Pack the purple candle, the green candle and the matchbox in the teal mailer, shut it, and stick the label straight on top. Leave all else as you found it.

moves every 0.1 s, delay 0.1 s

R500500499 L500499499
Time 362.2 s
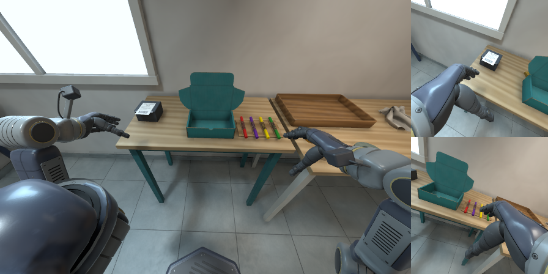C544 R563582320471590534514469594096t515488623i521606624m504606625r487607622l472604602e594617257 L423585350556571543565495424096t515512623i521394624m504394625r487393622l472396602e408618274 E521544

R500498499 L500498499
R500493499e500494500 L500493499e500494500
R501488499e499489499 L500487499e501488500
R501483498e499484498 L500483498e501483499
R500478498e501479501 L501479498e500480500
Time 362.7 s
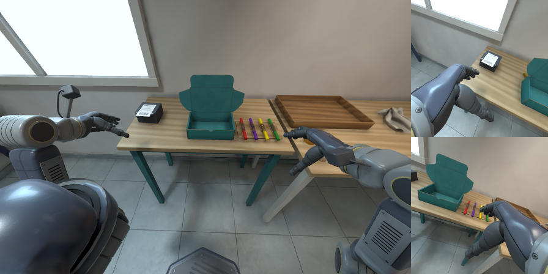C544 R563582320471590534514469594096t515488623i521606624m504606625r487607622l472604602e594616258 L423585350556571543565495424096t515512623i521394624m504394625r487393622l472396602e407617274 E521544

R500474499e503475504 L501474499e497476503
R500476499e502476503 L500474499e497476503
R500477499e501478502 L500476499e498477502
R500478499e500479501 L501478499e500479501
R501479499e500480500 L501479499e501480500
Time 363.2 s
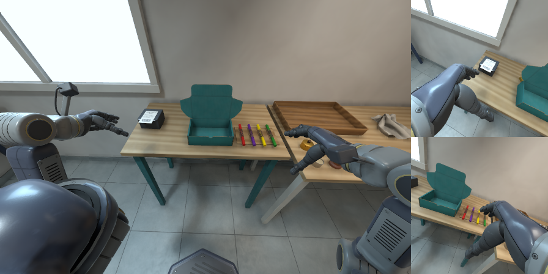C544 R563580320471590534514469594096t515488623i521606624m504606625r487607622l472604602e595615259 L423583350556571543565495424096t515512623i521394624m504394625r487393622l472396602e406616275 E521544

R501479498e500480499 L500479498e500480500
R500481498e499482498 L500481498e501481499
R500481499e499482499 L500481499e501481499
R500480499e500481500 L501480499e500481500
R501480499e500480500 L501479499e500480501
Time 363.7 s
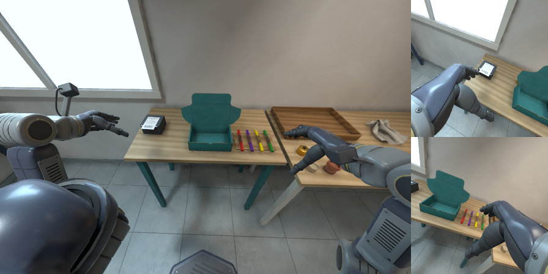C544 R563580320471590534514469594096t515488623i521606624m504606625r487607622l472604602e595615259 L423583350556571543565495424096t515512623i521394624m504394625r487393622l472396602e406616274 E521544

R501479498e500480500 L500479499e500480501
R500480498e499481499 L500480498e501481500
R500480499e499481499 L500480498e501481500
R500480499e500480500 L500479499e500480500
R500480499e500481499 L501480499e500480500
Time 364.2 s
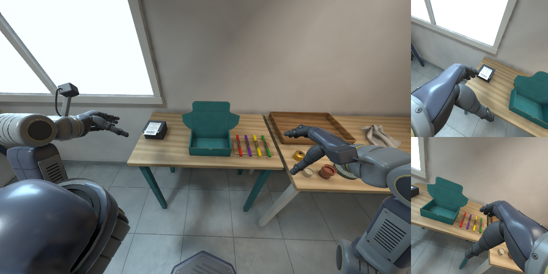C544 R563580320471590534514469594096t515488623i521606624m504606625r487607622l472604602e595616259 L423583350556571543565495424096t515512623i521394624m504394625r487393622l472396602e407617274 E521544

R500484498e498484496 L501483499e503483498
R501489498e496490494 L500489498e505489497
L500494498e503495498
hold
L500499499
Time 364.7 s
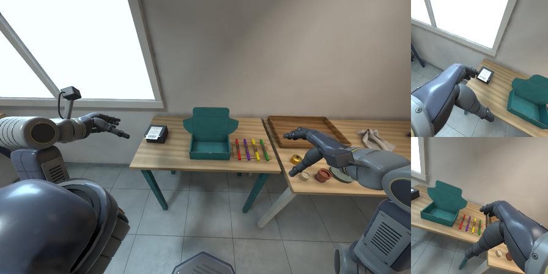C544 R563583320471590534514469594096t515488623i521606624m504606625r487607622l472604602e594617257 L423585350556571543565495424096t515512623i521394624m504394625r487393622l472396602e408618273 E521544

R500498499
hold
R501499499
R506505498501498497500 L505502500502504502500
R514513498501495494500 L510506502504509505500
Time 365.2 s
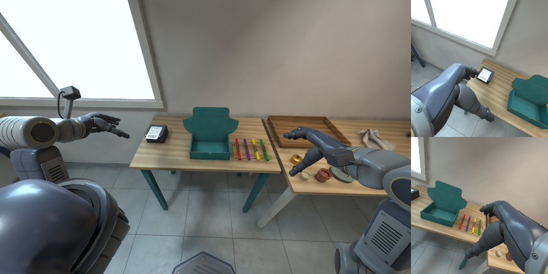C544 R564583320473590534512468594096t515488623i521606624m504606625r487607622l472604602e594618256 L424586350556572542563497422096t515512623i521394624m504394625r487393622l472396602e409618273 E521544

R523521497502492491500 L513508503505512508500
R531528497502490488500 L515509504506513509500
R535532496502489487500 L517510505506514509500
R536534496502489488500 L517511505506515508500e519513502
R536534496502490488500 L517512505506515508500e520513502
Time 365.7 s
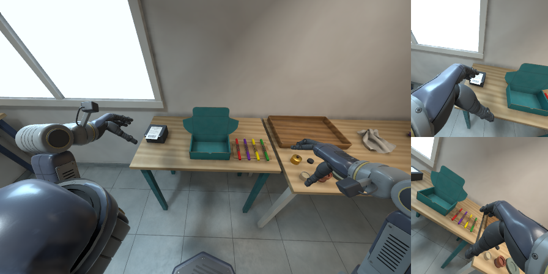C544 R579597319484593533490465593096t515488623i521606624m504606625r487607622l472604602e590625243 L431591353554576536543512410096t515512623i521394624m504394625r487393622l472396602e414623272 E521544

R536534496502490489500 L517513505506514509500e515510498
R537534496502490489500 L517512504507514509500
R537533495502490489500 L517511504506514508500
R535531495502490490500 L516512504506514508500
R532530495502490490500 L517513505506514509500
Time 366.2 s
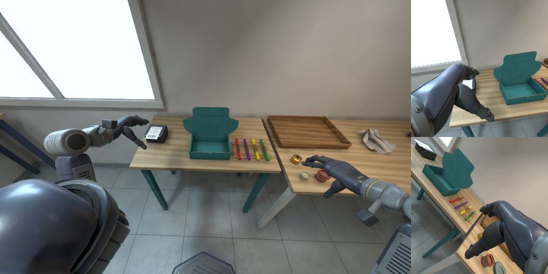C544 R600616318497594535466466588096t515488623i521606624m504606625r487607622l472604602e584630233 L440598356550581531513528405096t515512623i521394624m504394625r487393622l472396602e422628271 E521544

R524523496502492491500 L517513505506514509500
R516514497501495494500 L517512504506514509500
R508507498501497497500 L517512504506514508500
L517513504506514508500
R500499499500500499500 L516513504506514508500
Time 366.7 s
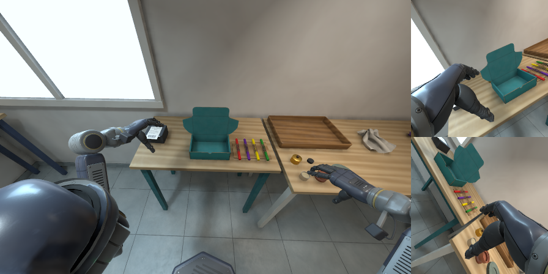C544 R610626317503593538453468582096t515488623i521606624m504606625r487607622l472604602e584631231 L451607359543586527478539410096t515512623i521394624m504394625r487393622l472396602e427630271 E521544

L517513504506514509500
L517512505507514509500
L517512504506515508500
L516513504506514508500e495497504
L516512504506514509500
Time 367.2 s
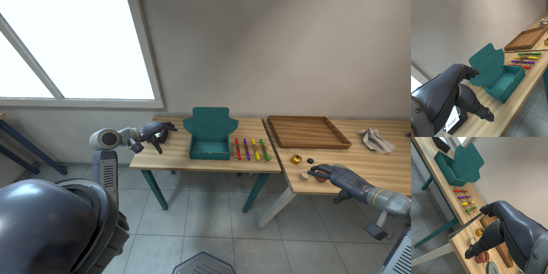C544 R610626317503593537452469582096t515488623i521606624m504606625r487607622l472604602e584631231 L460614362536590526448542426096t515512623i521394624m504394625r487393622l472396602e426629273 E521544

L515512503506514509500
L516512503506514508500
L516511504506514508500
L515511504506514509500
L514511503506514509500
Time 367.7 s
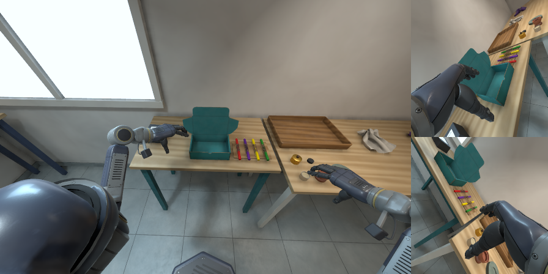C544 R610626317503593537452469582096t515488623i521606624m504606625r487607622l472604602e584631231 L468621365528592527426539446096t515512623i521394624m504394625r487393622l472396602e424628277 E521544

L513510502506514508500
L511508502506512507500
L508506501504510505500
L505502500502506503500
hold
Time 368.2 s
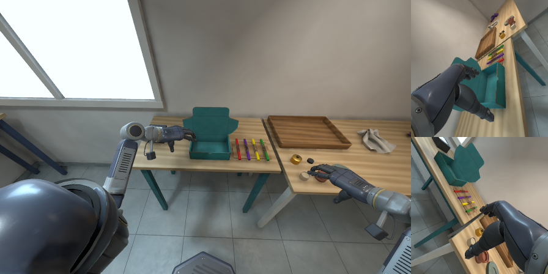C544 R610626316503593537452469582096t515488623i521606624m504606625r487607622l472604602e584631231 L474626367522593530411532468096t515512623i521394624m504394625r487393622l472396602e422625282 E521544

hold
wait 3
L499499498
R499499498
hold
hold
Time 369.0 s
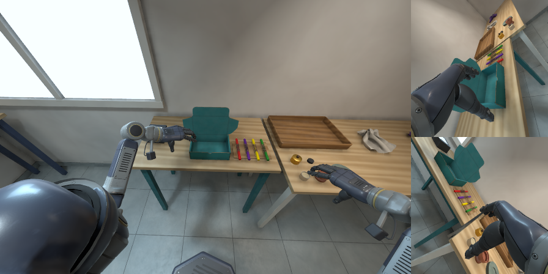C544 R610626316503593537452469582096t515488623i521606624m504606625r487607622l472604602e583631231 L474626366522593530411531468096t515512623i521394624m504394625r487393622l472396602e422625282 E521544

hold
B502500502
B508501508
R500500500 B519502517
B530503527
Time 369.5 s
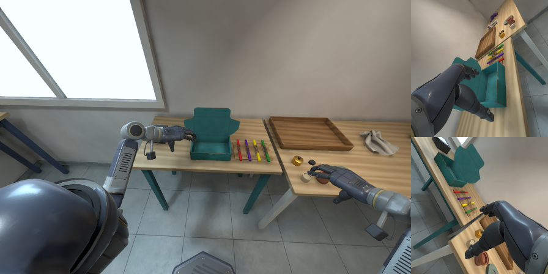C544 R610625317503592538453468582096t515488623i521606624m504606625r487607622l472604602e584631233 L474625367522593531411532468096t515512623i521394624m504394625r487393622l472396602e422625285 E521544

B539504535
B546506541
L500501501500500500500 B551507545
B552507547
B550506547
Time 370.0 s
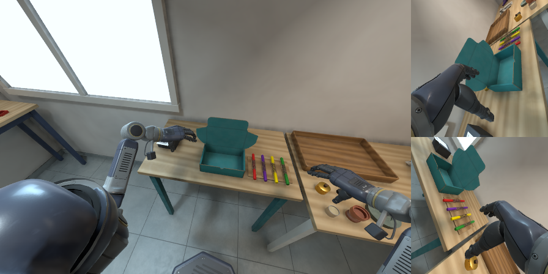C544 R610626317503593537453468582096t515488623i521606624m504606625r487607622l472604602e582631226 L474626367522593530411531468096t515512623i521394624m504394625r487393622l472396602e422625281 E521544

B547506544
B542505538
B534504531
B525503523
B514502513
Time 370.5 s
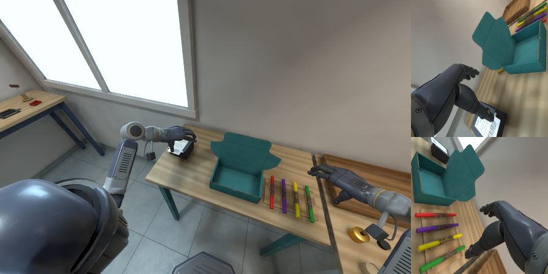C544 R609626316503593537452469582096t515488623i521606624m504606625r487607622l472604602e583631227 L473626366522593530411531468096t515512623i521394624m504394625r487393622l472396602e422625280 E521544

hold
hold
hold
hold
hold
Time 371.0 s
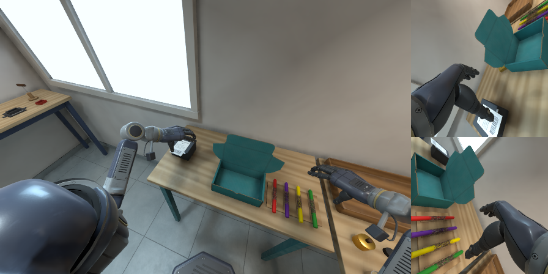C544 R610625316503593538453468582096t515488623i521606624m504606625r487607622l472604602e584631232 L474625367522593531411532468096t515512623i521394624m504394625r487393622l472396602e422625283 E521544

hold
hold
hold
hold
hold
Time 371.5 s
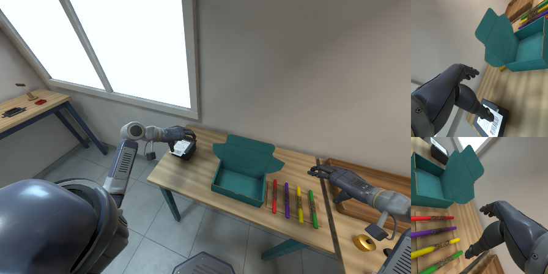C544 R610626316503593537452469582096t515488623i521606624m504606625r487607622l472604602e584631231 L474626366522593530411531468096t515512623i521394624m504394625r487393622l472396602e422625282 E521544

E494504
E474520
E446541
E426556
E427556
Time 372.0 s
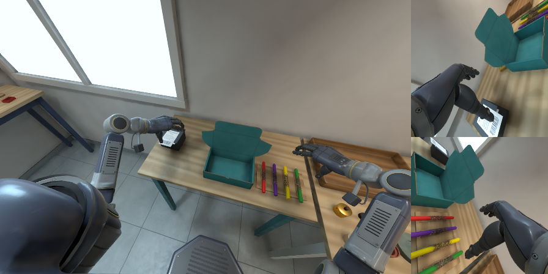C552 R592623336497593537438469572096t515488623i521606624m504606625r487607622l472604602e582628247 L450623361516593534418531452096t515512623i521394624m504394625r487393622l472396602e414623269 E510552

E449539
hold
hold
hold
hold
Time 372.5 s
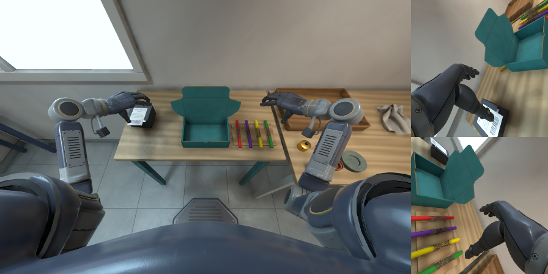C560 R573621353490593536427469560096t515488623i521606624m504606625r487607622l472604602e579626263 L428621352510593536427531439096t515512623i521394624m504394625r487393622l472396602e409621255 E500560

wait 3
Ri499500500m500495500r500499500
Ri497500500m500471496r500482501l500495503
Ri495500500m501447477r501452490l503467506
Rm502448460r502438461l507440489
Ri497500500m502470456r502457450l507443460
Rm501490472l502472455
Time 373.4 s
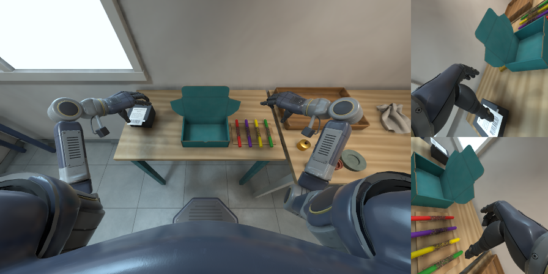C560 R573621353490593536427469560073t515488623i516604624m505548594r489546597l477554601e579626263 L428621352510593536427531439096t515512623i521394624m504394625r487393622l472396602e409621255 E500560

Rm500499489r501498481
Rm500499497l500502489
R499500499t500503501i500493502r500500495
R495507498500495497500t500511501i500484501
R491515498500489494500t500511501i500485501
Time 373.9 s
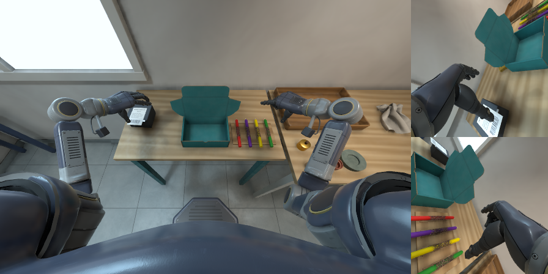C560 R573621353490593536427469560070t515488623i515604624m506544575r490540567l478539561e578626263 L428621352510593536427531439096t515512623i521394624m504394625r487393622l472396602e409621255 E500560

R487520498500486493500t500512500i500490499
R485523497501485492500t500511500i500488500
R485525497501484492500t500513500i500487500
R486525498500484492500t500513500i500487500
R487525498500484492500t500511500i500495500
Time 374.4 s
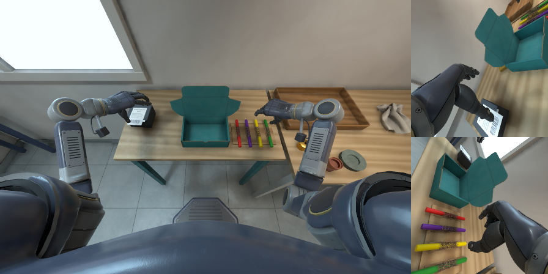C560 R565634352494594535408481535036t515510624i515578625m506543575r490540566l478539560e577627264 L428621352510593536427531439096t515512623i521394624m504394625r487393622l472396602e409621255 E500560

R489526498500484492500t500510500i500495500
R490526499500484492500t500501500i500495500m500500499l501500499
R492525500501485492500t501514497i502481496m500500497r500500498l501500498
R495521501501487493500t500503500i500499500m500501500r500500499l501500500
R497515501500489494500t501514497i501490497m500500499r500500499l500500499
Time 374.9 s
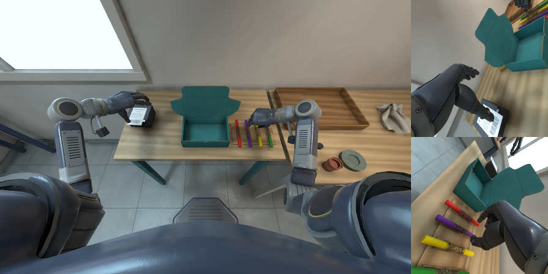C560 R560649352498594534400496506013t516524623i516563624m506543573r490540565l479539559e578626266 L428621352510593536427531439096t515512623i521394624m504394625r487393622l472396602e409621255 E500560

R499508500t499496501i498509502m500500502r500500501l500500501
Rt499496501i499507501
R501499499500500500500
R501499499
R500500499
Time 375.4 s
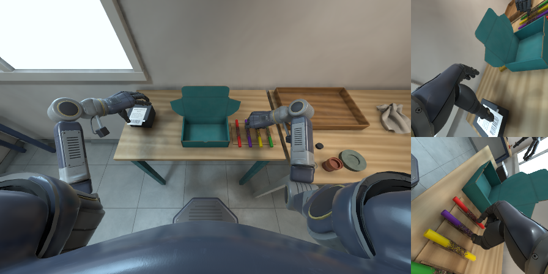C560 R559652352500594534400500499019t515523624i515571625m506543574r490540566l479539560e579625267 L428621352510593536427531439096t515512623i521394624m504394625r487393622l472396602e409621255 E500560

R500507501
R500515503
R499519504
R500520504
R500517503501500500500
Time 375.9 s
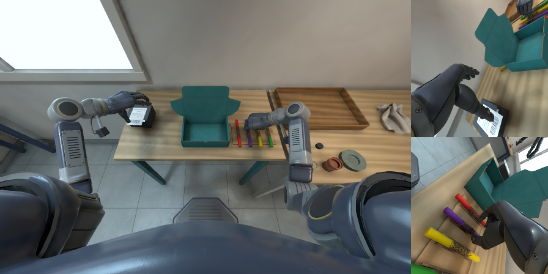C560 R559659354500594534400500499020t515522624i515571625m506543575r490540566l479539560e578625267 L428621352510593536427531439096t515512623i521394624m504394625r487393622l472396602e409621255 E500560

R500513502
R500511500
R500509500
R500506500
hold
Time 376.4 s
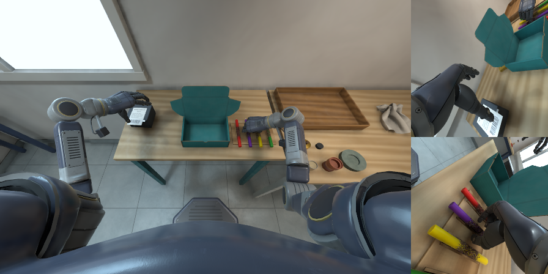C560 R559666355500594534400500499020t515522624i515571625m506543575r490540566l479539560e577626267 L428621352510593536427531439096t515512623i521394624m504394625r487393622l472396602e409621255 E500560

hold
Rt501506500i500496500
R500499500
hold
Rt500505500i500496500
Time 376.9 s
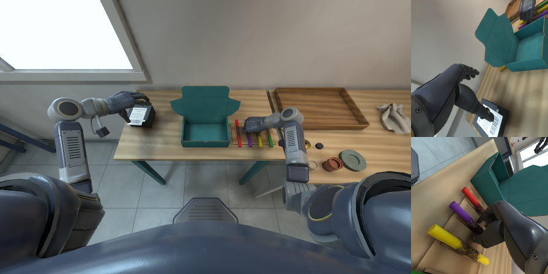C560 R559666355500594534400500499014t515527624i515568625m506543574r490540566l479539560e577626267 L428621352510593536427531439096t515512623i521394624m504394625r487393622l472396602e409621255 E500560

Rt500504500i500496500
Rt500504500i500496500
Rt500504500i500496500
Rt500505500i500496500
Rt500501500i500499500
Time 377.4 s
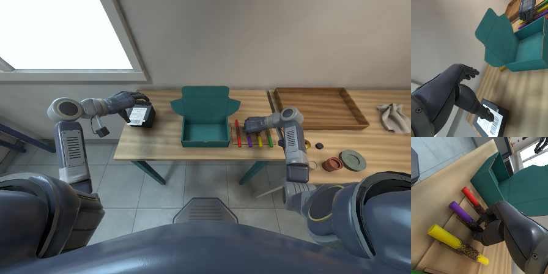C560 R559666355500594534400500499006t515532625i515564626m506543574r490540566l479539560e577626267 L428621352510593536427531439096t515512623i521394624m504394625r487393622l472396602e409621255 E500560

Rt500504498i500496498m500500499r500500499l500500499
Rt501506498i501494498m500500497r500500497l500500497
hold
Rm500500497r500500497l501500497
R501499499t500504499m500500497r500501498
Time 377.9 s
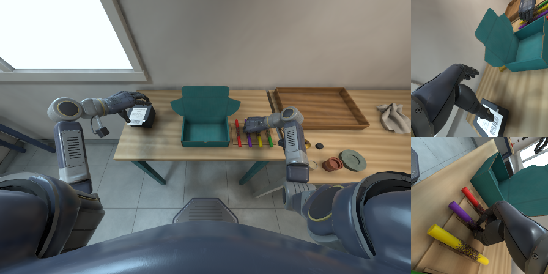C560 R559666355500594534400500499003t515534624i516562625m506544572r490540563l478539557e577626267 L428621352510593536427531439096t515512623i521394624m504394625r487393622l472396602e409621255 E500560

R501498499m500500497r500501498l500501498
hold
R500499499
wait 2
R500498499
hold
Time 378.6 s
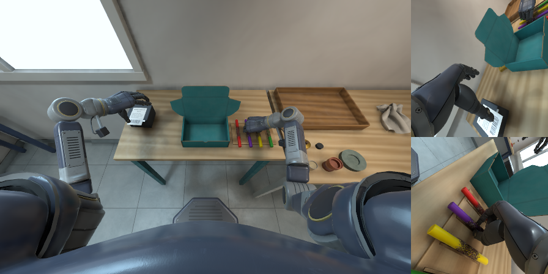C560 R559665355500594534400500499004t515534624i516561625m506544569r490541561l478540555e577626267 L428621352510593536427531439096t515512623i521394624m504394625r487393622l472396602e409621255 E500560

R500498499
hold
hold
hold
R500489499
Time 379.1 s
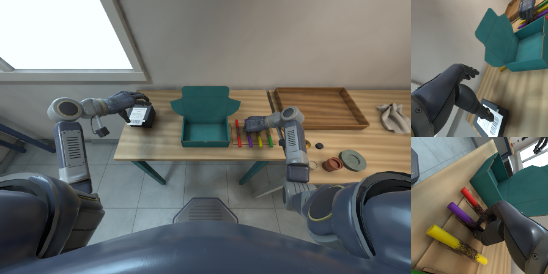C560 R559665355500594534400500499004t515534624i516561625m506544569r490541561l478540555e577626267 L428621352510593536427531439096t515512623i521394624m504394625r487393622l472396602e409621255 E500560

R500479499
R498474498501505501500
R495473496501511502500e498503492
R488473493500514502500
R483474492500516501500
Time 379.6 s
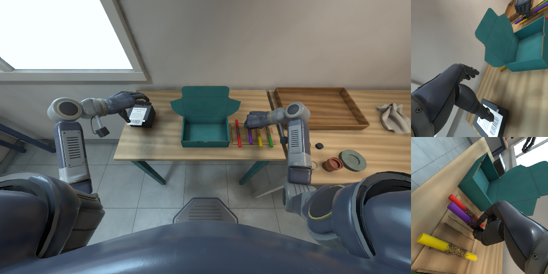C560 R556651354503594535401498513004t515534624i516561625m506544569r490541561l478540555e576627265 L428621352510593536427531439096t515512623i521394624m504394625r487393622l472396602e409621255 E500560

R478476491500517501500
R476478491500518500500t501506499i500495499m500500499r500501499
R474480492500518500500t501504499i500496499
R473482492500517500500
R473484492500517500500
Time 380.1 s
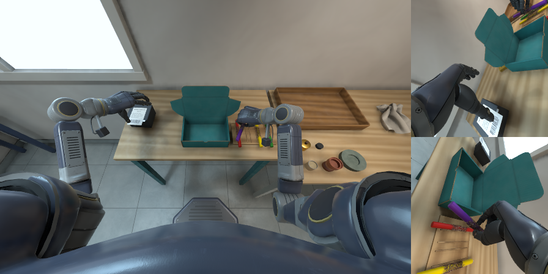C560 R545641350513594533409498542003t515534624i515561625m506544568r490542560l478540555e569630260 L428621352510593536427531439096t515512623i521394624m504394625r487393622l472396602e410621255 E500560

R473487493501518500500
R473490495503518500500
R473492495504517500500
R474495496504517501500
R475498497505517502500
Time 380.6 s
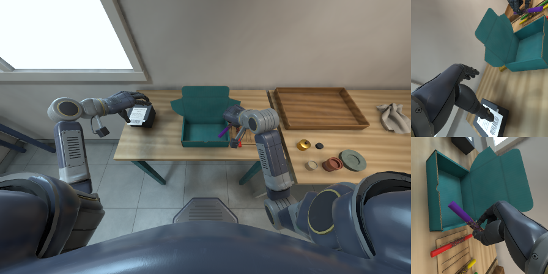C560 R530635347523592530428495569004t515534624i515561625m506544568r490542560l478540555e564631257 L428621352510593536428531439096t515512623i521394624m504394625r487393622l472396602e410621255 E500560

R476500498507516502500
R477501499508516502500
R478503500508515503500
R478505501509515504500
R480507502509515504500
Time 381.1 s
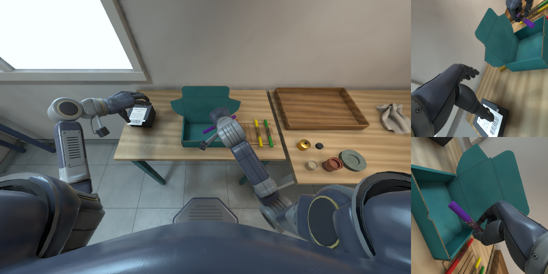C560 R515636347529589535456480587004t515534624i515561625m506544568r490542560l478540555e560631257 L428621352510593536428531439096t515512623i521394624m504394625r487393622l472396602e410621255 E500560

R481507503509514504500
R482508504509514505500
R482510505510515505500
R483512506509515505500
R484512507508514506500
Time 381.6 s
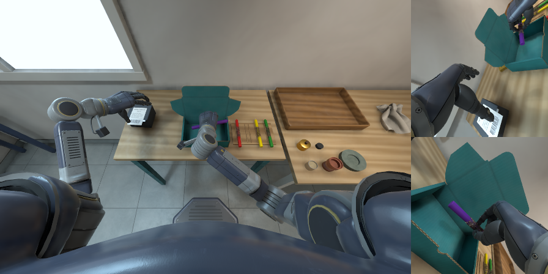C560 R504642350533585541483462591004t515534624i515561625m506544568r490542560l478540555e557630266 L428621352510593536428531439096t515512623i521394624m504394625r487393622l472396602e410621255 E500560

R486510508507512505500t500506498
R490508508505509504500i501495499m500500499l501500499
R496504504502505502500t500507498i501494499m500500498r500500499
Rt500504499i501496499m500500499
Ri500496499
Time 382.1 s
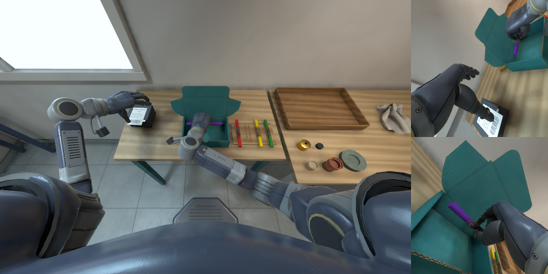C560 R500645353534584543498455589003t515534624i516561625m506544567r490542560l479540554e553628273 L428621352510593536428531439096t515512623i521394624m504394625r487393622l472396602e410621255 E500560

Rm500500501
Rr500500501l500500501
hold
R501504501499500500500
R501513505496499500500
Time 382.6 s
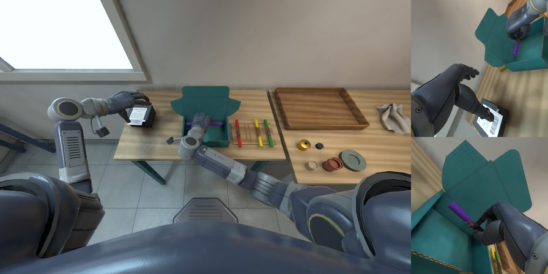C560 R500646354534584542498456590004t515534624i515561625m507544567r490542560l479540555e553628274 L428621352510593536428532439096t515512623i521394624m504394625r487393622l472396602e410621255 E500560

R501521508494499500500
R501527510492498500500e500496510
R500527509492498500500
R501523507495499500500
R501518504497499500500t500505499i501495499
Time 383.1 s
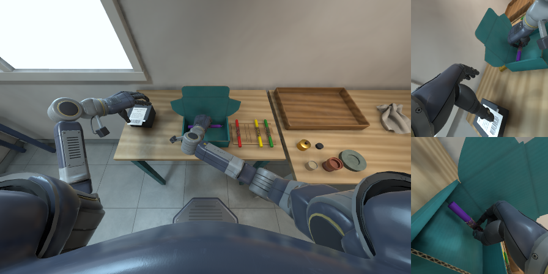C560 R500660358534588532496467594004t515534624i515561625m507544567r490542560l479540555e553626277 L428621352510593536428531439096t515512623i521394624m504394625r487393622l472396602e410621254 E500560

R501514502498499500500t500504499i501496499
R501511501
R501510501
R501507500
R500503499
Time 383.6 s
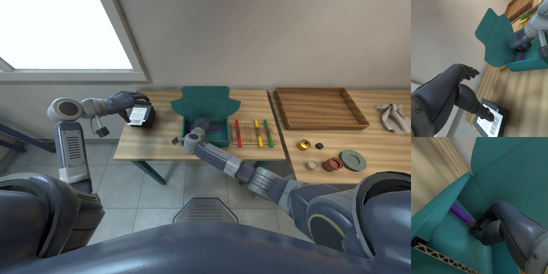C560 R500666360534589531495469595003t515534624i516561625m507544567r490542560l479540555e552626278 L428621352510593536428532439096t515512623i521394624m504394625r487393622l472396602e410621255 E500560

hold
Rt502504499i500495498
Rt503505499i501493498r500500499l500500499
Rt501502499i500497499
Rt501500500i500500501r500500501l500500501
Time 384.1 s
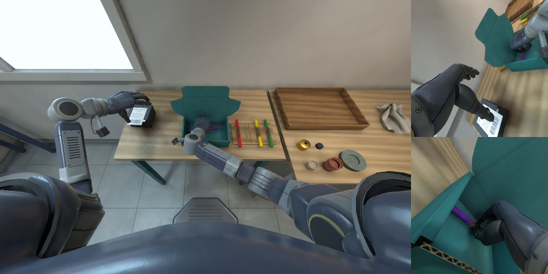C560 R500667360534589531495469595003t513535624i516562625m507544567r490541560l478540554e552626278 L428621352510593536428532439096t515512623i521394624m504394625r487393622l472396602e410621255 E500560

Rt500498500i500502500r500500501l500500501
Rt500497500i500503500
Rt500495500i500504499
Ri500503500
Rt501495501i500501500
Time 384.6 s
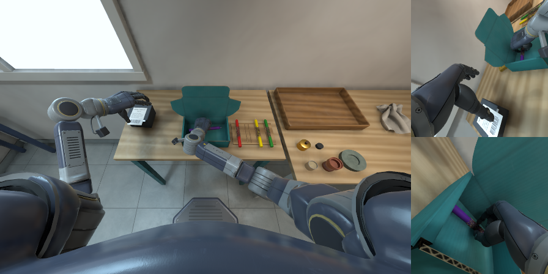C560 R500667360534589531495469595007t513533623i516566625m507544567r490541561l478540555e552626278 L428621352510593536428531439096t515512623i521394624m504394625r487393622l472396602e410621255 E500560

Rt501495501
Rt501494501
hold
R501495498t502494502
R501485497
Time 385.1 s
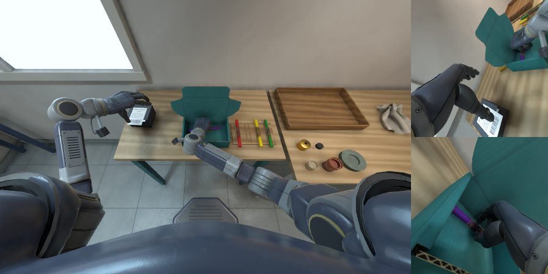C560 R500666359534589531495469595012t513528624i516566625m507544567r490541561l478540555e552626278 L428621352510593536428532439096t515512623i521394624m504394625r487393622l472396602e410621255 E500560

R501474494502501500500t501498501m500500501r500500501l500500501
R502466488505502501500t500501500m500500502r500500502l500500502
R503463484507500501500r500499503
R503462482506497500500t500501500i499500500m500500502r500499503l500500502
R507464483502493498500m500500502r500499503
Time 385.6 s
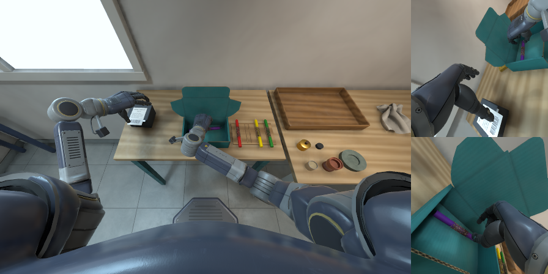C560 R500648353532586538494461592013t514527625i516566625m507544569r490541564l478540557e554628273 L428621352510593536428532439096t515512623i521394624m504394625r487393622l472396602e410621255 E500560

R513468488497488496500t501500500m500500502l501499502
R518472492494485495500m500500502
R523474495493485495500m500500502
R527476496493485496500m500500502e511502489
R529479497493484496500m500500502
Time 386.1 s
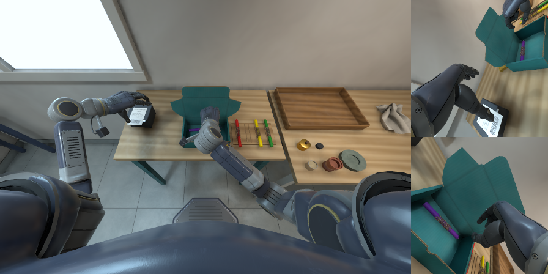C560 R509633349529588538470471591013t515527625i515567625m507543572r490540566l479539559e559630265 L428621352510593536428532439096t515512623i521394624m504394625r487393622l472396602e410621255 E500560

R531482498493484495500
R533485498493484496500
R535489499493484496500
R537493499493484497500
R538496500493483497500
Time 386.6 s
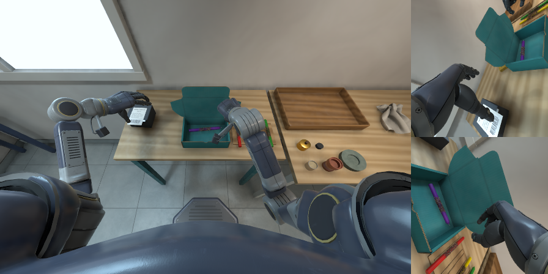C560 R527625349525590535442485580013t515527625i515567625m507543574r490540566l479539559e564630262 L428621352510593536428532439096t515512623i521394624m504394625r487393622l472396602e410621255 E500560

R539499500494483498500
R540503500495483498500
R540506500496482499500
R541509500497482499500
R543512500498482499500
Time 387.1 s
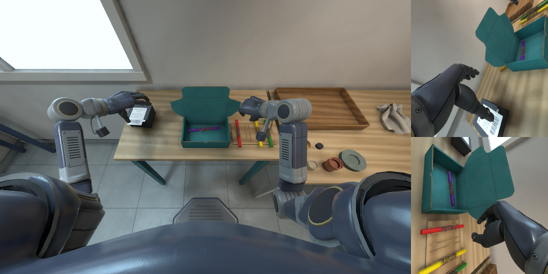C560 R549627350517593533418494557013t515527625i515567625m507543574r490540566l479539559e570629263 L428621352510593536428532439096t515512623i521394624m504394625r487393622l472396602e410621255 E500560

R543515501498482499500
R544518501498482499500e522492504
R544521501499482499500
R544524502500482499500
R541527502500483499500
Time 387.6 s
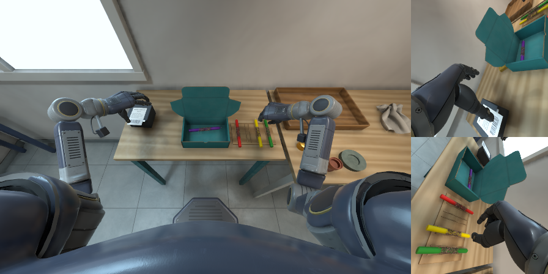C560 R572637351506594534404497526013t515527625i515567625m507543574r490540566l479539559e580625264 L428621352510593536427531439096t515512623i521394624m504394625r487393622l472396602e409621255 E500560

R536530503499484498500
R527528503499487498500
R515521502499491498500
R506513501499494499500
hold
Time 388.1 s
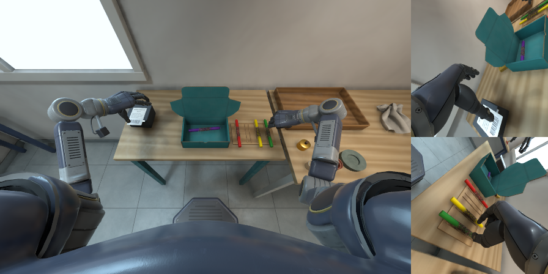C560 R587652353500594534400499501013t515527625i515567625m507543574r490540566l479539559e589619270 L428621352510593536427531439096t515512623i521394624m504394625r487393622l472396602e409621254 E500560

R500500499
hold
hold
R499507501t500495500i500505500
R498515502501500499500
R498520503
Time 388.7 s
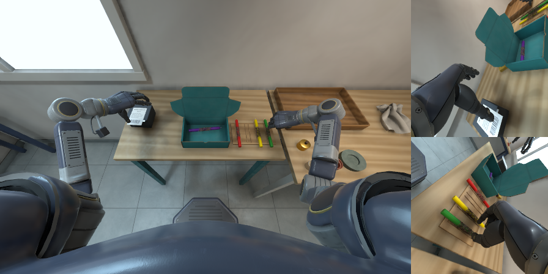C560 R587653353500594533400499501014t515526625i515568625m507543574r490540566l479539559e589619270 L428621352510593536427531439096t515512623i521394624m504394625r487393622l472396602e409621255 E500560

R498520503i500501500
R498517502
R499513501
R500510500
R500508500
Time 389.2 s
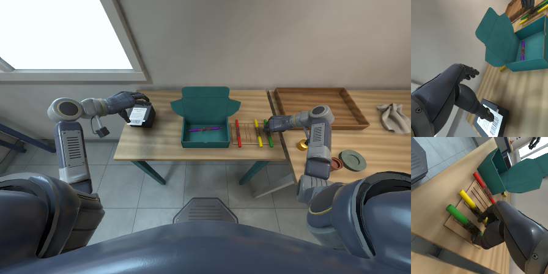C560 R586664355500594534400500501020t515522625i515571625m507543574r490540566l479539559e587620270 L428621352510593536427531439096t515512623i521394624m504394625r487393622l472396602e409621255 E500560

R500505500
hold
hold
hold
Rt500506500i500495500
R500498499
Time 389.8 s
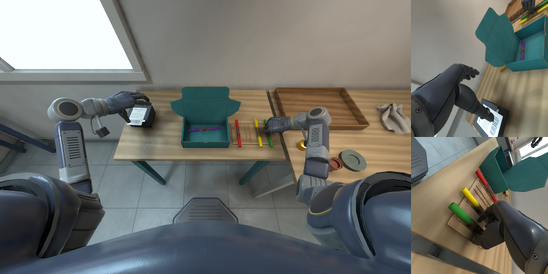C560 R586666355500594534400500501018t515523625i515570625m507543574r490540566l479539559e587620271 L428621352510593536427531439096t515512623i521394624m504394625r487393622l472396602e409621255 E500560

Rt500506500i500495500
Rt500505500i500495500
Rt500505500i500495500
Rt500505500i501495500
Rt500505500i501494500
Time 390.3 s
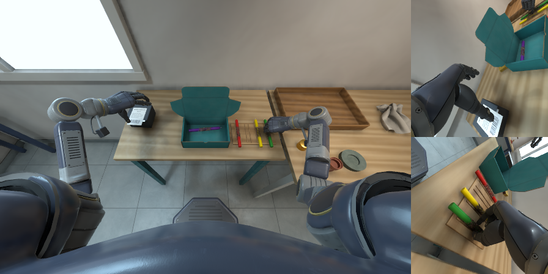C560 R586665355500594534400500501006t515532625i515563626m507543574r490540566l479539559e587620271 L428621352510593536427531439096t515512623i521394624m504394625r487393622l472396602e409621255 E500560

Rt500505500i501494500
Rt500503499i500497499
Rt501507497i501493497m500500499r500500498l500500499
Rt501509497i501492497m500500497r500500497l500500497
hold
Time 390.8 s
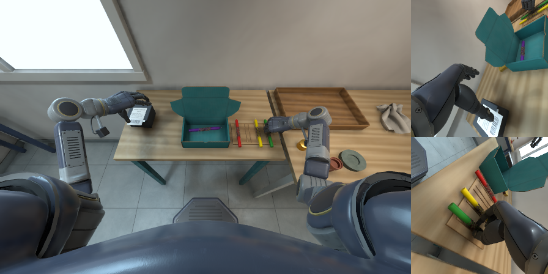C560 R586665355500594534400500501003t515534624i516560625m507544573r490540564l479539558e587620271 L428621352510593536427531439096t515512623i521394624m504394625r487393622l472396602e409621255 E500560

Rt500509497i501491497m500500497r500500497l501500497
Rm500500497r500500497
Rm500500497l501501498
Rm500500497r500500497l500500498
hold
Rt501509498i501492498m500500497r499501497l500500498
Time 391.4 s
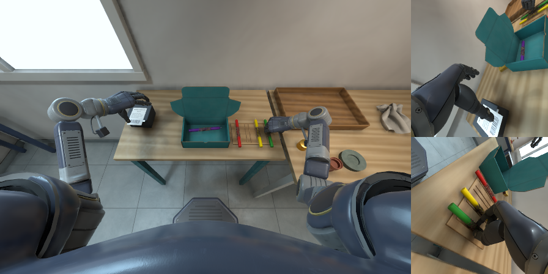C560 R586665355500594534400500501003t515534624i516560625m507544567r491540559l479540554e587620271 L428621352510593536427531439096t515512623i521394624m504394625r487393622l472396602e409621255 E500560

hold
Rm500500497
Rm500501498r500501499l500501499
hold
hold
R500489499m500500499r500501499l500501499
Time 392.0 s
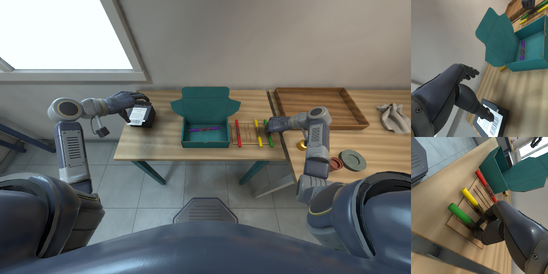C560 R586665355500594534400500501003t515534624i516560626m507545564r490541557l478541552e587620271 L428621352510593536427531439096t515512623i521394624m504394625r487393622l472396602e409621255 E500560

R499477499500501500500
R494469498501505500500
R486465497501510501500e496505492
R474464496500514501500
R464465495500517501500
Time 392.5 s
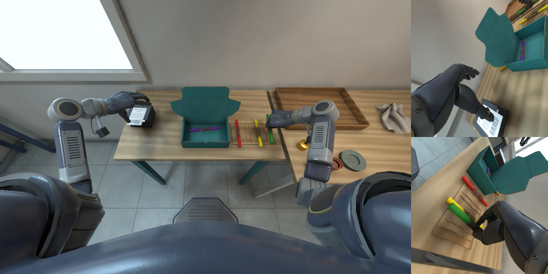C560 R582651355504594535401500512003t515534624i516560626m507545563r490542556l478542551e586621268 L428621352510593536427531439096t515512623i521394624m504394625r487393622l472396602e409621255 E500560

R458469493500518500500
R457472493499519500500
R457476493500519501500
R458481492500518500500
R459485492501518500500
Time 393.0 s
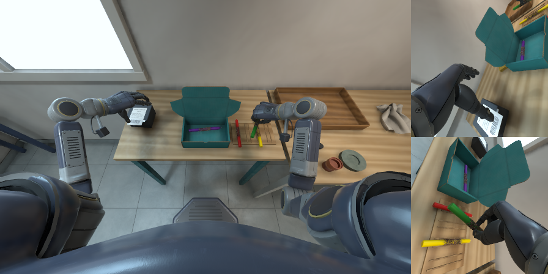C560 R559635351515594531411500546003t515534624i515560626m507545563r490542556l478542551e576627263 L428621352510593536427531439096t515512623i521394624m504394625r487393622l472396602e410621255 E500560

R459488493502519501500
R460492493502518501500
R462495493503518501500
R464498493504518501500
R465500494504518501500
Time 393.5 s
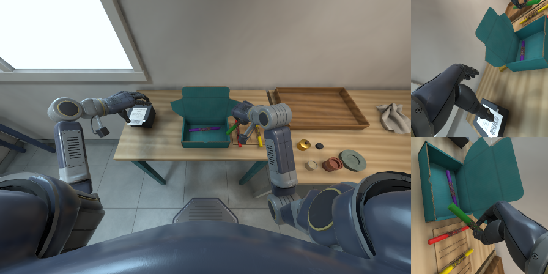C560 R535631347526593527435496575003t515534624i515560626m507545563r490542556l478542551e565630259 L428621352510593536427531439096t515512623i521394624m504394625r487393622l472396602e410621255 E500560

R466503494505518502500
R467506495506518502500
R468508496506518502500
R469510498506517503500
R470512500506517503500e496496520
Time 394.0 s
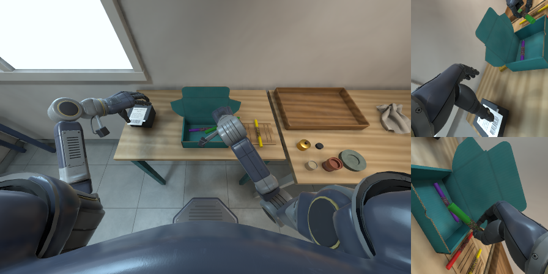C560 R517634345531591527464485592003t515534624i515560626m507545563r490542556l478542551e561630262 L428621352510593536428531439096t515512623i521394624m504394625r487393622l472396602e410621255 E500560

R471514501507517504500e494495525
R472516504507517504500e489493528
R474517507506517504500
R479514508504514504500
R486510508502510503500
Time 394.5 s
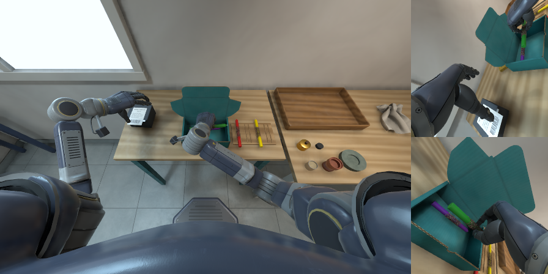C560 R502643348534590527495474596003t515534624i515560626m507545563r490542556l478542551e554626276 L428621352510593536428531439096t515512623i521394624m504394625r487393622l472396602e410621255 E500560

R494505504501505501500
hold
R501500499
hold
R501501499
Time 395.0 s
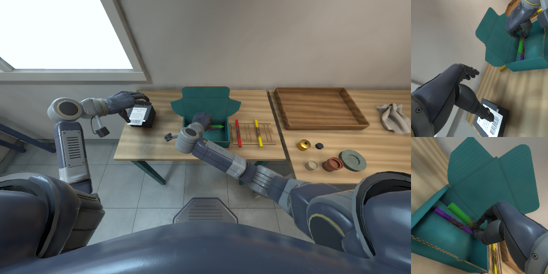C560 R500645349535590526499473596003t515534624i515560626m507545563r490542556l478542551e552625279 L428621352510593536427531439096t515512623i521394624m504394625r487393622l472396602e410621255 E500560

R500509500497499500500
R500518502495498500500
R500525503493496500500
R499529502492496500500
R499525502493497500500
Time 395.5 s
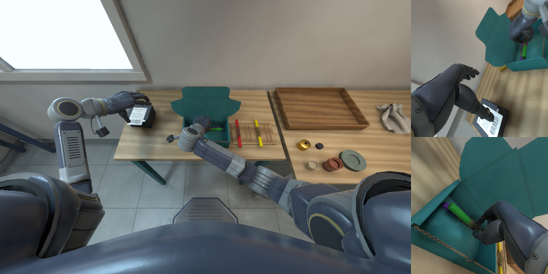C560 R499654350534592519495482598003t515534624i515560626m507545563r490542556l478542551e553626278 L428621352510593536428532439096t515512623i521394624m504394625r487393622l472396602e410621255 E500560

R500519501496498500500
R501515500498499500500
R501513499
R500510499
R500509499
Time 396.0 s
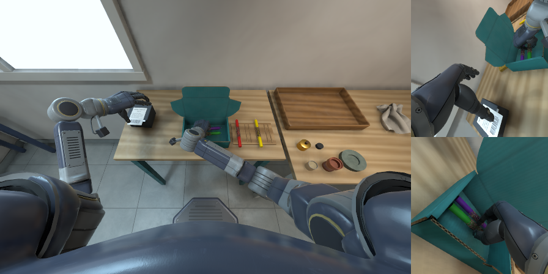C560 R499665350534593514493488599003t515534624i515560626m507545563r490542556l478542551e552626278 L428621352510593536428531439096t515512623i521394624m504394625r487393622l472396602e410621255 E500560

hold
R501501499
hold
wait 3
Rt501504499i501495499
Rt501500500i500499500
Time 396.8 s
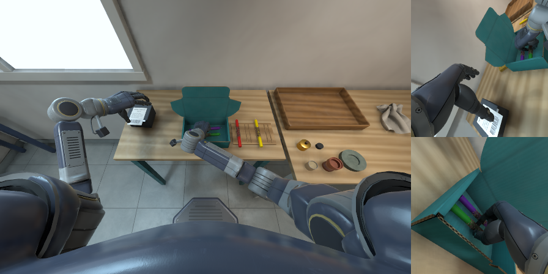C560 R499666350534593514493488599003t515534624i515560626m507545563r490542556l478542551e552626277 L428621352510593536428532439096t515512623i521394624m504394625r487393622l472396602e410621255 E500560

Rt500498500i500501500
Rt500497500i500503500
Rt500497500i500504500
Rt500495500i500506500m500500502r500499502l500499501
Ri500504500m500497504r500497503l501497503
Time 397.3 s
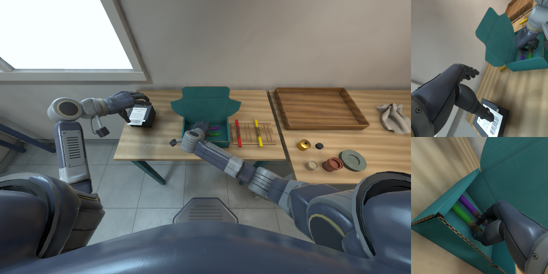C560 R499666350534593514493488599009t515531625i516564626m507545563r490542556l478542551e552626278 L428621352510593536428532439096t515512623i521394624m504394625r487393622l472396602e410621255 E500560

Rm499499509r500499506l500499504
Rm499499507r500500504l500499503
Rm500500503r500499503l500501504
Rm500500502r500500502l501499504
Rm500500502r500500502l501499504
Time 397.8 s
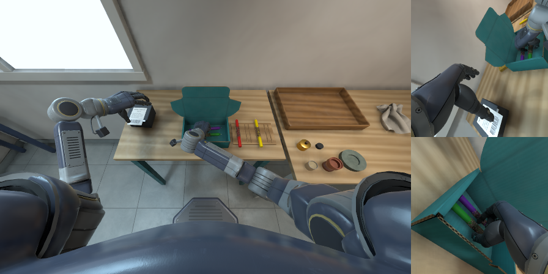C560 R499666350534593514493488599013t515527625i516567626m506543571r490540562l478540556e552626278 L428621352510593536428532439096t515512623i521394624m504394625r487393622l472396602e410621255 E500560

R501493499r500500502
R501483499m500501502r500500502
R502472498502501501500r500500502
R503464495506502501500
R508458494507500501500e507501499
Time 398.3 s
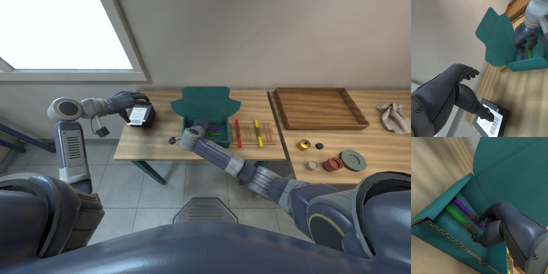C560 R499657350533593516494485599013t515527625i516567626m506543574r490540565l479539559e553626278 L428621352510593536428532439096t515512623i521394624m504394625r487393622l472396602e410621255 E500560

R515453494505496502500
R524454496502491503500
R534460499499488504500
R542465502497486504500
R546470504496486504500
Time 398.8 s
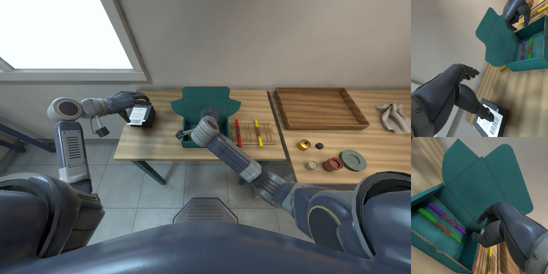C560 R511633349524594525481480596013t515527625i516567626m506543574r490540566l479539559e561629270 L428621352510593536428532439096t515512623i521394624m504394625r487393622l472396602e410621255 E500560

R549475504497485504500
R552481503499484504500
R553485503501484504500
R554489502502483504500
R554494502503483504500
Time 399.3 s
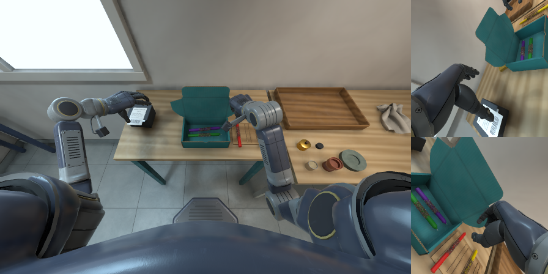C560 R539622352509596528455479587013t515527625i516567626m506543574r490540566l479539559e567630262 L428621352510593536428532439096t515512623i521394624m504394625r487393622l472396602e410621255 E500560

R554497501504482503500e517497496
R552499500504482502500
R550500500504484502500
R541500499504486502500
R529500499502490502500
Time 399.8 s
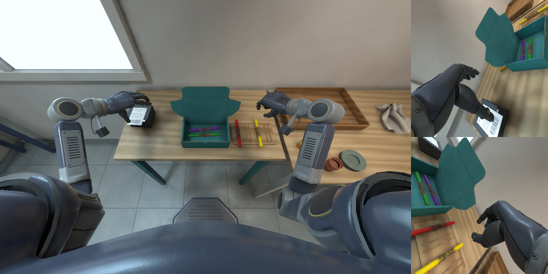C560 R565621353495594535433471569013t515527625i516567626m506543574r490540566l479539559e574628262 L428621352510593536427531439096t515512623i521394624m504394625r487393622l472396602e409621255 E500560

R516500499501494501500
R506500499
hold
R499499499
hold
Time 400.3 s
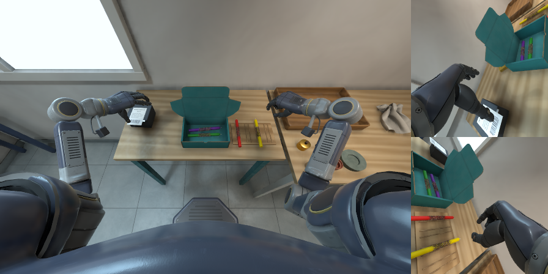C560 R573621353490593536427468561013t515527625i516567626m506543574r490540566l479539559e579626263 L428621352510593536427531439096t515512623i521394624m504394625r487393622l472396602e409621255 E500560

hold
B501500500
B507500500
B519499500
B532498500
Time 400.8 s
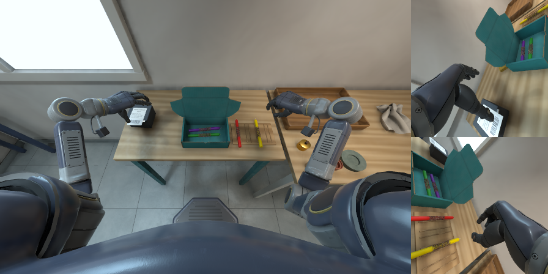C560 R573621354490593537427468560013t515527625i516567626m506543574r490540566l479539559e579626267 L428621352510593536428532439096t515512623i521394624m504394625r487393622l472396602e409621258 E500560

B542498500
B546499500
B545499501
B539498501
B529498500
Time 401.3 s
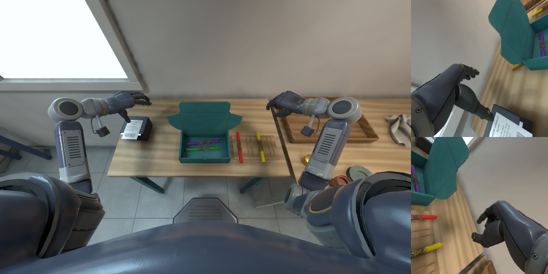C560 R573622353490593536427469561013t515527625i516567626m506543574r490540566l479539559e579626262 L428621352510593536427531439096t515512623i521394624m504394625r487393622l472396602e409621254 E500560

B516499500
hold
hold
hold
hold
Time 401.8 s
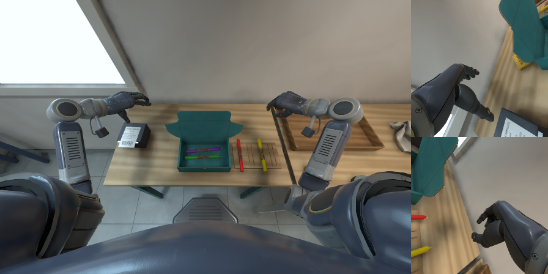C560 R573621353490593536427468561013t515527625i516567626m506543574r490540566l479539559e579626264 L428621351510593536428532439096t515512623i521394624m504394625r487393622l472396602e410621255 E500560

hold
hold
hold
hold
hold
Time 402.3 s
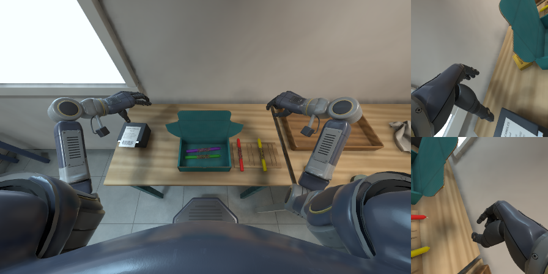C560 R573621353490593536427469561013t515527625i516567626m506543574r490540566l479539559e579626263 L428621352510593536427531439096t515512623i521394624m504394625r487393622l472396602e409621254 E500560

hold
hold
Li498500500m500512501r500507501l500501500
Li496500500m500543488r500533498l502518507
Li495500500m501558464r502561474l505549500
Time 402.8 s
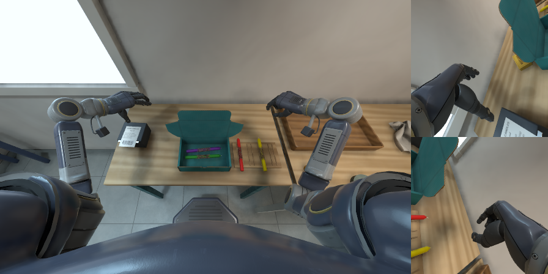C560 R573621353490593536427469561013t515527625i516567626m506543574r490540566l479539559e579626263 L428621352510593536427531439096t515512623i521394624m504397626r487395622l472396602e409621255 E500560

Lm502543455r502554453l507562474
Li498500500m502519466r504529452l505542454
Lm501504486
Lm500502493r500501492l501500481
Lm500500495r500500495l501500493
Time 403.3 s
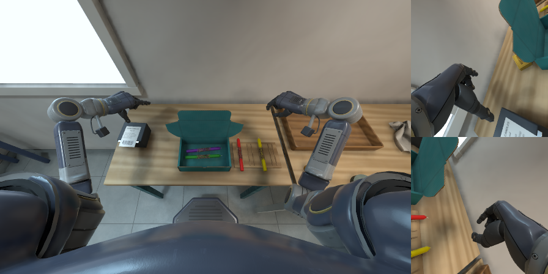C560 R573621353490593536427469561013t515527625i516567626m506543574r490540566l479539559e579626263 L428621352510593536427531439072t515512623i515395624m506456579r490460570l478461565e409621255 E500560

L505501500500502500500t500493501i500507501
L515504502501506501500t500488501i500511501
L527508504502510502500t500492501i500508501
L538511506503514503500t500494500i500505500
L543513507503517504500t500493501i500509501r500500499l500500499
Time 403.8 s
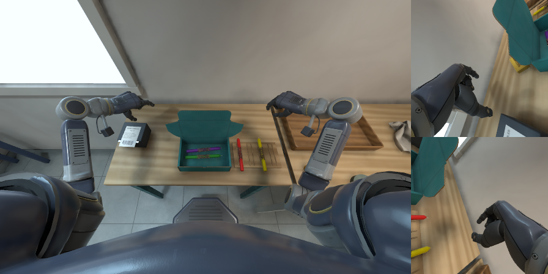C560 R573621353490593536427469561013t515527625i516567626m506543574r490540566l479539559e579626263 L437624354512592537420531448057t515502624i515405625m506456574r490460566l479461560e411621258 E500560

L542513507503517504500t500498500i500502500l500499500
L539513507504517504500e498495518
L536513506504518504500l500500501e497493519
L531512505503518504500
L528512503503517503500
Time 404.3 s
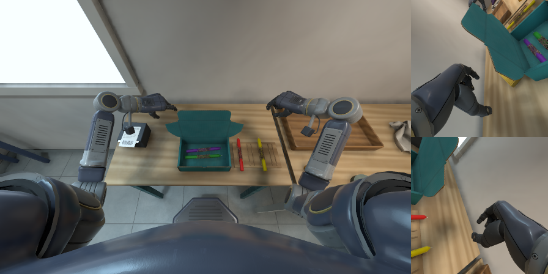C560 R573621353490593536427469561013t515527625i516567626m506543574r490540566l479539559e579626263 L457631358516591537406526477053t515499624i515408625m506456574r490460566l479460560e410619266 E500560

L525512503503517503500
L522512502502518504500
L519512501501518504500
L516512501502517503500
L514512500502517503500
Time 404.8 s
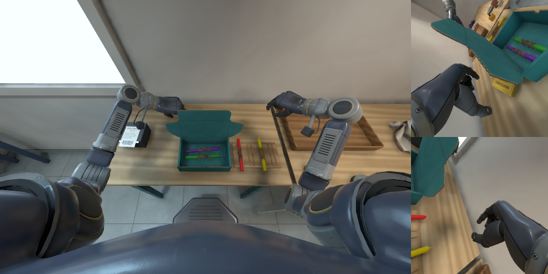C560 R573621353490593536427469561013t515527625i516567626m506543574r490540566l479539559e579626263 L472639360523591533403519514053t515500624i515407625m506456574r490460566l479461560e411613281 E500560

L513512499501518504500
L512512499501518504500
L511511499502518503500
L509510498502518503500e507486521
L507510498502517504500
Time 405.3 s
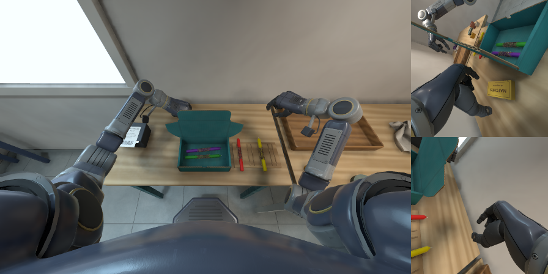C560 R573621353490593536427469561013t515527625i516567626m506543574r490540566l479539559e579626263 L478645360527592528411512544053t515500624i515407625m506456574r490460566l479461560e415608290 E500560

L506510499502517504500
L506509498502518504500
L505508498502518503500
L504508499502517503500
L502506500502516504500
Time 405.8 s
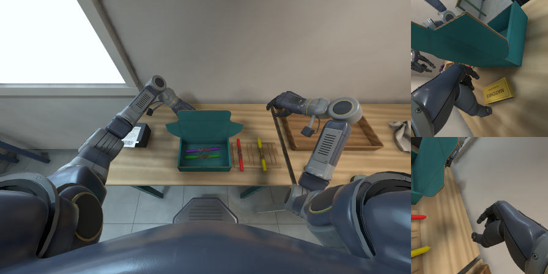C560 R573621353490593536427468561013t515527625i516567626m506543574r490540566l479539559e579626263 L482651359530593521434504575053t515500624i515407625m506456574r490460566l479461560e422600302 E500560

L501504499501513503500
L501503499501509502500
hold
hold
hold
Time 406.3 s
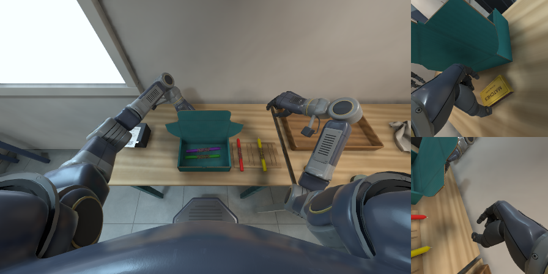C560 R573621353490593536427468561013t515527625i516567626m506543574r490540566l479539559e579626263 L483653359529594518448500585053t515500624i515407625m506456574r490460566l479461560e427597306 E500560

hold
L501511500
L503522501
L504524501500499500500
L504521501
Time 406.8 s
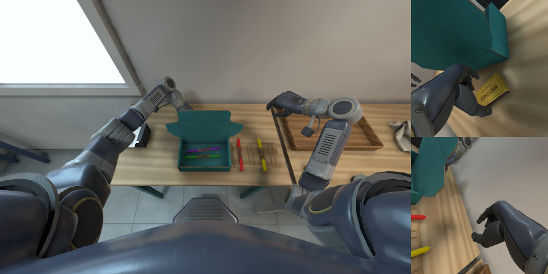C560 R573621353490593536427468561013t515527625i516567626m506543574r490540566l479539559e579626263 L484660360529594518447500585053t515500624i515407625m506456574r490460566l479461560e429598307 E500560

L503517500
L502512500
L500506499
hold
L499500499
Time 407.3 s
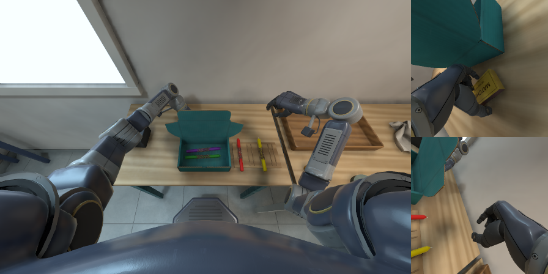C560 R573621353490593536427468561013t515527625i516567626m506543574r490540566l479539559e579626263 L485667360529594518447500585053t515500624i515407625m506456574r490460566l479461560e434599307 E500560

hold
hold
Lt500496500i500505500
Lt500495500i500506500
Lt500495500i500506500
Lt500495500i500506500
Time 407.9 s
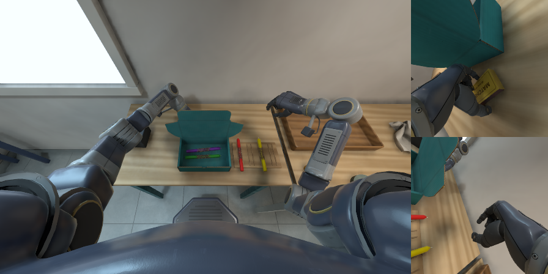C560 R573621353490593536427468561013t515527625i516567626m506543574r490540566l479539559e579626263 L485667360529594518447500585048t515497624i515411625m506456574r490460566l479461560e434599307 E500560

Lt500495500i500506500
Lt500496500i500506500
Lt500496500i500505500
Lt500496500i500505500
Lt500496500i500505500
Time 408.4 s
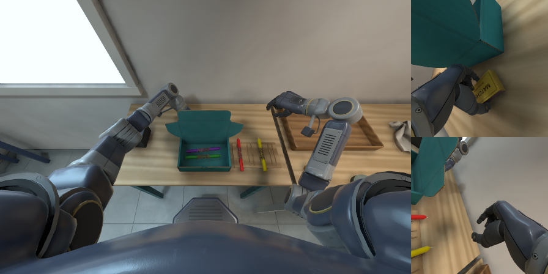C560 R573621353490593536427468561013t515527625i516567626m506543574r490540566l479539559e579626263 L485667360529594518447500585036t515490624i515421625m506456574r490460566l479461560e434599307 E500560

Lt500498500i500502500
Lt500493500i500506500m500500498r500499499l500500498
Lt501489499i501511499m500500497r500500497l501500497
Lt501489499m500500497
Lt501487499i501513498m500500497r500500497l501499497
Lm500500497r500500497
Lm500500497l500500498
Lt500487499m500500497r500500497l500500498
L500497499
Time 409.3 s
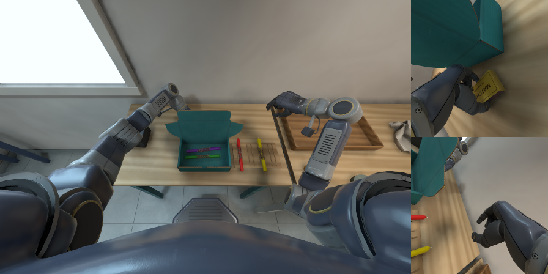C560 R573621353490593536427468561013t515527625i516567626m506543574r490540566l479539559e579626263 L485667360529594518447500585034t515488624i515422625m506456568r490460561l479460555e434599307 E500560

L500488499m500500497r500499497l500499498
L499478499500499500500e488495500
L496474499500494499500m500500497l500499498e481497497
L493473500500488499500m500499498r500499499
L488471501499484500500
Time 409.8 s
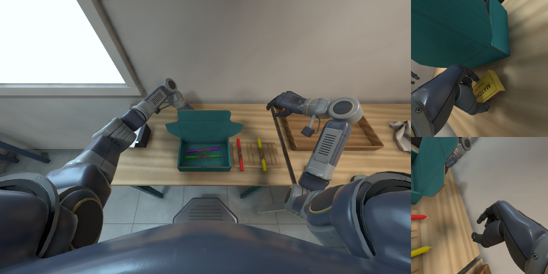C560 R573621353490593536427468561013t515527625i516567626m506543574r490540566l479539559e579626263 L484658361528594520441500581034t515488624i515422625m506456564r490459557l478459552e426599305 E500560

L482469503498482500500
L477465503498482500500r499499499l500499499
L474462503497482500500
L471459501497482501500e475492491
L470457498496482501500e475490491
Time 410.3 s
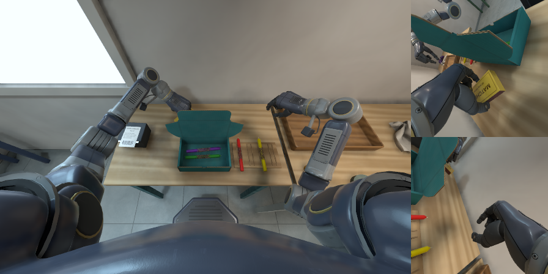C560 R573621353490593536427468561013t515527625i516567626m506543574r490540566l479539559e579626263 L474641363521595524419502559035t515488624i515422625m506455563r490458556l478458551e415599299 E500560

L471456494496483501500e477490490
L473456491496483502500
L475458487496482503500
L479461483497482502500
L484465478498482502500
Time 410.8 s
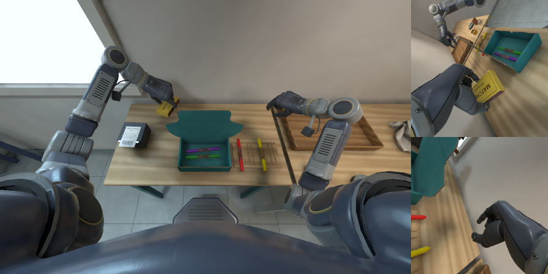C560 R573621353490593536427468561013t515527625i516567626m506543574r490540566l479539559e579626263 L457615358508597523403502525035t515488624i515422625m506455563r490458556l478458551e400594291 E500560

L488469475498482503500e483496484
L494476471499482503500e485498482
L500482468500482502500e489503481
L506489467501482501500e493508481
L511495467502482501500e496510482
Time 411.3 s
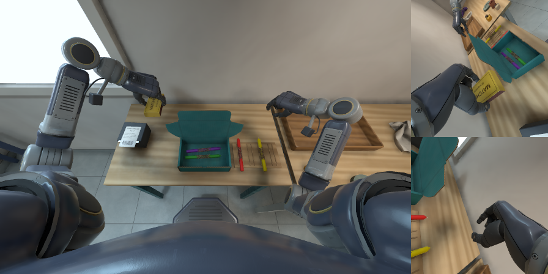C560 R573621353490593536427468561013t515527625i516567626m506543574r490540566l479539559e579626263 L453601343496597523401498490035t515488624i515422625m506455563r490458556l478458551e393595280 E500560

L515502467502482502500e499511484
L518507468502483501500e502513486
L521512470503483501500
L522515472504482501500
L524518474504482500500
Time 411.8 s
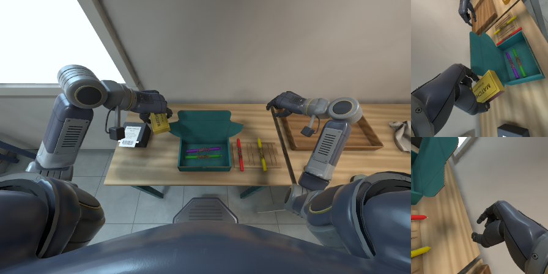C560 R573621353490593536427469561013t515527625i516567626m506543574r490540566l479539559e579626263 L462605326485596525410497456035t515488624i515422625m506455563r490458556l478458551e395603273 E500560

L525521477503482500500
L525523481503482500500
L525524484504482500500
L525524487504482499500
L525524490504482499500
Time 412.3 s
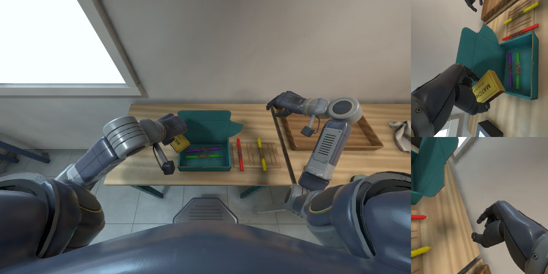C560 R573621353490593536427469561013t515527625i516567626m506543574r490540566l479539559e579626263 L476618315476594524430501428035t515488624i515422625m506455563r490458556l478458551e407614275 E500560

L524524493503482500500
L523524495503482500500
L522524498503482499500
L520523501503482499500
L519521504502482499500
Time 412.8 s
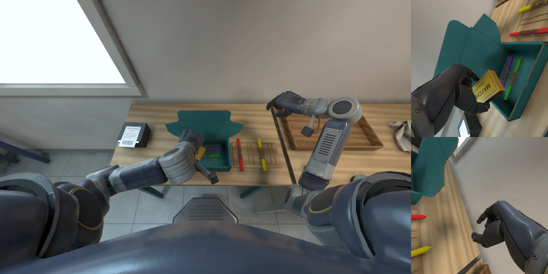C560 R573621353490593536427469561013t515527625i516567626m506543574r490540566l479539559e579626263 L489632313470593519459506409035t515488624i515422625m506455563r490458556l478458551e426622277 E500560

L518519506501482499500
L516518508501482499500e529504506
L515516510502482499500e526499511
L512512509501485499500
L509508507500489499500
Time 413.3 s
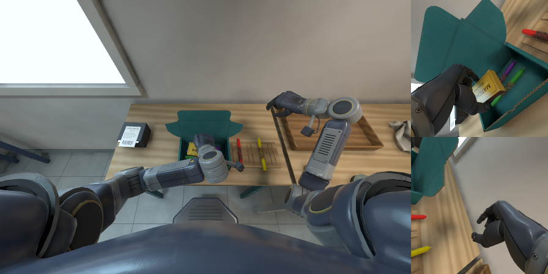C560 R573621353490593536427468561013t515527625i516567626m506543574r490540566l479539559e579626263 L498642317466593510493508401035t515488624i515422625m506455563r490458556l478458551e442624280 E500560

L504504503
L500501500501499500500
hold
hold
hold
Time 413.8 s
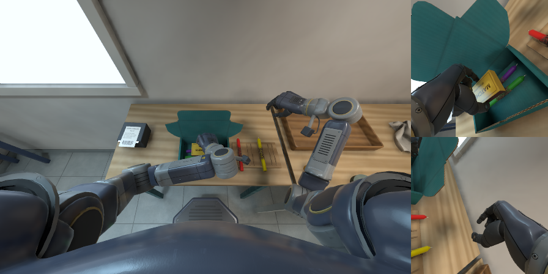C560 R573621353490593536427468561013t515527625i516567626m506543574r490540566l479539559e579626263 L500644319465593508500509400035t515488624i515422625m506455563r490458556l478458551e444624281 E500560

L500499499
L499503501
L499511504
L499519506
L499524508500499499500
L499524508
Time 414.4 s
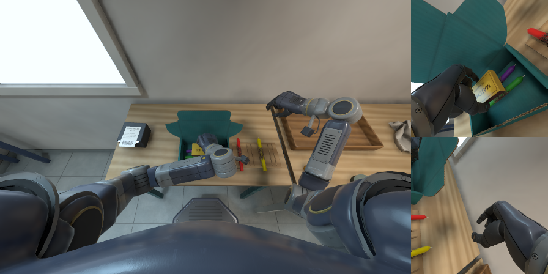C560 R573621353490593536427468561013t515527625i516567626m506543574r490540566l479539559e579626263 L500649321465593508500509400035t515488624i515422625m506455563r490458556l478458551e443625279 E500560

L499519505
L499514503
L499511502
L499510500e498500500
L499510500
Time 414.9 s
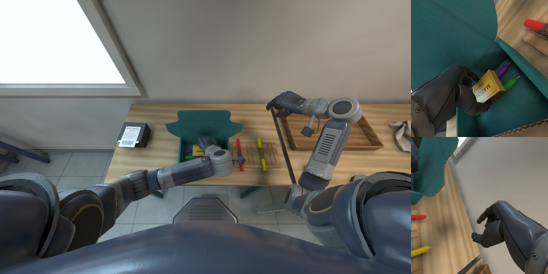C560 R573621353490593536427468561013t515527625i516567626m506543574r490540566l479539559e579626263 L499660324466594508501509400035t515488624i515422625m506455563r490458556l478458551e441626276 E500560

L499507500
hold
hold
hold
hold
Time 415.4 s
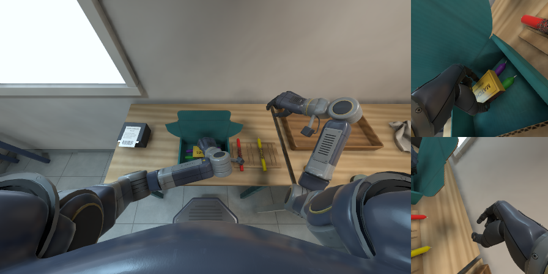C560 R573621353490593536427468561013t515527625i516567626m506543574r490540566l479539559e579626263 L499662324466594508501509400035t515488624i515422625m506455563r490458556l478458551e441626275 E500560

hold
L499500500
hold
hold
hold
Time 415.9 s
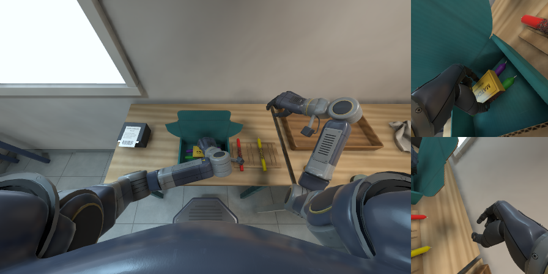C560 R573621353490593536427468561013t515527625i516567626m506543574r490540566l479539559e579626263 L499662324466594508501509400035t515488624i515422625m506455563r490458556l478458551e441626275 E500560

Lt500494500i500506500
Lt501500500i500501500
Lt500501500i500499500
Lt500503500i500497500
Lt500503500i500496500
Lt500506500i500492500m500501503r500501502l500501501
Lt500503500m500501507r501503503l501503503
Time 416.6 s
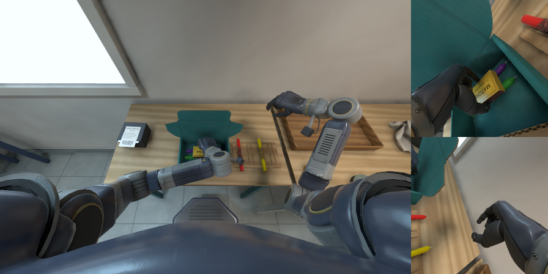C560 R573621353490593536427468561013t515527625i516567626m506543574r490540566l479539559e579626263 L499662324466594508501509400041t515492625i515418626m506455563r490458556l478458551e441626275 E500560

Lt500501500m500502507r500501506l500501503
Lm500500506r500500504l501501506
Lm500500504r500500503l501501505
L499494498m500500503r500500502
L499484497m500500502r500500502l500500502
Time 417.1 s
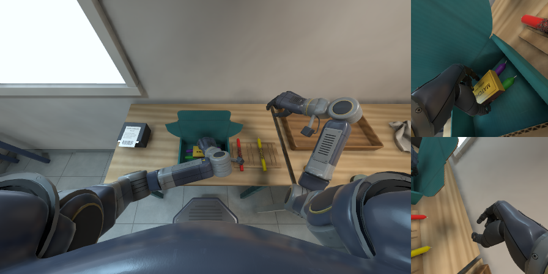C560 R573621353490593536427468561013t515527625i516567626m506543574r490540566l479539559e579626263 L499662324466594508501509400045t515494624i515413626m506456572r490460562l479461557e441626275 E500560

L499475494r500500502
L499469489r500500502l500500501
L498468486500502500500r500500502
L496471486501507499500e494499502
L492474489501512497500e485500496
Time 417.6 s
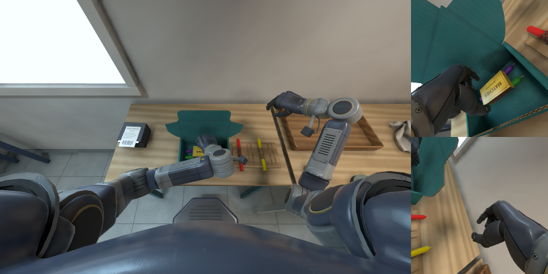C560 R573621353490593536427468561013t515527625i516567626m506543574r490540566l479539559e578626263 L499647319467594509498509400045t515494625i515413626m506456574r490460565l478461559e441625278 E500560

L487474492500515496500
L481472495499516496500
L474469498497516497500
L467468499495515497500e468493494
L462467501495514497500
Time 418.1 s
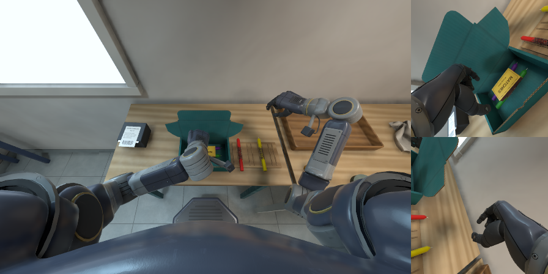C560 R573621353490593536427468561013t515527625i516567626m506543574r490540566l479539559e579626264 L490631317477596515470508405045t515494625i515413626m506456574r490460566l478461559e426624272 E500560

L459469503495513497500
L457472505495511497500
L456476506496509497500
L454480508498509497500
L453485512500508497500
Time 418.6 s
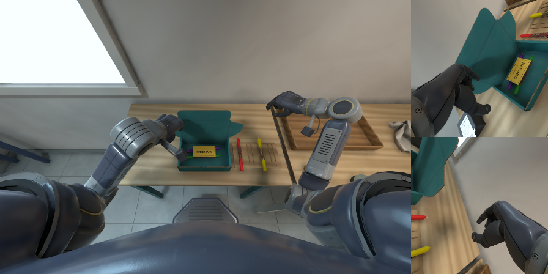C560 R573621353490593536427468561013t515527625i516567626m506543574r490540566l479539559e579626263 L466616320486598511450503413045t515494625i515413626m506456574r490460566l478461559e411620263 E500560

L454490516502507497500
L456497520505507496500
L458503525507506496500e500503474
L462509529509506496500e503503481
L467514533510507496500
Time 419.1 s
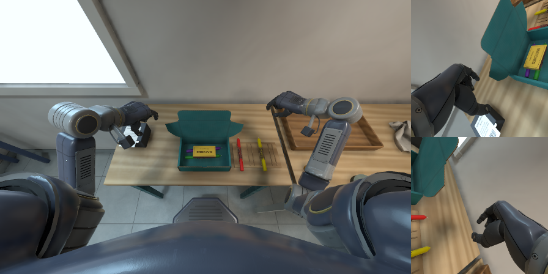C560 R573621353490593536427468561013t515527625i516567626m506543574r490540566l479539559e579626264 L442613332495598521440514421045t515494625i515413626m506456574r490460566l478461559e409621250 E500560

L472516535509508496500
L477515535508509496500
L482511529507509497500
L487506520505508498500
L493502511503506499500
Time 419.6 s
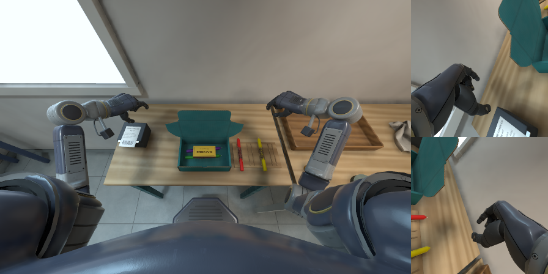C560 R573621353490593536427469561013t515527625i516567626m506543574r490540566l479539559e579626263 L429621350507593535430530435045t515494625i515413626m506456574r490460566l478461559e407619253 E500560

hold
hold
hold
hold
L500499499
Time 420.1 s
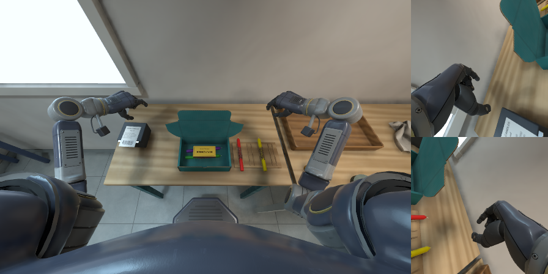C560 R573621353490593536427468561013t515527625i516567626m506543574r490540566l479539559e579626263 L428621352509593536428531438045t515494625i515413626m506456574r490460566l478461559e406619254 E500560

hold
L501500499
hold
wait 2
B496500500
B485501500
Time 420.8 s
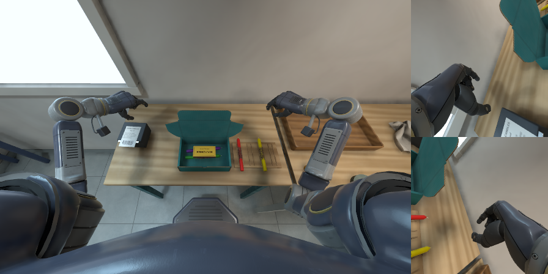C560 R573621353490593536427469561013t515527625i516567626m506543574r490540566l479539559e579626263 L428621352509593536428531438045t515494625i515413626m506456574r490460566l478461559e406619253 E500560

L500498497 B469501500
B456502501
B449502501
B448502501
B453502500
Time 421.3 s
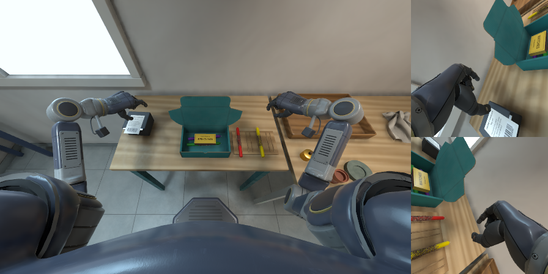C560 R573620353490593537427468561013t515527625i516567626m506543574r490540566l479539559e579626267 L428620352509593536428531438045t515494625i515413626m506456574r490460566l478461559e406619256 E500560

B464501500
B479501500
hold
hold
hold
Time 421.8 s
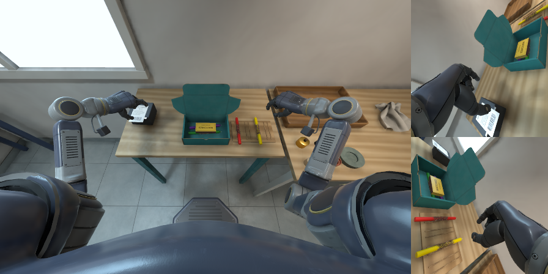C560 R573621354490593536427468561013t515527625i516567626m506543574r490540566l479539559e579626264 L428621353509593536428531438045t515494625i515413626m506456574r490460566l478461559e406619254 E500560

hold
hold
hold
hold
hold
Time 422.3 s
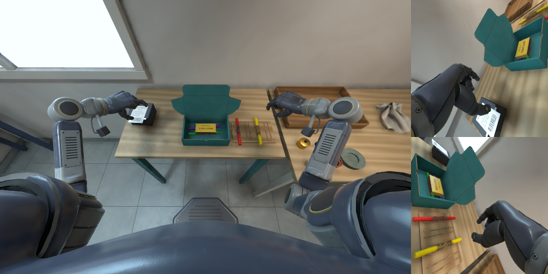C560 R573621353490593536427468561013t515527625i516567626m506543574r490540566l479539559e579626264 L428621352509593536428531438045t515494625i515413626m506456574r490460566l478461559e406619254 E500560

hold
hold
R496496503497504504500t500499500 L507495505498496497500t500494500i500505500
R491492508494508507500 L514490511495492494500t500489500i500511500
R488490512493509509500 L518488515494489492500t500489500i500511500
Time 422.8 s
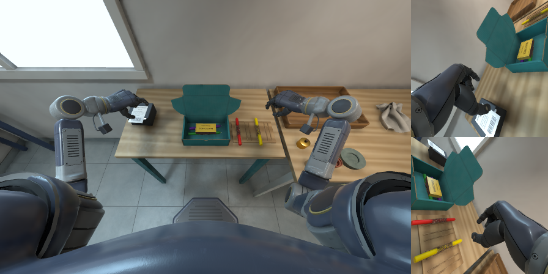C560 R571620355488593533431468565014t515527625i516567626m506543574r490540566l479539559e579626264 L430620354511593534432532434040t515491625i515415626m506456574r490460566l478461559e406618255 E500560

R487490514492510510500 L519489516493488491500t500490500i500511500
R487491513492511510500 L518490515493487491500t500491500i500508500
R487490512492511510500 L516491513493487491500t500491500i500506500
R487491511492511510500 L514492511493488490500t500497500i500505500
R488493511492511510500 L513494511493489490500i500502500
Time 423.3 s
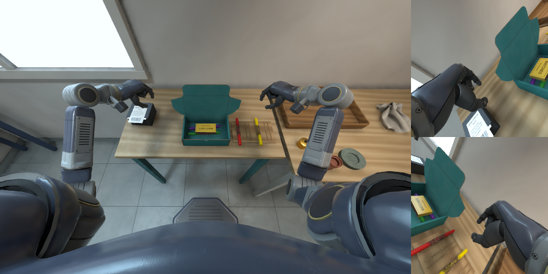C560 R563615362474594521454469583014t515526625i516567626m506543574r490540566l479539559e581623272 L441614363522595523457531415017t515476625i515430626m506456574r490460566l478461559e405615266 E500560

R488495511492511510500 L513496510493489489500t501496499i501507499
R488495510492511510500 L512497509492489488500t500498500i500502500
R488497509492511511500 L511498507492490488500t500496499i500505499
R488498508492511511500 L511499507492490489500t500500501i499498500
R489500507492511510500 L510501506492490489500t500501500
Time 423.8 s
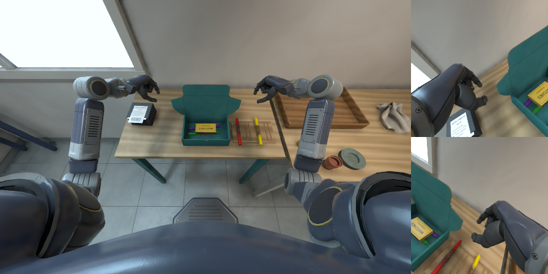C560 R555613368459590512479477595014t515526625i516567626m506543574r490540566l479539559e579621277 L448613368538591515482523404012t515473624i515435625m506456574r490460566l478461559e407614272 E500560

R489501507492511510500 L510502505492491488500t500501500e503500506
R488503506492511511500 L510503505492491488500e503500505
R488504505492511511500 L509503505492490489500
R490505504492511511500 L508504504492490489500
R491506503492510510500 L508506502492490489500
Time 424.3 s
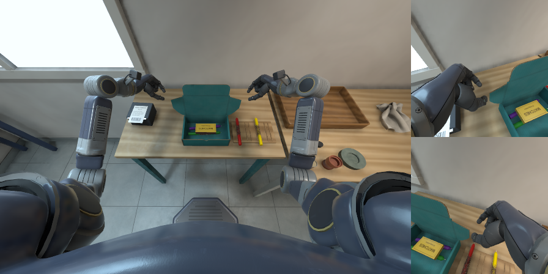C560 R548614371443582509503491600014t515526625i516567626m506543574r490540566l479539559e576622278 L454614371556582510504509400014t515474624i515433625m506456574r490460566l478461559e410615274 E500560

R490510502494508508500 L509509501493491491500
R488513502495506506500 L511512501495493493500
R487515501497504504500 L513515501
R485517501 L515517501
R487516501 L514515501500500500500
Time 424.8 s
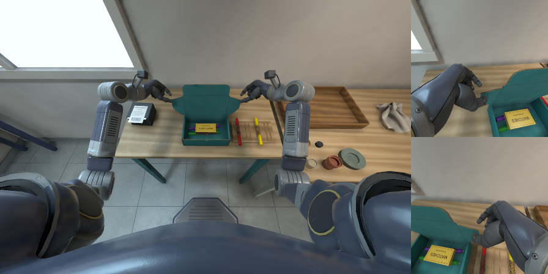C560 R542621373436576508513500599014t515526625i516567626m506543574r490540566l479539559e572624277 L460621373564577510514500401014t515474624i515433625m506456574r490460566l478461559e414618274 E500560

R489513500 L511512501
R494506499 L506507500
hold
R500499499 L500499498
hold
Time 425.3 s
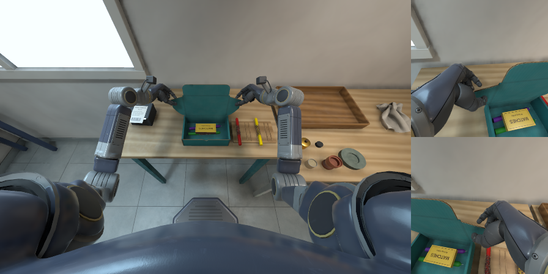C560 R538625373436576508513500599014t515526625i516567626m506543574r490540566l479539559e570625274 L464625373564577509514500401014t515474624i515433625m506456574r490460566l478461559e417620273 E500560

Rt500505500i500494500 Lt500496500i500504500
R500499498t500506500i500493500 L500499498t500495500i500505500
R499500497501500499500t500506500i500492500 L500500496i500505500
R500500497t500505500i501492500 Lt500496500i500505500
R500499498500500500500t500505500i501492500 L501499498t500497500i501505500
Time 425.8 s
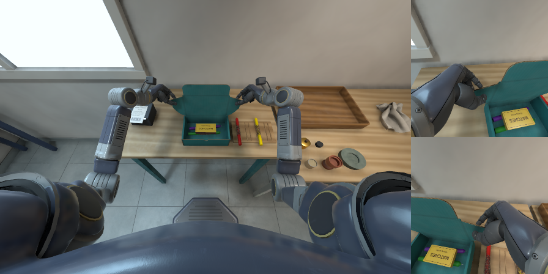C560 R538626373437577509513499599003t515533625i516559626m506543574r490540566l479539559e569626274 L464625372564577510515500401006t515469624i515438626m506456574r490460566l478461559e418621272 E500560

Rt500505500i501492499 Lt500496500i501505500
Rt500505500 Lt500496500i501505500
Rt499505500 Lt500496500i500505500
Rt500503499i501496499 Lt500496500i500505500
Rt501508497i502491497m500500499r500501499l500500499 Lt500496500i501505499
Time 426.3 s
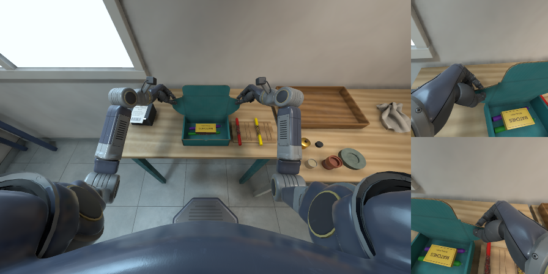C560 R538626373436577509513500599000t515538625i517553626m506543574r490540566l479539559e569626274 L464625372564577509515500401000t515463624i516445626m506456574r490460566l478461559e418621272 E500560

Rt501512495i502485494m500500497r500500497l500500497 Lt500496500i501502500
Rt501514494i502484493l501500497 Lt500498499i500504499
Rt502515494i503485494m500500497r500500497 Lt500493497i501509497m500500499r500500499l501500499
R500499498500501500500t502515495m500500497r500500497l501501497 L500500498500499500500t501489495i502515494m500500497r500500497l501500497
R500499497500506500500m500500497 L500500496500494500500t502486495i503515494
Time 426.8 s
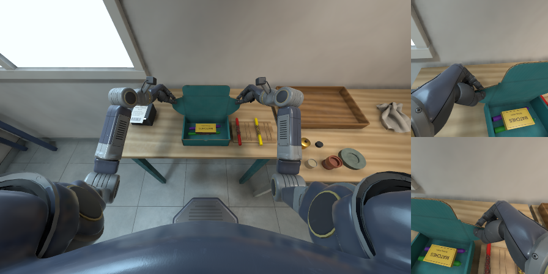C560 R538626373437577509514500599000t516539624i520551626m506544570r491540562l479539556e569626274 L464625372564577510515500401000t515462624i516448626m506456573r490460565l479461559e417621272 E500560

R499499495500511500500m500500497r500500497l500500498 L501500495500489500500m500500497r500500497l501500497
R499499494501515500500i496485494m500500497r500500497l500500498 L502499494500485500500m500500497r500500497l501500498
R499499493501517500500 L503499493500483500500m500500497l500500498
R498499493500517500500t502514495m500500497r499501498l500501498 L503500493500483500500m500500497r500500497l500500498e512507491
R498500494500517500500 L503500493500483500500
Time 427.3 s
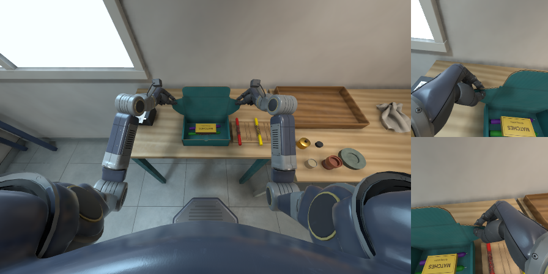C560 R538626371441577525538500592000t515539624i520551626m506544566r491540558l479540553e565628268 L464625370559576525539500408000t515460624i519448626m506456568r490460561l479461555e423625267 E500560

R497500493500517500500 L504500492500483500500m500500497r500499497l500499498
R496500491500517500500t505514495m500501498r500501499l500501499 L505500491500483500500
R494500490500518500500 L506500490500483500500t504488496m500500497l500499498
R493499490500518500500 L508500490500483500500
R491500490501517500500t507514495r500502499 L510500490500483500500m500499498r500499499l500499499
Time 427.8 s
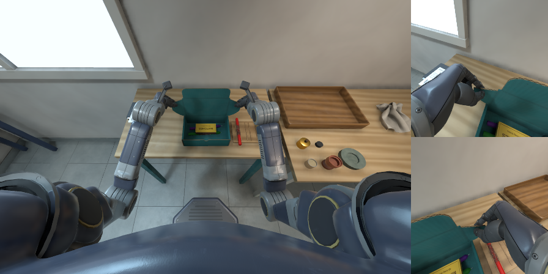C560 R537626367454577544569500572000t514539624i520551626m506545562r490541557l478541551e559631262 L465626367546577545570500428000t514459623i519447626m506456564r490459557l479460552e432629263 E500560

R488501490501517500500 L513501489500483500500
R483501487501517500500 L518502486501483500500t506491497l500499499
R479502484502515500500 L522503484502484500500t507493497r499499499
R478505482503512500500 L523506481503488500500
R479509480504508500500 L521510479504493500500
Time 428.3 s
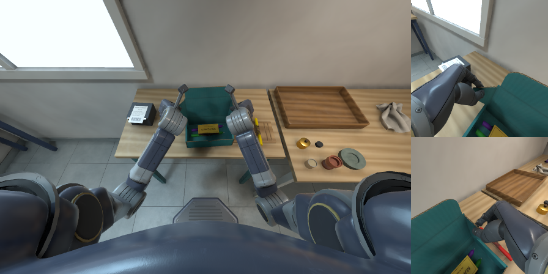C560 R531627361470575559588498547000t520538625i519553626m506545562r490543556l478541551e557631260 L471626360530575559589502453000t515458623i519446626m506455563r490458556l478458551e438629264 E500560

R485514478504502500500t500515495 L515515478504499500500
R490518477504496500500 L509520478504503500500
R493522479504493500500t497514495 L504523480504505500500
R494525481504492500500 L502525483504507500500t501488496i500517493r500499500
R496526484505493500500 L501526485505507501500e538491435
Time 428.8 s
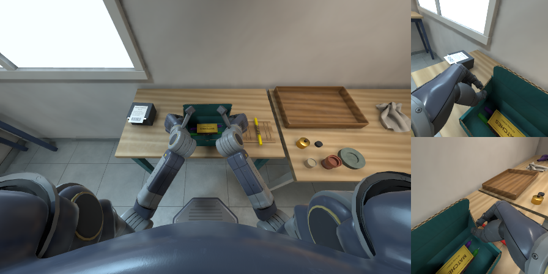C560 R528635350469569565587493549000t521537625i519554626m506545562r490543556l478541551e556632240 L475635350532569565587506451000t519462624i516447626m506455563r490458556l478458550e448632238 E500560

R498527486506493499500 L500527486507506501500t500487496i503515494
R499529488508494499500e493490459 L500529488509505501500
R499529490510496500500 L500530490510504501500
R498526492509496500500 L500527493509503500500t499485495
R498522494507496500500 L501522495507503500500
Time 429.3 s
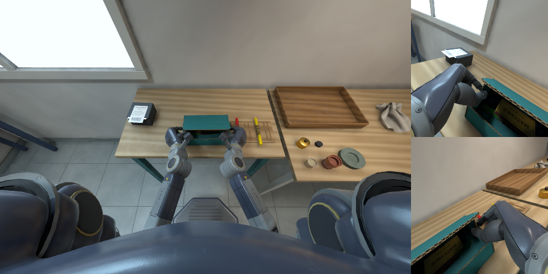C560 R529648345465558574583483553000t520537625i519553626m506545562r490543556l478541551e553627221 L474648344535558574583517447000t519463625i517448626m506455563r490457556l478458550e462624216 E500560

R497513497 L502514497504502500500
R497506498 Lt498486495
Rt497516494
hold
R498501500t498512496i500486494 L502501499t498489497i501512496
R498496501498499499500t499504499i499496499 L501497500497501500500t499496499i500504499
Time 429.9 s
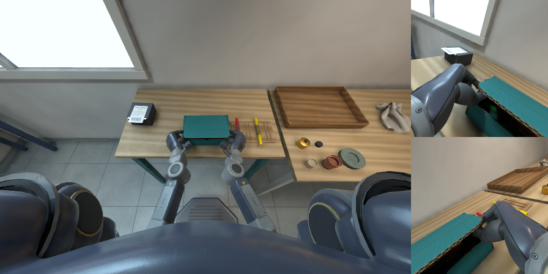C560 R529651344464555575582481553000t520537625i519553626m506545562r490543556l478541551e553626219 L474651344536555576583519447000t519463625i517447626m506455563r490457556l478458550e463623215 E500560

R498491501495499499500t500499500i500501500 L501492502495501500500t500501500i501500500
R499489502494499500500t500498500i500502500 L500489503494501500500t501502500i501498500e501502506
R499488503494499500500t500497500i501503500 L501489502494501500500t500503500i500497500e499503507
R500488503494499500500t500496499i501505500 L500488502495501500500t500504500i500496500
R500488500495499500500t497489499i499519500m500499505r500498504l500500503 L499487501495501500500t498511500i498487499m500501505r500502503l500501503
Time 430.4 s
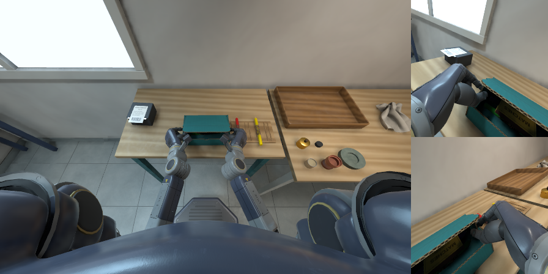C560 R529646345464561570582486555001t521533625i519553626m506545562r490543556l478541551e553628222 L474646344536561570582514445001t519465625i517443626m506455563r490457556l478458550e462625217 E500560

R503487494t495487499i497523497m500499506r500499504l500499503 L496486494t497510500i498484498m500501504r500503504
R506486487499500500500t496493500i496521495m500501507r500498507l501498506 L492485486499500500500i499489499m500501508r500500505l501502506
R511484483t497499500i497505498m500500506l500499503 L489484483t498502500i500497500r500501503l501501503
R515483483i498496501m500500505r500500503l500500503 L486483484m500500506r500500502
R519481489500499499500i500493502m500499504r500500502l500500502 L481481488500501502500i500502500m500500502r500500502l500500502
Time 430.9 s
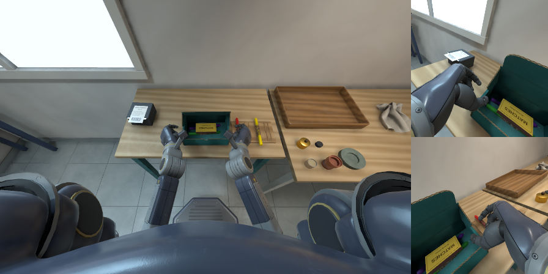C560 R532639340463564568582488556023t516523624i516577624m506544570r490540563l479539556e553626218 L471639340537564568582512444018t516476625i515429625m506457571r490459561l478460556e462623213 E500560

R523478499500498498500r500500502 L477478494500503505500m500500502r500499503
R518474517500494495500i500498500 L481469506500506509500t499500499r500500502
R510472533501489491500r500500501l500500501 L489460516500509513500r500500502l500500502
R504475539502487490500r500500501 L495456520500510514500
R502480537501486490500 L500456519499510515500r500501501l501500501
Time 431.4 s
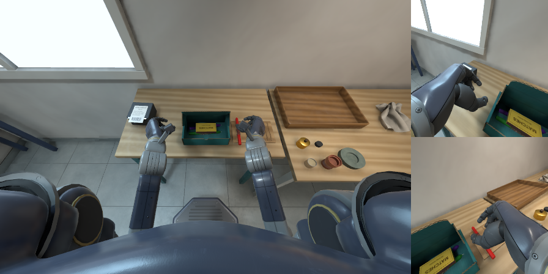C560 R541625348462567564573479566018t516524624i515570625m507543574r490541565l478539559e554630230 L461621341533569564572524436017t515475624i515430625m506457574r490459565l478461559e454628224 E500560

R500485532501485490500 L507458515499511515500r500501501l501500501
R498489527502485490500 L512461510499511514500
R497494524502485490500 L518466505500511514500
R497496522502484491500 L523473501502511514500
R496499520502484492500 L529480496503511514500
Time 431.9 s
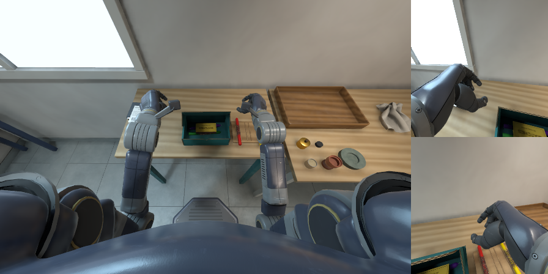C560 R540619364458573554546466582018t516524624i515570625m507543574r490541566l478540559e554632249 L467600347525578557548541422017t515475624i515430625m506457574r490460566l479461560e444632254 E500560

R495501518502484492500 L535487492505512513500
R494503516502484492500 L539495488507512512500
R494504514503484492500 L541502486508511512500
R493505513503484493500 L541508485508510512500
R492507512502484493500 L540512485509510512500
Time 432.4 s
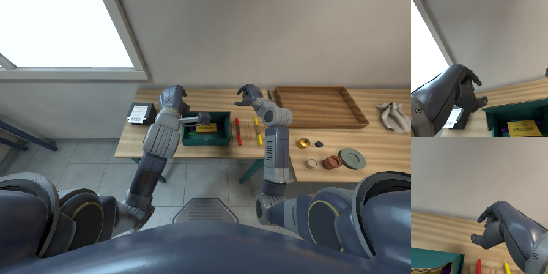C560 R537621374454578543513458590018t516524624i515570625m507543574r490541566l478540559e557631262 L487597342518577561518558421017t515475624i515430625m506457574r490460566l479461560e445632253 E500560

R492508511502484493500 L535514487509510512500
R492509510503484493500 L529513489507510512500
R491510509503483494500 L521510492505508510500
R490510507503483494500 L513507495504506508500
R491511506503484494500 L506503497502504504500
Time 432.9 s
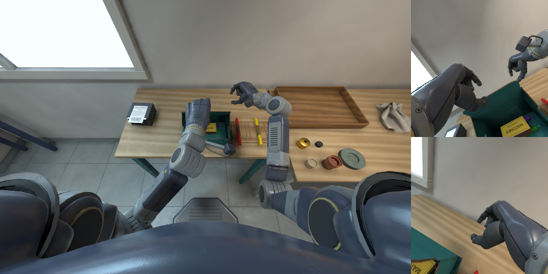C560 R532626380452582531479455586018t516524624i515570625m507543574r490541566l478540559e560628272 L503603337512572568491569428017t515475624i515430625m506457574r490460566l479461560e445632244 E500560

R490512505503484494500
R489512505503483494500 L499499499500500500500
R489512504503483494500
R489512503504484495500
R489512502504484495500
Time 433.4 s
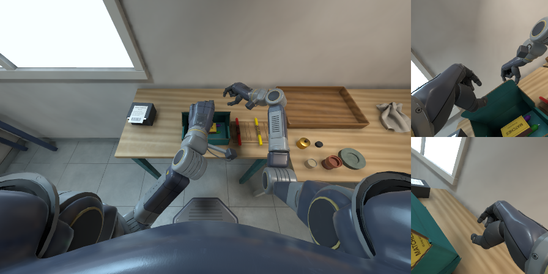C560 R526634382453586521448454572018t516524624i515570625m507543574r490541566l478540559e563623282 L504604337512572569488570429017t515475624i515430625m506457574r490460566l479461560e445632244 E500560

R488512500504483495500
R488512500504483495500
R488512500505484495500
R488512499505484495500
R487512498504484494500
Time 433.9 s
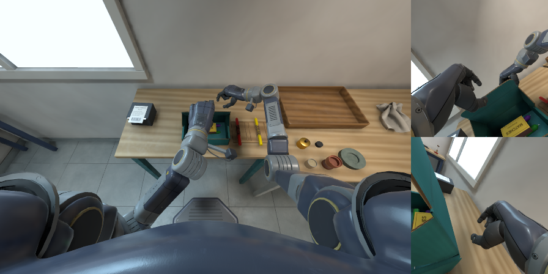C560 R520641383456589513424455547018t516524624i515570625m507543574r490541566l478540559e564617292 L504604337512572569488570429017t515475624i515430625m506457574r490460566l479461560e445632244 E500560

R487512497504484494500
R487512497505484494500
R486512496505484494500
R487512495504484494500
R487512495504484494500
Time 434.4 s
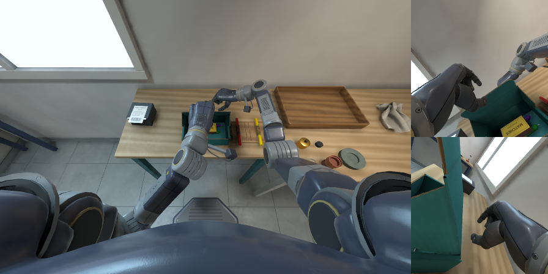C560 R513648381462592509410461520018t516524624i515570625m507543574r490541566l478540559e562611299 L504604337512572569488570429017t515475624i515430625m506457574r490460566l479461560e445632243 E500560

R488509496504487494500
R491507496503491495500
R496503496502495498500
R499500498
R500499499500500500500
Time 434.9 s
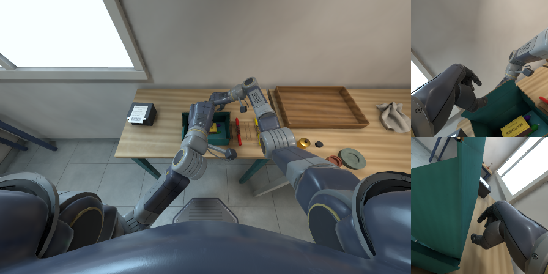C560 R509653379469595507405469497018t516524624i515570625m507543574r490541566l478540559e559605305 L504604337512572569488570429017t515475624i515430625m506457574r490460566l479461560e445632243 E500560

hold
Rt500495500i500505500 L499501500501500500500t500498500i500503500
R499502497t500487500i500513500 L500507505503499499500t500497500
R499504494500499500500t500483500i500517500 L501514509505499499500t500498500
R499505493i500512500 L502516511505499500500t500497499i500504499l500500499
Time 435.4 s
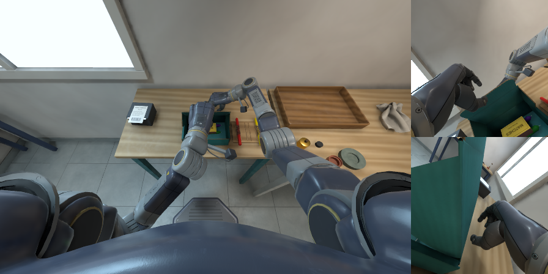C560 R508654379469595507405469497030t515516624i515578625m507543574r490541566l478540559e559605305 L504606339512569571489572431014t515473624i516433625m506457574r490460566l479461560e445632240 E500560

R500505494 L503515512503500500500t500500501i500501500l500501500
R500505495500500499500 L502513512502500499500t500497499i500504499l500500499
R499505495 L501509510t501492498i501508498m500500497r500500497l500500498
L501505505500500500500t500501500i499499500m500499501r500500501l501500500
Lr500500501l500500501
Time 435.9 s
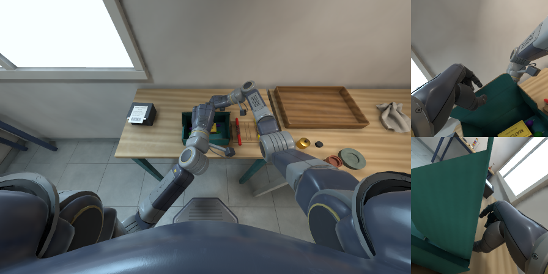C560 R508657377469595506405470497044t515506624i515587625m507543574r490541566l478540559e559607303 L505613345512566574489575435007t516469623i516438624m506457573r490460565l479461559e445632239 E500560

R500499498
hold
Lt500497500i500502500
Rt500501500 Lt500495500i500503500
Li500503500
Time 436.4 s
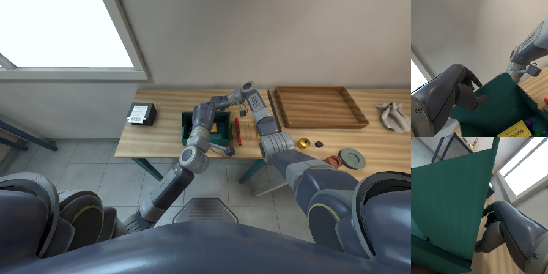C560 R508657376469595506405470497044t515506624i515587625m507543574r490541566l478540559e559608303 L506613345512567574489575434010t515470624i515435625m506456575r490460566l478461560e445632240 E500560

Lt500496500i500503500
Lt500497500i501504500
Lt500497500
Lt499497500i500504500
Rt500499500 Lt500497500i500503500
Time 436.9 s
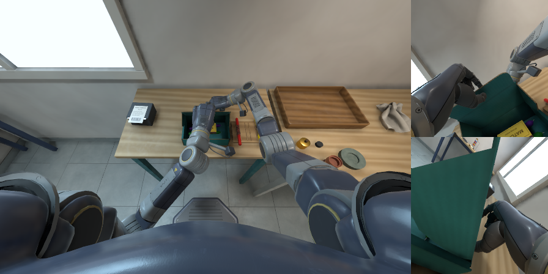C560 R508657376469595506405470497043t515507624i515587625m507543574r490541566l478540559e559608303 L506613345512567574489575434002t515465624i516440625m506456575r490460566l478461560e445632240 E500560

Lt500497500i500504500
Lt500497500i500504500
Lt500497500i500504500
Lt500497500i501504500
Li500502500
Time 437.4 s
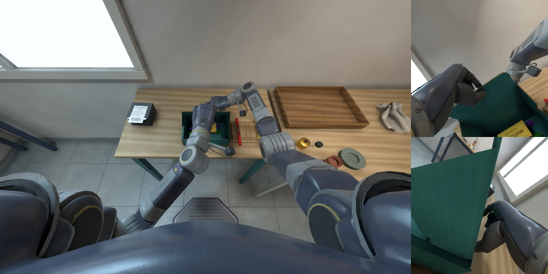C560 R508657376469595506405470497044t515506624i515587625m507543574r490541566l478540559e559608303 L506613345512567574489575434000t515462624i516445626m506456575r490460566l478461560e445632240 E500560

Lt501496498i501505498m500500499r500500499
Lt501491497i502510496m500500497r500500497l501500497
Lt501487495i502514494
L500500499i502512495m500500497r500500497
L500500500i502512495m500500497r500500497l501499497
Lm500500497
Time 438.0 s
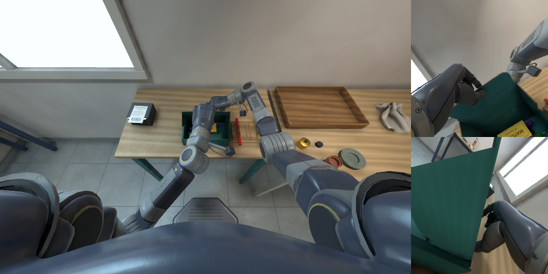C560 R508657376469595506405470497044t515506624i515587625m507543574r490541566l478540559e559608303 L506613346512566574489575434000t515460624i516447625m506456570r490460562l479460555e445632240 E500560

Lm500500497r500500497
Lm500500497r500500497l500500498
hold
Lm500500497r500499497l500500498
hold
L500501499501500500500i502513495m500500497l500499499
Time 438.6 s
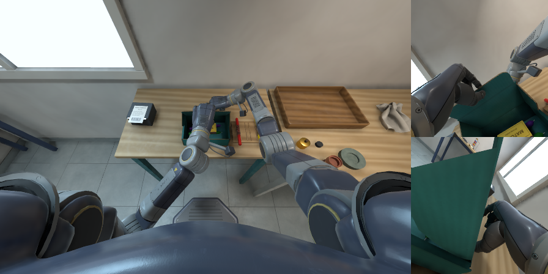C560 R508657376469595506405470497044t515506624i515587625m507543574r490541566l478540559e559608303 L506613346512567574489575434000t515460624i516446625m506456566r490460558l479460552e445632240 E500560

L499502497506499499500
L498505495512499498500m500499498r499499499l500499499
L498507494515500497500
L499508493515500498500
L500510494516500498500r500498499
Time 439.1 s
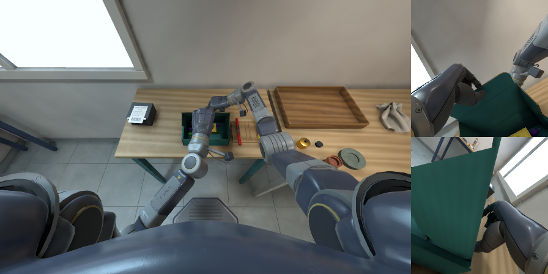C560 R508657376469595506405470497044t515506624i515587625m507543574r490541566l478540559e559608303 L505615344513552585492586449000t515459623i516446625m507455563r490458556l478459551e445630230 E500560

L500510495517500497500
L500510495518501497500
Rt500501500 L500511496518501497500
L501511497518500497500
L501511498518500497500t501491497
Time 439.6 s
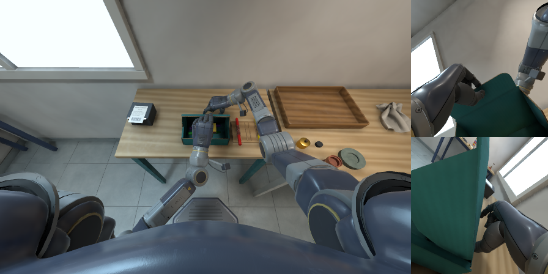C560 R508657377469595506405470497044t515506624i515587625m507543574r490541566l478540559e559607303 L505618342515524596496597476000t515458623i516445626m507455563r490457556l478459551e443630230 E500560

Rt501501500 L501516498515501498500
L501521498511501499500
Rt503500500 L500523499506500499500
Ri501501500 L499523503t502495498
Rt504500500 L499516504
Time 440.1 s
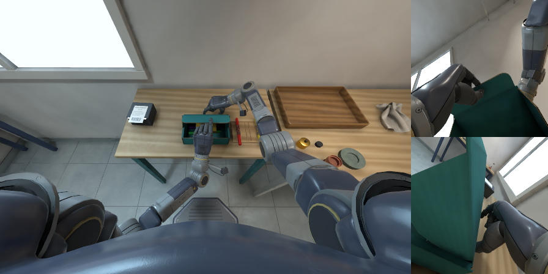C560 R508657377469595507405470497044t513506624i514587625m507543574r490541566l478540559e559607304 L506626340516499599501600501000t515454622i516442626m507455563r490457556l478459551e444632239 E500560

L500508504t500498499i503518493
Rt505500501
hold
Rt505501501 Li503515495
L499505502t500499500i501506498
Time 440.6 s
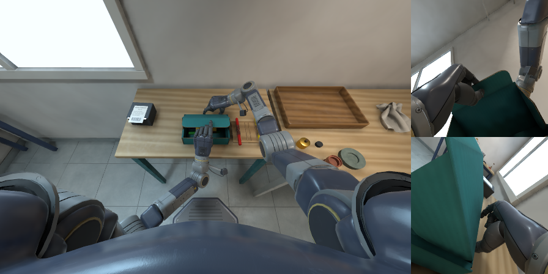C560 R508657377469595507405470496045t514505625i515587625m507543574r490541566l478540559e559607304 L506628340516499599501600501000t516455622i516443626m507455563r490457556l478459551e444632239 E500560

Rt505502500 L499506501t500501500i500499500
Rt503502500i501497500 L500507501498500501500t500502500i499498500
Rt502507500i501491500m500500498r500500498l501500499 L500508502497500501500t500503500i499498500
Rt501511500i501488500m500500497r500500497l501500497 L500512503495500501500t500504500i500498499
Rt502508500i501493500m500500497 L500515504493500501500t500513502i500492499m500500502r500502503l500500502
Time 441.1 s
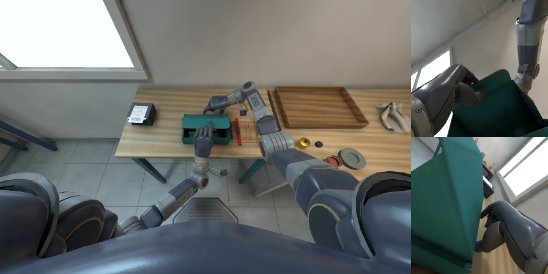C560 R508656377469595507405470497038t513510624i514583625m507543573r490541564l479540558e559607304 L506631339516503599499600497000t515458622i515436627m507454563r490457556l478459551e444632238 E500560

Rt502503500i501498500m500500497r500500497l501500498 L500517506491500501500t500519502i500487498m500503506r500501505l500501503
R500502497499499500500t502499500i501501500m500500497r500500497l500500498 L500518507490500502500t500517502i500490497m500504509r500502508l501502506
Rt502497500i501502500m500500497 L500517507489500502500m499502511
Rt502497500r499501499l500501499 L500514506489500502500t499505500i500504498m499499509r500500503l500500503
Rt502497500i501502500m500501500l500500501 L499512506489500502500i501509499m499498509r500500502l500500502
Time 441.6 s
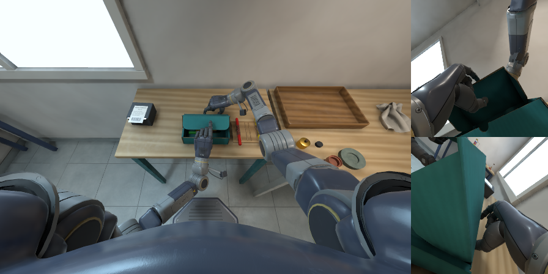C560 R508657377469595506405469496037t513511624i514583625m507543568r490541561l479540555e558606304 L506639341515520597497598481027t515478624i514415624m506457574r490459564l479461557e443631236 E500560

R500501497t502497500m500500502r500500501 L498511505490500502500i501512500m500499502l500500502
Rr500500502l500499502 L498508502492500501500i501514501m500500498
Rt502497500i501502500m500500502 L499506499493500501500i501516501r500501501
Rm500500502r500500502 L499500496492500501500i501517500
Ri501502500l501500501 L498495493490500501500i501516500
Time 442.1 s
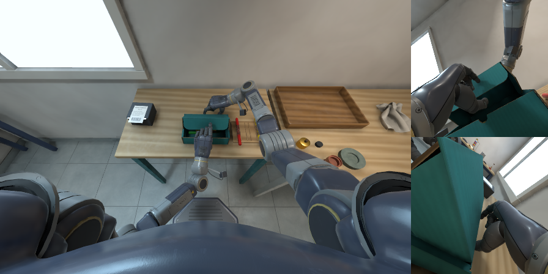C560 R508657377469595506405470496039t513510624i514584625m507544571r490541563l478539557e558606304 L505641341515533593495594468023t515479624i515425625m506457575r490460566l478461559e442630231 E500560

L498488490489500502500i501511499
Rm500500501r500500501 L497482488488500502500
Rt502498500l500500501 L497475487488500502500
L496469487488500502500i500501500e512490471
L495469489489500502500i499495501
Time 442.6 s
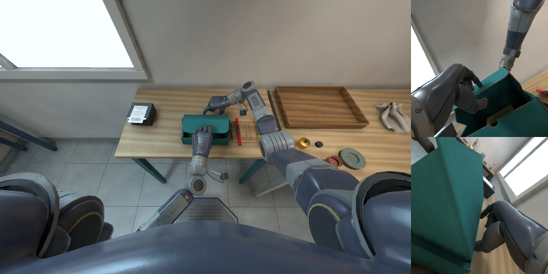C560 R508657377469595505405469496041t515508624i514585625m507544572r490541564l479539558e559607304 L504631334513553583492585447018t515479624i516435624m506457575r490460566l478461559e444626217 E500560

L495472493489500502500i499493501
L496475498490500502500i499493501e533490483
Ri501501500 L496476501492499502500e524497497
L496480503491500502500e506507514
L496482506489500502500e492517535
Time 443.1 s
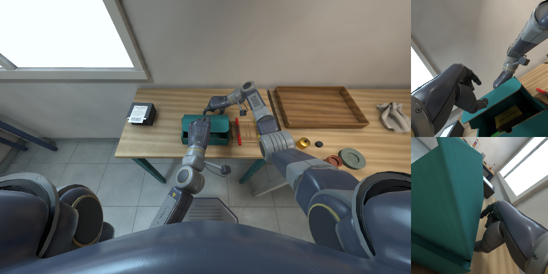C560 R508657377469595506405469496042t515507624i515586625m507544572r490541564l479539558e558607304 L501617333511569572490573432022t515479624i515427626m506457575r490460566l478461559e456623213 E500560

L497484507489501502500e486521550
L499492504492501502500e489515537
Rt500499500i500501500m500500502r500500502l500500501 L500498500e496505515
Le499501503
hold
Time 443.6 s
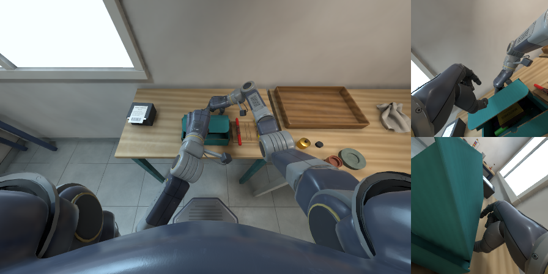C560 R508657376469595506405469496043t515507624i515586625m507543574r490541566l478539559e559607303 L501613335510577564488564424022t515479624i515427626m506457575r490460566l478461559e452629226 E500560

hold
hold
hold
L499500499
L499500499
L500500499
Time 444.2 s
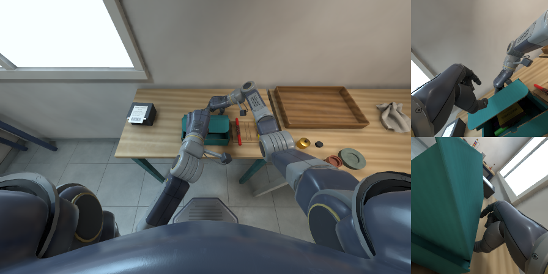C560 R508657376469595506405469496044t515506624i515587625m506544574r490541566l478539559e559607304 L501614335510577564488564424022t515479624i515427626m506457575r490460566l478461559e452629226 E500560

hold
hold
R501499498501502500500 L500512503496502500500t501505501i500496500
R501499498501504500500 L501523508493504501500
R501499499 L500519512495503501500
L499511513t500501500
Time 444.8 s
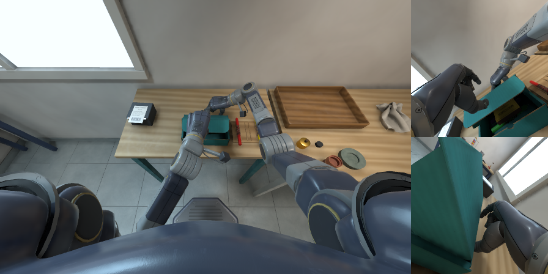C560 R508657376469595507405469499044t515506624i515587625m506544574r490541566l478539559e559609302 L501619337511580559485560421027t515483625i515424626m506457575r490460566l478461559e452630229 E500560

L499507511
L500506508
L501508505
L500511503
L500512503
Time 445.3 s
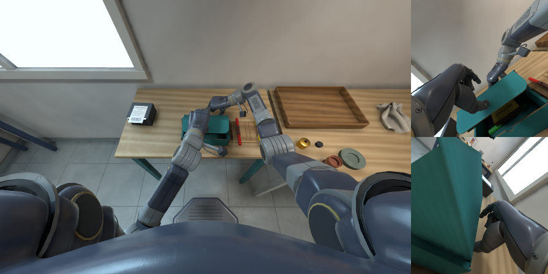C560 R509657376469595507405469499044t515506624i515587625m506544574r490541566l478539559e559609302 L501625343512581558484559421029t515484625i515423626m506457575r490460566l478461559e450631233 E500560

L500512504
L500511504
L499510504502499499500
L499508504505499499500
L500508502506500499500
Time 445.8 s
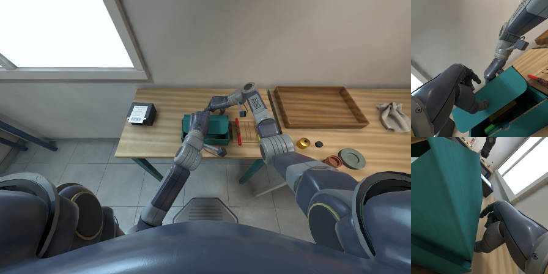C560 R509657377469595507405469499044t515506624i515587625m506544574r490541566l478539559e559609302 L501631345512580559485560421029t515484625i515423626m506457575r490460566l478461559e452630231 E500560

hold
L500502500502500500500
hold
Ri500501501
L500502500t500495500i500504500
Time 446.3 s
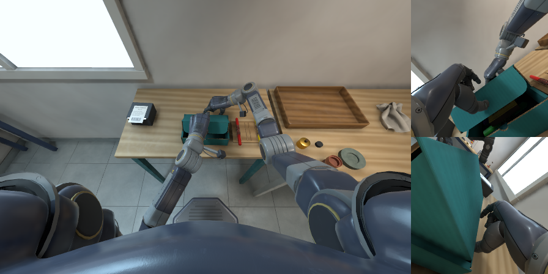C560 R509657377469595507405469499044t514506624i515587625m506544574r490541566l478539559e559609302 L501632346512577563486564424030t515484625i515423626m506457575r490460566l478461559e453630228 E500560

Rt501500501 L499509499499501500500m500500499
L499516498497502500500t501490499i501510499m501500497r500499498l501500498
L500518498t501487498i501512498m501500497r500500497
Rt502501500 L500516498499500500500t501500500i499499500m500500501r500500501l500500501
L499515498r500500502
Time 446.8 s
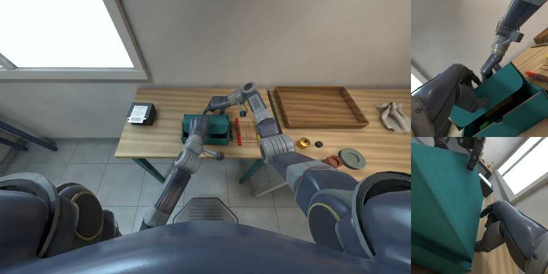C560 R509657377469595507405469499045t514505625i515588626m506544574r490541566l478539559e559609302 L501638345513579560484561423017t515476624i516432625m507457572r490460564l479461558e454629226 E500560

L499514498t500504501i499494501
L499512498i500497500
Rt503501500i501499499 L499510497i500499500
L499507497498500501500i500501500
L499505498494500502500m500499501
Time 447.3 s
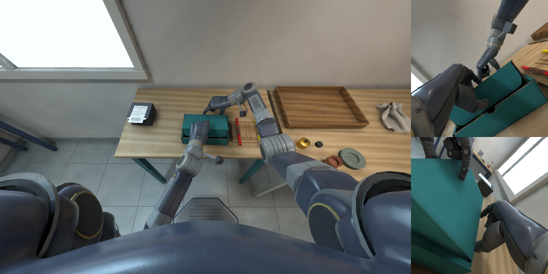C560 R509657377469595507405469499044t515506625i515587625m506544574r490541566l478539559e559609302 L501645343512580559484560422026t515482625i515425626m506457573r490460566l478461560e456628223 E500560

L500503499489500503500i500502500m500499501
L500502498485500503500t499497499
L500502497483500503500i501504499
Rt502501499 L501504496484500503500t500492499i501509499m500500499r500500499l501500499
L501505495488501503500t501493499i501509499m500500497r500500497l501500498
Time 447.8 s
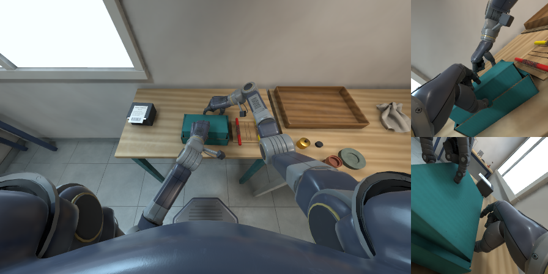C560 R509657376469595507405469499044t516506624i515587625m506544574r490541566l478539559e559609302 L501646342508592539482539410024t515480624i515425625m506456574r490460566l478461560e447632238 E500560

L500506495491501502500l500500497
Rt498499500i499500500 L500508496494500501500m500500497r500500497
Rt498499501 L501511496496500501500t500496500i501509499m500500497r500500497l500500498
L501513496497500501500t500497500i501507499m500500497r500500497l501499498
L500513497t500499500m500500497l501499498
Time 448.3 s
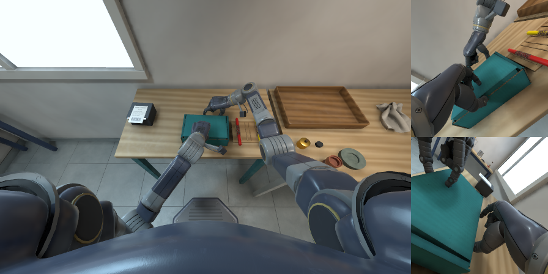C560 R509657376469595507405469499044t516506624i515587625m506544574r490541566l478539559e559609301 L501651340506596527481527406016t515473624i515430625m506456570r490460562l479460556e445632243 E500560

L500509498499500500500i500504499r500499498
Lt500504500i500499500m501500500r500499500
Lm500500502l500501501
Li500499500r500500502l500501502
R500498500t499503500i500494501 L499502499t500500501i500501501m499500506r500501506l500501505
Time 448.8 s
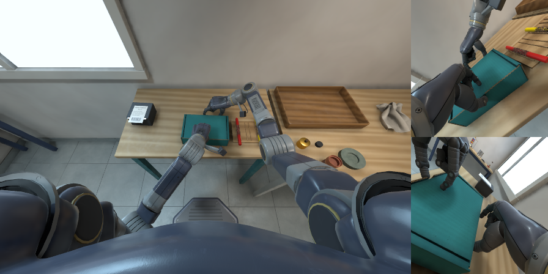C560 R509657377469595507405469499044t515506625i515587625m506544574r490541566l478539559e559609302 L501653340506596526481527406018t515476624i515429625m507456569r490459561l479460555e446632242 E500560

R503491502t499511500i500486501 L499493497t500496500i500503500m500500505r500501505
R507483503500501500500t500510500i500487500 L498482495t500491499i501508499m500500501r500500501l500500501
R510475503499503501500t500510500i500488500 L492471497500501500500t501485497i502514497m500500497r500500497l500500497
R513471500499506501500t501508500i501486500 L483467500501503500500t499503500i499498500m500500501r500500501l500500501
R519471493498511501500t500509500i501487500e516513484 L471468505501505500500l500500502
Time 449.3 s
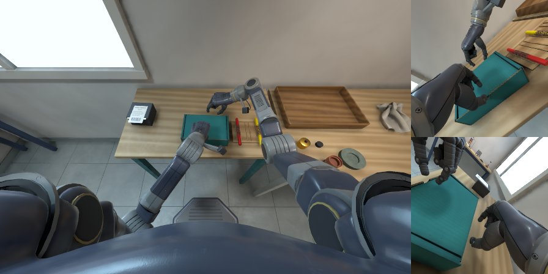C560 R512648378469595508405469503024t515518625i515571626m507544574r490541566l478539559e562609301 L499644338506597525480526406003t516466623i517439624m506456571r490460563l479461557e445632243 E500560

R524473484497515501500t500510500i500493500 L461470509501507500500m500500502l500500502
R526478479497515501500t500511500i500494500 L456473510502507500500t500504501m500500501
R525484477497513501500t500509500i500498500 L453476510504507500500
R519490481498509501500t500504499i501492498m500500499r500500499 L451481508504507499500
R512494488499506501500t500503500i500498500m499500500r500499500 L450485506505506498500
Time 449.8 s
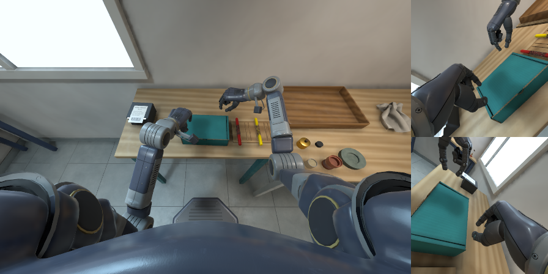C560 R524637370470595511409468526005t515531625i516559626m507544574r490541566l478539559e568619288 L478630343509596528469529409017t515476624i515431625m506456574r490460566l478461560e446632244 E500560

R506497494t500503499i500497499 L449490504506505498500
R502498497499500500500t500508498i501494498m500500499r500500498l501500499 L448495502508503497500
R500499499t500501500i500500499m500500501r500501500l501500500 L447501499509500497500
Rt500500501i500504501 L448507497511497497500
Ri499505502m500500501r500500501l500500501 L450514497512494496500
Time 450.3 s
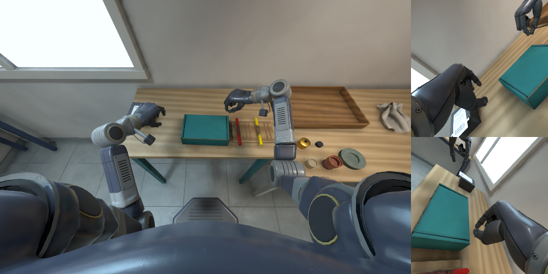C560 R528635367470595511411468532000t515537624i517554624m506543574r490540565l479539559e569621285 L447626345516590542466544417017t515476624i515431625m506456574r490460566l478461560e451632242 E500560

L453520498513492496500
L456523498514491496500
L459525499515490496500
L463526501515490497500
L468526503515491497500
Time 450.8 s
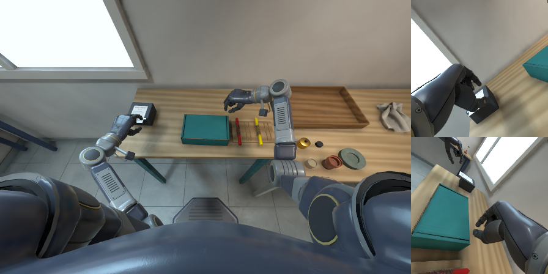C560 R528635367470595511411468532000t515536625i516558626m506543575r490540566l479539560e569621285 L421638346513574566484567428017t515476624i515431625m506456574r490460566l478461560e459631240 E500560

L472524505515491497500
L476522506515492498500
L484516505513494499500
L492508504511496499500
L498503502
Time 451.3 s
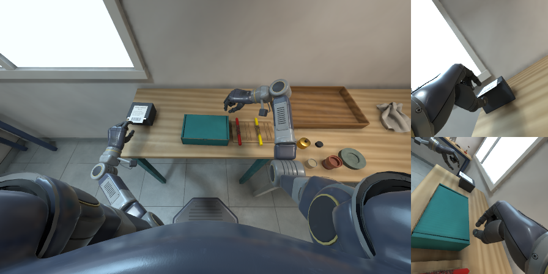C560 R528635367470595511411468532000t515536625i516558626m506543575r490540566l479539560e569621285 L409648349506555583496584445017t515476624i515430625m506456574r490460566l478461560e456632242 E500560

L500500500
hold
hold
hold
hold
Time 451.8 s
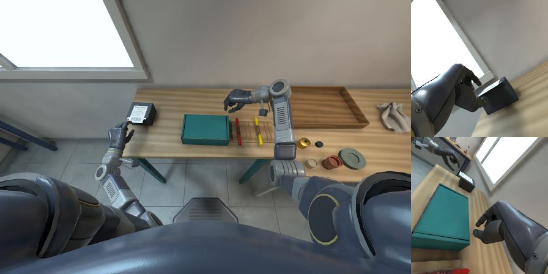C560 R528635367470595511411468532000t515536625i516558626m506543575r490540566l479539560e569621285 L408649350505551586497586450017t515476624i515430625m506456574r490460566l478461560e455632242 E500560

L501499499
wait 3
L500502507501499500500
L501504516
L501504518
L501504515
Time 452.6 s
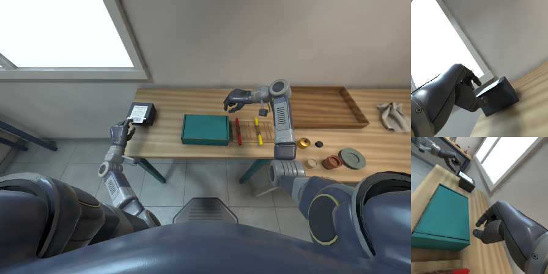C560 R528635367470595511411468532000t515536625i516558626m506543575r490540566l479539560e569621285 L408651356505550587497587450017t515476624i515430625m506456574r490460566l478461560e452632243 E500560

L501503512
L501501510
L501500505
hold
L500500499
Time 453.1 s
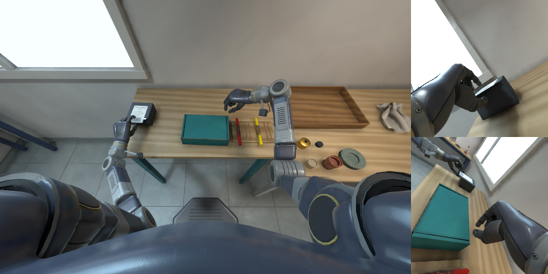C560 R528635367470595511411468532000t515536625i516558626m506543575r490540566l479539560e569621285 L409652360505550587497587450017t515476624i515430625m506456574r490460566l478461560e448632245 E500560

hold
Lt500494500i500503501
hold
Lt500494500i500505500
Lt500495500i500507500
Lt500496500i500507500
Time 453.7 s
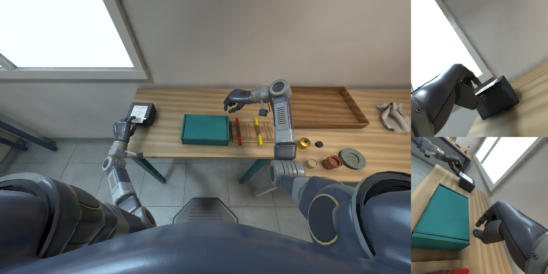C560 R528635367470595511411468532000t515536625i516558626m506543575r490540566l479539560e569621285 L409652360504550587497587450009t515470625i515434626m506456574r490460566l478461560e448632245 E500560

Lt500496500i501506500
Lt500495500i501507500
Lt500495500i501507500
Lt500495500i501507500
Lt500495500i501506499
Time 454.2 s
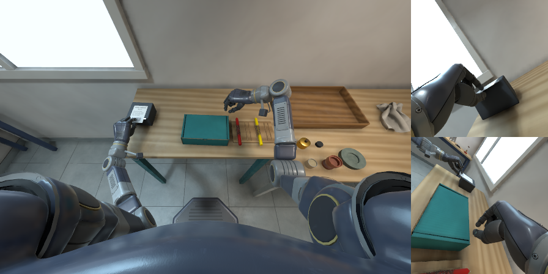C560 R528635367470595511411468532000t515536625i516558626m506543575r490540566l479539560e569621285 L409652360504550587497587450000t515463625i516445626m506456574r490460566l478461560e448632245 E500560

Lt500494499i500502499
Lt501496498i501506498
Lt501492497i502511496m500500497r500500497l501500498
Li502513496
L500498499m500500497r500500497l501500497
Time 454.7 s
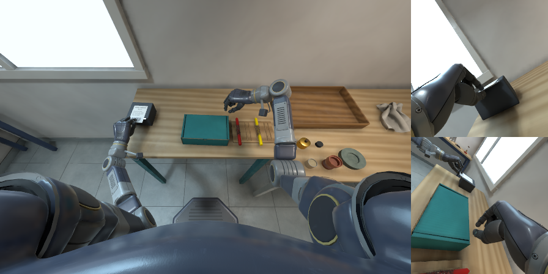C560 R528635367470595511411468532000t515536625i516558626m506543575r490540566l479539560e569621285 L408652360504550587497587450000t515461624i517446626m506456572r490460564l479461558e448632245 E500560

L500492500t501492497i502511496m500500497r500500497
L500486501m500500497l501500497
L501482502m500500497r500500497
L501479502t500493498i501508497m500500497r500500497l500500498
L501476503499500500500m500500497l500500498
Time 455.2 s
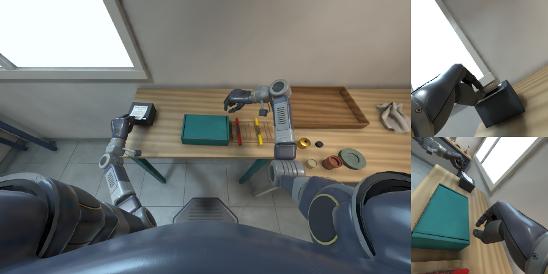C560 R528635367470595511411468532000t515536625i516558626m506543575r490540566l479539560e569621285 L409645361504550586497587450000t516460624i517449625m506456568r491460560l480461555e449632245 E500560

L501473504497500500500m500500497r499499497l500500498
L500471505496500500500
L500470505496499500500m500499498l500499499
L501470505496499500500
L504470505496500500500
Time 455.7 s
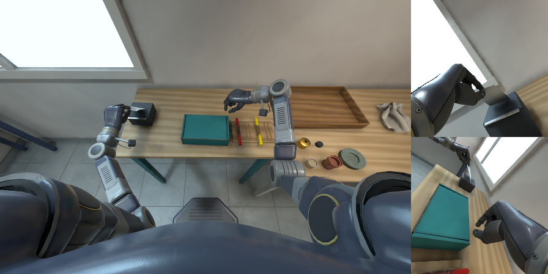C560 R528635367470595511411468532000t515536625i516558626m506543575r490540566l479539560e569621285 L409629365504556583498583444000t515459624i517449625m506455564r490459557l479460552e447632246 E500560

L515469504496500500500m500499499r500499499l500499499
L528469503497499500500
L538472502497499499500
L544475502496499499500t501493498r500498499l500499499
L548479502496499499500
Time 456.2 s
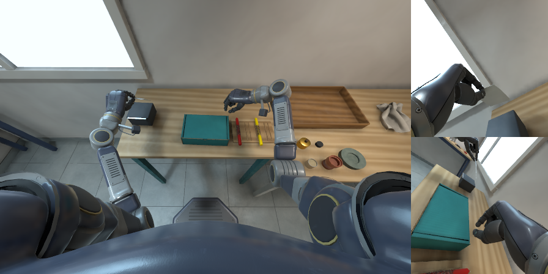C560 R528635367470595511411468532000t515536625i516558626m506543575r490540566l479539560e569621285 L425613367503562578499578438000t515459624i517449625m506455563r490458556l478459551e447632245 E500560

L549483501496499499500
L549486501496499499500
L549489501496498498500
L550494500497498498500
L550498498498498498500
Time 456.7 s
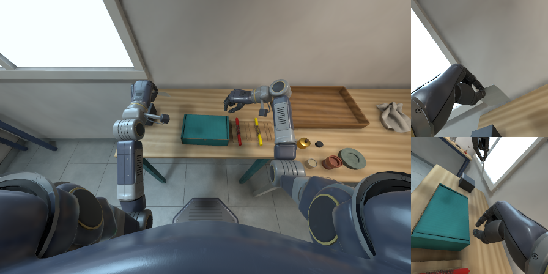C560 R528635367470595511411468532000t515536625i516558626m506543575r490540566l479539560e569621285 L453607368503568573502573432000t515459624i517448625m506454563r490457556l478458550e446632246 E500560

L549502496499498498500
L549506494500498498500
L548511491501497497500
L545516488502497497500
L542520483503498497500
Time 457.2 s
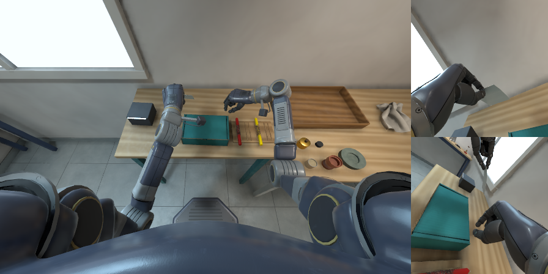C560 R528635367470595511411468532000t515536625i516558626m506543575r490540566l479539560e569621285 L481612364503567574508573433000t515459624i517448625m506454563r490457556l478458550e445632248 E500560

L539522479504498497500
L535523477504498497500
L529521477503499498500
L520516481502499498500
L512511487
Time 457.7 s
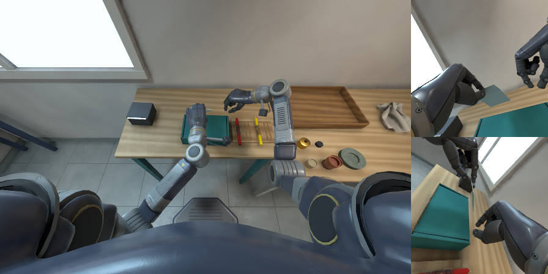C560 R528635367469595511411468532000t515536625i516558626m506543575r490540566l479539560e568621285 L499623353504563578513577437000t515459624i517448625m506455563r490457556l478458550e445632244 E500560

L505505494
L502501498
hold
hold
hold
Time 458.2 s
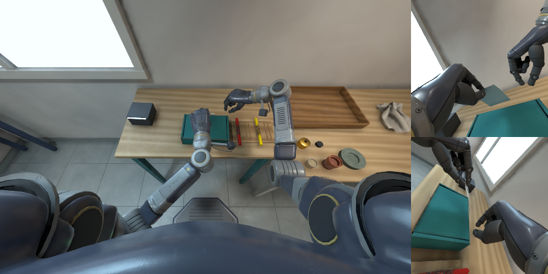C560 R528635367469595511411468532000t515536625i516558626m506543575r490540566l479539560e569621285 L500625352504563578514577437000t515459624i517448625m506455563r490457556l478458550e445632244 E500560

hold
L498500499
hold
hold
L499499499
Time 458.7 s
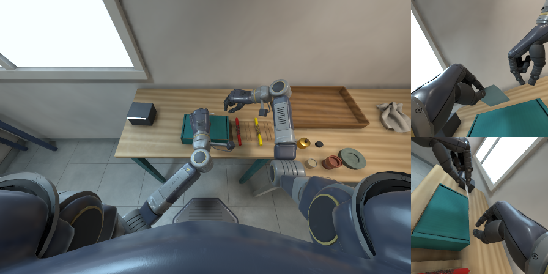C560 R528635367469595511411468532000t515536625i516558626m506543575r490540566l479539560e569621285 L500625352504563578514577437000t515459624i517448625m506455563r490457556l478458550e445632243 E500560

hold
Lt502494498
L499504498502500500500
L499512495504499501500
R494501498 L499517493506499501500
R486503498 L500518493507499501500
R480505498 L500517493507500500500
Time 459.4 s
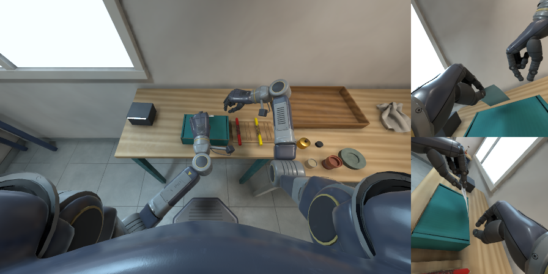C560 R526636367469595511411468532000t515536625i516557626m506543575r490540566l479539560e567621284 L500630350502557582514581443000t516459624i517448625m506455563r490457556l478458550e445632239 E500560

R476506498 L499516493506500500500
R475506497501501500500 L499515493505500500500
R475506497 L499514492504500499500
R476507497 L499513492504500499500e502499493
R478507497 L499513492503500500500
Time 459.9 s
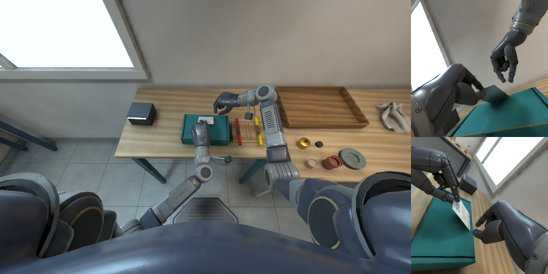C560 R514639366470595512411467532000t515536625i516557626m506543575r490540566l479539560e564623283 L500638347503549587514586451000t516459624i517448625m506455563r490457556l478458550e445631236 E500560

R480507497 L499513493503500500500
R481507497 L500512493503500500500
R483507497 L500509495502500500500
R485506497
R490503498 L499500498
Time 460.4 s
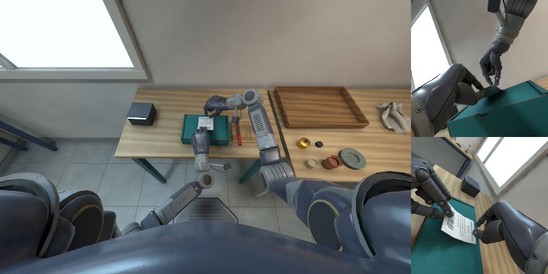C560 R503643365470595511411468532000t515536625i516557626m506543575r490540566l479539560e561623282 L500645344503544590514589456000t516459624i517448625m506455563r490457556l478458550e445631234 E500560

hold
hold
R500499499
hold
R499502499
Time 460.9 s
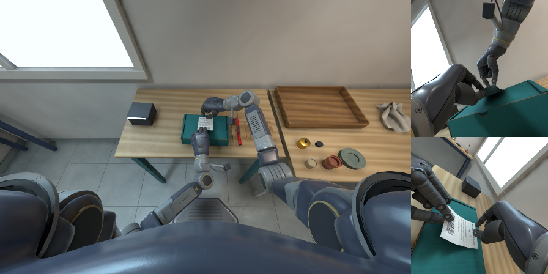C560 R501644365470595512411467532000t515536625i516557626m506543575r490540566l479539560e560624282 L500645344503545590514588456000t516459624i517448625m506455563r490457556l478458550e445631234 E500560

R498506499
R497509498
R496509498
R496509498
R497508498
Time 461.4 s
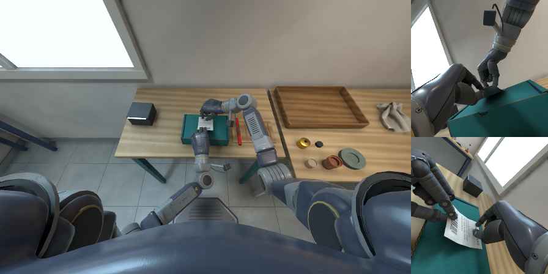C560 R499649364470595512411467532000t515536625i516557626m506543575r490540566l479539560e559624281 L500645344503545589514588456000t516459624i517448625m506455563r490457556l478458550e445631234 E500560

R498506498
hold
hold
Rt500497501
R498504499t500496501
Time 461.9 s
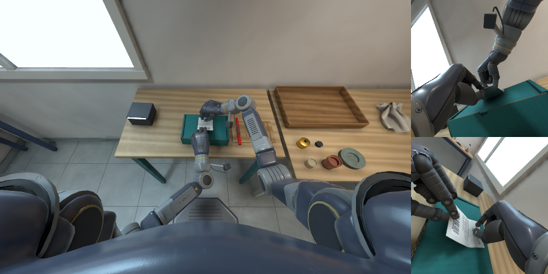C560 R499650365469594512411467532000t515539624i516557626m506543575r490540566l479539560e559624281 L499645344503544590514589456000t516459624i517449625m506455563r490457556l478458550e445631234 E500560

Lt501497499i500504499
Rt500496501 Lt500499500i500501500
Rt499495501 Lt500502500i500499500
Lt500503500i500497500
Lt500504500i500496500
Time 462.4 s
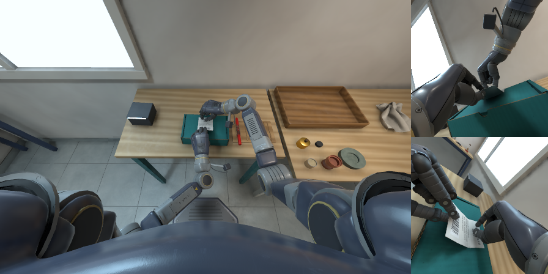C560 R499649365469594512411467532000t515538624i516557626m506543575r490540566l479539560e559624281 L499645344503544590514589456000t515461624i517447626m506455563r490457556l478458550e445631234 E500560

Lt500508500i499491500m500501503r500501502l500501501
Rt500495501 Lt500509500i499492500m500502507r500504503l501502505
Lt501508500m500501504r500501505l500501504
Rt500494501 Lt501506500i499497500m500502504r500501504l501501506
Lm500501504r500499505
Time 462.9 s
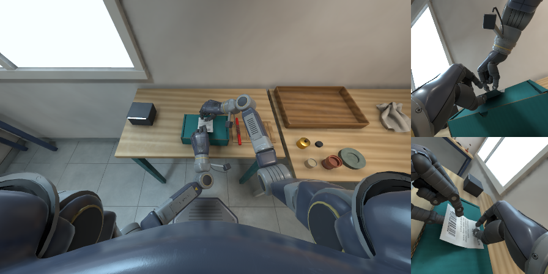C560 R499649365469594512411467532000t515537624i516557626m506543575r490540566l479539560e559624281 L499645344503544590514589456010t515472624i516438626m506456568r490459560l478460555e445631234 E500560

Lm500501504l501501504
Rt500494502 Lt501500500r500500503l500500502
Lt501499500m500499502l500500501
Lt501498501r500500502
Lm500499502r500501501
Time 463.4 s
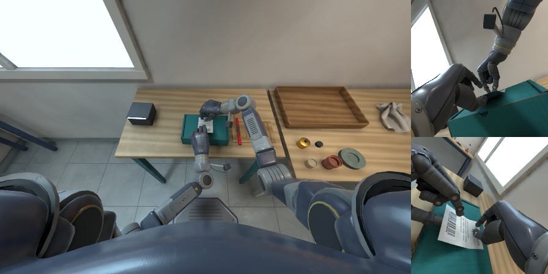C560 R499649365469594512411467532000t515537624i516557626m506543575r490540566l479539560e559624281 L499645344503544590514589456011t515473624i515437626m507457573r490459565l479460559e445631234 E500560

Lt501498500
L500500500t501498500
L501500500t501498500
Rt499494502
hold
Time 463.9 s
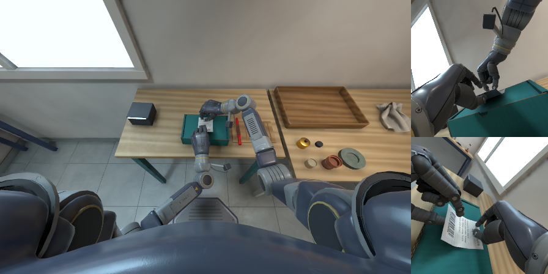C560 R499649365469594512411467532000t515537624i516557626m506543575r490540566l479539560e559624281 L500645344503545590514588456008t514470625i515437626m507456574r490460566l479460559e445631235 E500560

Rt499493502 Lt502499500
hold
hold
L499500499t502500500
L499501498
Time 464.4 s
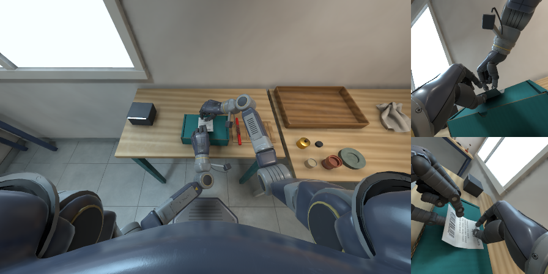C560 R499649365469594512411467532000t515537624i516557626m506543575r490540566l479539560e559624281 L500645344503544590514589456007t515469625i515437626m507456574r490460566l479460559e445631235 E500560

L500502498t501501500
L500501497
L500500496
Rt499492502 L500500495t500500499
L500500494
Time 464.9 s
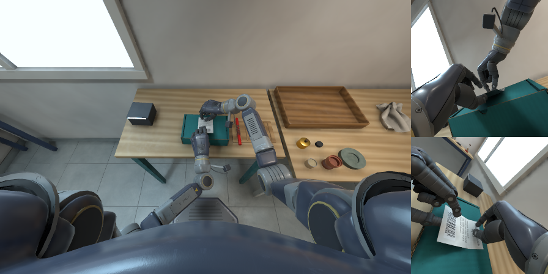C560 R499649365469594512411467532000t516537625i516557626m506543575r490540566l479539560e559624281 L499646343503545589514588456009t516471625i515437626m507456574r490460566l479460559e445631233 E500560

L500500493
L500499492t499499499
L500499491
Rt497492501 L499500493t499498500
Rt497492501 L500500494
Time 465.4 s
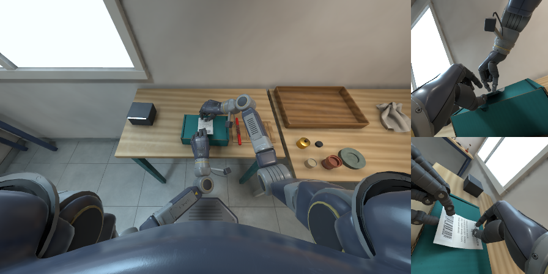C560 R499649365469594512411467532000t516537625i516557626m506543575r490540566l479539560e559624282 L499646340503544590514589456008t515470624i515437626m507456574r490460566l479460559e445630231 E500560

L500498490t500499501
L499497486
Rt496492501 L498496484
L499496485
L500497491
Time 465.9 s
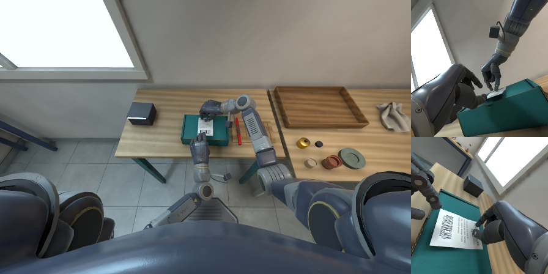C560 R499649365469594512411467532000t516536624i516557626m506543575r490540566l479539560e559624282 L499644333503545589514588455007t515469625i515437626m507456574r490460566l479460559e445628224 E500560

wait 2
Rt496493502
hold
R500502499 L498498496t500508500i500492500
R500496498 L494495489t500516500i500484500
R501492494 L488490484t500523500i500477500
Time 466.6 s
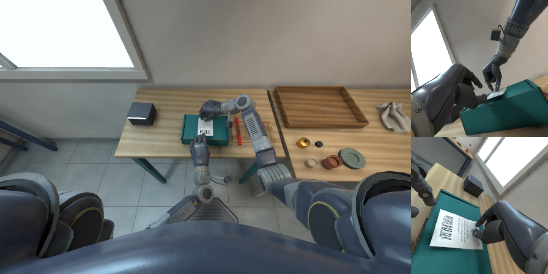C560 R499649364469595512411467532000t514535625i516557626m506543575r490540566l479539560e559624281 L499643331503545589514588456013t515473625i515433626m507456574r490460566l479460559e444627221 E500560

R501491487t498497501 L480486482t500520500i500481500
R500495483t502504499 L472483482
R500501482t503506499 L467482485e489481469
R500507486t503506499 L465482489e489481473
R500511493 L468484492e488483479
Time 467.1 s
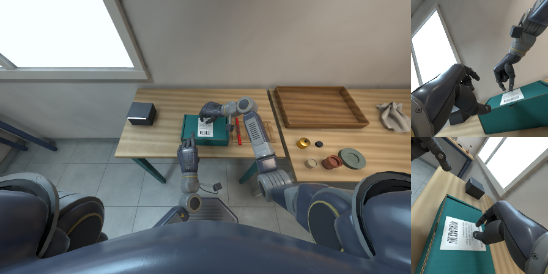C560 R499647357470595512411467532001t514534625i516557626m506543575r490540566l479539560e559627274 L485635322503545589514588455047t515496625i515411626m507456574r490460566l479460559e438618204 E500560

R500510497 L475487493e489486485
L482491495e492490490
R499501498t500498500 L490495497
R498494497t500497500
R499490492t500496500 L499499499
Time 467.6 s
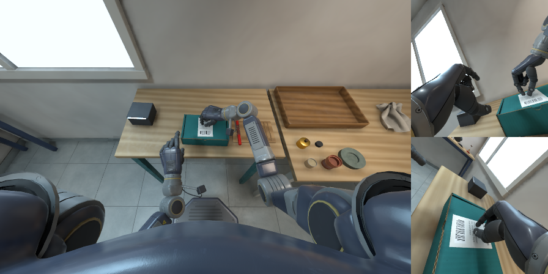C560 R499649356470595512411468532000t515538624i516557626m506543575r490540566l479539560e559628273 L474630320503545589514588455048t515496625i515411626m507456574r490460566l479460559e434613199 E500560

R500491484t500499500
R499496479
R499502481
R499508486
R500511493
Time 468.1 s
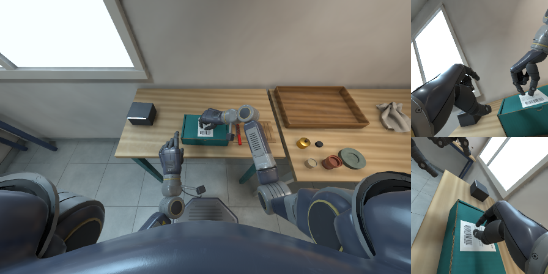C560 R499647348470595512411467532000t515536624i516557626m506543575r490540566l479539560e559630267 L474630319503544590514589456048t515496625i515411626m507456574r490460566l479460559e434613199 E500560

R500509497
hold
R500504499
hold
Rt500497501
R499497499t500487501i499508499
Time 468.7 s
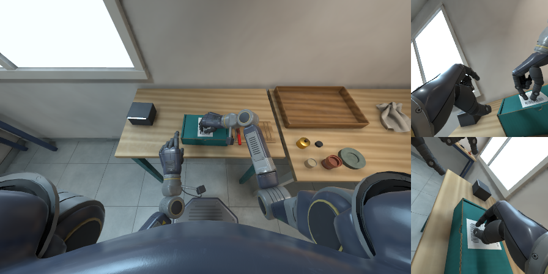C560 R499650347469594512411467532000t515538623i516557626m506543575r490540566l479539560e558630264 L474630320503544590514589456048t515496625i515411626m507456574r490460566l479460559e434613199 E500560

R499487499t501476501i499516500 L500500500
R506478499t501471500i499521500
R518474498t500485500
R530475497t499496500
R539478495t499503500
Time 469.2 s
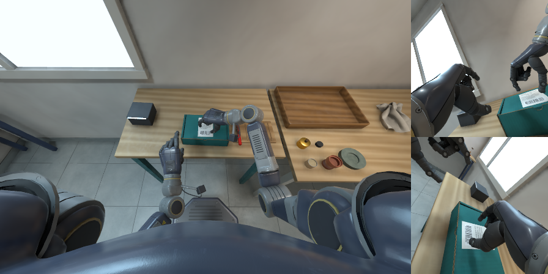C560 R504641346470595512411467532035t515511624i515579626m506543575r490540566l479539560e560630266 L474630319503545590514588456048t515496625i515411626m507456574r490460566l479460559e435613199 E500560

R545480495t500503500
R547481495 L500500499
R545482495499500500500
R542483495
R535486496
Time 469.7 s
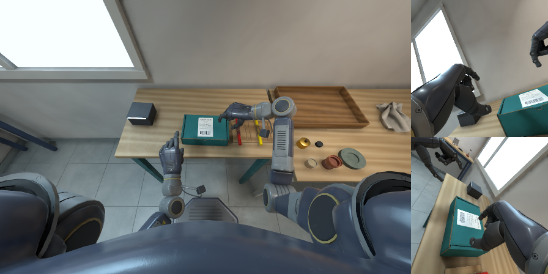C560 R529630344469594512411467533032t515514625i515580626m506543575r490540566l479539560e564629268 L474630319503545589514588456048t515496625i515411626m507456574r490460566l479460559e434613199 E500560

R524489497
R513494498
R505497499
hold
hold
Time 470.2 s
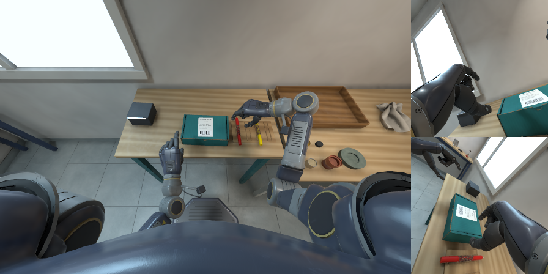C560 R538626343469595511411467533032t515514625i515580626m506543575r490540566l479539560e566628270 L474630319503545589514588456048t515496625i515411626m507456574r490460566l479460559e434613199 E500560

hold
hold
hold
hold
hold
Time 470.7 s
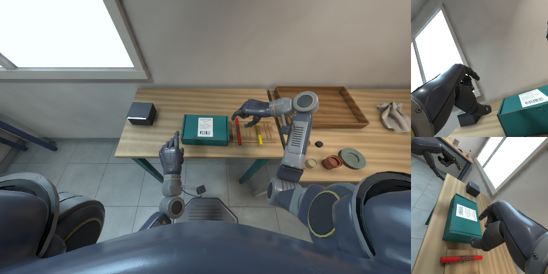C560 R538626343469595511411467533032t515514625i515580626m506543575r490540566l479539560e566628270 L474630319503545589514588456048t515496625i515411626m507456574r490460566l479460559e434613199 E500560

hold
hold
hold
hold
hold
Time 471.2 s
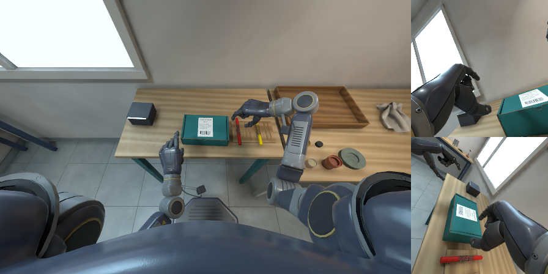C560 R538626343469595511411467533032t515514625i515580626m506543575r490540566l479539560e566628270 L474630319503545589514588456048t515496625i515411626m507456574r490460566l479460559e434613199 E500560

done
